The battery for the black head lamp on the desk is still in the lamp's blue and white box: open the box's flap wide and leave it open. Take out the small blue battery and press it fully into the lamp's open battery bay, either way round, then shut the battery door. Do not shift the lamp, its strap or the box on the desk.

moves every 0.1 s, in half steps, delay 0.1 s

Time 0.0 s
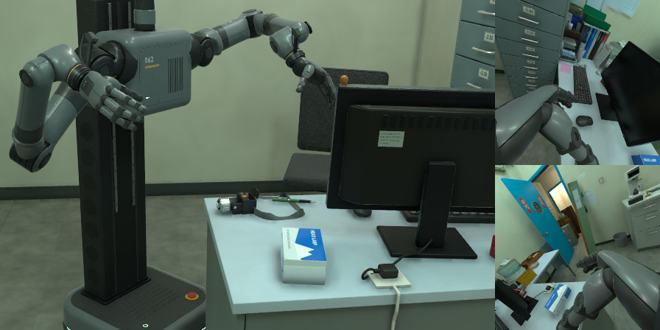C519 R439580600586546519518508402096t517487622i529606624m506607625r482607621e357627654 L555592707499560420406472481096t517513622i529394624m506393625r482393621e507555826

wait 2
Rr501490501
Rr504458495
Rr505436468
Rr504446448
Rr501474452
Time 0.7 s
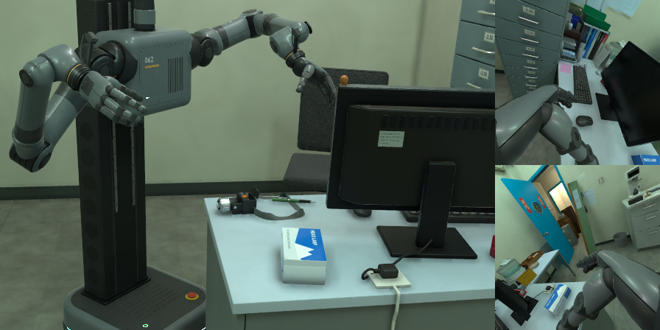C519 R439580600586546519518508402096t517487622i529606624m506607625r487553606e357627654 L555592707499560420406472481096t517513622i529394624m506393625r482393621e507555826

hold
R500500500r500500492
Rr500500497
Lt500501499i500498499
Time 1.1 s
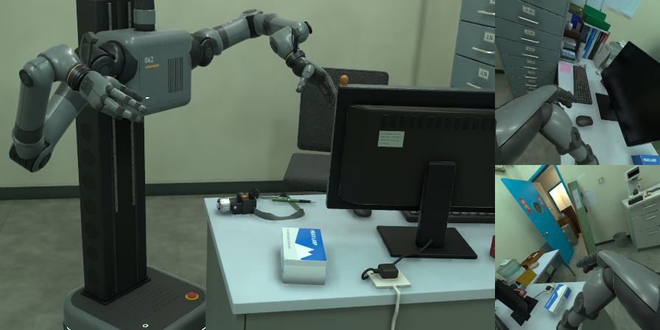C519 R439580600586546519518508402096t517487622i529606624m506607625r487540568e357627654 L555592707499560420406472481096t517513622i529394624m506393625r482393621e507555826

Lt500508497i501491496m500495498r500498499
Lt500516492i502484491m500490494r499492495
Lt500520488i502479485m500481487r498485490
Lt500517488i502482487m500481486r498483488
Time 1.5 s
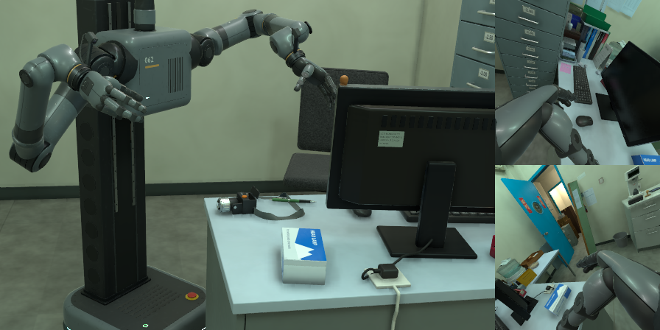C519 R439580600586546519518508402096t517487622i529606624m506607625r487540567e357627654 L555592707499560420406472481096t517527615i530381617m506384619r481386617e507555826

Lt500510491
Li501495494m500493494r499492494
Lm500497497r499494495
hold
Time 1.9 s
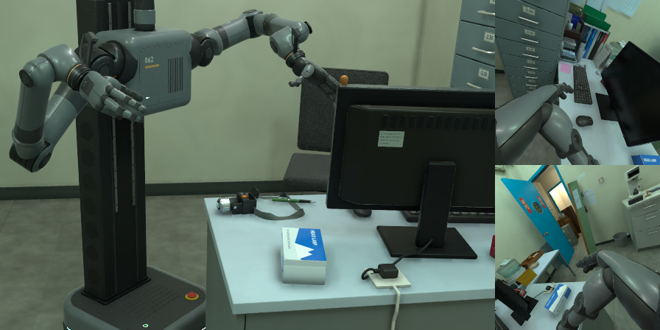C519 R439580600586546519518508402096t517487622i529606624m506607625r487540567e357627654 L555592707499560420406472481096t517537607i532371607m506370608r480372607e507555826

R501498501
R506496503504498496500
R514492506510498490500e503500494
R524486510517496486500e503498491
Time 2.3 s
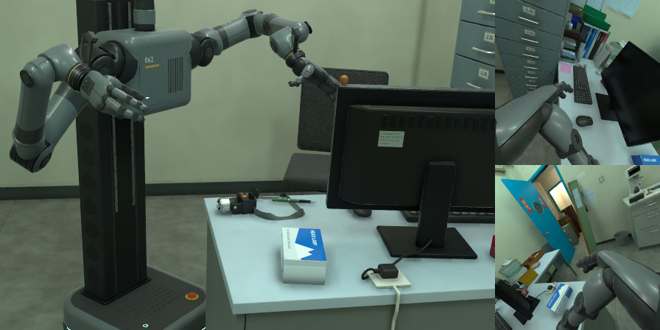C519 R441578600588543522519510402096t517487622i529606624m506607625r487540567e357627654 L555592707499560420406472481096t517537607i532371606m506369607r480370604e507555826

R534480514524494479500e504496487
R540476517532492473500e507496487
R545470519541488470500e510496482
R550466521551486469500e513494476
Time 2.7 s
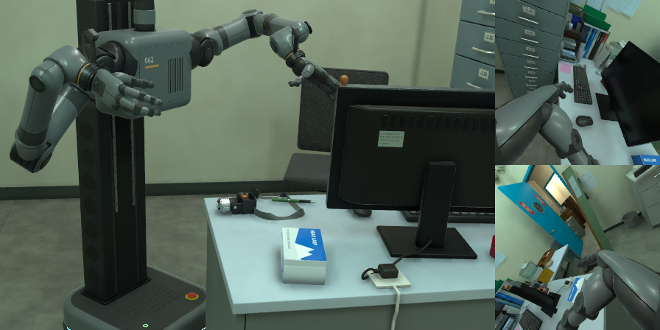C519 R448573604592523533527526407096t517487622i529606623m506607625r487540567e358627651 L555592707499560420406472481096t517537607i532371606m506369607r480370604e507555826

R552464521561486467500e513494476
R555460521569484467500e514492474
R555460518578484470500e515490473
R554462514586482473500e517490472
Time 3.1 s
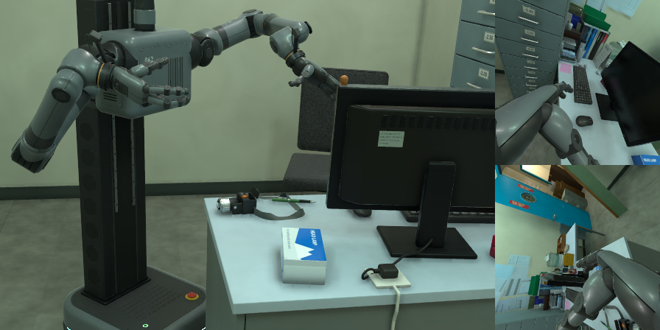C519 R461562610587477544549561437096t517487622i529606623m506607625r487540567e362624644 L555592707499560420406472481096t517537607i532371606m506369607r480370604e507555826

R554468508596480477500e517490472
R555474498605478482500e518486470
R558484493610476491500e518484470
R561496484616476496500e518484470
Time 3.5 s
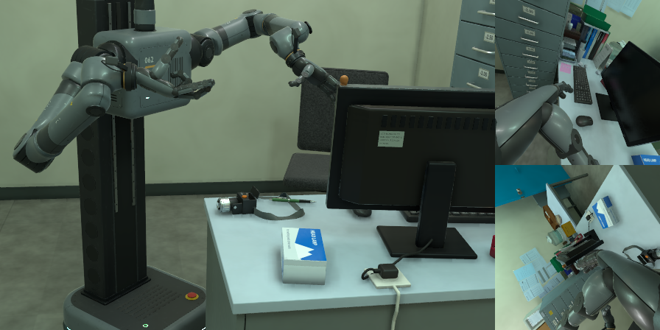C519 R473555609576439523562578503096t517487622i529606623m506607625r487540567e366621637 L555592707499560420406472481096t517537607i532371606m506369607r480370604e507555826

R563508478619478502500e517484472
R565522474620478509500e517482472
R566536473620478515500e515480473
R565550471620480518500e514478474
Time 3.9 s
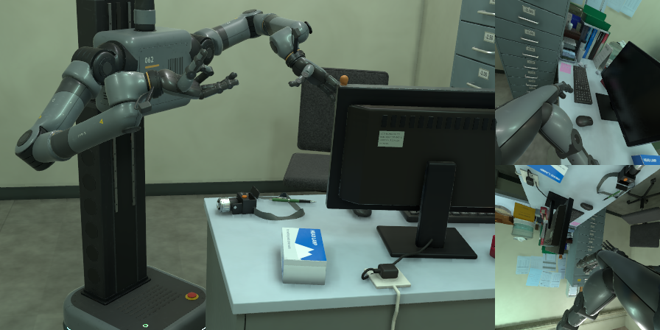C519 R488559602580444479551544574096t517487622i529606623m506607625r487540567e370617631 L555592707499560420406472481096t517537607i532371606m506369607r480370604e507555826

R562560471619484522500
R556568471616486525500
R552576473613490525500
R546580473608494525500
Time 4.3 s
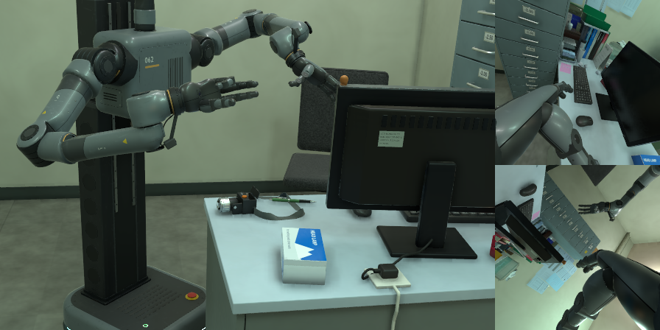C519 R501575595590491457540476589096t517487622i529606623m506607625r487540567e373613626 L555592707499560420406472481096t517537607i532371606m506369607r480370604e507555826

R539580474601498523500
R531580474593502522500
R524576476585504522500
R517570477577506519500
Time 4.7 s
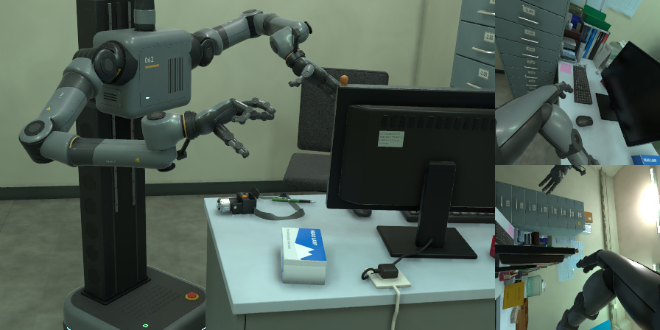C519 R509594590587536467548431553096t517487622i529606623m506607625r487540567e375609622 L555592707499560420406472481096t517537607i532371606m506369607r480370604e507555826

R510564479568510517500
R506558480559510514500
R503548483548510511500
R503538486538508510500
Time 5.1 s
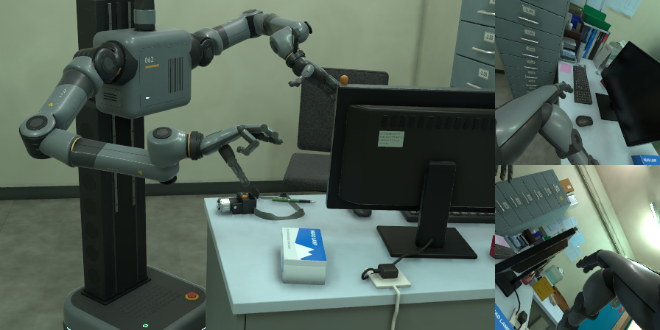C519 R510608586580557484559421515096t517487622i529606623m506607625r487540567e376606620 L555592707499560420406472481096t517537607i532371606m506369607r480370604e507555826

R501528490527506507500
R499518493516504504500
R499508496509504503500
hold
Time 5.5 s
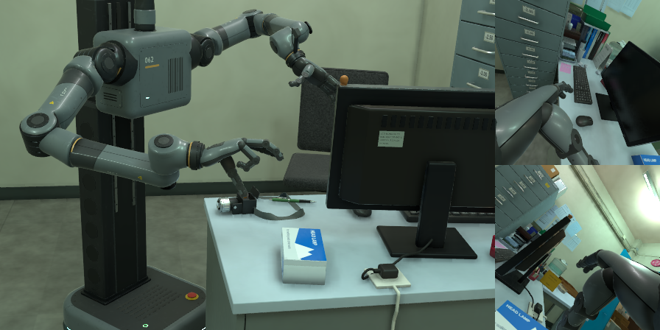C519 R510613584577562490563422501096t517487622i529606623m506607625r487540567e376604620 L555592707499560420406472481096t517537607i532371606m506369607r480370604e507555826

hold
hold
R500504500 L500504500
R500516500e500516500 L500516500e500516500
R500534500e500532500 L500532500e500534500
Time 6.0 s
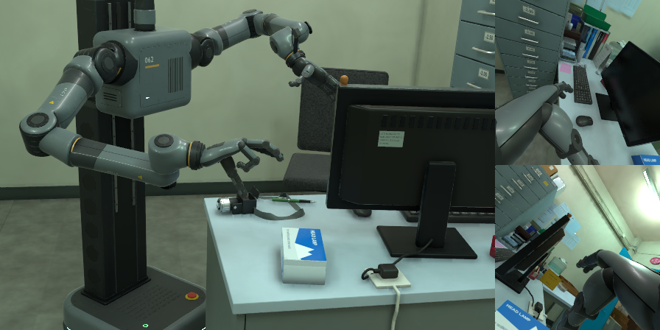C519 R510613584577562489563422501096t517487622i529606623m506607625r487540567e376606620 L555593707499560420406472481096t517537607i532371606m506369607r480370604e507556826

R501546501e501544501 L500546500e500540500
R501550501e501546504 L500550500e499536499
R500544500e501542501 L500544500e500536500
R499538499e500538500 L500538500e500538500
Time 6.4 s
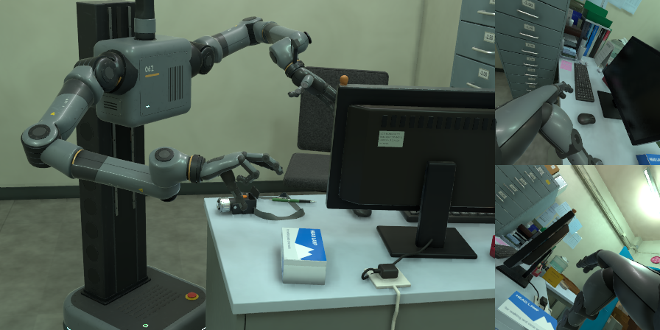C519 R510623585577562489563422501096t517487622i529606623m506607625r487540567e376615620 L555603707498560420406472481096t517537607i532371606m506369607r480370604e507564826

R500536500e500538500 L500536500e500538500
R500536500e500538500 L500536500e500538500
R500530500e497534497 L500530500e500540500
R500516500e497522494 L500516500e500534500
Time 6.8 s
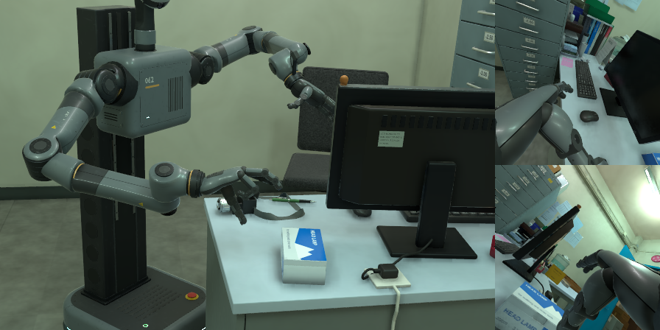C519 R510631585577562489563422501096t517487622i529606623m506607625r487540567e376623620 L555611707499560420406472481096t517537607i532371606m506369607r480370604e507573826

R499504501 Le500516500
hold
hold
hold
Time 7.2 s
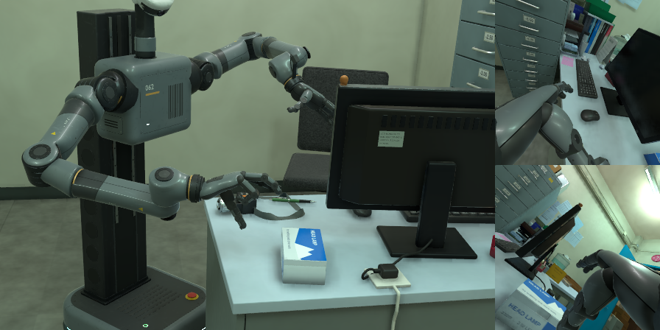C519 R510632585577562489563422501096t517487622i529606623m506607625r487540567e376624619 L555611707499560420406472481096t517537607i532371606m506369607r480370604e507575826

L500502500
Le501510504
R500500500 Le506524503
Le509534503
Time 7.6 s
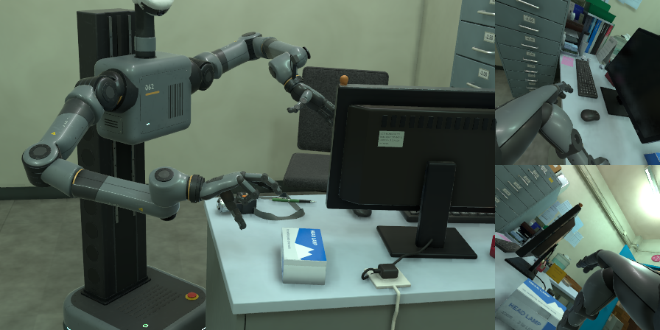C519 R510633585577562489563422501096t517487622i529606623m506607625r487540567e376624619 L555612707499560420406472481096t517537607i532371606m506369607r480370604e508577826

Rt500505501i500496501m500495500 L494504492t500495503i499505504m500505504r501505505e511522497
Rt500510502i499490501m500489500 L489508477501502496500t500492508i499510509m500511509r501511509e517498486
Rt500513502i499489501m500488500 L480514461503504491500t500488509i499511509m500512509r501512510e534524474
Rt500512501i499488500m500488500 L468522438503506489500i499511508m500511508r501506504e558578453
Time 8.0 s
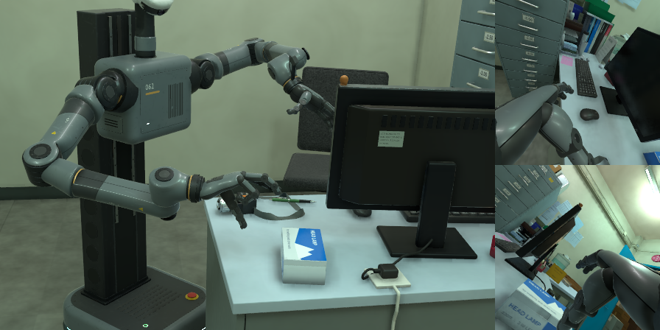C519 R510633585577562489563422501090t517492623i528599625m506600625r487540567e376624620 L554613704499560420405474481096t517531612i531376612m506375613r480376610e512582823

Ri499489500m500488500 L460528418503506486500t500495503i499506504m500505504r501506504
Ri499490500m500489500 L454530407504508484500t500499501m500503503e569580413
Ri500495500m500495500 L448530404504508482500i500501501
Rt500502498i500497500m500497500 L448530404504508482500
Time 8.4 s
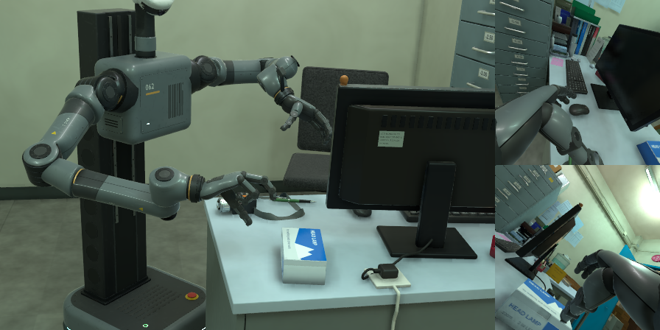C519 R510633585577563489563422501066t517504625i527586625m506586625r487540567e376624619 L545619687501562422402484486096t517525616i530384618m506383619r481384616e526600805

Rt500503499i500499500 L450530406504508482500t500499500
Rt500507501i500494500m500494500r500500499 L453532408504508482500t500497500
Rt500501500i500499500m500499500r500500501 L451534410504508484500t500497501i500503501m500502500
Rt500503500i500499500m500499500r500500501 L450534408504508484500t500499500i500501500m500500499
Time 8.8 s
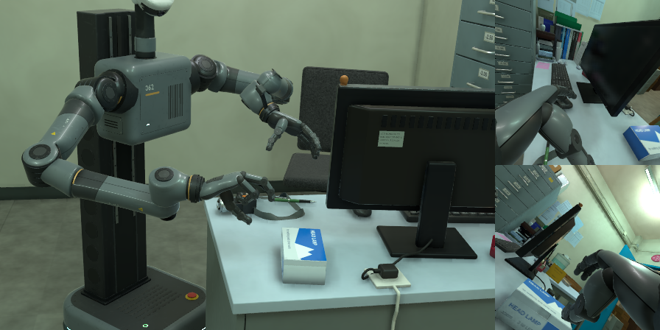C519 R510633585577563489563422501058t517507624i527582625m506582625r487540566e376624619 L535626666505565424400498492096t517523617i530385618m506384620r481384616e532611781

Rt500516499i500494500m500494499r500500499 L451532407504508482500i500499500m500500499
Rt500499500i500502500m500502500r500500499 L451532407504508482500i500498500m500499500e498498394
Rt500499500r500500499 L454534407504508484500i500499500e503450391
Rr500500501 L463538410503508483500e501418388
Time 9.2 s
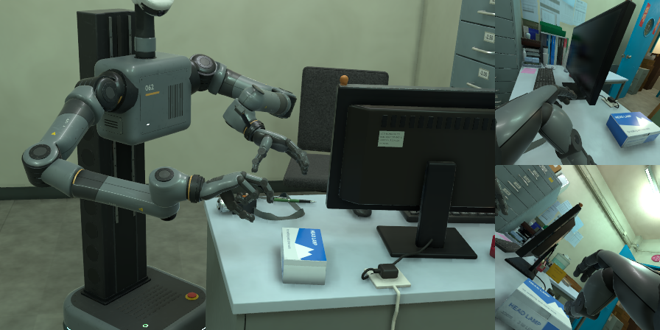C519 R510633585577563489563422501050t517514624i527580625m506581624r487540566e376624619 L524634645509566426401512498096t517522617i530384618m506384619r481384616e533609757

R504504499501498501500m500502500 L477540418504506484500e489424397
R516512498501498504500 L492536428503502491500e480452415
R525518500503496508500 L507538439501496499500e475474431
R533524501506496511500 L518540445500494500500e474482441
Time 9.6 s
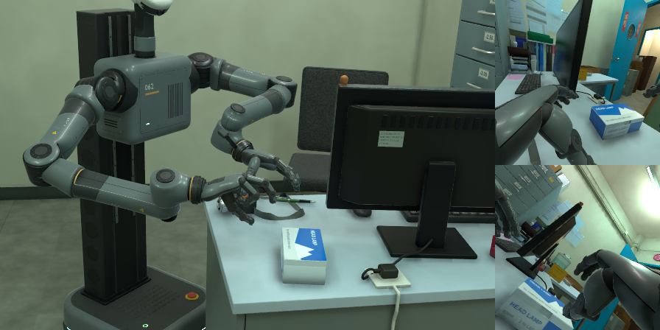C519 R512635584576564491565424500058t517510624i527584625m506584625r487540567e379622618 L520642628513567427402521501096t517522617i530385618m506384619r481384616e529598738

R535526498506496511500 L527540447500494500500e473478445
R535528498506496511500 L529540450501494501500e468476444
R533524498506496511500 L529538456e470484454
R528520500504496510500 L524530464500496500500e471488461
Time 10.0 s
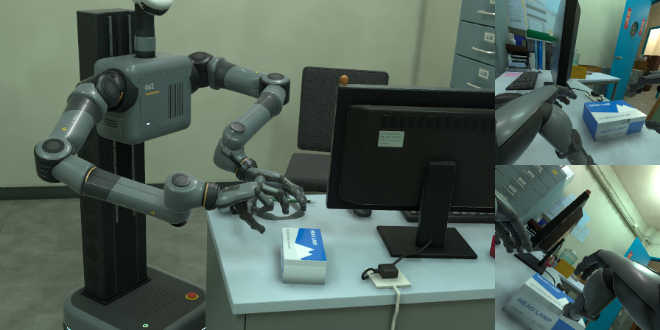C519 R520641584570571496571430500058t517510624i527584625m506584625r487540567e387617614 L525651616517567428402521497096t517522617i530385618m506384619r481384616e522594726

R521514501503498508500 L515518479499496501500e477488469
L508508491e491496489
R501500499
hold
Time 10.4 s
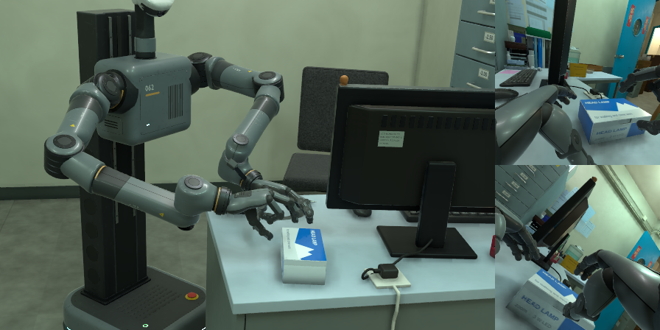C519 R523644584567574499574433499058t517510624i527584625m506584625r487540567e391615612 L528654612518567428402521496096t517522617i530385618m506384619r481384616e519592722

hold
hold
R504504501 L510508496500496500500e490494487
R507510501 L520516491500492500500e481492479
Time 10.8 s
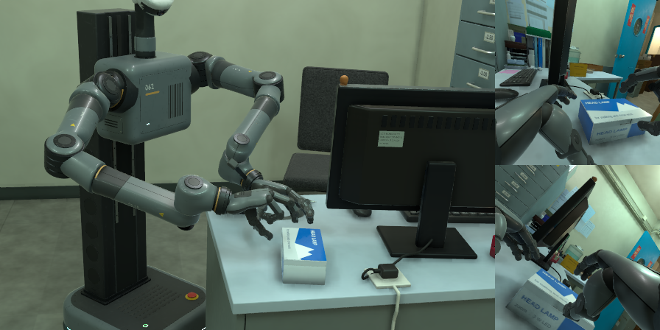C519 R523644584567574499574433499058t517510624i527584625m506584625r487540567e391616612 L528654612518567428402521495096t517522617i530385618m506384619r481384616e519592721

R508514500 L528520486500490500500e474500472
R508514500 L534522483500490500500e473502473
R510514501 L531516480e476510476
R510510501 L525508474500502500500
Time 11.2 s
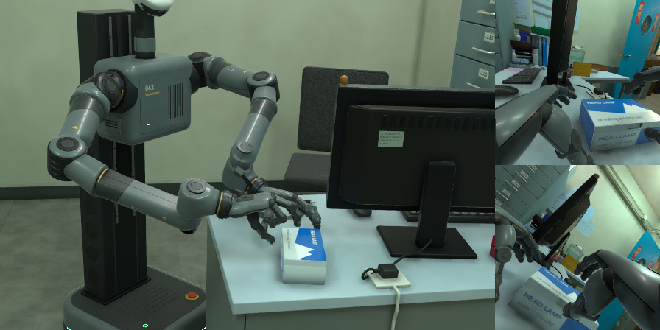C519 R525647584567574499574433499058t517510624i527584625m506584625r487540567e394618613 L535659608523567429403521488096t517522617i530385618m506384619r481384616e513592715

R507514501 L518508473501510499500
R508512500 L511504472500514500500
L505504475500516500500
L504504479500518500500
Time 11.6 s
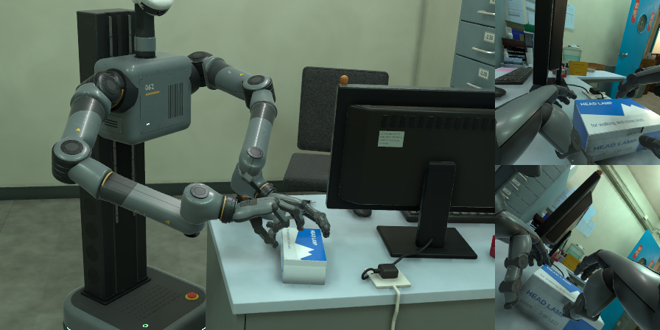C519 R527649585567574499574433499058t517510624i527584625m506584625r487540567e395619614 L538660603518567428402521494096t517522617i530385618m506384619r481384616e512594714

L503502489500512500500
hold
hold
Lt500497502i500504503m500503502r500503502
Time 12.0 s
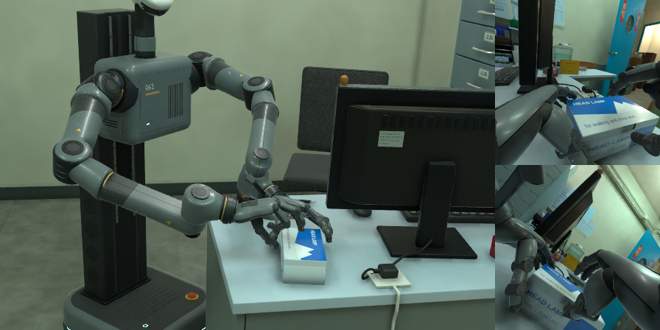C519 R527649585567574499574433499058t517510624i527584625m506584625r487540567e395620614 L538661600512567427402521503096t517522617i530385618m506384619r481384616e512595714

Lt500492505i499509505m500508505r501508505
Lt500491505i499505503m500502501r501506504
Lt500495501i500503500m500500499r500505503
Lt500492501i500504500m500500498
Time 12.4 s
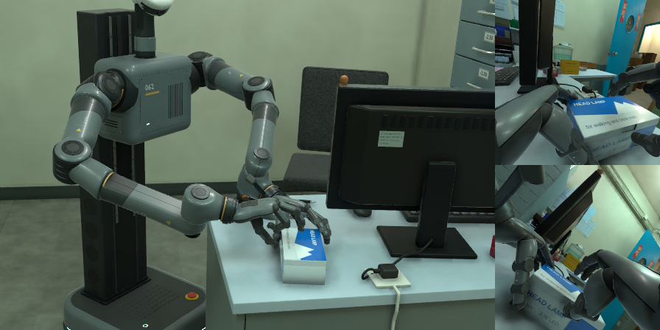C519 R527649585567574499574433499058t517510624i527584625m506584625r487540567e395620614 L538661600512567427402521503096t517517620i530390622m506388622r482391620e512595714

Lt500486502i500510502m500504500r500501500
Lt500482504i499512504m500508503r500504500
hold
hold
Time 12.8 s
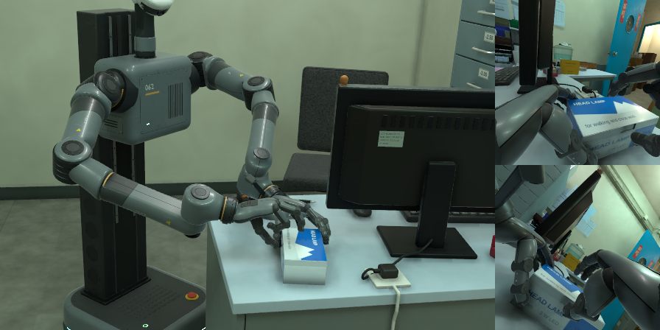C519 R527649585567574499574433499058t517510624i527584625m506584625r487540567e395619614 L538660600512567427402521503096t516508622i529394622m506394623r482395621e512595714

L500502500t501486503i499512504m500504502r500502500
Lr500503500
R503502500 Li499514504m500503501
R510502499
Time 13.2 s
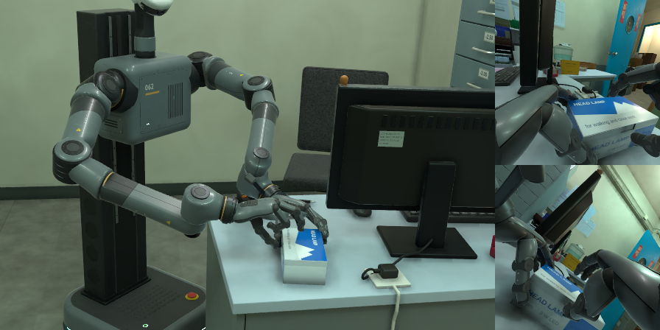C519 R527649585567574499574433499058t517510624i527584625m506584625r487540567e396620614 L538660600513567427402521502096t516508623i529393623m506398625r482398621e512595714

R516500498
R520500500
R518498498 Lt501491502i499510503m500498500
R511492497 Lt501495502i499507503m500497500
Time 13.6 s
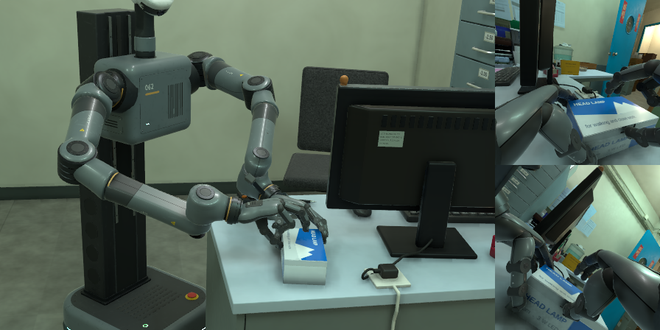C519 R531649584567574499574433499059t517509624i527584625m506584625r487540567e399619614 L539660600513567427402521502096t516509623i529393623m506398625r482398621e512595714

R504484499 Lt501499501i499506503m500496500
R503478500 Lt501500500i499506502
R504472501 Lt501500500m500498500
R507462501t500502499 Lt500494502i499509504
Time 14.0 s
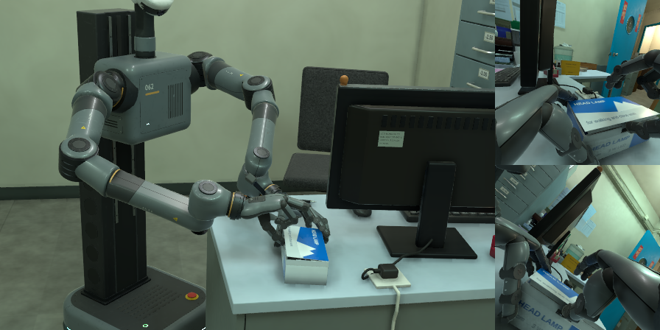C519 R532645584567574499574433499060t517508624i527584625m506584625r487540567e399616612 L539660600513567427402522502096t517514621i529391622m506394625r482398621e512595714

R511456500t500503499 Lt500494502i499507503
R513458498
R514464500t500503500
R508480500 Lt500495501i499508503
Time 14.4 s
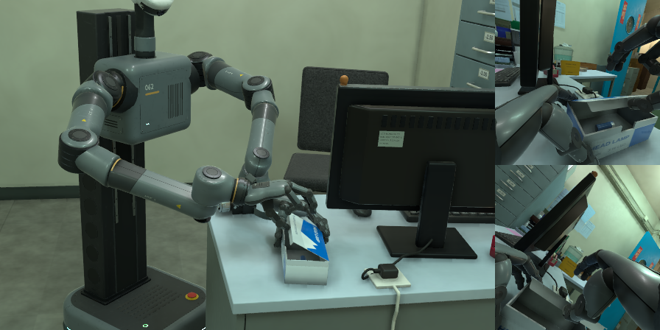C519 R534637584567575498575433499059t517509623i527584625m506584625r487540567e400611611 L539660600513567427402521502096t517513622i529390622m506394625r482398621e512595714

R503494500501500499500 Lt500496501
hold
hold
Rt500501501
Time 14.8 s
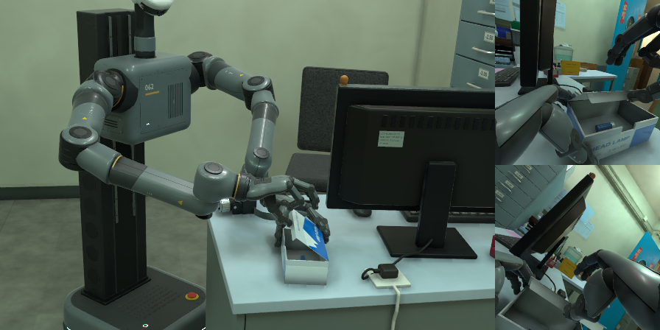C519 R534635584567574499574433499058t517510623i527584625m506584625r487540567e401610610 L539660600513567427402522502096t517512622i529391622m506394625r482398621e512595714

hold
hold
R503502500 Lt500498501i499507503
Rt500501500 Lt500499500i499506502m500499499
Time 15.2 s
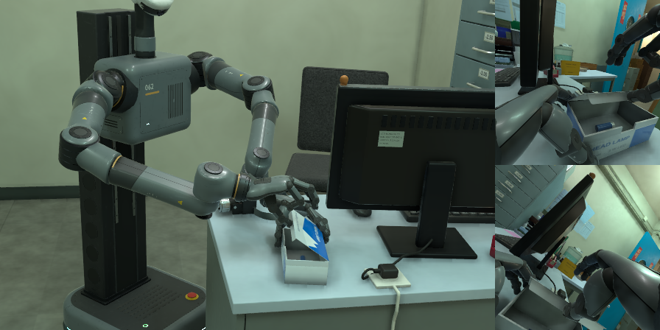C519 R534635584567574499574433499058t517510624i527584625m506584625r487540567e401610610 L539660600513567427402522502096t517513622i529391622m506394625r482398621e512595714

Lt500499500
Lt500494502i499508503m500500499
Lm500501500
Lt500497501i500503501
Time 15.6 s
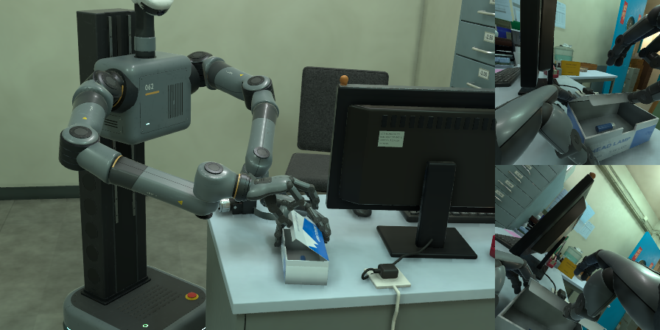C519 R534635584567574499574433499059t516509624i527584625m506584625r487540567e401610610 L539660600513567427402522502096t517514621i529392623m506394624r482398621e512595714

R503500500 Lt500499500i500499500m500499500
Rt501502499 Lt500501500i500499500m500498500r500499500
R503498500 Lt500502499i500498499m500497499r500498500
L496504504501496501500t500503499i500498499m500497499r500497500
R501498499t501501500 L496500518500488500500t500503499i500498499m500496499r500496500
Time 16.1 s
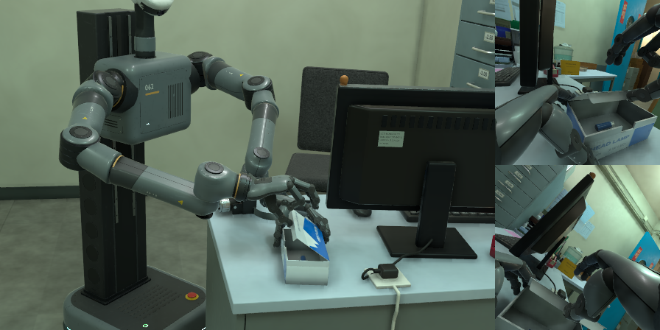C519 R534635584567574499574433499058t516510623i527584625m506584625r487540567e401610610 L539660600513567427402521502096t517515621i530389621m506392624r482397621e512595714

R500498500t501500500 L493494533499482501500t500507497i501493495m500492496r499490497
R500496500t500499501 L488490541500482500500t500508495i501491493m500491494r499488495
R496494501 L475484540500490500500t500505496i501495495m500495496r499491495e514470511
R487492502 L459476536500502500500t500502498i500500499m500499499e510448507
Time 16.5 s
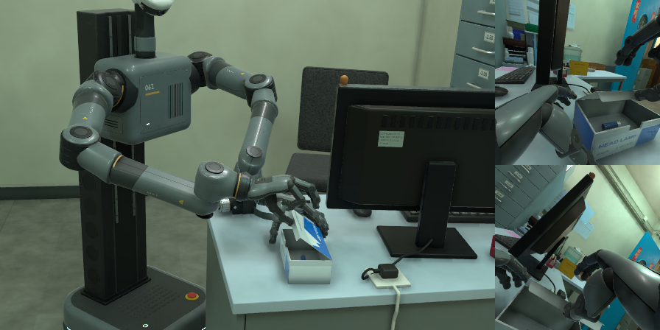C519 R535635584567574499574433499057t517510623i527584625m506584625r487540567e401609610 L536659608521567429403521491096t517522617i530382616m506384619r481386617e514591716

R477496500 L454464539500508500500t500499500i500504503r500499499e507424507
R469506500 L449454546500510500500e510422515
R472522500 L454444555500510500500
R483544500 L461438568501510501500
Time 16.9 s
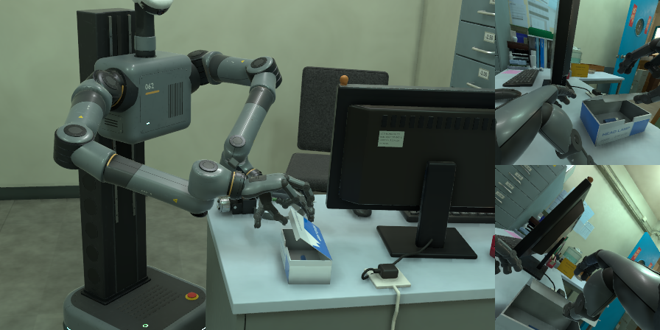C519 R529635584567574499574433499058t517510624i527584625m506584625r487540567e396610610 L525651617517566427402521496096t517522617i530384618m506384619r481384616e517575720

R507546501 L475436577
R535532501 L491442586499502501500
R551504500 L508452592496496501500
R551474500 L525464595496488501500
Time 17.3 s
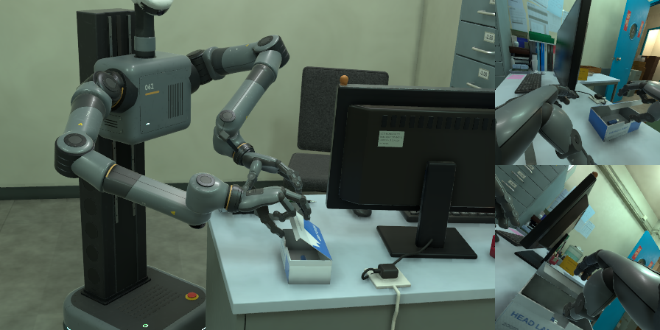C519 R533643584567574499574433499058t517510624i527584625m506584625r487540567e402615612 L521638634514566426402520499096t517522617i530385618m506384619r481384616e523562734

R548456500499502501500 L536470595496484501500
R549450498499506501500 L540474596496484501500
R557452497500512503500 L543474596494484503500
R565462497501520504500 L544476594494484503500e510474583
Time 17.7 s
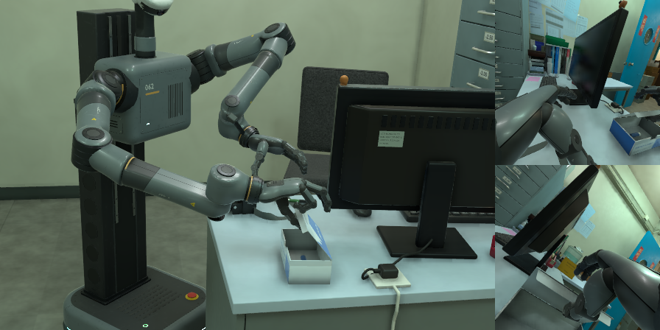C519 R544634584566575497575434497058t517510624i527584625m506584625r487540567e412607611 L528632655522564426403519488096t517522617i530385618m506384619r481384616e527556751

R569478498501526504500 L544476594496482501500
R569494498500528506500 L543476593496482501500
R564508495499526504500 L542476594494482503500
R554516497500524503500 L543476596494482503500
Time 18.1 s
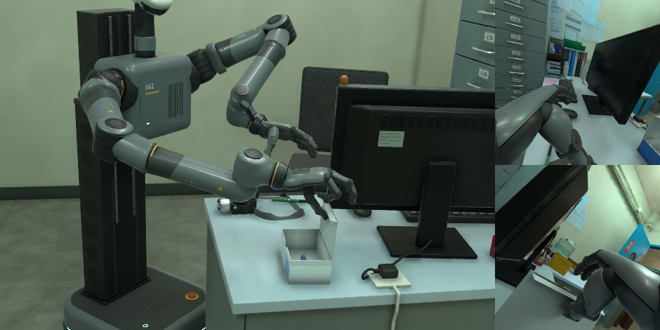C519 R559630583562577486575437483058t517510624i527584625m506584625r487540567e427604615 L538627676530561427405516475096t517522617i530385618m506384619r481384616e528553771

R538516498501522504500 L543476596496484501500
R520506497501520504500 L543476593496484501500
R497492497503522506500 L540476590496484501500e464510611
R473480502506524508500e480454480 L536478586496484501500e458516605
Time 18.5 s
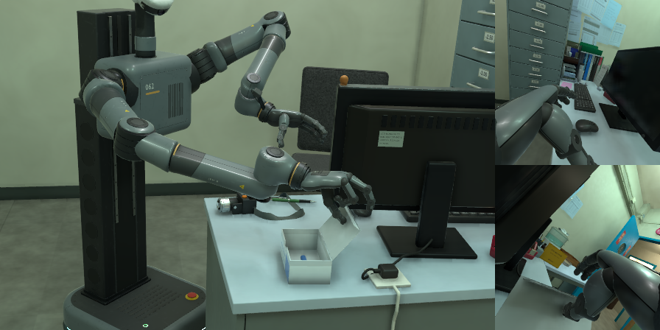C519 R566633581557579478574439470058t517510624i527584625m506584625r487540567e433604617 L547622696538559429408513463096t517522617i530385618m506384619r481384616e522554796

R458478503510526513500e470442476 L530480572496486501500
R453492507516526518500 L523486551497490500500e466514560
R456506510519526521500 L514494528499494501500e479498527
R458512509520526522500 L507498510e490494507
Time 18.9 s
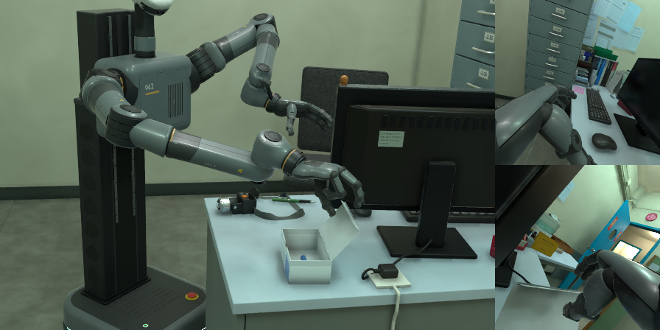C519 R557630583543587475572450451058t517510624i527584625m506584625r487540567e428593613 L553619710543557430412512455096t517522617i530385618m506384619r481384616e515557810

R458516512520524522500
R458518514520524522500
R458520512520524522500
R460526512520524522500
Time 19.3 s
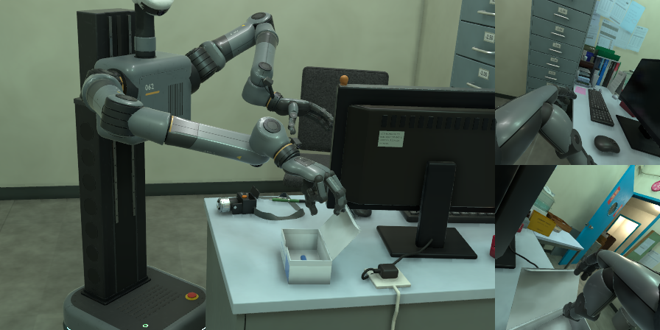C519 R547634585525595482567470432058t517510624i527584625m506584625r487540567e427588613 L554618711543558431412511454096t517522617i530385618m506384619r481384616e515556810

R462530510520526522500
R463532509520526522500
R466530509519524518500e511494506
R470526507516520515500
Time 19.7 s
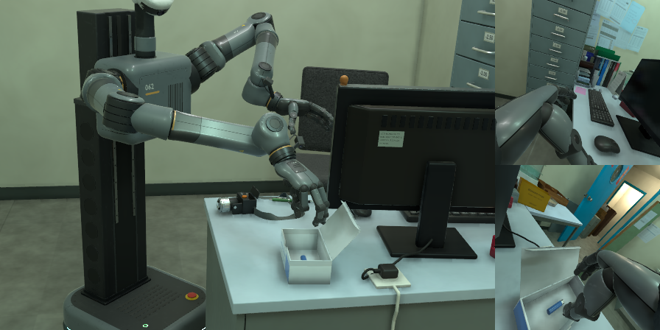C519 R538640587507600494556491417058t517510624i527584625m506584625r487540567e429587614 L554619711543558431412511454096t517522617i530385618m506384619r481384616e515556810

R479518504510514513500
R490506501
R499500501501500501500
hold
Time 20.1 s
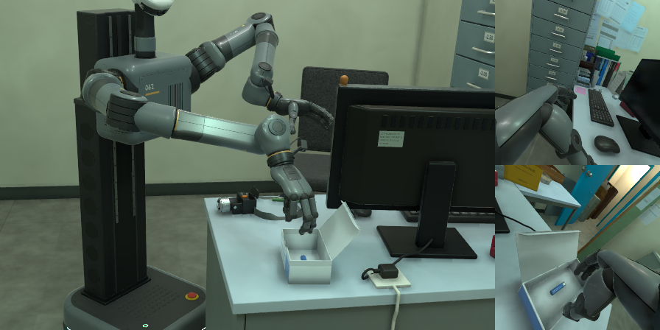C519 R534644588500600499549499413058t517510624i527584625m506584625r487540567e430587614 L554619711543558431412511454096t517522617i530385618m506384619r481384616e515556810

hold
hold
R507510496499510496500t500494500i501506500m500506500
R513518490499520490500t500493500i501507500m500507500
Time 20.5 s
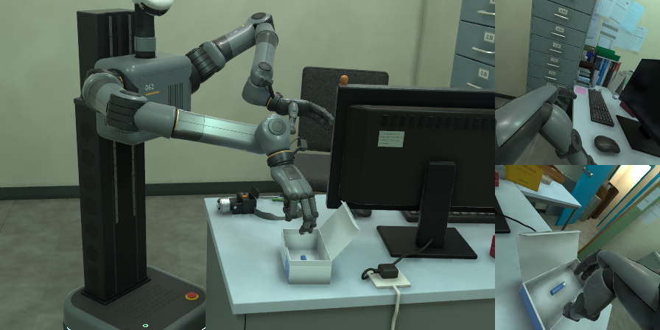C519 R534644587501600499547499412060t517509624i527585625m506585625r487540567e430588614 L554618711543558431412511454096t517522617i530385618m506384619r481384616e515556810

R517526489496528487500
R518530487494530486500
R517536489496526487500
R513540490499520490500
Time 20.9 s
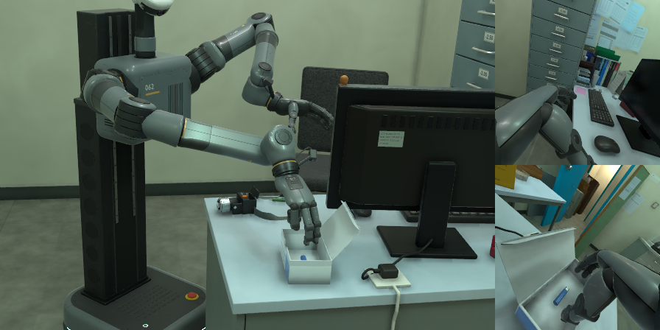C519 R539651585510599496527493404071t517503624i528591625m506591625r487540567e435593617 L554619711543558431412511454096t517522617i530385618m506384619r481384616e515556810

R508546494
R506550497499504499500e514520511
R504540499
R501530499
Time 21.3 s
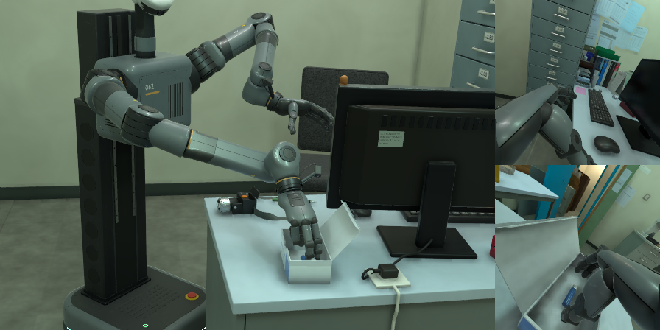C519 R540660584512599495522492403072t517503624i528591625m506591625r487540567e439598619 L554618711543558431412511454096t517522617i530385618m506384619r481384616e515556810

R500524500
R500518500
R500510500
hold
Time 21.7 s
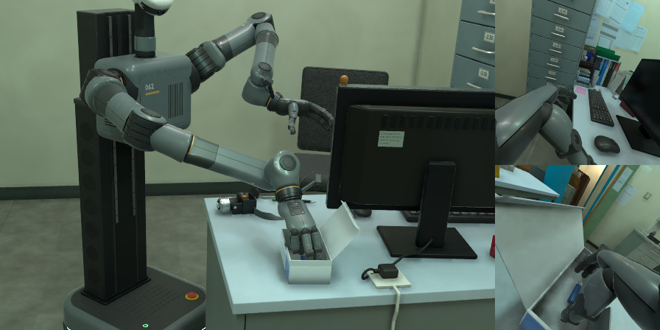C519 R540664584512599495522492403072t517503624i528591625m506591625r487540567e439600620 L554619711543558431412511454096t517522617i530385618m506384619r481384616e515556810

R500500500
hold
hold
hold
R500498500
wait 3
Rt502514500i500500501m500491500
Rt503523500m500493501
Rt503523500i500501501m500493501
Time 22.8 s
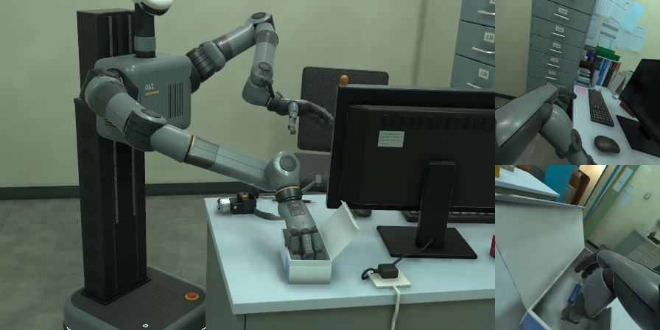C519 R541664584512599495522492403059t518513624i528591626m506585625r487540567e439600620 L554618711543558431412511454096t517522617i530385618m506384619r481384616e515556810

Rt502515499i500503500m500494501
Rt501508500i500504500m500493501
Rt502511498i500504500
Rt502513498i500503500m500492500
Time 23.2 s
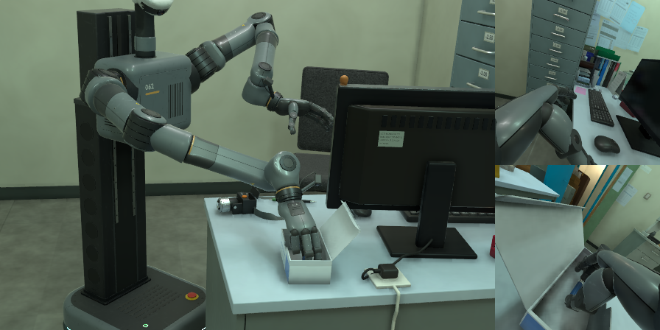C519 R541664584512599495522492403049t520524625i528595626m506584626r487540567e439600620 L554618711543558431412511454096t517522617i530385618m506384619r481384616e515556810

Ri500504500
Rt500513497i500504499m500491499
R499502499t500511498i500504499
Rt499510498i500503499
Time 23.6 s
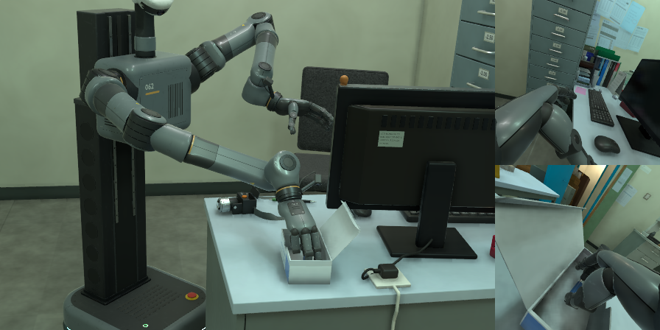C519 R540664584512599494522492403048t522527624i528598626m506585627r487540567e439600620 L554618711543558431412511454096t517522617i530385618m506384619r481384616e515556810

hold
Rt498502499i501506498
Rt498501499i501506498
Rt498500499
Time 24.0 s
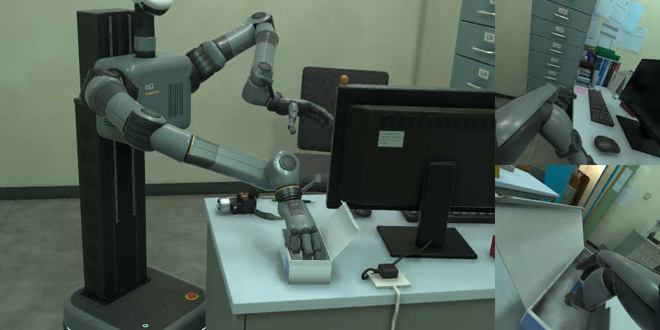C519 R540664584512599494522492403051t521525625i529601625m506584627r487540567e439600620 L554618711543558431412511454096t517522617i530385618m506384619r481384616e515556810

hold
Rt499505499i501506498
Rm500494499
Ri501506498
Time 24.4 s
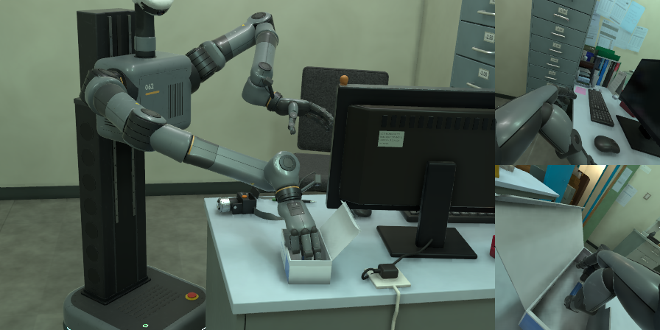C519 R540664584512599494522492403055t520523624i529606623m506582627r487540567e439600620 L554618711543558431412511454096t517522617i530385618m506384619r481384616e515556810

hold
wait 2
R499488501
R499472501
R497456500i501505498
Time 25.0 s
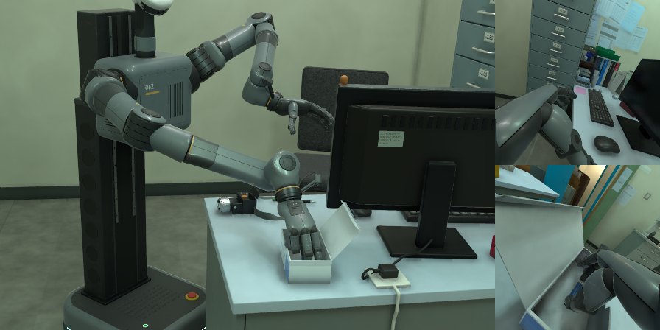C519 R540663584512599495522492403055t520523624i529608623m506582627r487540567e439599620 L554619711543558431412511454096t517522617i530385618m506384619r481384616e515556810

R497448503m500497500
R497438503e489466492
R496432501e491464492
R497440500e491472494
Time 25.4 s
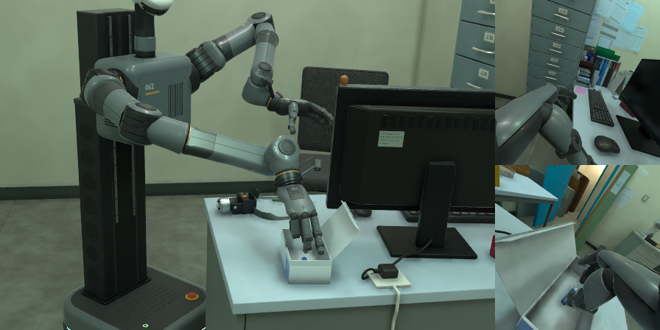C519 R540652584512599495522492403049t520528624i530613621m506575626r487540567e437594618 L554618711543558431412511454096t517522617i530385618m506384619r481384616e515556810

R497460500e494482497
R499480501e499488499
R500492500
hold
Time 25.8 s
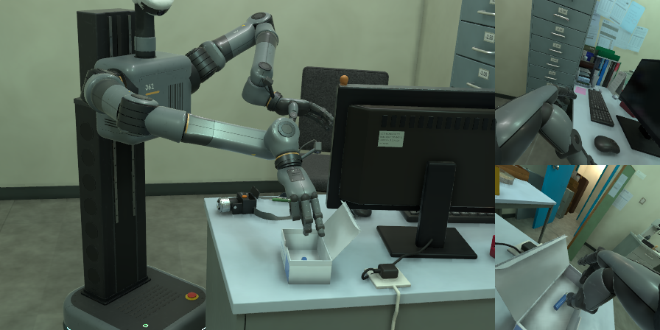C519 R539643584512599495522492403049t520528623i530613620m506575626r487540567e436589617 L554618711543558431412511454096t517522617i530385618m506384619r481384616e515556810

hold
R500510497501506504500t497483500i498482505m500508499
R501520493503512508500t497477500i498475504m500513499
R503528491506516511500t497475500i498482503m500516499
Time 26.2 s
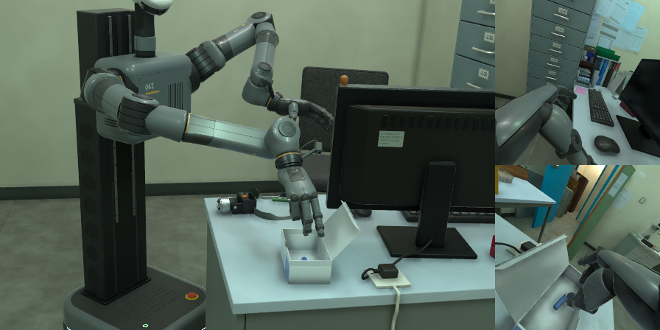C519 R539644584510599495519493402053t519522624i529604624m506578626r487540567e439590619 L554618711543558431412511454096t517522617i530385618m506384619r481384616e515556810

R503532491506518511500
R503532494503514508500
R501530496501508507500
R500530497500504503500
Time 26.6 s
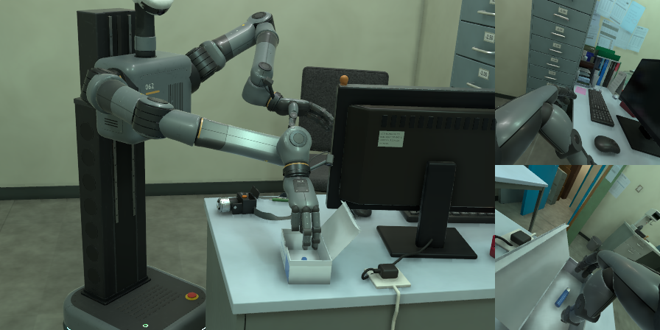C519 R539651582502600498509498400074t516502624i528592625m506592625r487540567e446594624 L554619711543558431412511454096t517522617i530385618m506384619r481384616e515556810

R499530499
R499528499
R500524500
R500514500
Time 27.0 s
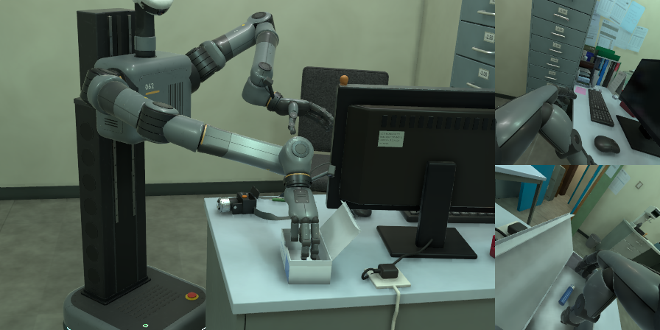C519 R539657582501600498508498400074t516501624i528592625m506592625r487540567e447597626 L554618711543558431412511454096t517522617i530385618m506384619r481384616e515556810

R500504500
hold
hold
R500508500
R500518500
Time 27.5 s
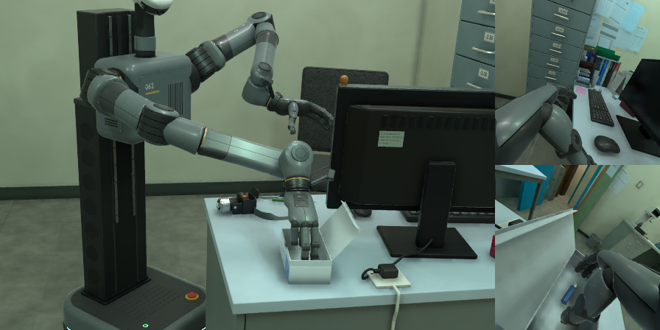C519 R539659582502600498508498400074t516501624i528592625m506592625r487540567e447598626 L554618711543558431412511454096t517522617i530385618m506384619r481384616e515556810

R501522501
R503520500
R501520501
R500518500
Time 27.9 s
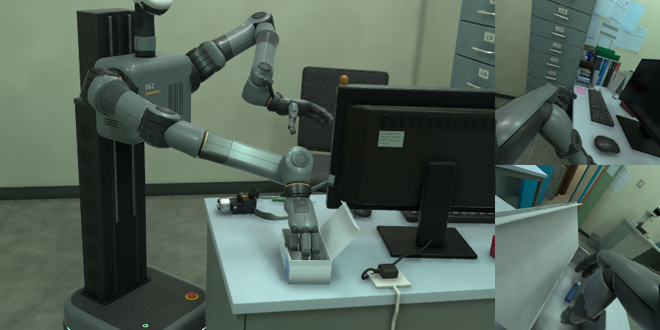C519 R540663582501600498508498400074t516501624i528592625m506592625r487540567e448600627 L554619711543558431412511454096t517522617i530385618m506384619r481384616e515556810

R500510500
hold
R500500500
hold
Rt501507500i500502500m500493500
Rt503520500i500498501m500491500
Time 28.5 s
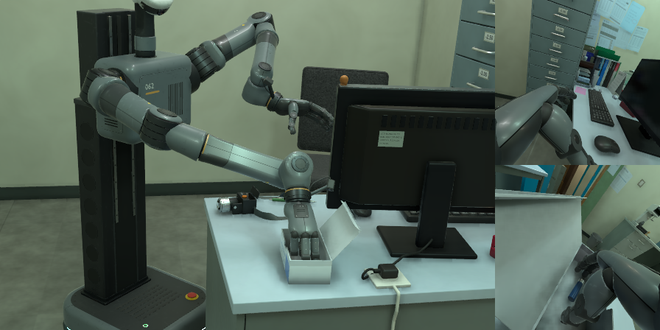C519 R540665582502600498508498400074t516501624i528592625m506592625r487540567e448601628 L554618711543558431412511454096t517522617i530385618m506384619r481384616e515556810

Rt504524500i500498501m500492501
Ri500499501m500493501
Rm500493501
Ri500502500m500492500
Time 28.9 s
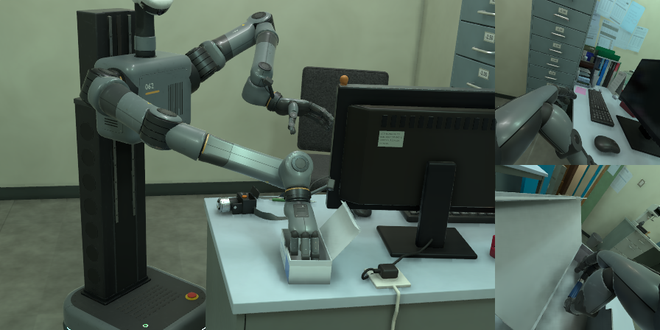C519 R540665582502600498508498400050t520521624i528591626m506583626r487540567e448601628 L554618711543558431412511454096t517522617i530385618m506384619r481384616e515556810

Ri500503500m500492500
hold
Ri500503500
Rt500506499i500503499
hold
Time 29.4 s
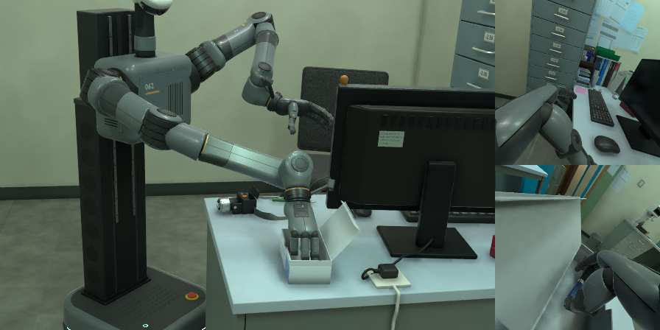C519 R540665582502600497508497400051t520521624i528595626m506582627r487540567e448601628 L554618711543558431412511454096t517522617i530385618m506384619r481384616e515556810

Ri500503499
hold
R500500500
R500490500
R500476500
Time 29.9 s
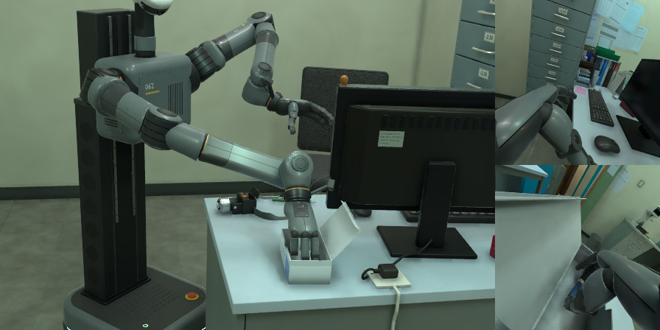C519 R540665582502600497508497400053t520521624i528598625m506582627r487540567e448601628 L554618711543558431412511454096t517522617i530385618m506384619r481384616e515556810

R500462500e496474490
R499454501i500499501
R496444501
R494436500t500501500i500499501m500499500
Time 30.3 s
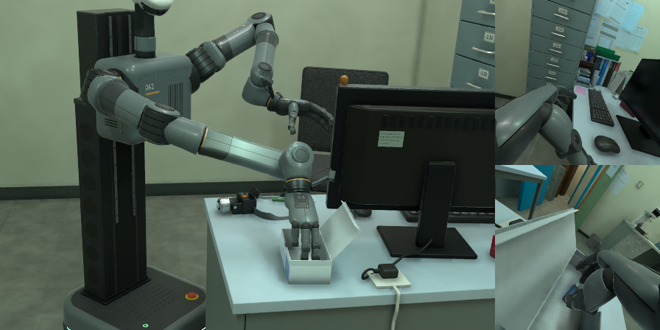C519 R540658582502600498508497400045t520526623i528599625m506576626r487540567e447597626 L554619711543558431412511454096t517522617i530385618m506384619r481384616e515556810

R492442500t500501500i500503500
R489458500i500505499
R493478499i501506498
hold
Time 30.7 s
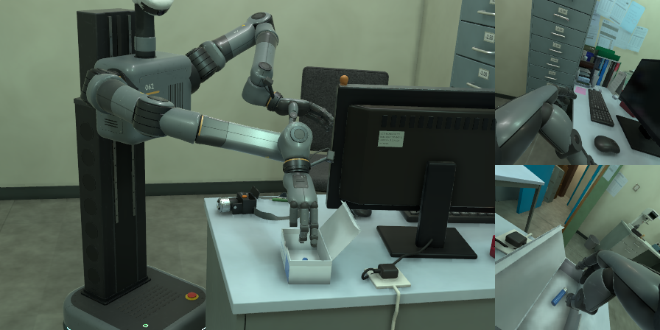C519 R538646582502600497508497400045t520527623i529601625m506575626r487540567e444591622 L554618711543558431412511454096t517522617i530385618m506384619r481384616e515556810

R500500500
hold
Rt497483500m500506498
Rt496475500m500507499
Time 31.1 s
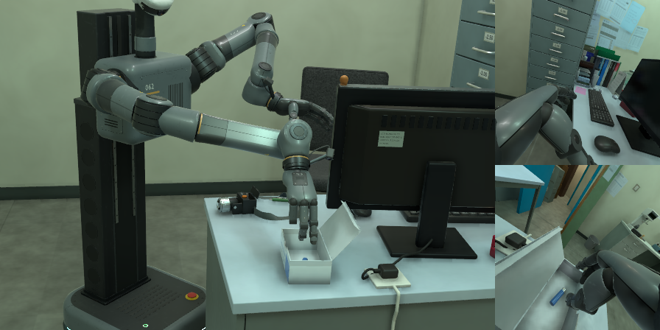C519 R538645582502600498508497400045t520527623i529602625m506575626r487540567e444591622 L554619711543558431412511454096t517522617i530385618m506384619r481384616e515556810

Rt497476500m500508500
Rt498484500m500509501
Rm500509500
Rm500508499
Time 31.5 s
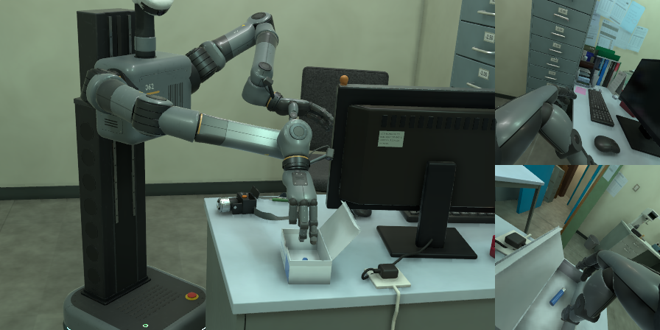C519 R538645582502600498508497400076t517501624i529602625m506585626r487540567e444591622 L554619711543558431412511454096t517522617i530385618m506384619r481384616e515556810

Rm500506499
hold
hold
hold
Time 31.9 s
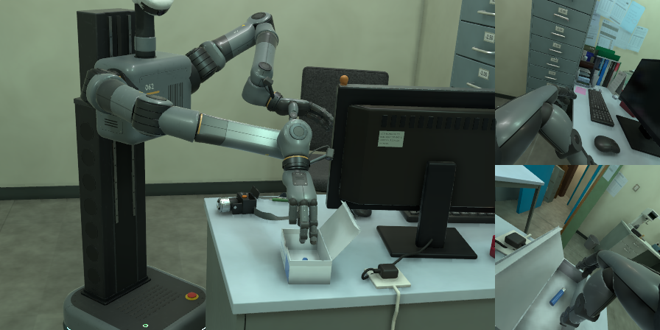C519 R538645582502600498508497400082t516499624i529602625m506592625r487540567e444591622 L554619711543558431412511454096t517522617i530385618m506384619r481384616e515556810

R504514499500502500500
R508530500501504501500
R508544500500504503500 L500500500
R507550499
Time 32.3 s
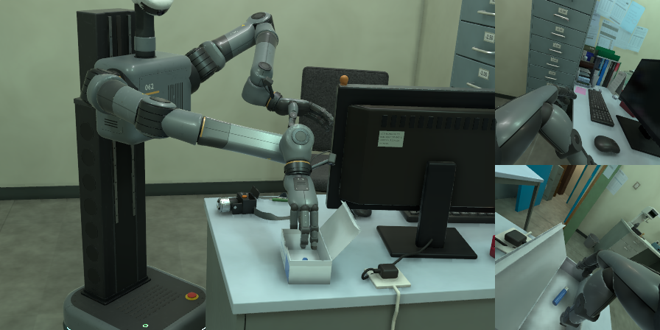C519 R539651582500600498506498400082t516499624i529602625m506592625r487540567e447594625 L554618711543558431412511454096t517522617i530385618m506384619r481384616e515556810

R504552499
R501548499
R500540500e504512507
R500528500
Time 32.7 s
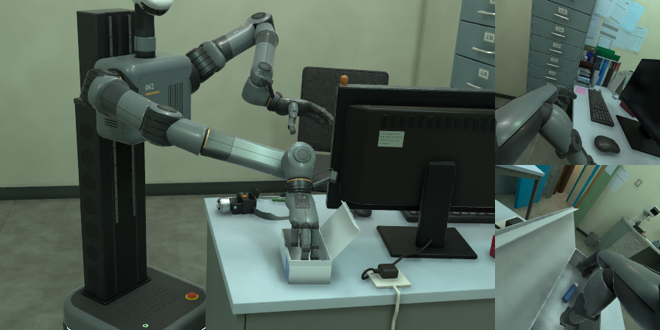C519 R540661582500600498505498400082t516499624i529602625m506592625r487540567e449599628 L554618711543558431412511454096t517522617i530385618m506384619r481384616e515556810

R500520500
R500518500
R500512500
hold
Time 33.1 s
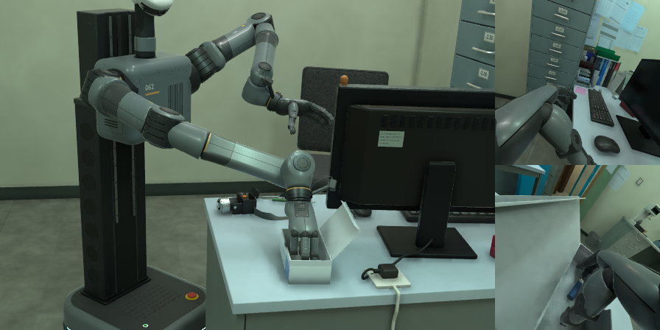C519 R540665582500600498506498400082t516499624i529602625m506592625r487540567e450601629 L554618711543558431412511454096t517522617i530385618m506384619r481384616e515556810

hold
Rt500501499
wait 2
Rt501507500m500493500
Rt503522501m500491500
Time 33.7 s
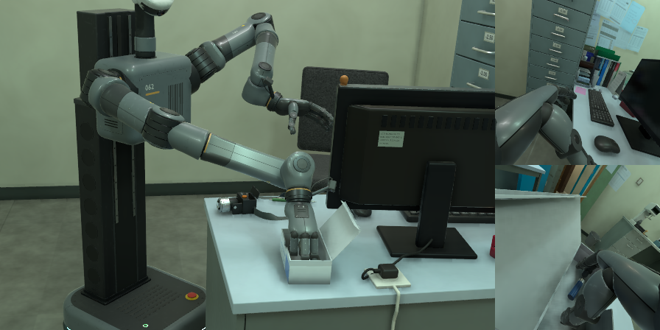C519 R540665582500600498505498400079t517501623i529602625m506591625r487540567e450601629 L554618711543558431412511454096t517522617i530385618m506384619r481384616e515556810

Rt503522501m500494502
Rt503521500m500495502
Rt503521498m500494502
Rt503521497m500492500
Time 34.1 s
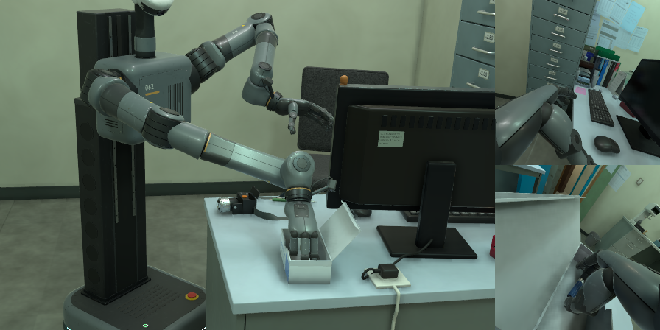C519 R540665582500600498505498400054t520523624i529602625m506585627r487540567e450601629 L554618711543558431412511454096t517522617i530385618m506384619r481384616e515556810

Rt503521496m500492500
Rt502521495m500490499
Rt501518496
Rt500515496m500487499
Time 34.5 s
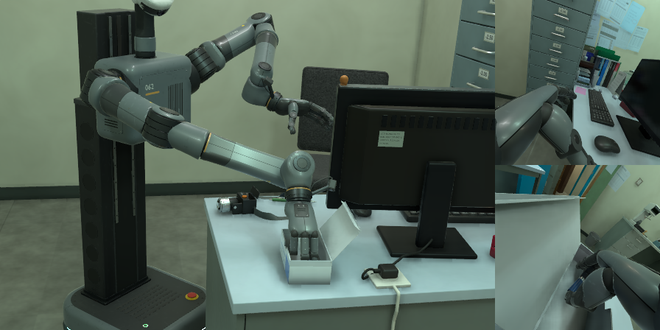C519 R540665582500600497505497400049t523531624i529602625m506589627r487540567e450601629 L554618711543558431412511454096t517522617i530385618m506384619r481384616e515556810

hold
Rt499513497m500485499
hold
R500502500
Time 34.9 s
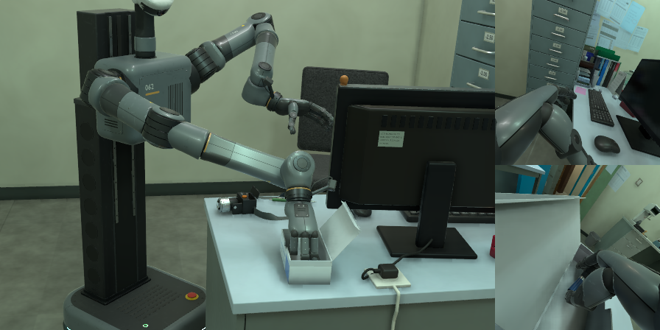C519 R540665582500600497505497400049t523530624i529603625m506589628r487540567e450601629 L554618711543558431412511454096t517522617i530385618m506384619r481384616e515556810

R500500500
R500498500
hold
R500498500
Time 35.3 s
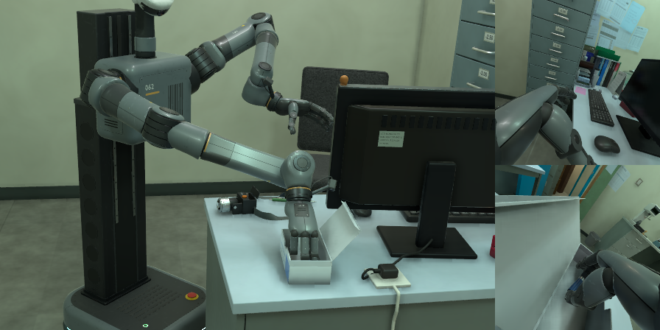C519 R540664582500600497505497400049t523531625i529603625m506589628r487540567e450600629 L554618711543558431412511454096t517522617i530385618m506384619r481384616e515556810

R500498500
R500498500
R500496500
hold
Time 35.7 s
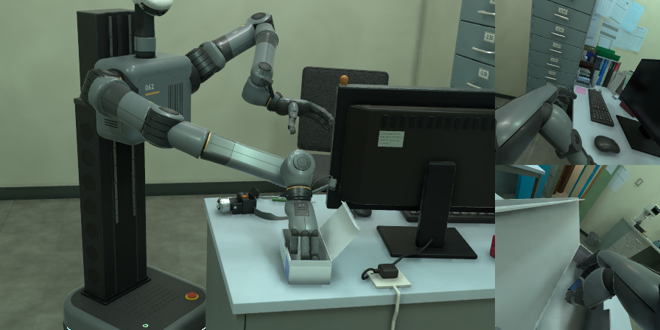C519 R540664582500600498505498400049t523531625i529603625m506589628r487540567e449600628 L554618711543558431412511454096t517522617i530385618m506384619r481384616e515556810

hold
hold
R500496500e500496500 L500496500e501494499
R500484500e500484500 L500484500e501482499
R500468500e500468500 L500468500e501468499
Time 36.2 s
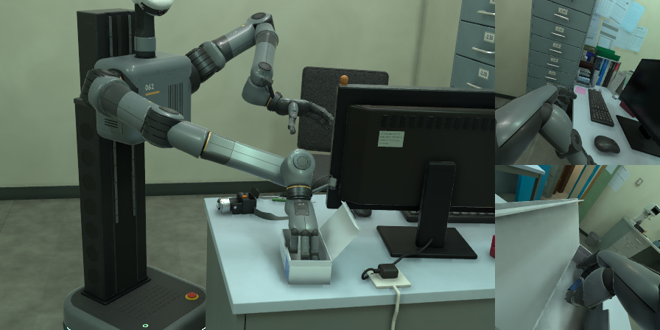C519 R540663581500600498505498400049t523531625i529603625m506589628r487540567e449598628 L554618711543558431412511454096t517522617i530385618m506384619r481384616e515555810

R499454501e499458499 L499454501e499460501
R499446501e497452497 L499446501e497458506
R500448500e499452499 L499446501e497456503
R500450500e500452500 L500452500e499454501
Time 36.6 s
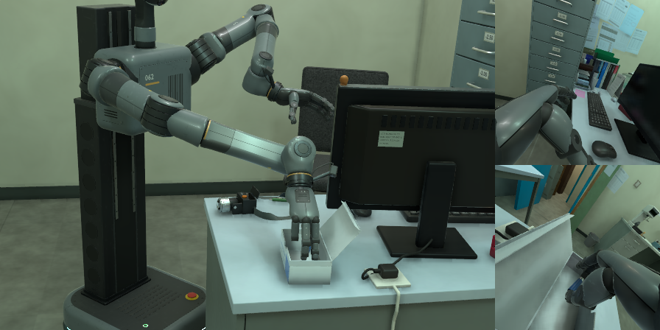C519 R540653582501600498506498400049t523531625i529603624m506589628r487540567e449588628 L554607711543558431412511454096t517522617i530385618m506384619r481384616e514546811

R500456500e500454500 L500456500e501456499
R499458499e500456500 L500458500e503456497
R500464500e501460501 L500464500e504454493
R500478500e503472503 L500478500e507462490
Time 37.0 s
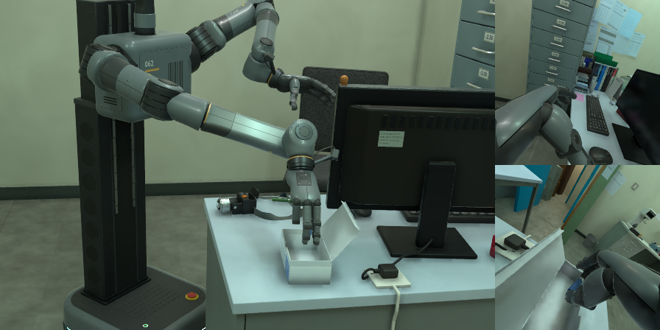C519 R540643582500600498505498400049t523531625i529603624m506589628r487540567e449579628 L554598711543558431412511454096t517522617i530385618m506384619r481384616e514536811

Le503484491
R500500500
L500500500
hold
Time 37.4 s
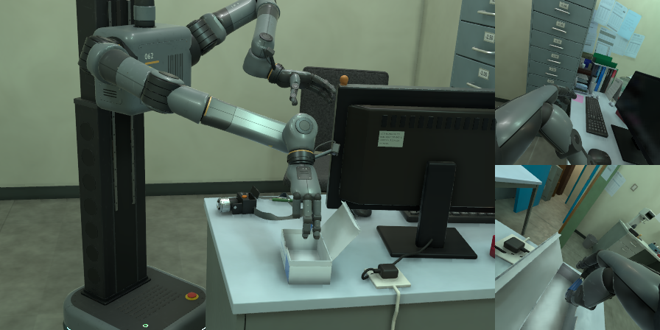C519 R540642582500600498505498400049t523531625i529603624m506589628r487540567e449578628 L554596711543558431412511454096t517522617i530385618m506384619r481384616e515533810

hold
R484500499500498497500
R465500496500494494500
R441500495500490492500
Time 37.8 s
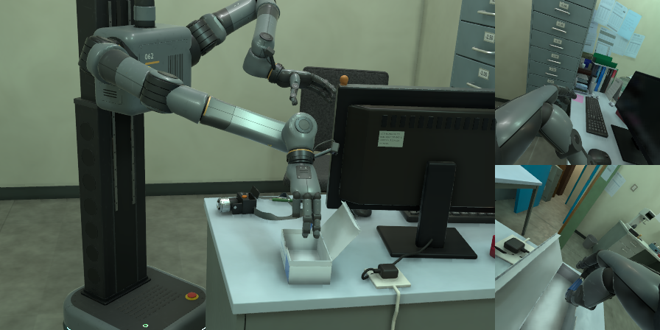C519 R539641582501600498506497400049t523531625i529603624m506589628r487540567e448577627 L554596711543558431412511454096t517522617i530385618m506384619r481384616e515534810

R426498501500488489500
R424498520498486487500e392482444
R432498543498484487500e399482460
R450500568501482487500e419486474 Le501498499
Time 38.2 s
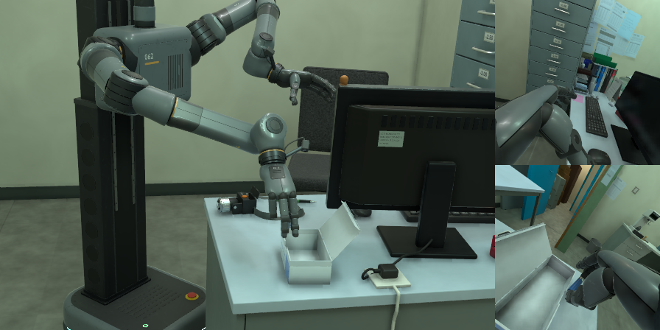C519 R523641584511599497516495401049t523531625i529603624m506589628r487540567e421574611 L554596711543558431412511454096t517522617i530385618m506384619r481384616e515533810

R464498585501484487500
R472500594500486489500
R474500595500486489500
R474502595500486489500
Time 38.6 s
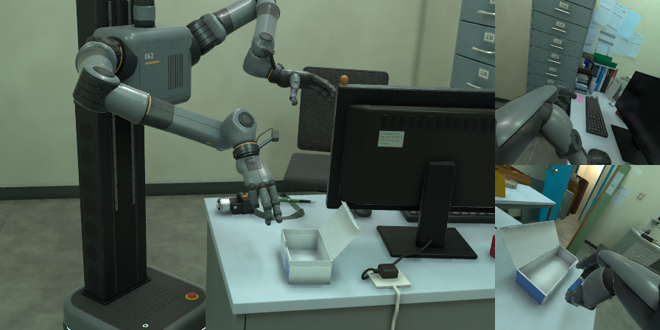C519 R515641603520598498527493404049t523531625i529603624m506589628r487540567e410573609 L554596711543558431412511454096t517522617i530385618m506384619r481384616e515534810

R475500594500484489500e477502497
R475500594501484490500e484502499
R475500594501486490500e484508499
R475502594500486489500
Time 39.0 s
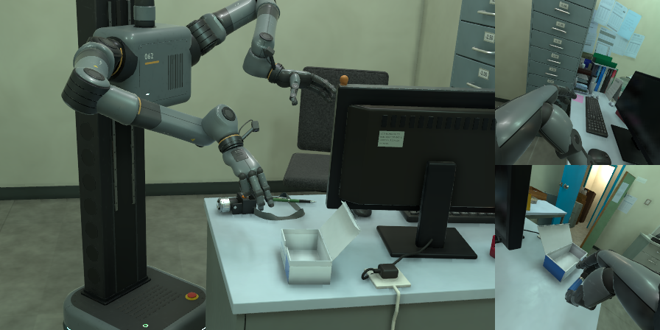C519 R509641623529596501537490408049t523531625i529603624m506589628r487540567e406575608 L554596711543558431412511454096t517522617i530385618m506384619r481384616e515534810

R475502594501484487500
R474502595501484487500
R474502592500486489500e504524504
R474504584499488490500e509526506
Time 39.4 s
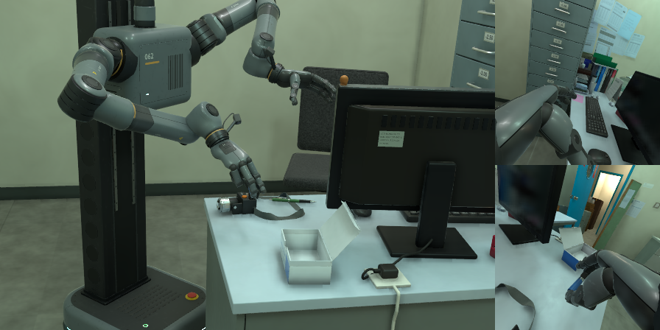C519 R504641644537593505546486412049t523531625i529603624m506589628r487540567e405580609 L554596711543558431412511454096t517522617i530385618m506384619r481384616e515534810

R474506575500490492500e509526506
R472510565501490493500
R472512560500492494500
R475510548500494494500
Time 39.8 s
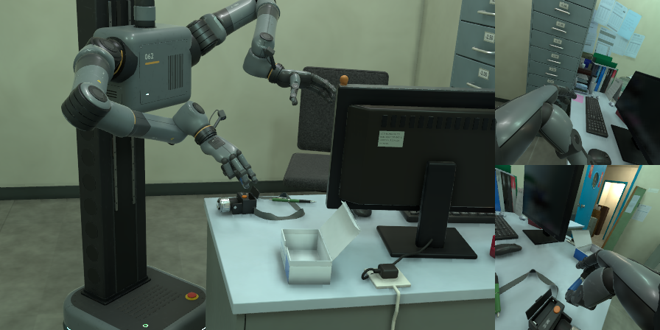C519 R499642658542590508551483415049t523531625i529603624m506589628r487540567e406585610 L554596711543558431412511454096t517522617i530385618m506384619r481384616e515534810

R480508537501496496500
R489504520
R497502506500498500500
hold
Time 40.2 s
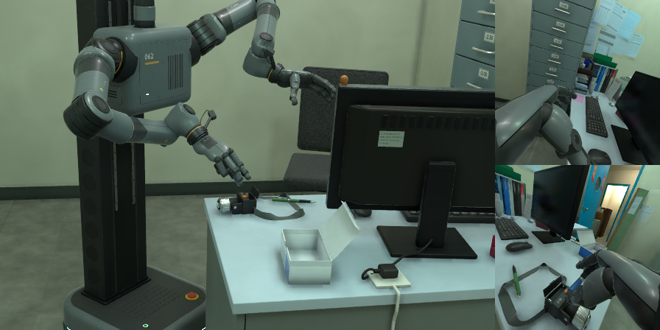C519 R494643666545589509553482417049t523531625i529603624m506589628r487540567e407590612 L554596711543558431412511454096t517522617i530385618m506384619r481384616e515534810

hold
hold
R513506507e517504503
R527514513e533510507
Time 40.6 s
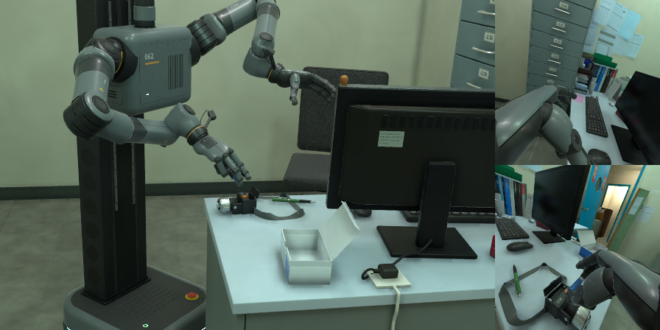C519 R495644666545589509553482417049t523531625i529603624m506589628r487540567e408590612 L554596711543558431412511454096t517522617i530385618m506384619r481384616e515534810

R535520515500498497500
R537524517
R527528513
R514528508
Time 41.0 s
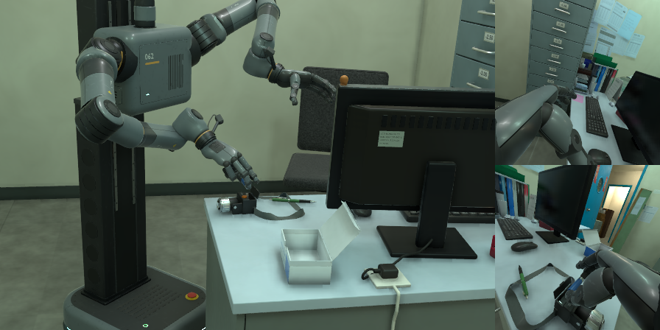C519 R502648670546588510554481418049t523531625i529603624m506589628r487540567e415595615 L554596711543558431412511454096t517522617i530385618m506384619r481384616e515534810

R506526503
R501520501
R500516500e503500500
R500512500
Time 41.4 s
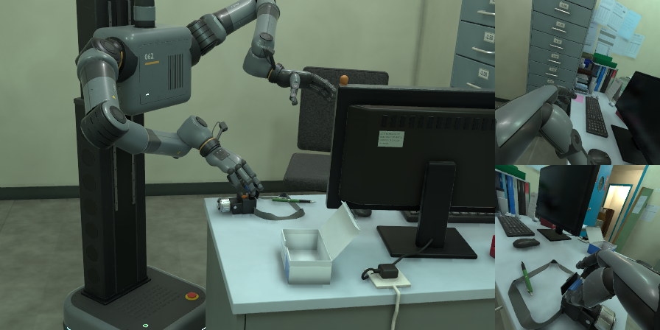C519 R503654670546588510554481418049t523531625i529603624m506589628r487540567e416597616 L554596711543558431412511454096t517522617i530385618m506384619r481384616e515534810

R500506500
hold
hold
Rt497494500i501506498m500508500
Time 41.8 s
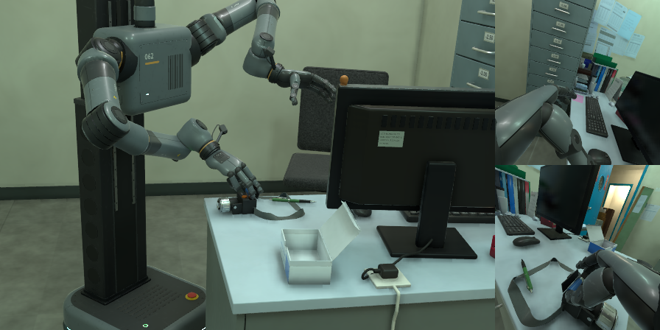C519 R503655670546588510554481418049t523531625i529603624m506589628r487540567e416597616 L554596711543558431412511454096t517522617i530385618m506384619r481384616e515534810

Rt496488499i501505498m500512499
Ri501505498
Rt497487499i501505498m500512499
R500500500t498491499m500510499
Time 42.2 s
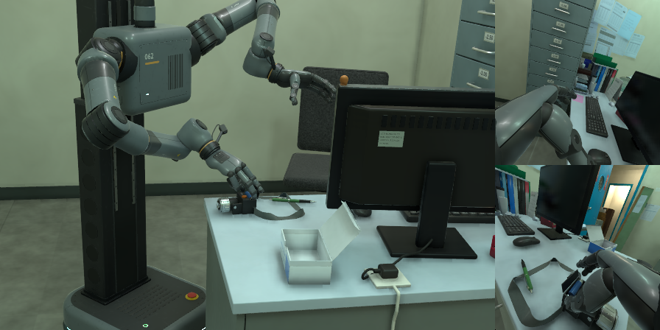C519 R503655670546588510554481418068t519519624i529607623m506601627r487540567e416597616 L554596711543558431412511454096t517522617i530385618m506384619r481384616e515534810

Rt499498500i501505498m500509498
Rt500502500i501506497
Rt500504500i501506497m500502498
Rt500503500m500501499
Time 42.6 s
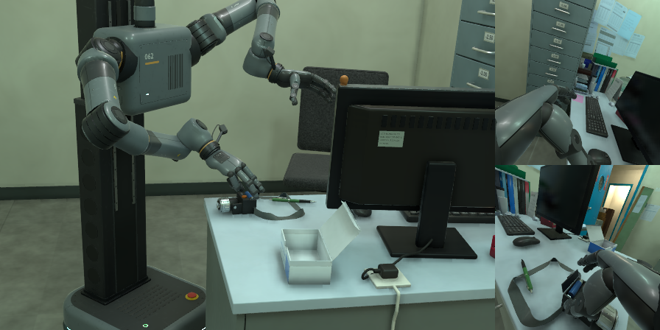C519 R503655670546588510554481418078t518518623i530613620m506610625r487540567e416597616 L554596711543558431412511454096t517522617i530385618m506384619r481384616e515534810

Rt500502500
hold
hold
R500484500t499491500i499488505m500494500
R500466500500498500500i498482506m500488500
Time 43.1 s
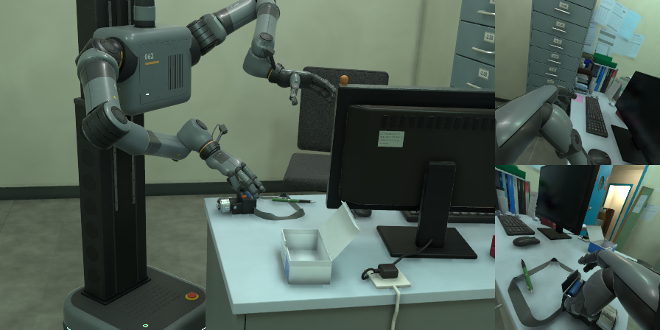C519 R503655670546588510554481418077t518519623i530616619m506610625r487540567e416597616 L554596711543558431412511454096t517522617i530385618m506384619r481384616e515534810

R504462499499492501500i498481505m500486500
R508466494494486506500i499489501m500488500
R511476494492478509500i499493499m500488500e501458484
R513488493489472511500i499493499m500488500
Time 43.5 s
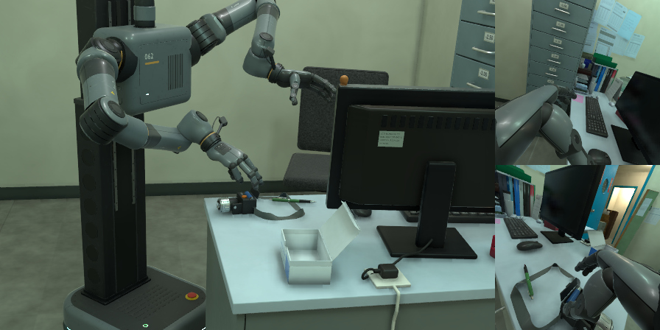C519 R505647670543590511560480423067t517510623i528594626m506595625r487540567e416590613 L554596711543558431412511454096t517522617i530385618m506384619r481384616e515534810

R513496493489468514500i499491499m500490500
R514498491489466514500i500497500m500495500
R514498491489466514500i500496500m500497500
R514498491489466514500t500503500i500499500e504456493
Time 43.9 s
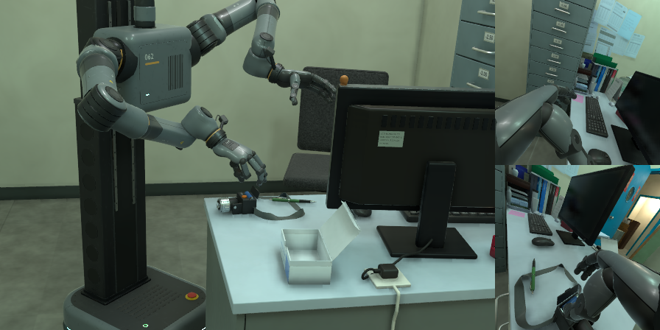C519 R507647668531594511579481442059t517510623i527586625m506584625r487540567e415582611 L554596711543558431412511454096t517522617i530385618m506384619r481384616e515534810

R514498491487468513500t500510500i500495500m500496499r500500498e508454494
R514498491487468513500t499500500i500498500m500499500r500499500
R514498491489466514500t500498500m500501500r500500501
R516498493489466514500r500500501
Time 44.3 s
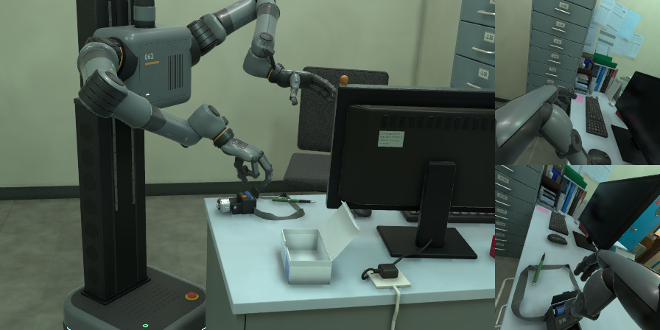C519 R510647666519598508593485465051t517515624i527583625m506581624r487540566e417573610 L554596711543558431412511454096t517522617i530385618m506384619r481384616e515534810

R516498493487468513500m500501500
R514498494487468513500
R513498496490470513500
R510498496492476511500e521462507
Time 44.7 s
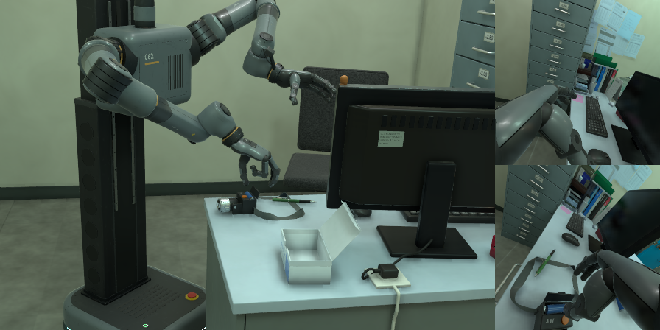C519 R513646665507600502599493490056t517511624i527583625m506583624r487540567e421565611 L554596711543558431412511454096t517522617i530385618m506384619r481384616e515534810

R506498497494486506500
R501498499
hold
hold
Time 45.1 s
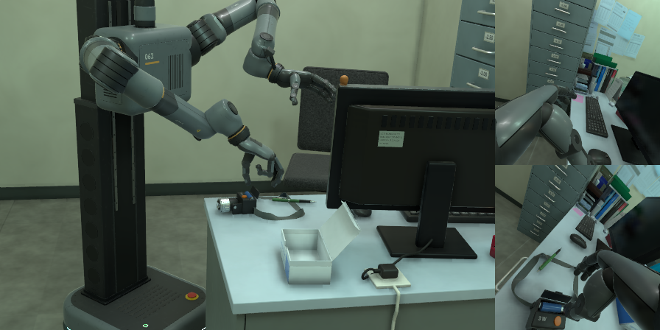C519 R513646664504600499600496499056t517511624i527583625m506583624r487540567e423562611 L554596711543558431412511454096t517522617i530385618m506384619r481384616e515534810

hold
R499506510t500503500i500498500m500497500
R496514518t500505500i500495500m500495500
R493518524t500505500m500495500
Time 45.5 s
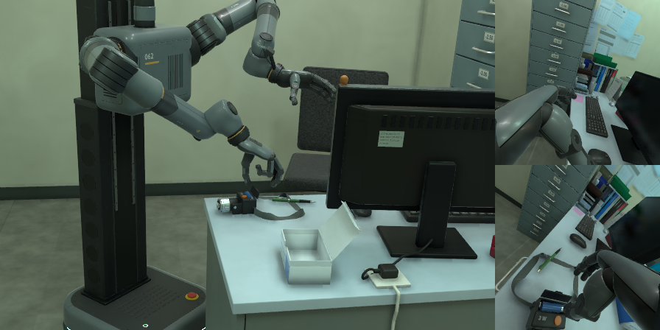C519 R513647665504600500600496499054t517512624i527582625m506582625r487540567e424564612 L554596711543558431412511454096t517522617i530385618m506384619r481384616e515534810

R493518524t500504500i500495500m500495500
R494518520t500501500i500499500m500499500
R497520514t501510499i500495499m500495499r500500498
R500520506t500501500i500498500m500498500r500500499
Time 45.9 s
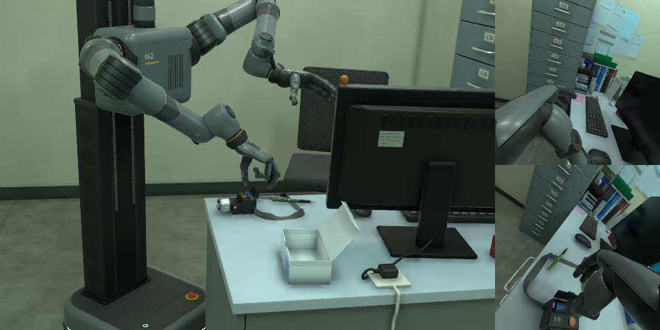C519 R512651670504600500600496499045t517516624i526577625m506577625r487540567e426568612 L554596711543558431412511454096t517522617i530385618m506384619r481384616e515534810

R499520501t500507499i500495499m500496499
R499516499t499497500i500500501m500500501r500500501
R500512497
R501512499
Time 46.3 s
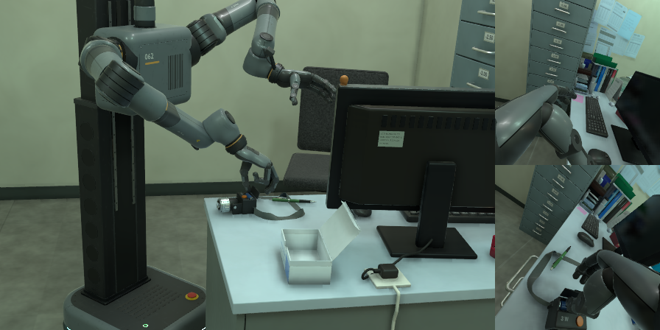C519 R512655670504600500600496499037t517521623i526574625m506574624r487540566e426571613 L554596711543558431412511454096t517522617i530385618m506384619r481384616e515534810

R500510500
R500506500
hold
Rt501500501
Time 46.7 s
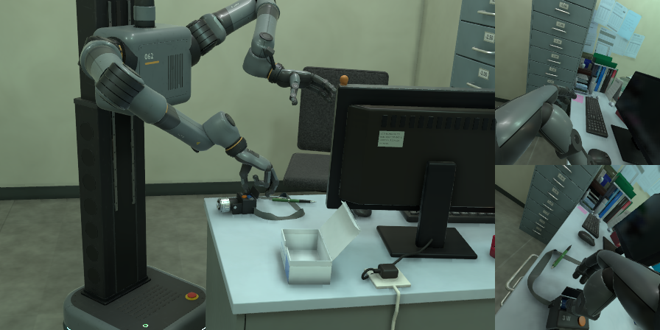C519 R512656670504600500600496499040t516518623i526575625m506575625r487540567e426571613 L554596711543558431412511454096t517522617i530385618m506384619r481384616e515534810

R499504499
R497490500
R493478499i500500499e497478497
R480478497
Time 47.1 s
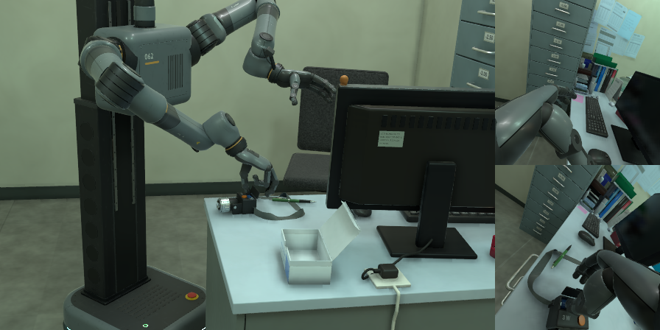C519 R512655670503600500600497499040t517518624i526575625m506575625r487540567e426569612 L554596711543558431412511454096t517522617i530385618m506384619r481384616e515534810

R469488497
R475502497
R489512497
R497518500
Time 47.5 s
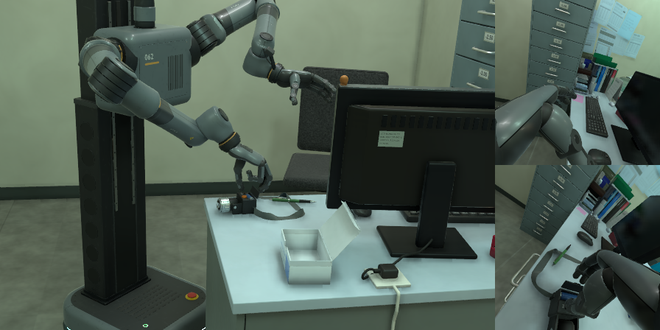C519 R507653670504600500600496499040t517518624i526575624m506575625r487540567e422569611 L554596711543558431412511454096t517522617i530385618m506384619r481384616e514534811

R501518501
hold
R499512499
R499512499
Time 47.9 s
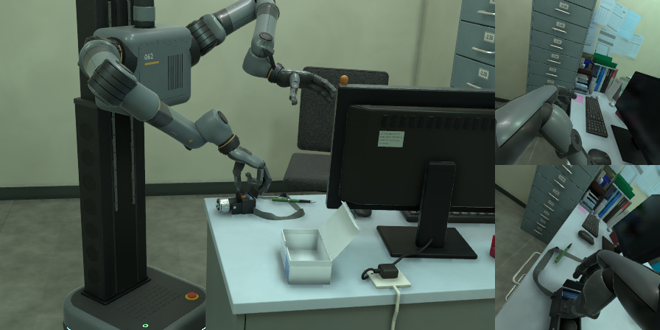C519 R507655670504600500600496499041t516518624i526575624m506575625r487540567e422569611 L554596711543557431412511454096t517522617i530385618m506384619r481384616e514534810

Rt501501499
R499510499
R499500499t501502500
R501486499
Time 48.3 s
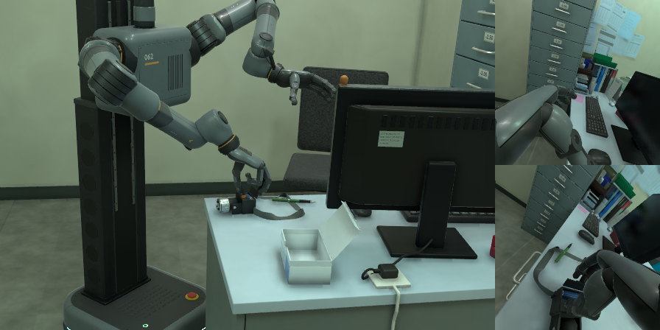C519 R506655670503600500600497499040t517518623i526575624m506575625r487540567e422569611 L554596711543558431412511454096t517522617i530385618m506384619r481384616e514534810

R517480497
R530484493500498500500t500499500
R532494484500498500500t500499500
R527504476
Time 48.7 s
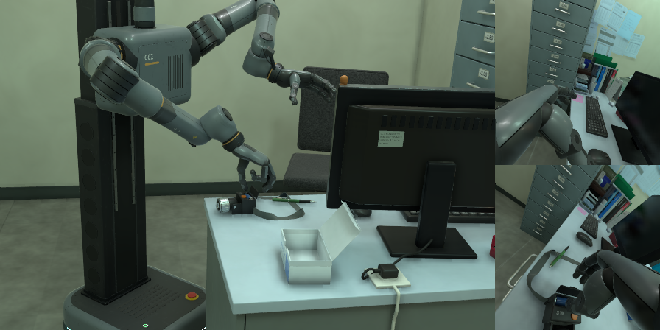C519 R512652668503600500600497500040t517519623i526575624m506575625r487540567e424567612 L554596711543558431412511454096t517522617i530385618m506384619r481384616e514534811

R513512482e504500501
R503518491
R501516499
R499514501
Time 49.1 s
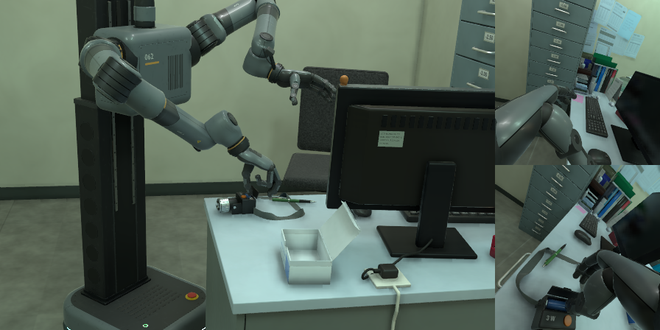C519 R513655665503600500600497500040t517519623i526575624m506575625r487540567e425568612 L554596711543558431412511454096t517522617i530385618m506384619r481384616e515534810

R499512501
R499514501
R500512500
hold
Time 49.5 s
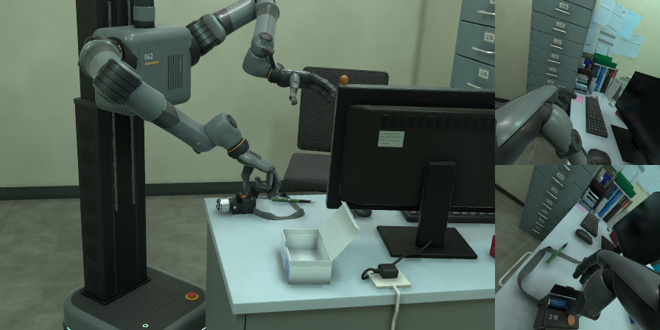C519 R513656666503600500600497500041t516517623i526575624m506575625r487540567e425569612 L554596711543558431412511454096t517522617i530385618m506384619r481384616e515534810

Rt502502500
hold
Rt502503500
R500510500
R500508500
R500496500t502503501
R499484501
R489478511
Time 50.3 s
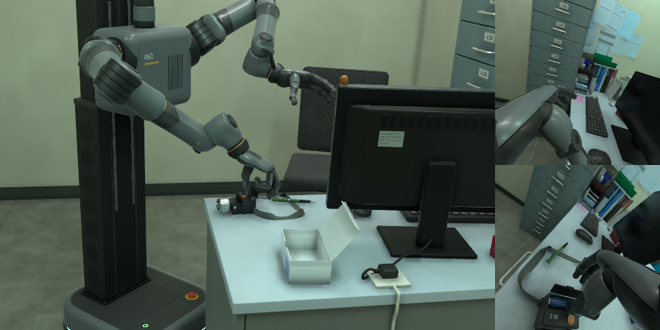C519 R513655666503600500600497500039t517519624i526575624m506575625r487540567e425568612 L554596711543558431412511454096t517522617i530385618m506384619r481384616e514534810

R476480521t500500499
R470490521t499499499
R472502514e491500497
R482512507
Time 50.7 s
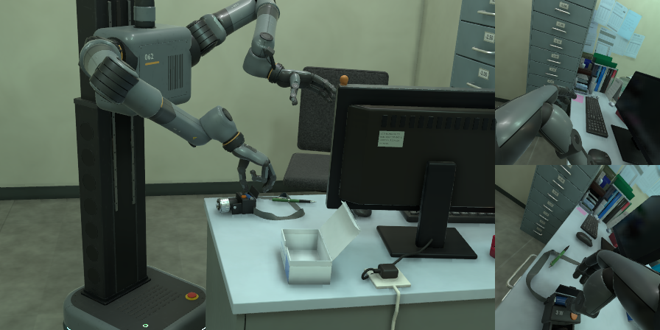C519 R508652669504600500600496500039t517520623i526575624m506575625r487540567e422568611 L554596711543558431412511454096t517522617i530385618m506384619r481384616e515534810

R493516501
R497518500t500499500
R499514501
hold
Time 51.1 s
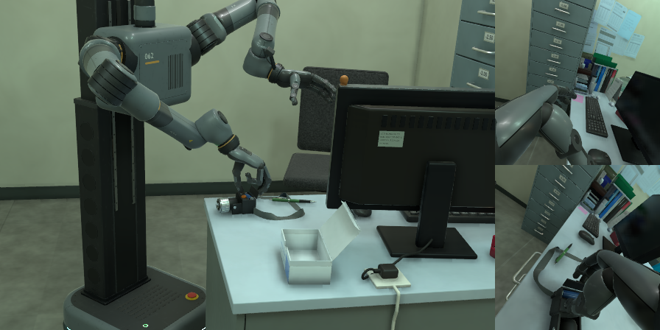C519 R507655670504600500600496500040t517519623i526575624m506575625r487540567e422569611 L554596711543558431412511454096t517522617i530385618m506384619r481384616e515533810

R499510499
Rt501499501
hold
Rt501499501i499493500
Ri499492501
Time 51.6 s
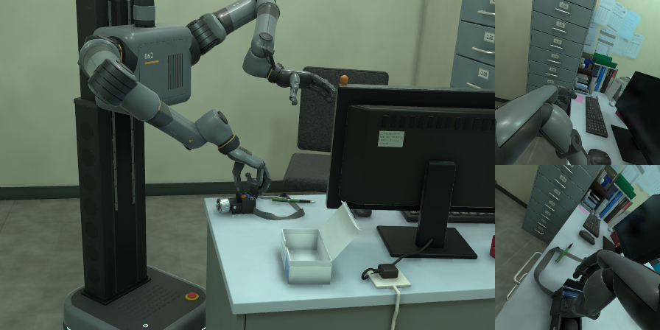C519 R507655670503600500600497500039t516519623i526574624m506575625r487540567e422569611 L554596711543558431412511454096t517522617i530385618m506384619r481384616e515533810

Ri499486498
Ri499485497
Ri499484495
Ri499484494
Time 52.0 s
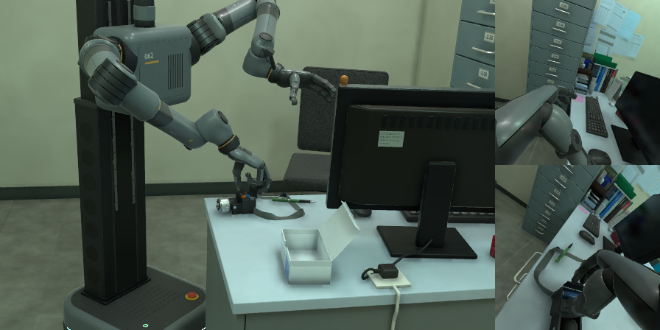C519 R507655670503600500600497500031t516519623i525558622m506575625r487540567e422569611 L554596711543558431412511454096t517522617i530385618m506384619r481384616e515533810

Ri499485493
Ri499485492
Ri499487492
Ri499489494
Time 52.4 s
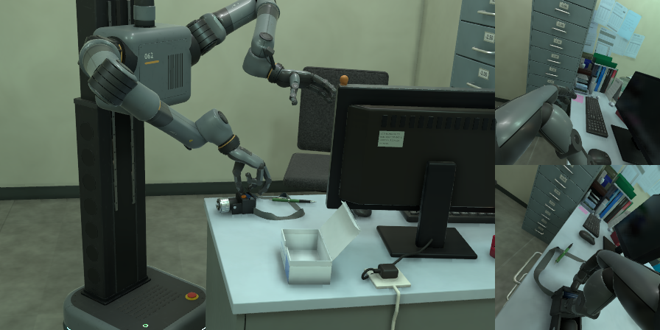C519 R507655670503600500600497500022t516519624i523540614m506575625r487540567e422569611 L554596711543558431412511454096t517522617i530385618m506384619r481384616e515533810

hold
Ri501508506
hold
R499508499
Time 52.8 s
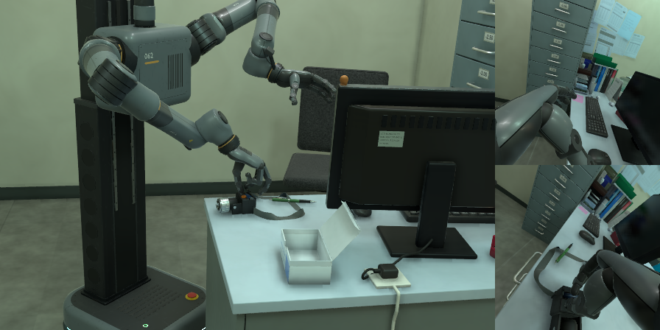C519 R507655670503600500600497500022t517520624i523541615m506575625r487540567e422569611 L554596711543558431412511454096t517522617i530385618m506384619r481384616e515533810

R499498499i500505502
R499484499i500501500
R504470493
R510464487i500499500
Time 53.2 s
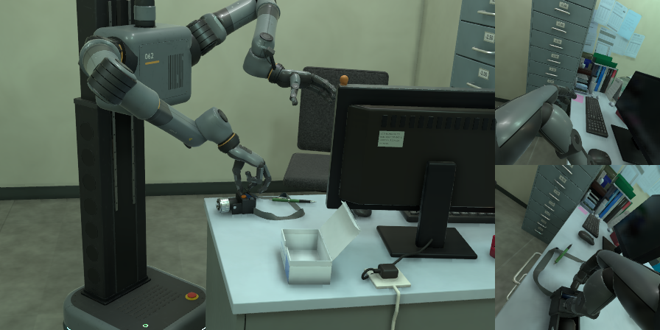C519 R507652669503600500600497500025t517518624i523545617m506575625r487540567e421567611 L554596711543558431412511454096t517522617i530385618m506384619r481384616e515533810

R520472474
R525482463
R524490464e501478501
R517494474
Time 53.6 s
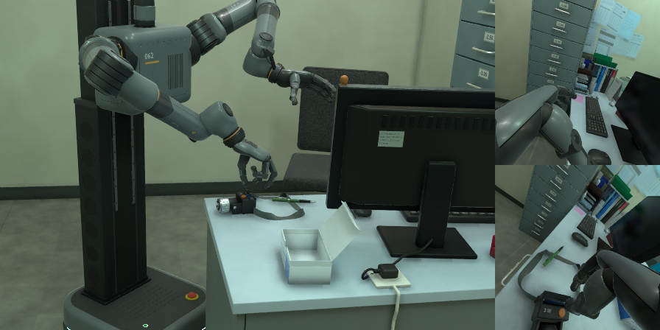C519 R511647663503600500600497500025t517518624i523544617m506575625r487540567e421562611 L554596711543558431412511454096t517522617i530385618m506384619r481384616e515533810

R510498487
R504500496
hold
hold
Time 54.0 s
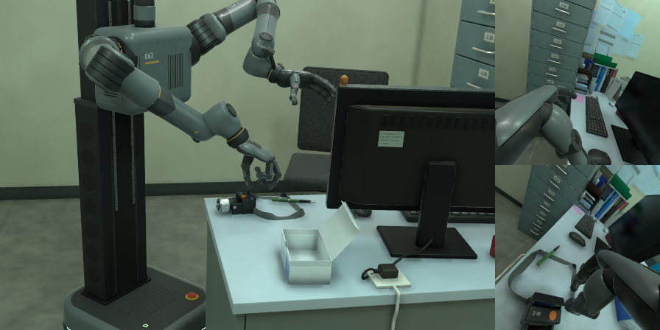C519 R513647661503600500600497500025t517518624i523544617m506575625r487540567e421561611 L554596711543558431412511454096t517522617i530385618m506384619r481384616e515533810

hold
R499502516
R500504531
R503506545
R505510549
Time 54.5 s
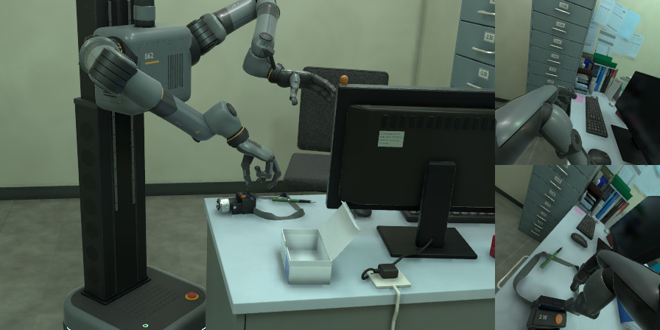C519 R513648667503600500600497500025t517518624i523544617m506575625r487540567e424563612 L554596711543558431412511454096t517522617i530385618m506384619r481384616e515533810

R502516538
R497522520
R493522504
R490520496
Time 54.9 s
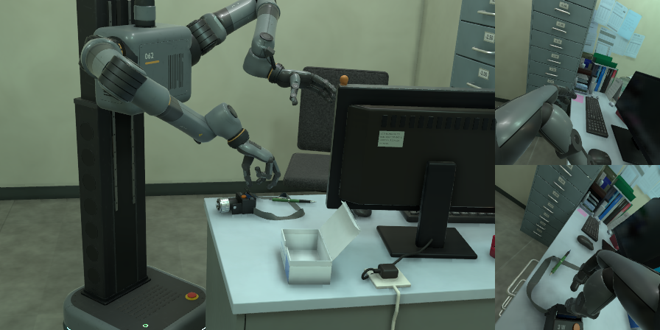C519 R513652672503600500600497500025t517518624i523544617m506575625r487540567e427568613 L554596711543558431412511454096t517522617i530385618m506384619r481384616e515533810

R489518494
R489516497
R493516499
R494520497
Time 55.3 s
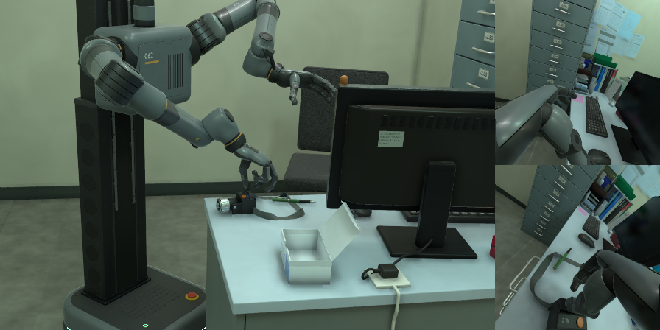C519 R511653672504600500600496500022t517521623i523544617m506575625r487540567e426569613 L554596711543557431412511454096t517522617i530385618m506384619r481384616e515533810

R496522496
hold
hold
hold
R499504499e504498501
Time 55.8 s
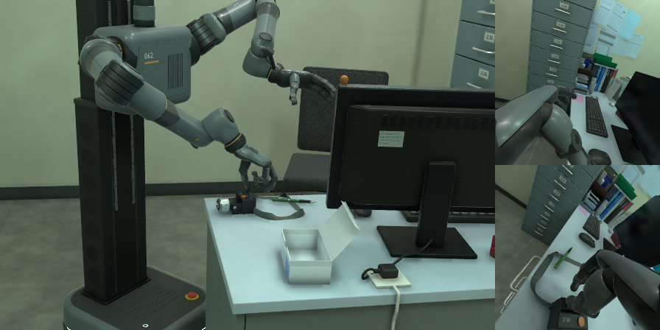C519 R511654672503600500600497500019t518524623i523544617m506575625r487540567e426570613 L554596711543558431412511454096t517522617i530385618m506384619r481384616e515533810

R500494500
R496492499
R489496497
R489504497
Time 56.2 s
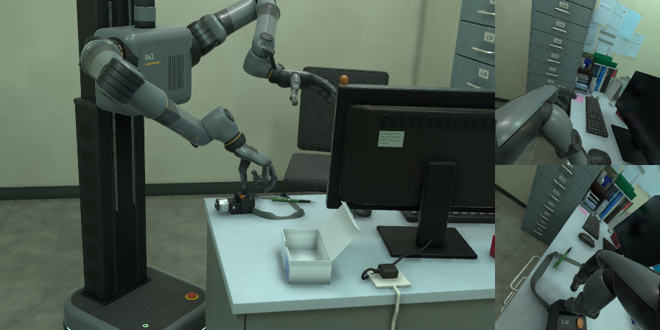C519 R510653671503600500600497500024t517519624i523544617m506575625r487540567e425568612 L554596711543558431412511454096t517522617i530385618m506384619r481384616e515534810

R494510497
R499516499
R499520499
hold
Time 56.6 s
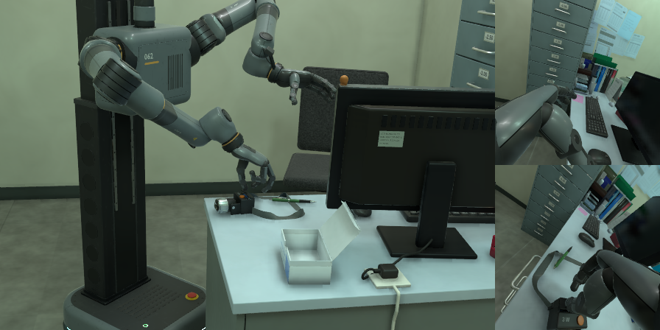C519 R509654672503600500600497500022t517521623i523544617m506575625r487540567e425569612 L554596711543557431412511454096t517522617i530385618m506384619r481384616e515534810

hold
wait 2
R499508499
R499498499
R499486501
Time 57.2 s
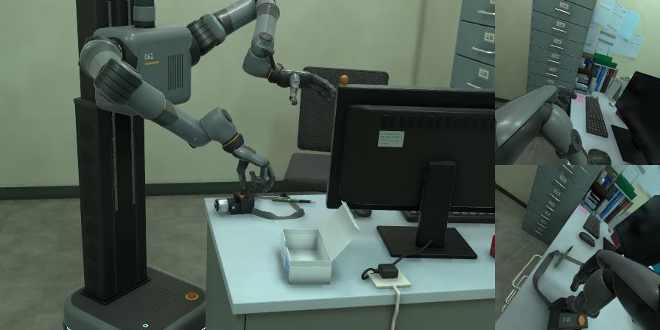C519 R509654671503600500600497500020t518523623i523544617m506575625r487540567e425569612 L554596711543558431412511454096t517522617i530385618m506384619r481384616e515534810

R499476501
R496480501
R492490503
R490500501
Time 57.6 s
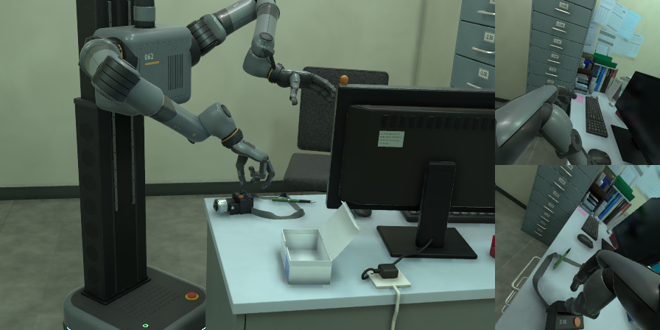C519 R508650672503600500600497500025t517518624i523544617m506575625r487540567e424567612 L554596711543558431412511454096t517522617i530385618m506384619r481384616e515534810

R492508500
R494514500e500506500
R499514501e504506501
R500512500e504506501
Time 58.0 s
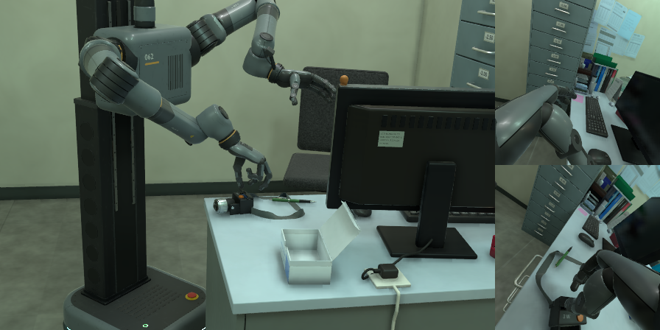C519 R507652672503600500600497500025t517518624i523544617m506575625r487540567e423568612 L554596711543558431412511454096t517522617i530385618m506384619r481384616e514534811

R500512500
R499512499
R497516497
R497520497
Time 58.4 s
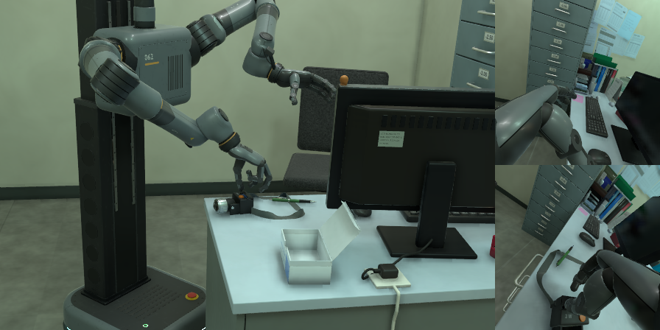C519 R507653672504600500600496500025t517518624i523544617m506575625r487540567e424569612 L553596711543557431412511454096t517522617i530385618m506384619r481384616e514534811

R499522496
R497524494
hold
hold
R499522496
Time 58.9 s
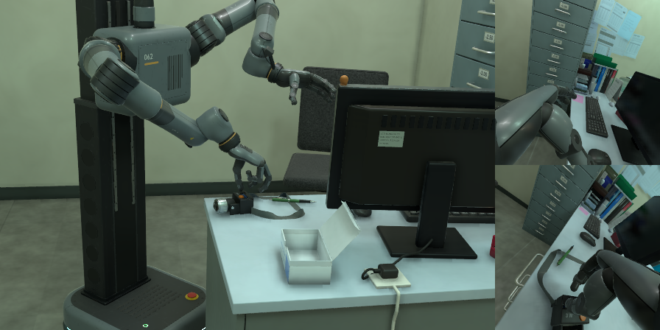C519 R507654672503600500600497500024t517519623i523544617m506575625r487540567e424569612 L553596711543557431412511454096t517522617i530385618m506384619r481384616e514534811

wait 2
Ri501516507m500490501
Rm500484495
Ri501515506m500484494
Ri501509502m500484493
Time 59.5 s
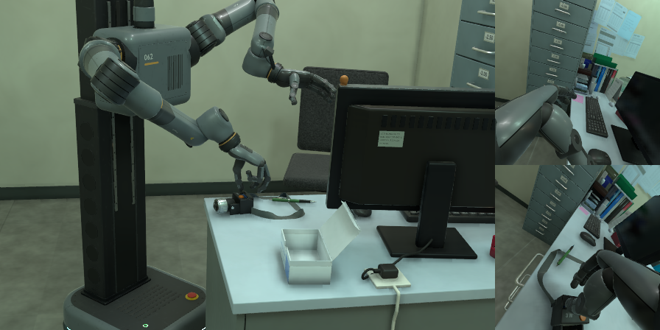C519 R507654672503600500600497500025t517519623i525558624m506563623r487540567e424569612 L553596711543557431412511454096t517522617i530385618m506384619r481384616e514534811

Rm500485492
Rm500486491
Ri500501500m500487490
Rm500488489
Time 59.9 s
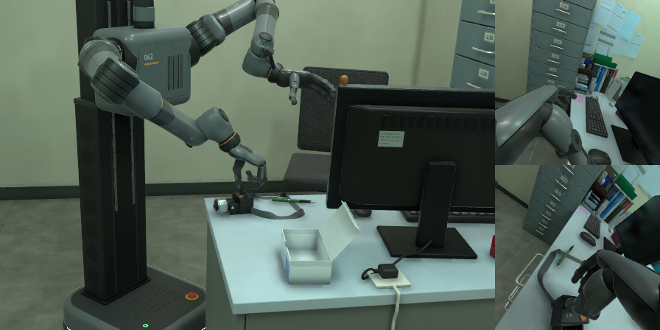C519 R507654672503600500600497500020t517519623i525564625m506545613r487540567e424569612 L553596711543557431412511454096t517522617i530385618m506384619r481384616e514534811

Rm500489489
Rm500490488
Rm500493489
Rm500496491
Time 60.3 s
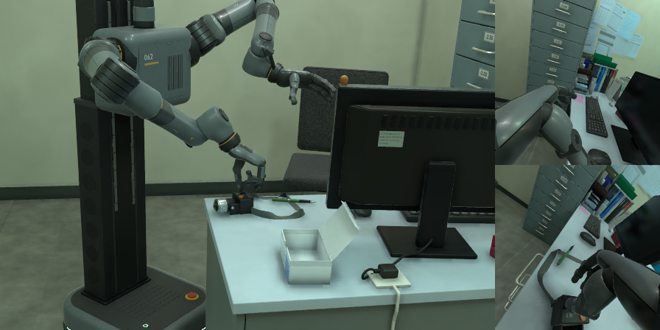C519 R507654672503600500600497500013t517519623i525564625m506532599r487540567e424569612 L553596711543557431412511454096t517522617i530385618m506384619r481384616e514534811

R499520496m500498493
R499510499m500500494
R500496500m500500495
R501484501m500501495
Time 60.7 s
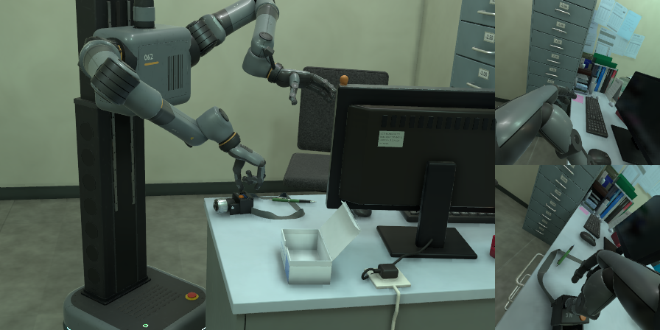C519 R507653672502600500600498500011t517519623i525564625m506529589r487540567e424568612 L554596711543558431412511454096t517522617i530385618m506384619r481384616e514535811

R501476501500502497500m500501495
R496482499503510497500m500501495
R493494496506520494500m500502495e489506497
R493502490508528494500m500502495e489518497
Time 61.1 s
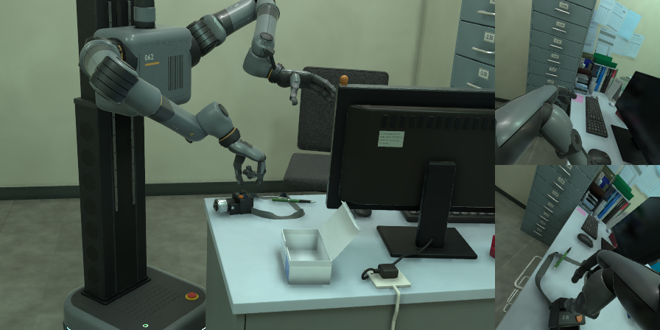C519 R506650672504600501600496495013t517518624i525564625m506531583r487540567e422568611 L554596711543558431412511454096t517522617i530385618m506384619r481384616e514534810

R491504489510534493500m500502496e486526497
R490504490510536493500m500502496
R490500493511534494500m500502496
R489502492510534496500m500502496
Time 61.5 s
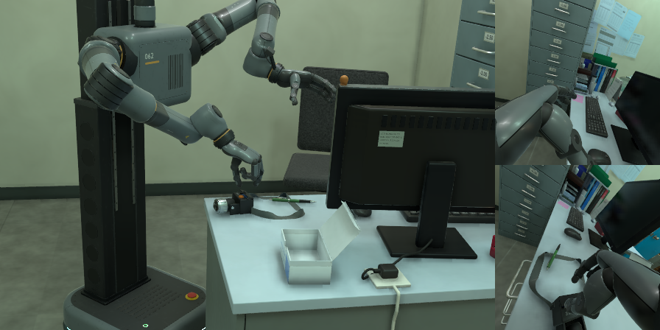C519 R505650670509599506596493473014t517518624i525564625m506533578r487540567e420572611 L554596711543558431412511454096t517522617i530385618m506384619r481384616e515533810

R490502490508534494500m500502496
R491502492510534493500m500502497
R491502492510534493500e497522503
R489502492510534496500e500516503
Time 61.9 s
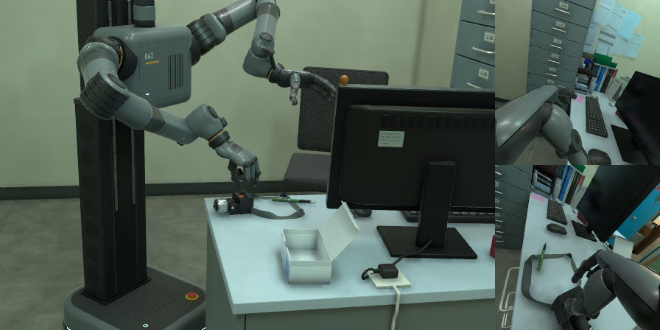C519 R503650668515598511585492448015t517518624i525564625m506536573r487540567e417578611 L554596711543558431412511454096t517522617i530385618m506384619r481384616e515533810

R489502492510534496500
R491502492508534494500
R491502492508534494500
R490502493511534494500
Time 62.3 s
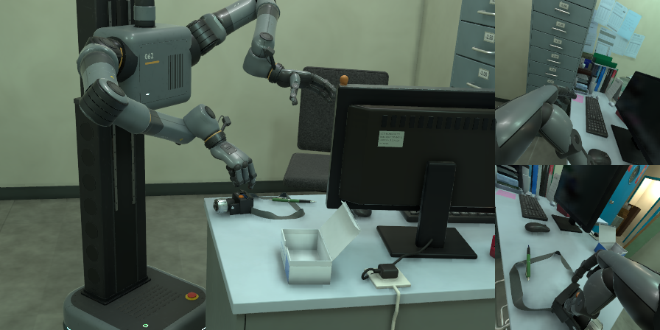C519 R501650666523596514566494425016t517518624i525564625m506536573r487540567e416583612 L554596711543558431412511454096t517522617i530385618m506384619r481384616e515534810

R490502493511534494500e503518506
R489502492508534494500
R490502493508534494500
R491502494508530494500
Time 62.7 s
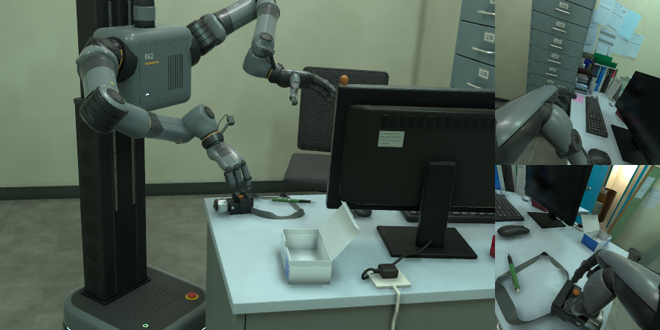C519 R500651665530594514548498412016t517518624i525564625m506536573r487540567e416587612 L554596711543558431412511454096t517522617i530385618m506384619r481384616e515534810

R491502494507524496500
R496500496504514499500
hold
hold
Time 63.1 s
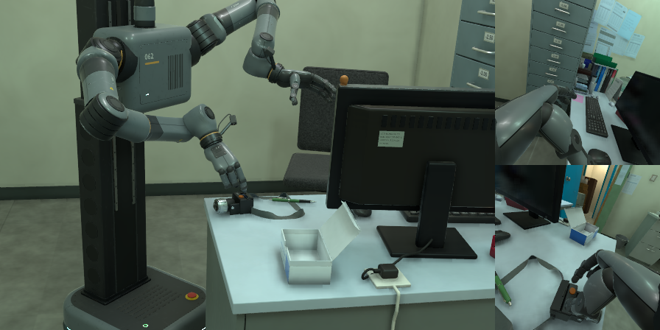C519 R498651663535593514531502405016t517518624i525564625m506536573r487540567e416591613 L554596711543558431412511454096t517522617i530385618m506384619r481384616e515534810

R503504500500502500500
R503508500501502501500
R503512500
R500514500
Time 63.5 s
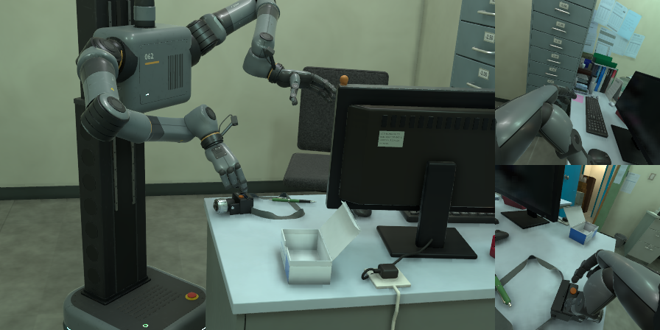C519 R499652663535593514530503405016t517518624i525564625m506536573r487540567e417592614 L554596711543558431412511454096t517522617i530385618m506384619r481384616e515534810

R500516500
R500514500
R500512500e503498500
R499510499
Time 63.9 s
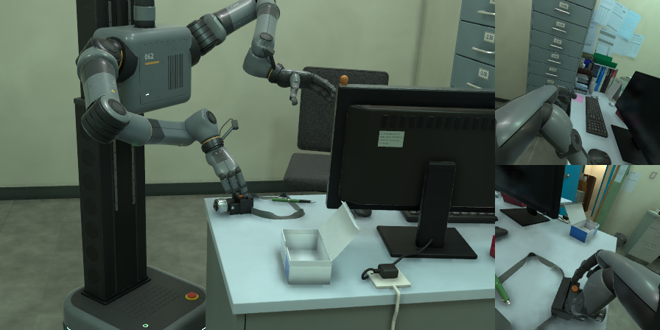C519 R499655664535593514530503405016t517518624i525564625m506536573r487540567e417592614 L554596711543558431412511454096t517522617i530385618m506384619r481384616e515534810

R499512499
R499514499
hold
R501514499
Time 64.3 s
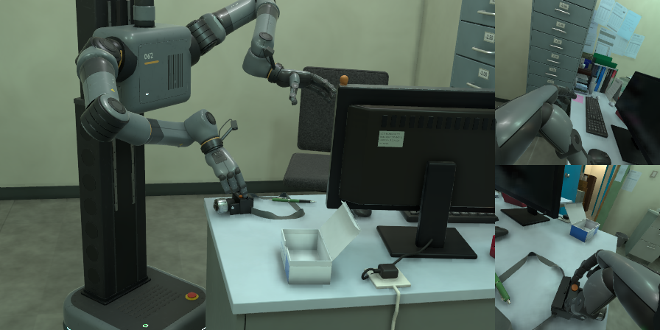C519 R499655664535592515530504405015t518519624i525564625m506536573r487540567e416592614 L553596711543557431412511454096t517522617i530385618m506384619r481384616e515534810

hold
hold
R504514499499492501500
R506514497500484503500
R507514499499482501500
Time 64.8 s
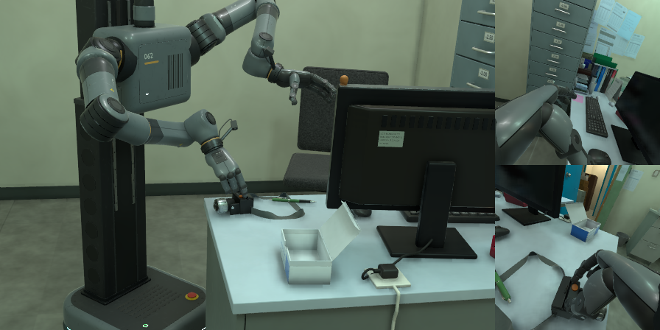C519 R499655664534592517535504406015t519518624i525564625m506536573r487540567e415591613 L553596711543557431412511454096t517522617i530385618m506384619r481384616e515534810

R506512500497482500500
R504510501491482497500
R503508503486484494500i500499500
R501508501486486494500
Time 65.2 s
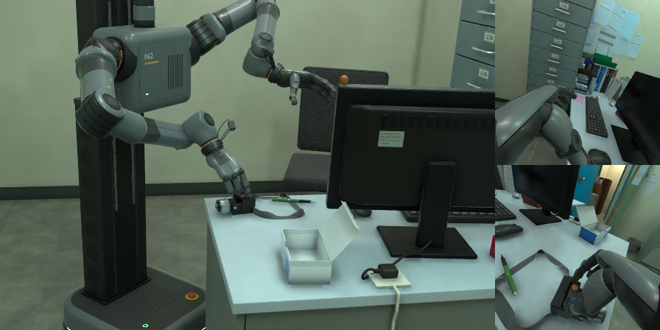C519 R500655664533592519547501412016t520518624i525564625m506536573r487540567e414589612 L554596711543558431412511454096t517522617i530385618m506384619r481384616e515534810

R501510501487488496500
hold
hold
hold
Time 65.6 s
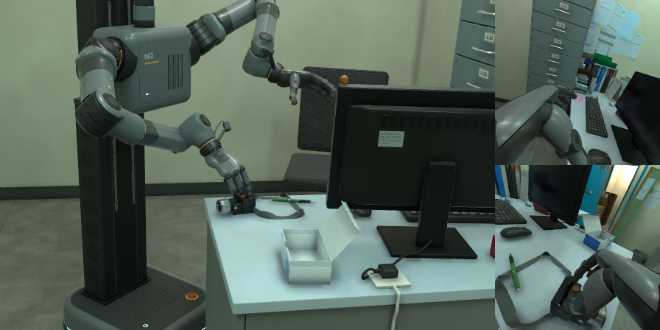C519 R501654665535593515552495415015t520519624i525564625m506536573r487540567e414589612 L554596711543557431412511454096t517522617i530385618m506384619r481384616e515534810

R500512500494496497500e506498500
R501510501490492496500e506500500
R501510501489488494500e501502501
R501510501487486493500
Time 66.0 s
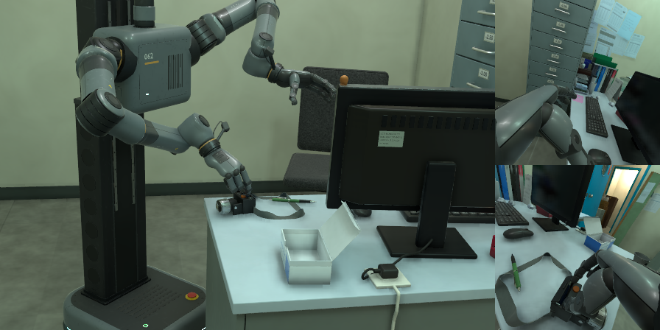C519 R501654665536592514556490417014t520519624i525564625m506536573r487540567e414588612 L554596711543558431412511454096t517522617i530385618m506384619r481384616e515534810

R503510500486480494500
R504510501484474496500i500501500
R507510501486470497500
R507510501490470499500i500502500
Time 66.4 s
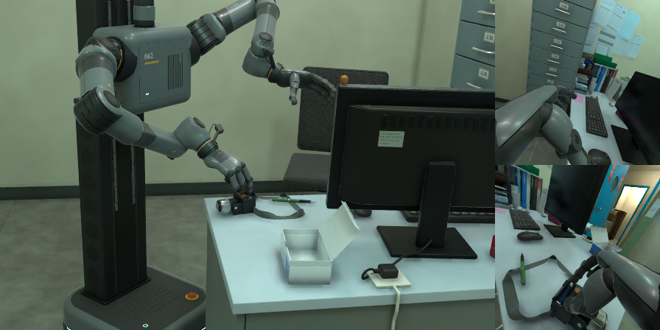C519 R501654666538592512566482427014t520520624i525564625m506536573r487540567e413586612 L554596711543557431412511454096t517522617i530385618m506384619r481384616e515534810

R504512499494482500500
hold
R501512496
Ri500499499
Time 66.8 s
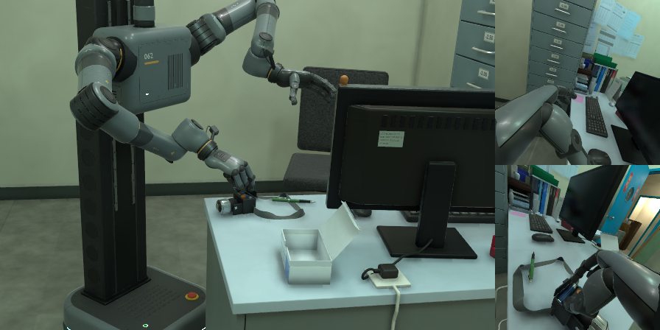C519 R502653667537592513575479437014t520520624i525565625m506536573r487540567e411584611 L554596711543557431412511454096t517522617i530385618m506384619r481384616e515534810

Ri500498499
Ri500498500
Ri501507500
Ri501511501
hold
Ri501511500
Ri501511500
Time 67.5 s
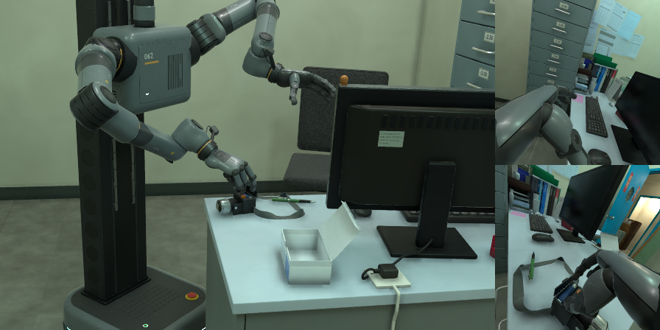C519 R502653667537592514575479437018t520520624i526572625m506536573r487540567e411584611 L554596711543557431412511454096t517522617i530385618m506384619r481384616e515534810

Ri501510499
Ri500505500
Ri500497500
Ri499493500
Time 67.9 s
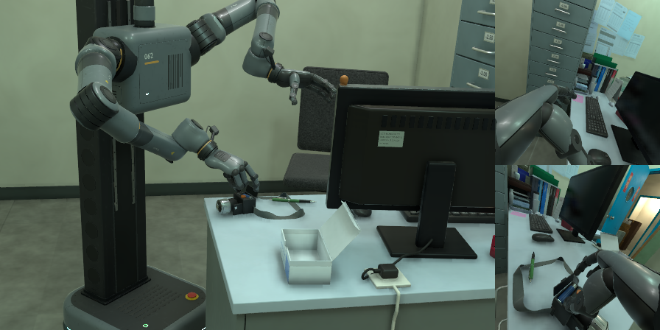C519 R502653667537592514575479437023t520520624i527583624m506536573r487540567e411584611 L554596711543557431412511454096t517522617i530385618m506384619r481384616e515534810

Ri499493500
Ri500495500
hold
hold
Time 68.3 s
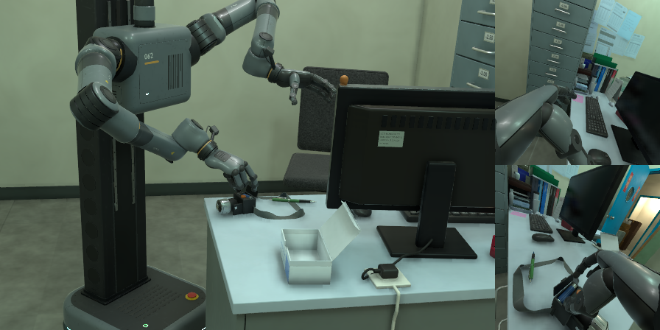C519 R502653667537592514575479437019t520520624i526575624m506536573r487540567e411584611 L554596711543557431412511454096t517522617i530385618m506384619r481384616e515534810

R499514493501512501500e509508503
R497514492507524504500e514514506
R499516490511524508500
R500516492514518514500
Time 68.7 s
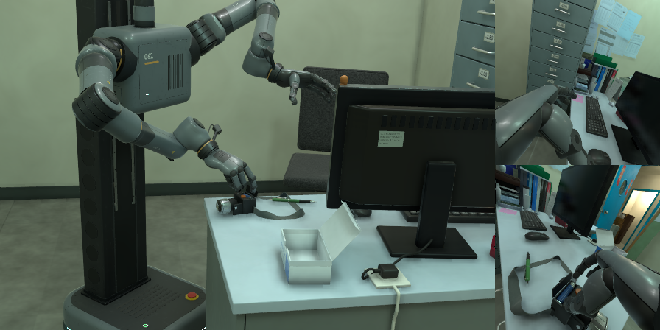C519 R501654666536592515567485428019t520520624i526575624m506536573r487540567e413585611 L554596711543558431412511454096t517522617i530385618m506384619r481384616e515534810

R503516491513510518500
R504516493513504518500
R503518494510502515500
R501518496506500511500
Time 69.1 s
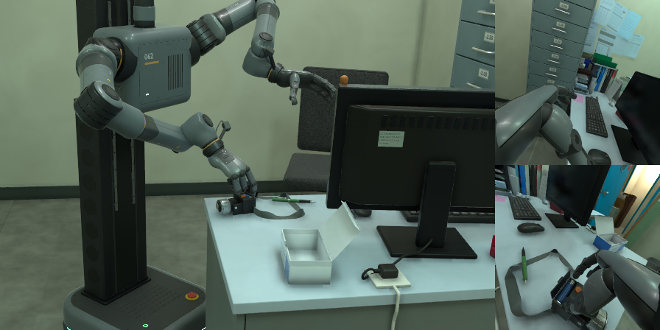C519 R502655665525594523565501424019t520520624i526575624m506536573r487540567e414583611 L554596711543557431412511454096t517522617i530385618m506384619r481384616e515534810

hold
hold
hold
Ri499491501
hold
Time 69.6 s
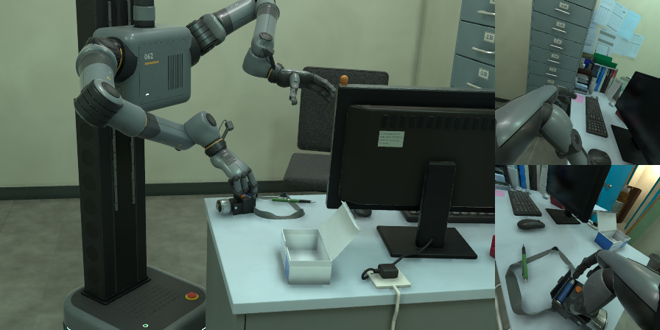C519 R502655665523594524565504424019t520519624i526573625m506536573r487540567e414582611 L554596711543558431412511454096t517522617i530385618m506384619r481384616e515534810

Ri499490500
hold
Ri500495499
Ri499493498
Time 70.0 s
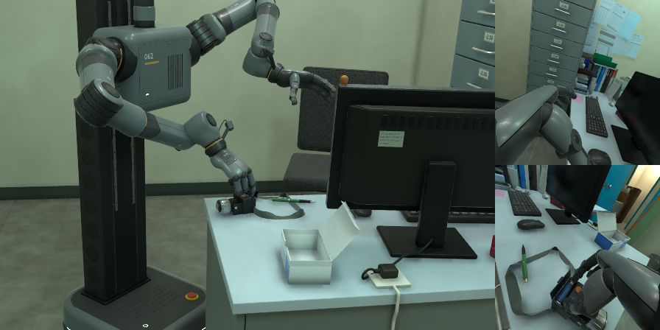C519 R502655665523594524565504424016t520519624i525565625m506536573r487540567e414582611 L554596711543558431412511454096t517522617i530385618m506384619r481384616e515534810

Ri499491498
Ri500496499
Ri500502501
Ri500505501
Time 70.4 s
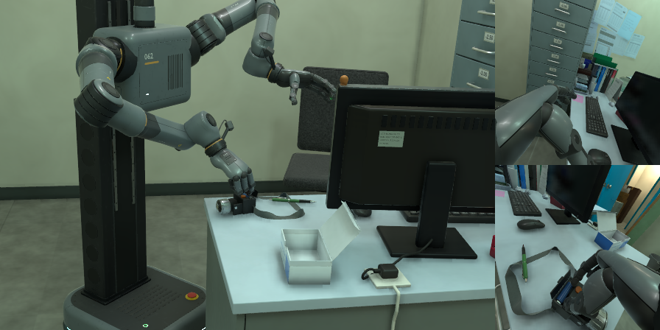C519 R502655665523594524565504424012t520519624i525559624m506536573r487540567e414582611 L554596711543558431412511454096t517522617i530385618m506384619r481384616e515534810

hold
hold
Ri501510500
Ri501511500
hold
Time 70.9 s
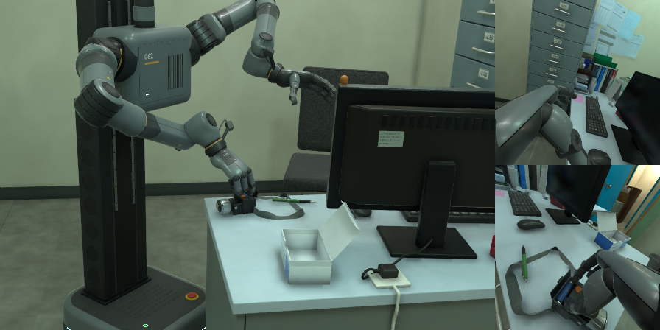C519 R502655665523594524565504424016t520519624i525567624m506536573r487540567e414582611 L554596711543557431412511454096t517522617i530385618m506384619r481384616e515534810

hold
hold
hold
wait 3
R500516497500494503500
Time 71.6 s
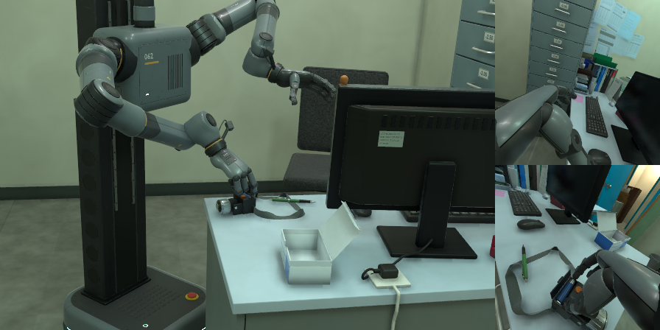C519 R502655665523594524565504424019t520519624i526573624m506536573r487540567e414582611 L554596711543558431412511454096t517522617i530385618m506384619r481384616e515534810

R501518499503490506500
R501518499503494506500e504492499
R500518497504498504500
hold
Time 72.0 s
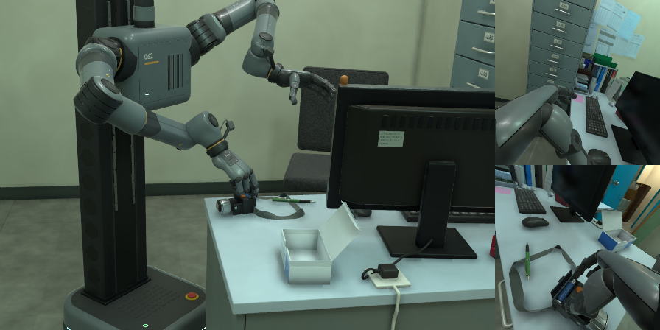C519 R502656665518594529569509428020t520519624i526573624m506536573r487540567e414579610 L554596711543558431412511454096t517522617i530385618m506384619r481384616e515534810

R499516499499500501500
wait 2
Ri499491500
hold
Ri499492501
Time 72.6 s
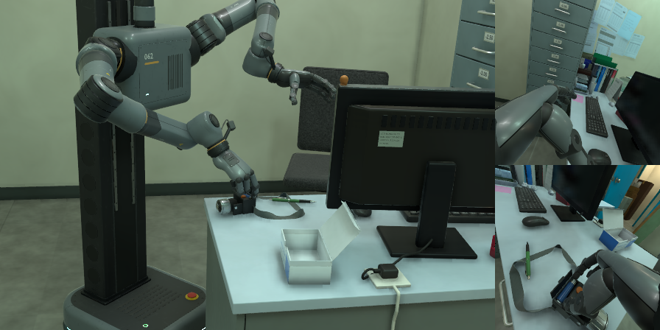C519 R503656665518594529569509428020t520517624i526571625m506536573r487540567e414579610 L554596711543558431412511454096t517522617i530385618m506384619r481384616e515534810

Ri499492500
Ri499492500
Ri499490499
Ri499490499
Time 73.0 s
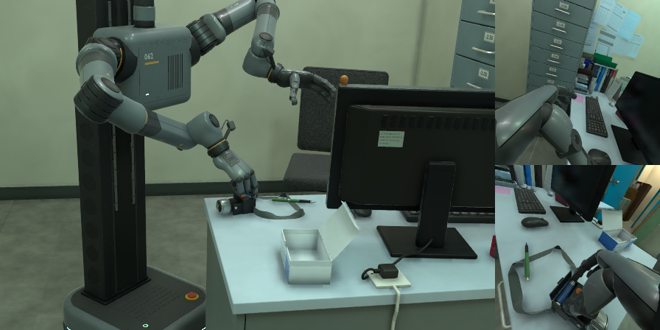C519 R503655664519594528569508428020t520516624i525569627m506536573r487540567e414579610 L554596711543558431412511454096t517522617i530385618m506384619r481384616e515534810

hold
hold
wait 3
R493516501497502500500
R492514503494506497500
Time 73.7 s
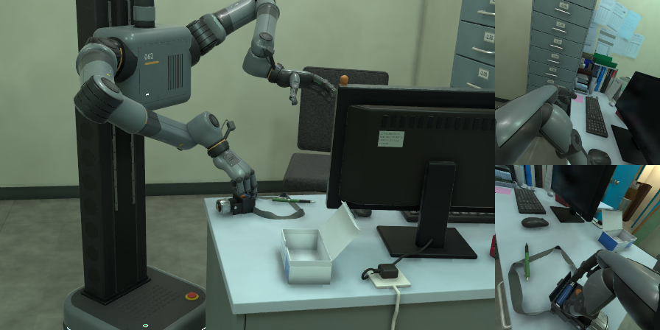C519 R503655664519594528569508428020t519515624i525567627m506536573r487540567e414580610 L554596711543558431412511454096t517522617i530385618m506384619r481384616e515534810

hold
hold
Ri500497499
Ri500498500
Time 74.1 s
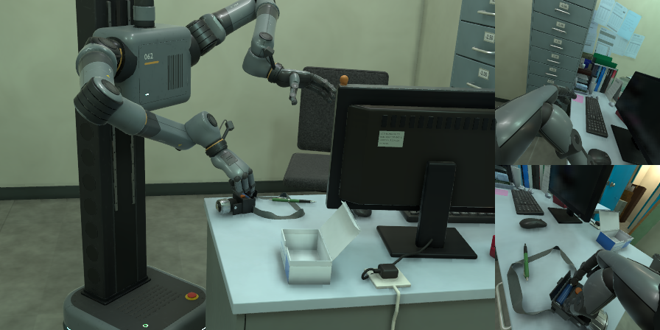C519 R502655665521594526567506426013t520518624i525559625m506536573r487540567e414580610 L554596711543557431412511454096t517522617i530385618m506384619r481384616e515534810

Ri500498500
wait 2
R500518497501496504500
R503518497504494507500
R503520497507492510500
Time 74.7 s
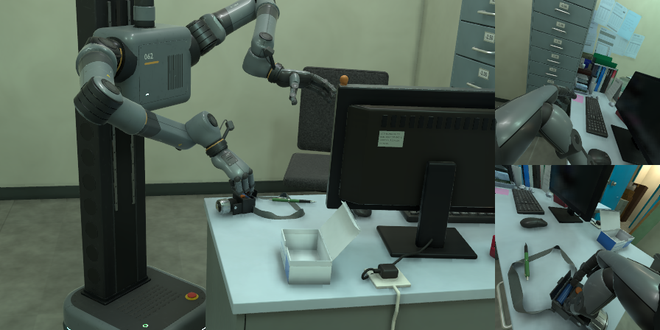C519 R502656665518594529568509428013t520518624i524558625m506536573r487540567e414579610 L553596711543557431412511454096t517522617i530385618m506384619r481384616e515534810

R501520499509492508500
R501522499507494510500
R500522497506498508500
R499522499503500506500i500502500
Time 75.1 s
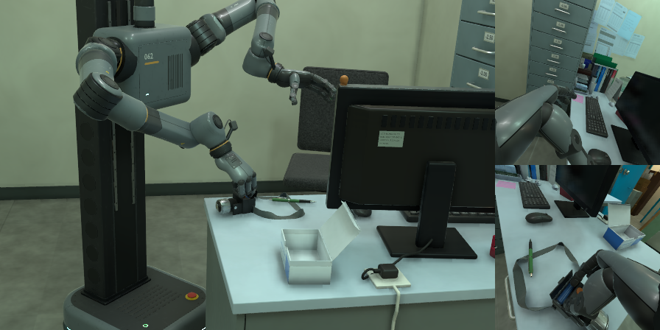C519 R503656665510593535571518432013t520517624i524556625m506536573r487540567e414577610 L553596711543557431412511454096t517522617i530385618m506384619r481384616e515534810

Ri500502501
Ri500503501
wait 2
R496518501499504501500
R497516500499508501500
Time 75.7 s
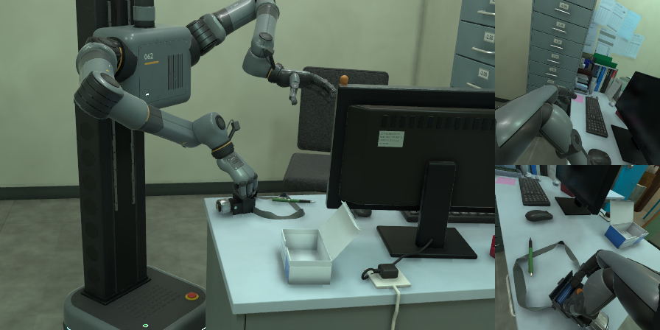C519 R503657665509593537570520432013t520516624i524554624m506536573r487540567e415577610 L553596711543557431412511454096t517522617i530385618m506384619r481384616e515534810

R499514499499514501500
R501514499497520500500
R503512497497522500500t499503500e514514506
R504512499499522499500t501504500e516514507
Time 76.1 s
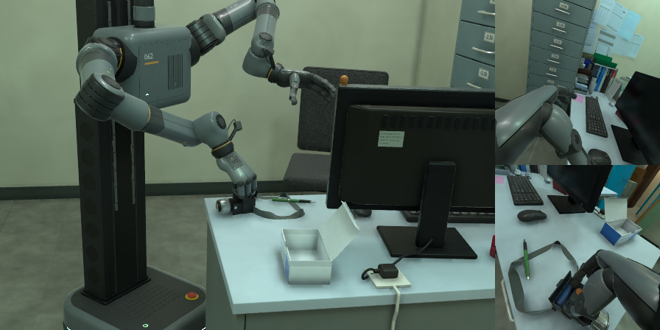C519 R503657664513593536562520424014t517515624i524555624m506536573r487540567e416578610 L553596711543557431412511454096t517522617i530385618m506384619r481384616e515534810

R504512499499518499500t502505500i500502501
R503512500497512500500t502506500
R501512499497508500500
Ri500502500
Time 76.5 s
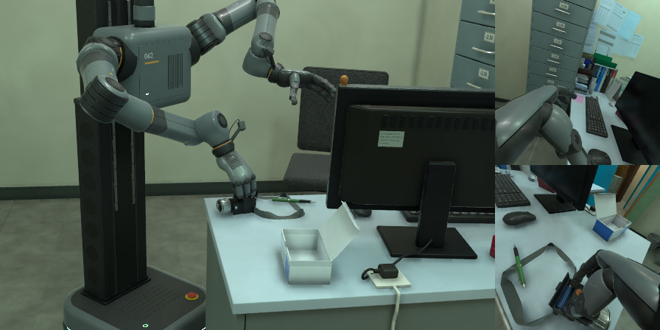C519 R504657664517593534554520418015t517514624i524555624m506536573r487540567e417580611 L554596711543557431412511454096t517522617i530385618m506384619r481384616e515534810

Rt502507499
Ri500501500
hold
R501512499t501507500
R501510499t501505500
R501496499t500501500
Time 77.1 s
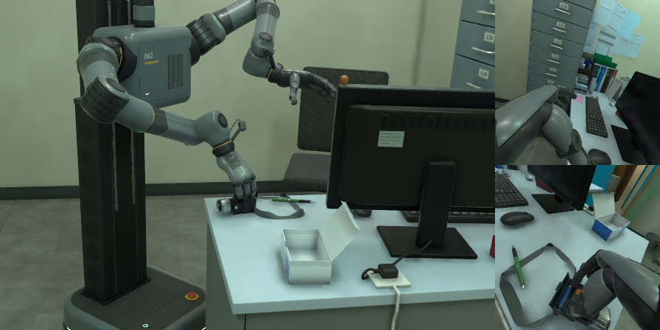C519 R504657664517593534553521418014t519515624i524555624m506536573r487540567e418580611 L553596711543557431412511454096t517522617i530385618m506384619r481384616e515534810

R501482499t500499500
R501468501t499497500i500502500m500501504
R500464503499498499500t499494500i501514500m500511530
R500476506496486499500t498497500i502518500m500517537
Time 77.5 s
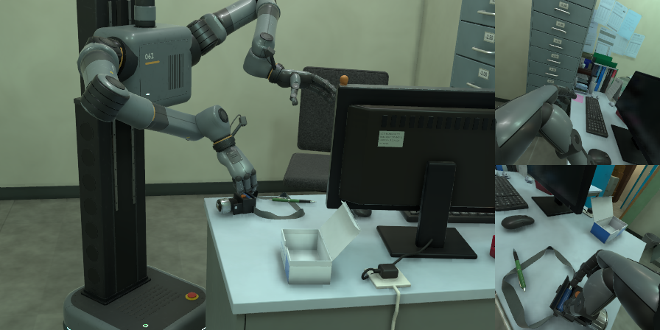C519 R504652664517593533553520417015t519515624i524556624m506536575r487540567e417578611 L554596711543558431412511454096t517522617i530385618m506384619r481384616e515534810

R501488507490474499500t498500500i502517501m500526539e500482497
R503494506487468499500t499504500i501509500m500525524e500482497
R503496506487466499500t499505500m500518512
R503498508489466497500t500505500i500501500m500514507
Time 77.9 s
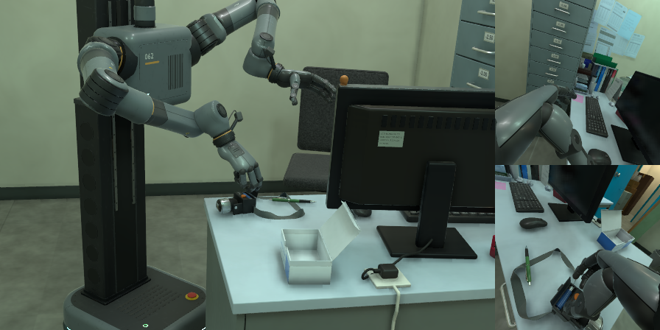C519 R505649665511595528570513430038t517515624i526574625m506566620r487540567e417574610 L554596711543558431412511454096t517522617i530385618m506384619r481384616e515534810

R501498510489466497500
R500498508489466497500m500506503e503484500
R501498510489466497500
R501498510489466497500
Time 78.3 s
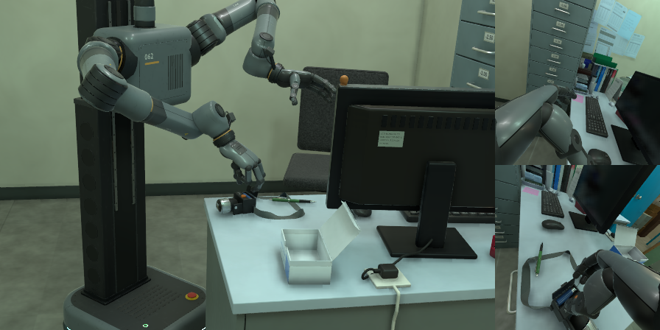C519 R505649667507597522586505450040t517518624i526575625m506574624r487540567e417571610 L554596711543558431412511454096t517522617i530385618m506384619r481384616e515534810

R501498510487466499500
R500500508489466500500
R501500510490466499500
R503498508489466497500
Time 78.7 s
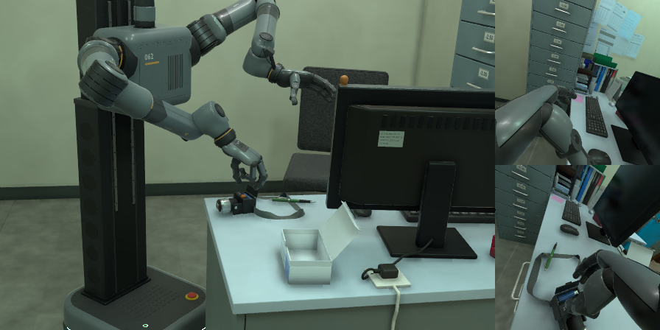C519 R505649669503599515596501470040t517519624i526575625m506575624r487540567e417569610 L554596711543558431412511454096t517522617i530385618m506384619r481384616e514534810

R503498508489466497500e508480500
R500498508489466497500
R499498510489466497500
R500500508487466499500
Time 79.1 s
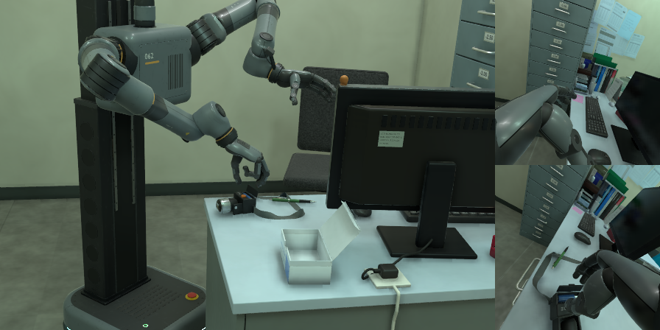C519 R505649671503600506600497499040t517519624i526575625m506575624r487540567e418565610 L554596711543558431412511454096t517522617i530385618m506384619r481384616e515534810

R501502507489468497500
R500514508493476499500
R500524506497486500500
R500526503
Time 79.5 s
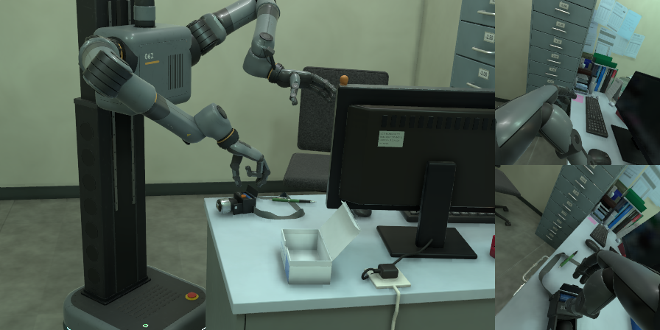C519 R505651672503600501598497518040t517519624i526575625m506575624r487540567e420565611 L554596711543558431412511454096t517522617i530385618m506384619r481384616e515534810

R500522500
R500518500
R500514500499500499500
R499512499
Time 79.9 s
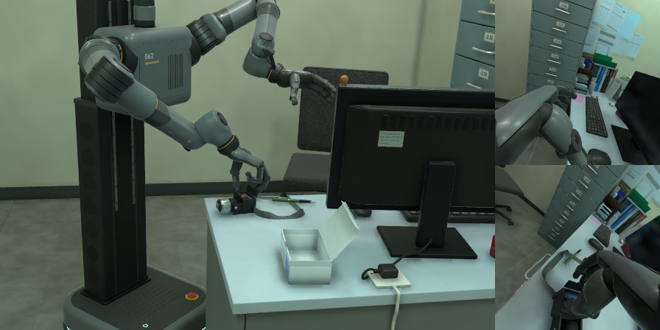C519 R505654672504600500598496519040t517518624i526575625m506575624r487540567e421568611 L554596711543558431412511454096t517522617i530385618m506384619r481384616e515534810

R499512499
hold
hold
hold
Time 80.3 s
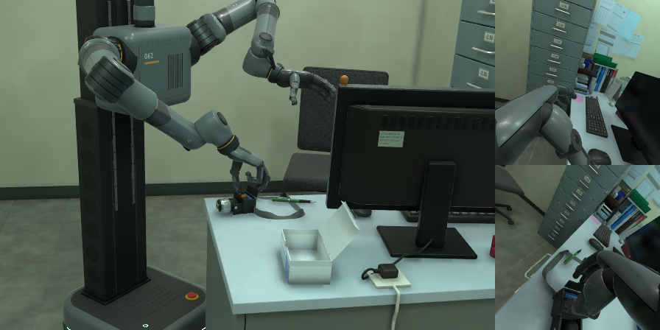C519 R505655672503600500598497519040t517518624i526575625m506575624r487540567e421568611 L554596711543558431412511454096t517522617i530385618m506384619r481384616e515534810

Ri499493500
Ri499491501
Ri499483496
Ri499483495
Ri499484494
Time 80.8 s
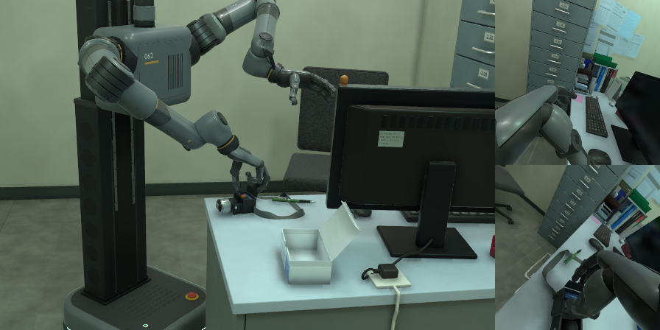C519 R505655672503600500598497519034t517518624i525562624m506575624r487540567e421568611 L554596711543558431412511454096t517522617i530385618m506384619r481384616e515534810

Ri499484493
Ri499485492
Ri499486491
Ri499487491
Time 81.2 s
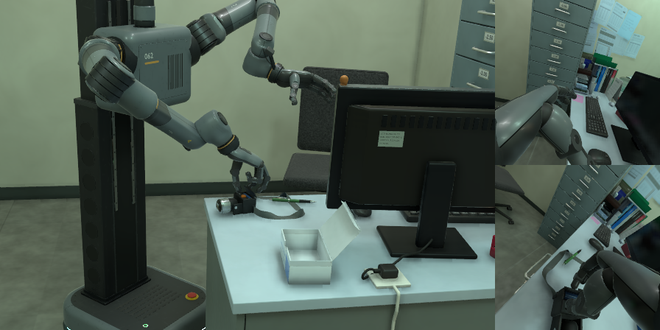C519 R505655672503600500598497519025t516518624i523544616m506575624r487540567e421568611 L554596711543558431412511454096t517522617i530385618m506384619r481384616e515534810

Ri499489493
Ri500496499
Ri500505505
R499510499i501508506
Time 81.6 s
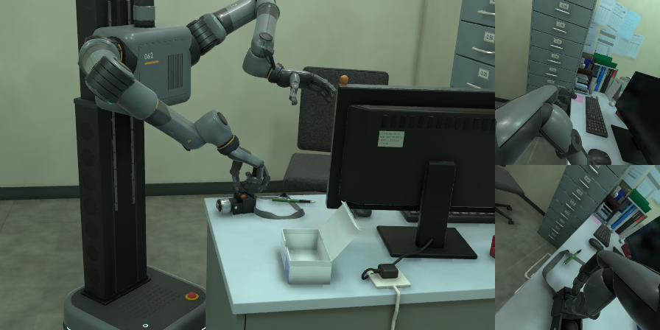C519 R505655672503600500598497519019t517519624i523533609m506575624r487540567e421568611 L554596711543558431412511454096t517522617i530385618m506384619r481384616e515534810

R499500499i501507505
R499488501i501508505e499488499
R501476501i501511506
R503472503i501507504
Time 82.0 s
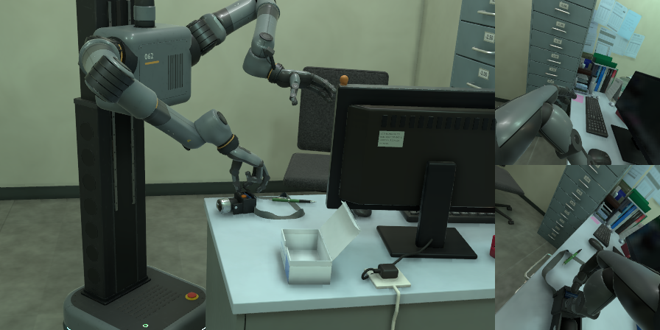C519 R505653672504600500598496519024t517519624i523543616m506575624r487540567e421565611 L554596711543558431412511454096t517522617i530385618m506384619r481384616e515534810

R509480506i500501500
R517488508i500496498
R523498511i500495497
R523504511
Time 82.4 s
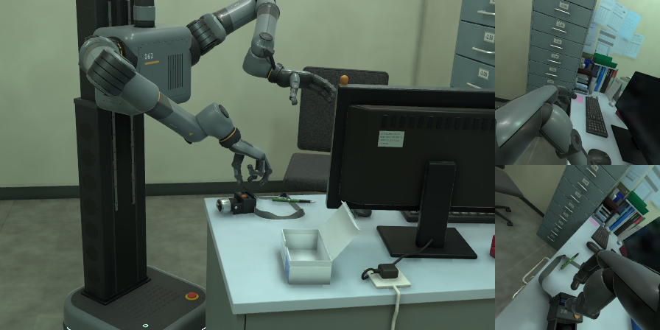C519 R508649673504600500598496518025t517519624i523545617m506575624r487540567e424564612 L554596711543558431412511454096t517522617i530385618m506384619r481384616e515534810

R514510508
R503514503
R496516499
R494514497
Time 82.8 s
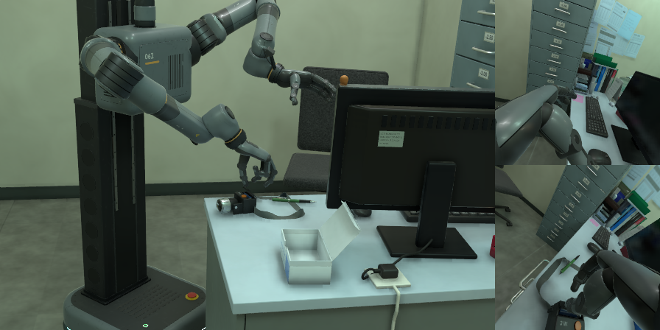C519 R510652675504600500598496518024t517519624i523543615m506575624r487540567e426566612 L554596711543558431412511454096t517522617i530385618m506384619r481384616e515534810

R494512497
R496510496
R496512496
R496512496
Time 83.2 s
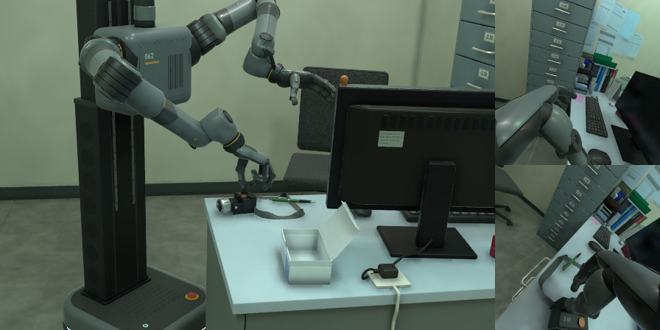C519 R509654674504600500598496518023t517519624i523543615m506575624r487540567e425568612 L554596711543558431412511454096t517522617i530385618m506384619r481384616e515534810

R497510497
R497514497
hold
hold
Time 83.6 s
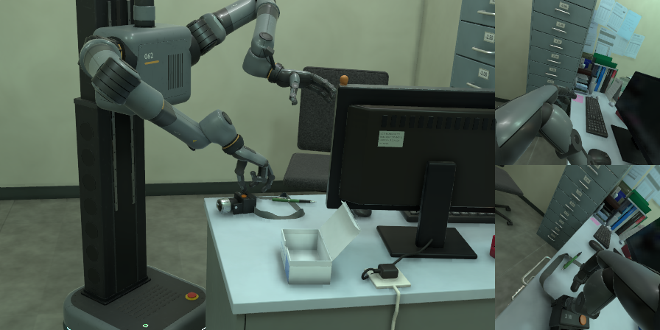C519 R508655674504600500598496519022t517520623i523543615m506575624r487540567e425568612 L554596711543557431412511454096t517522617i530385618m506384619r481384616e515534810

hold
R500512497
R499504499
R499494499
R500482500t500498500e499482496
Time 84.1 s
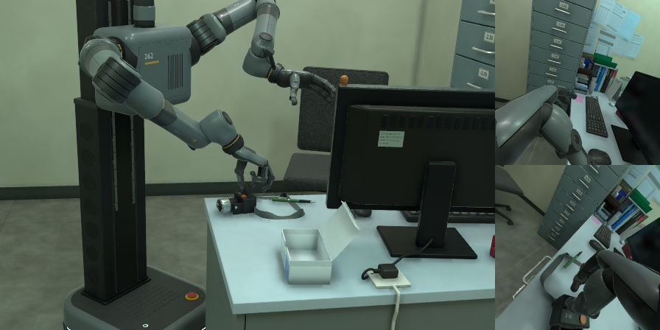C519 R508654674503600500598497518023t517520624i523543615m506575624r487540567e424568612 L554596711543558431412511454096t517522617i530385618m506384619r481384616e515534810

R499474504
R494480517
R492490526
R489500531
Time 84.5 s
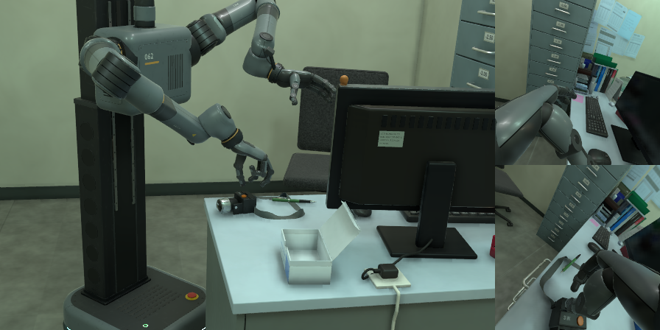C519 R507650677504600500598496518024t517519623i523543615m506575624r487540567e425565612 L554596711543558431412511454096t517522617i530385618m506384619r481384616e515534810

R489508528
R493508518
hold
hold
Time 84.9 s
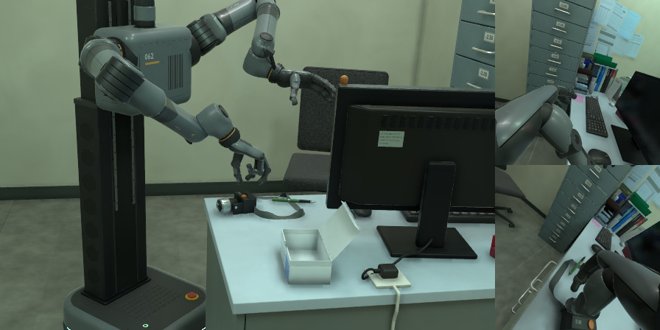C519 R506652681504600500598496518024t517519623i523543615m506575624r487540567e426568613 L554596711543558431412511454096t517522617i530385618m506384619r481384616e515534810

hold
R503512497
R506524497
R504528499
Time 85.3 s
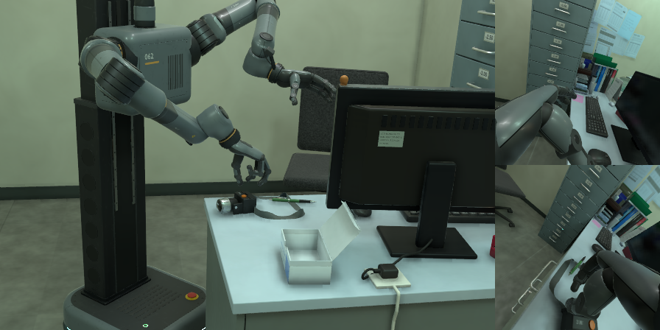C519 R506654681504600500598496518024t517519623i523543615m506575624r487540567e427569613 L554596711543558431412511454096t517522617i530385618m506384619r481384616e515534810

R503524497
R503516494
R504508493
R506502491
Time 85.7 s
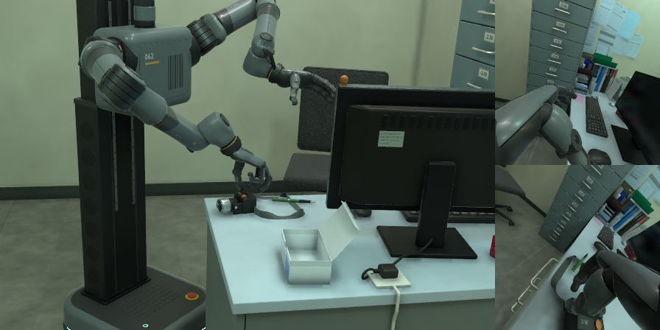C519 R507658680504600500598496519024t517519623i523543615m506575624r487540567e427572613 L554596711543558431412511454096t517522617i530385618m506384619r481384616e515534810

R508500491
R508498491
R507498493
R506500494
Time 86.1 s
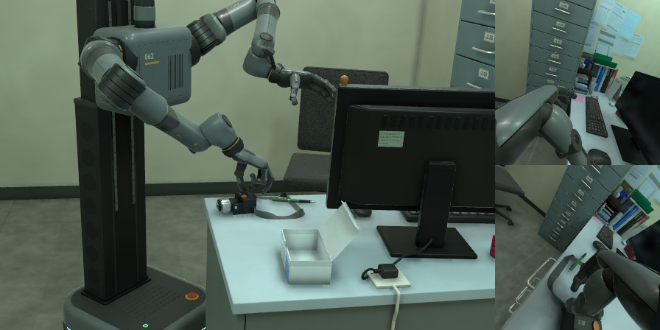C519 R509658678504600500598496518024t517519623i523543615m506575624r487540567e427572613 L554596711543558431412511454096t517522617i530385618m506384619r481384616e515534810

R501500499
R499500504
R496500507
hold
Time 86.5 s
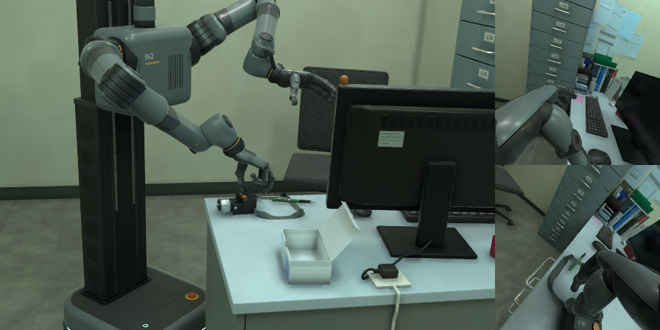C519 R509658678504600500598496518024t517519623i523543615m506575624r487540567e427572613 L554596711543558431412511454096t517522617i530385618m506384619r481384616e515534810

hold
hold
R501498499
R504498496e504492501
R504500493e504492501
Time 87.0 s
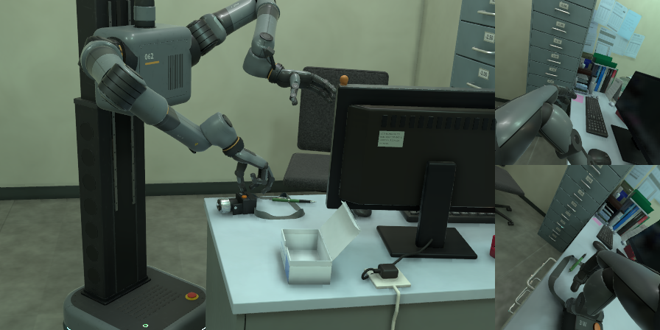C519 R509658678504600500598496518024t517519623i523543615m506575624r487540567e428571613 L554596711543558431412511454096t517522617i530385618m506384619r481384616e515534810

R504500496
R503500497
hold
R499498504
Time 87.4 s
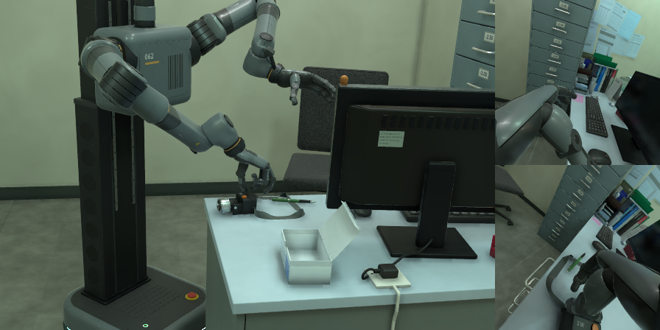C519 R510658678504600500598496518024t517519623i523543615m506575624r487540567e428571613 L554596711543558431412511454096t517522617i530385618m506384619r481384616e515534810

R496496510
hold
hold
R499500501
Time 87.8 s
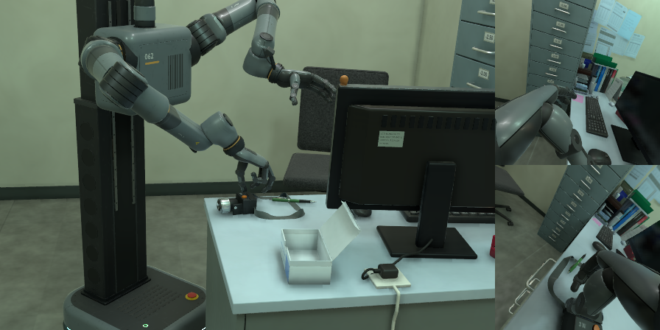C519 R509657679504600500598496518024t517519623i523543615m506575624r487540567e428571613 L554596711543558431412511454096t517522617i530385618m506384619r481384616e515534810

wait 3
R499480501t500499500i502529509m500501500
R497460503t500493500i503536509m500507500
R499456501t500488500i504539507m500512500
R497460500t500486500i502526502m500514500
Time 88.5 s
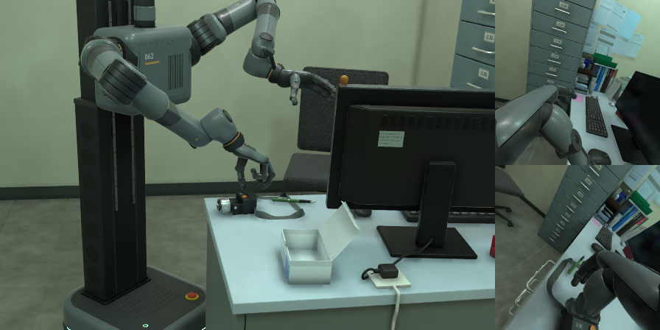C519 R509652679504600500598496519042t517516623i526570624m506578625r487540567e427566613 L554596711543558431412511454096t517522617i530385618m506384619r481384616e515534810

R490450487501504496500e474464492
R477440475501508487500
R460442458501512479500
R446450444501516473500
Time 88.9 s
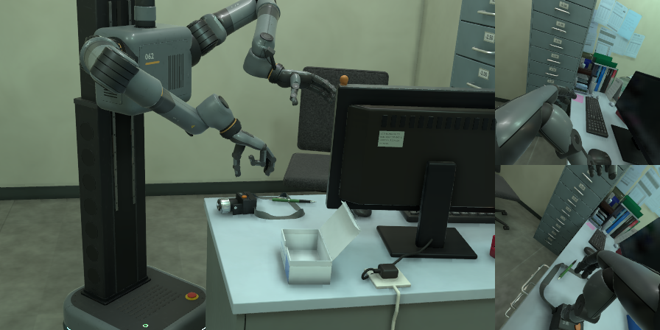C519 R506640676511599501598489514070t517504623i527590625m506590625r487540567e415562609 L554596711543558431412511454096t517522617i530385618m506384619r481384616e515534810

R442454440503518472500
R446460444503518475500e383494499
R460470458501514479500e424464506
R476480473500508486500e466446509
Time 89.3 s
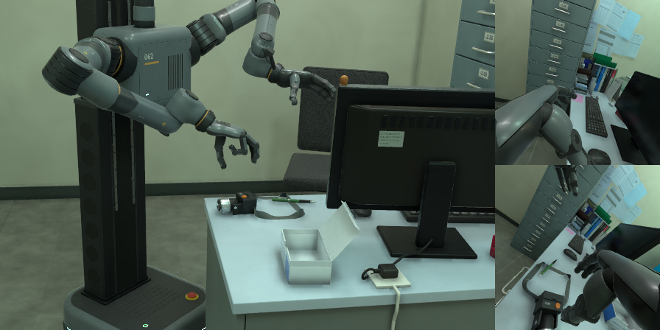C519 R495631663530595500595470501070t517503623i527590625m506590625r487540567e392559608 L554596711543558430412511454096t517522617i530385618m506384619r481384616e515534810

R489490486e490460507
R497498494e496484501
R500500497500500500500e500498500
Re500500500
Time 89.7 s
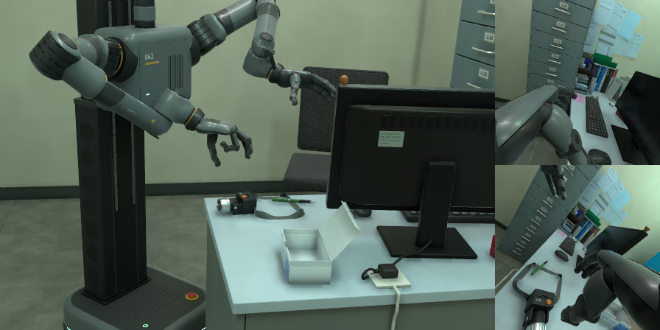C519 R493628661534594499594466499070t517503623i527590625m506590625r487540567e390554609 L554596711543558431412511454096t517522617i530385618m506384619r481384616e515534810

hold
hold
hold
hold
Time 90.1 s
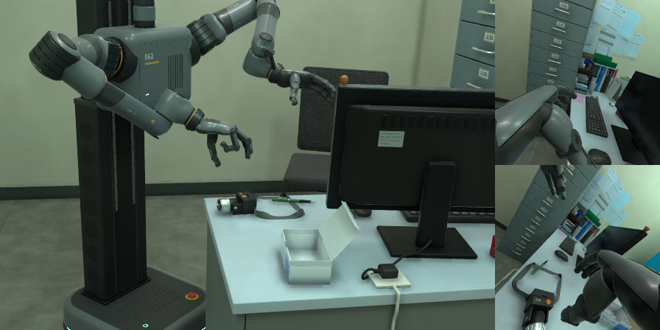C519 R493628661534594499594466499070t517503623i527590625m506590625r487540567e390554609 L554596711543558431412511454096t517522617i530385618m506384619r481384616e515534810

hold
hold
hold
hold
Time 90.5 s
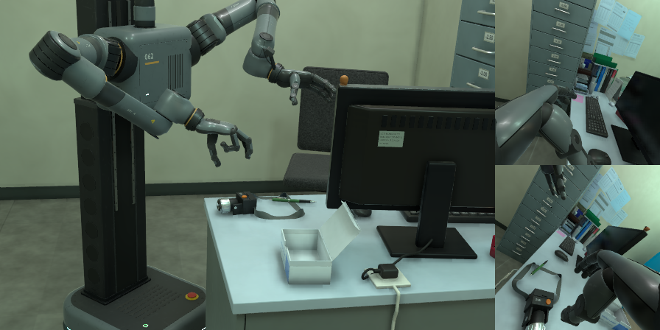C519 R493628661534594499594466499070t517503623i527590625m506590625r487540567e390554609 L554596711543558431412511454096t517522617i530385618m506384619r481384616e515534810

done
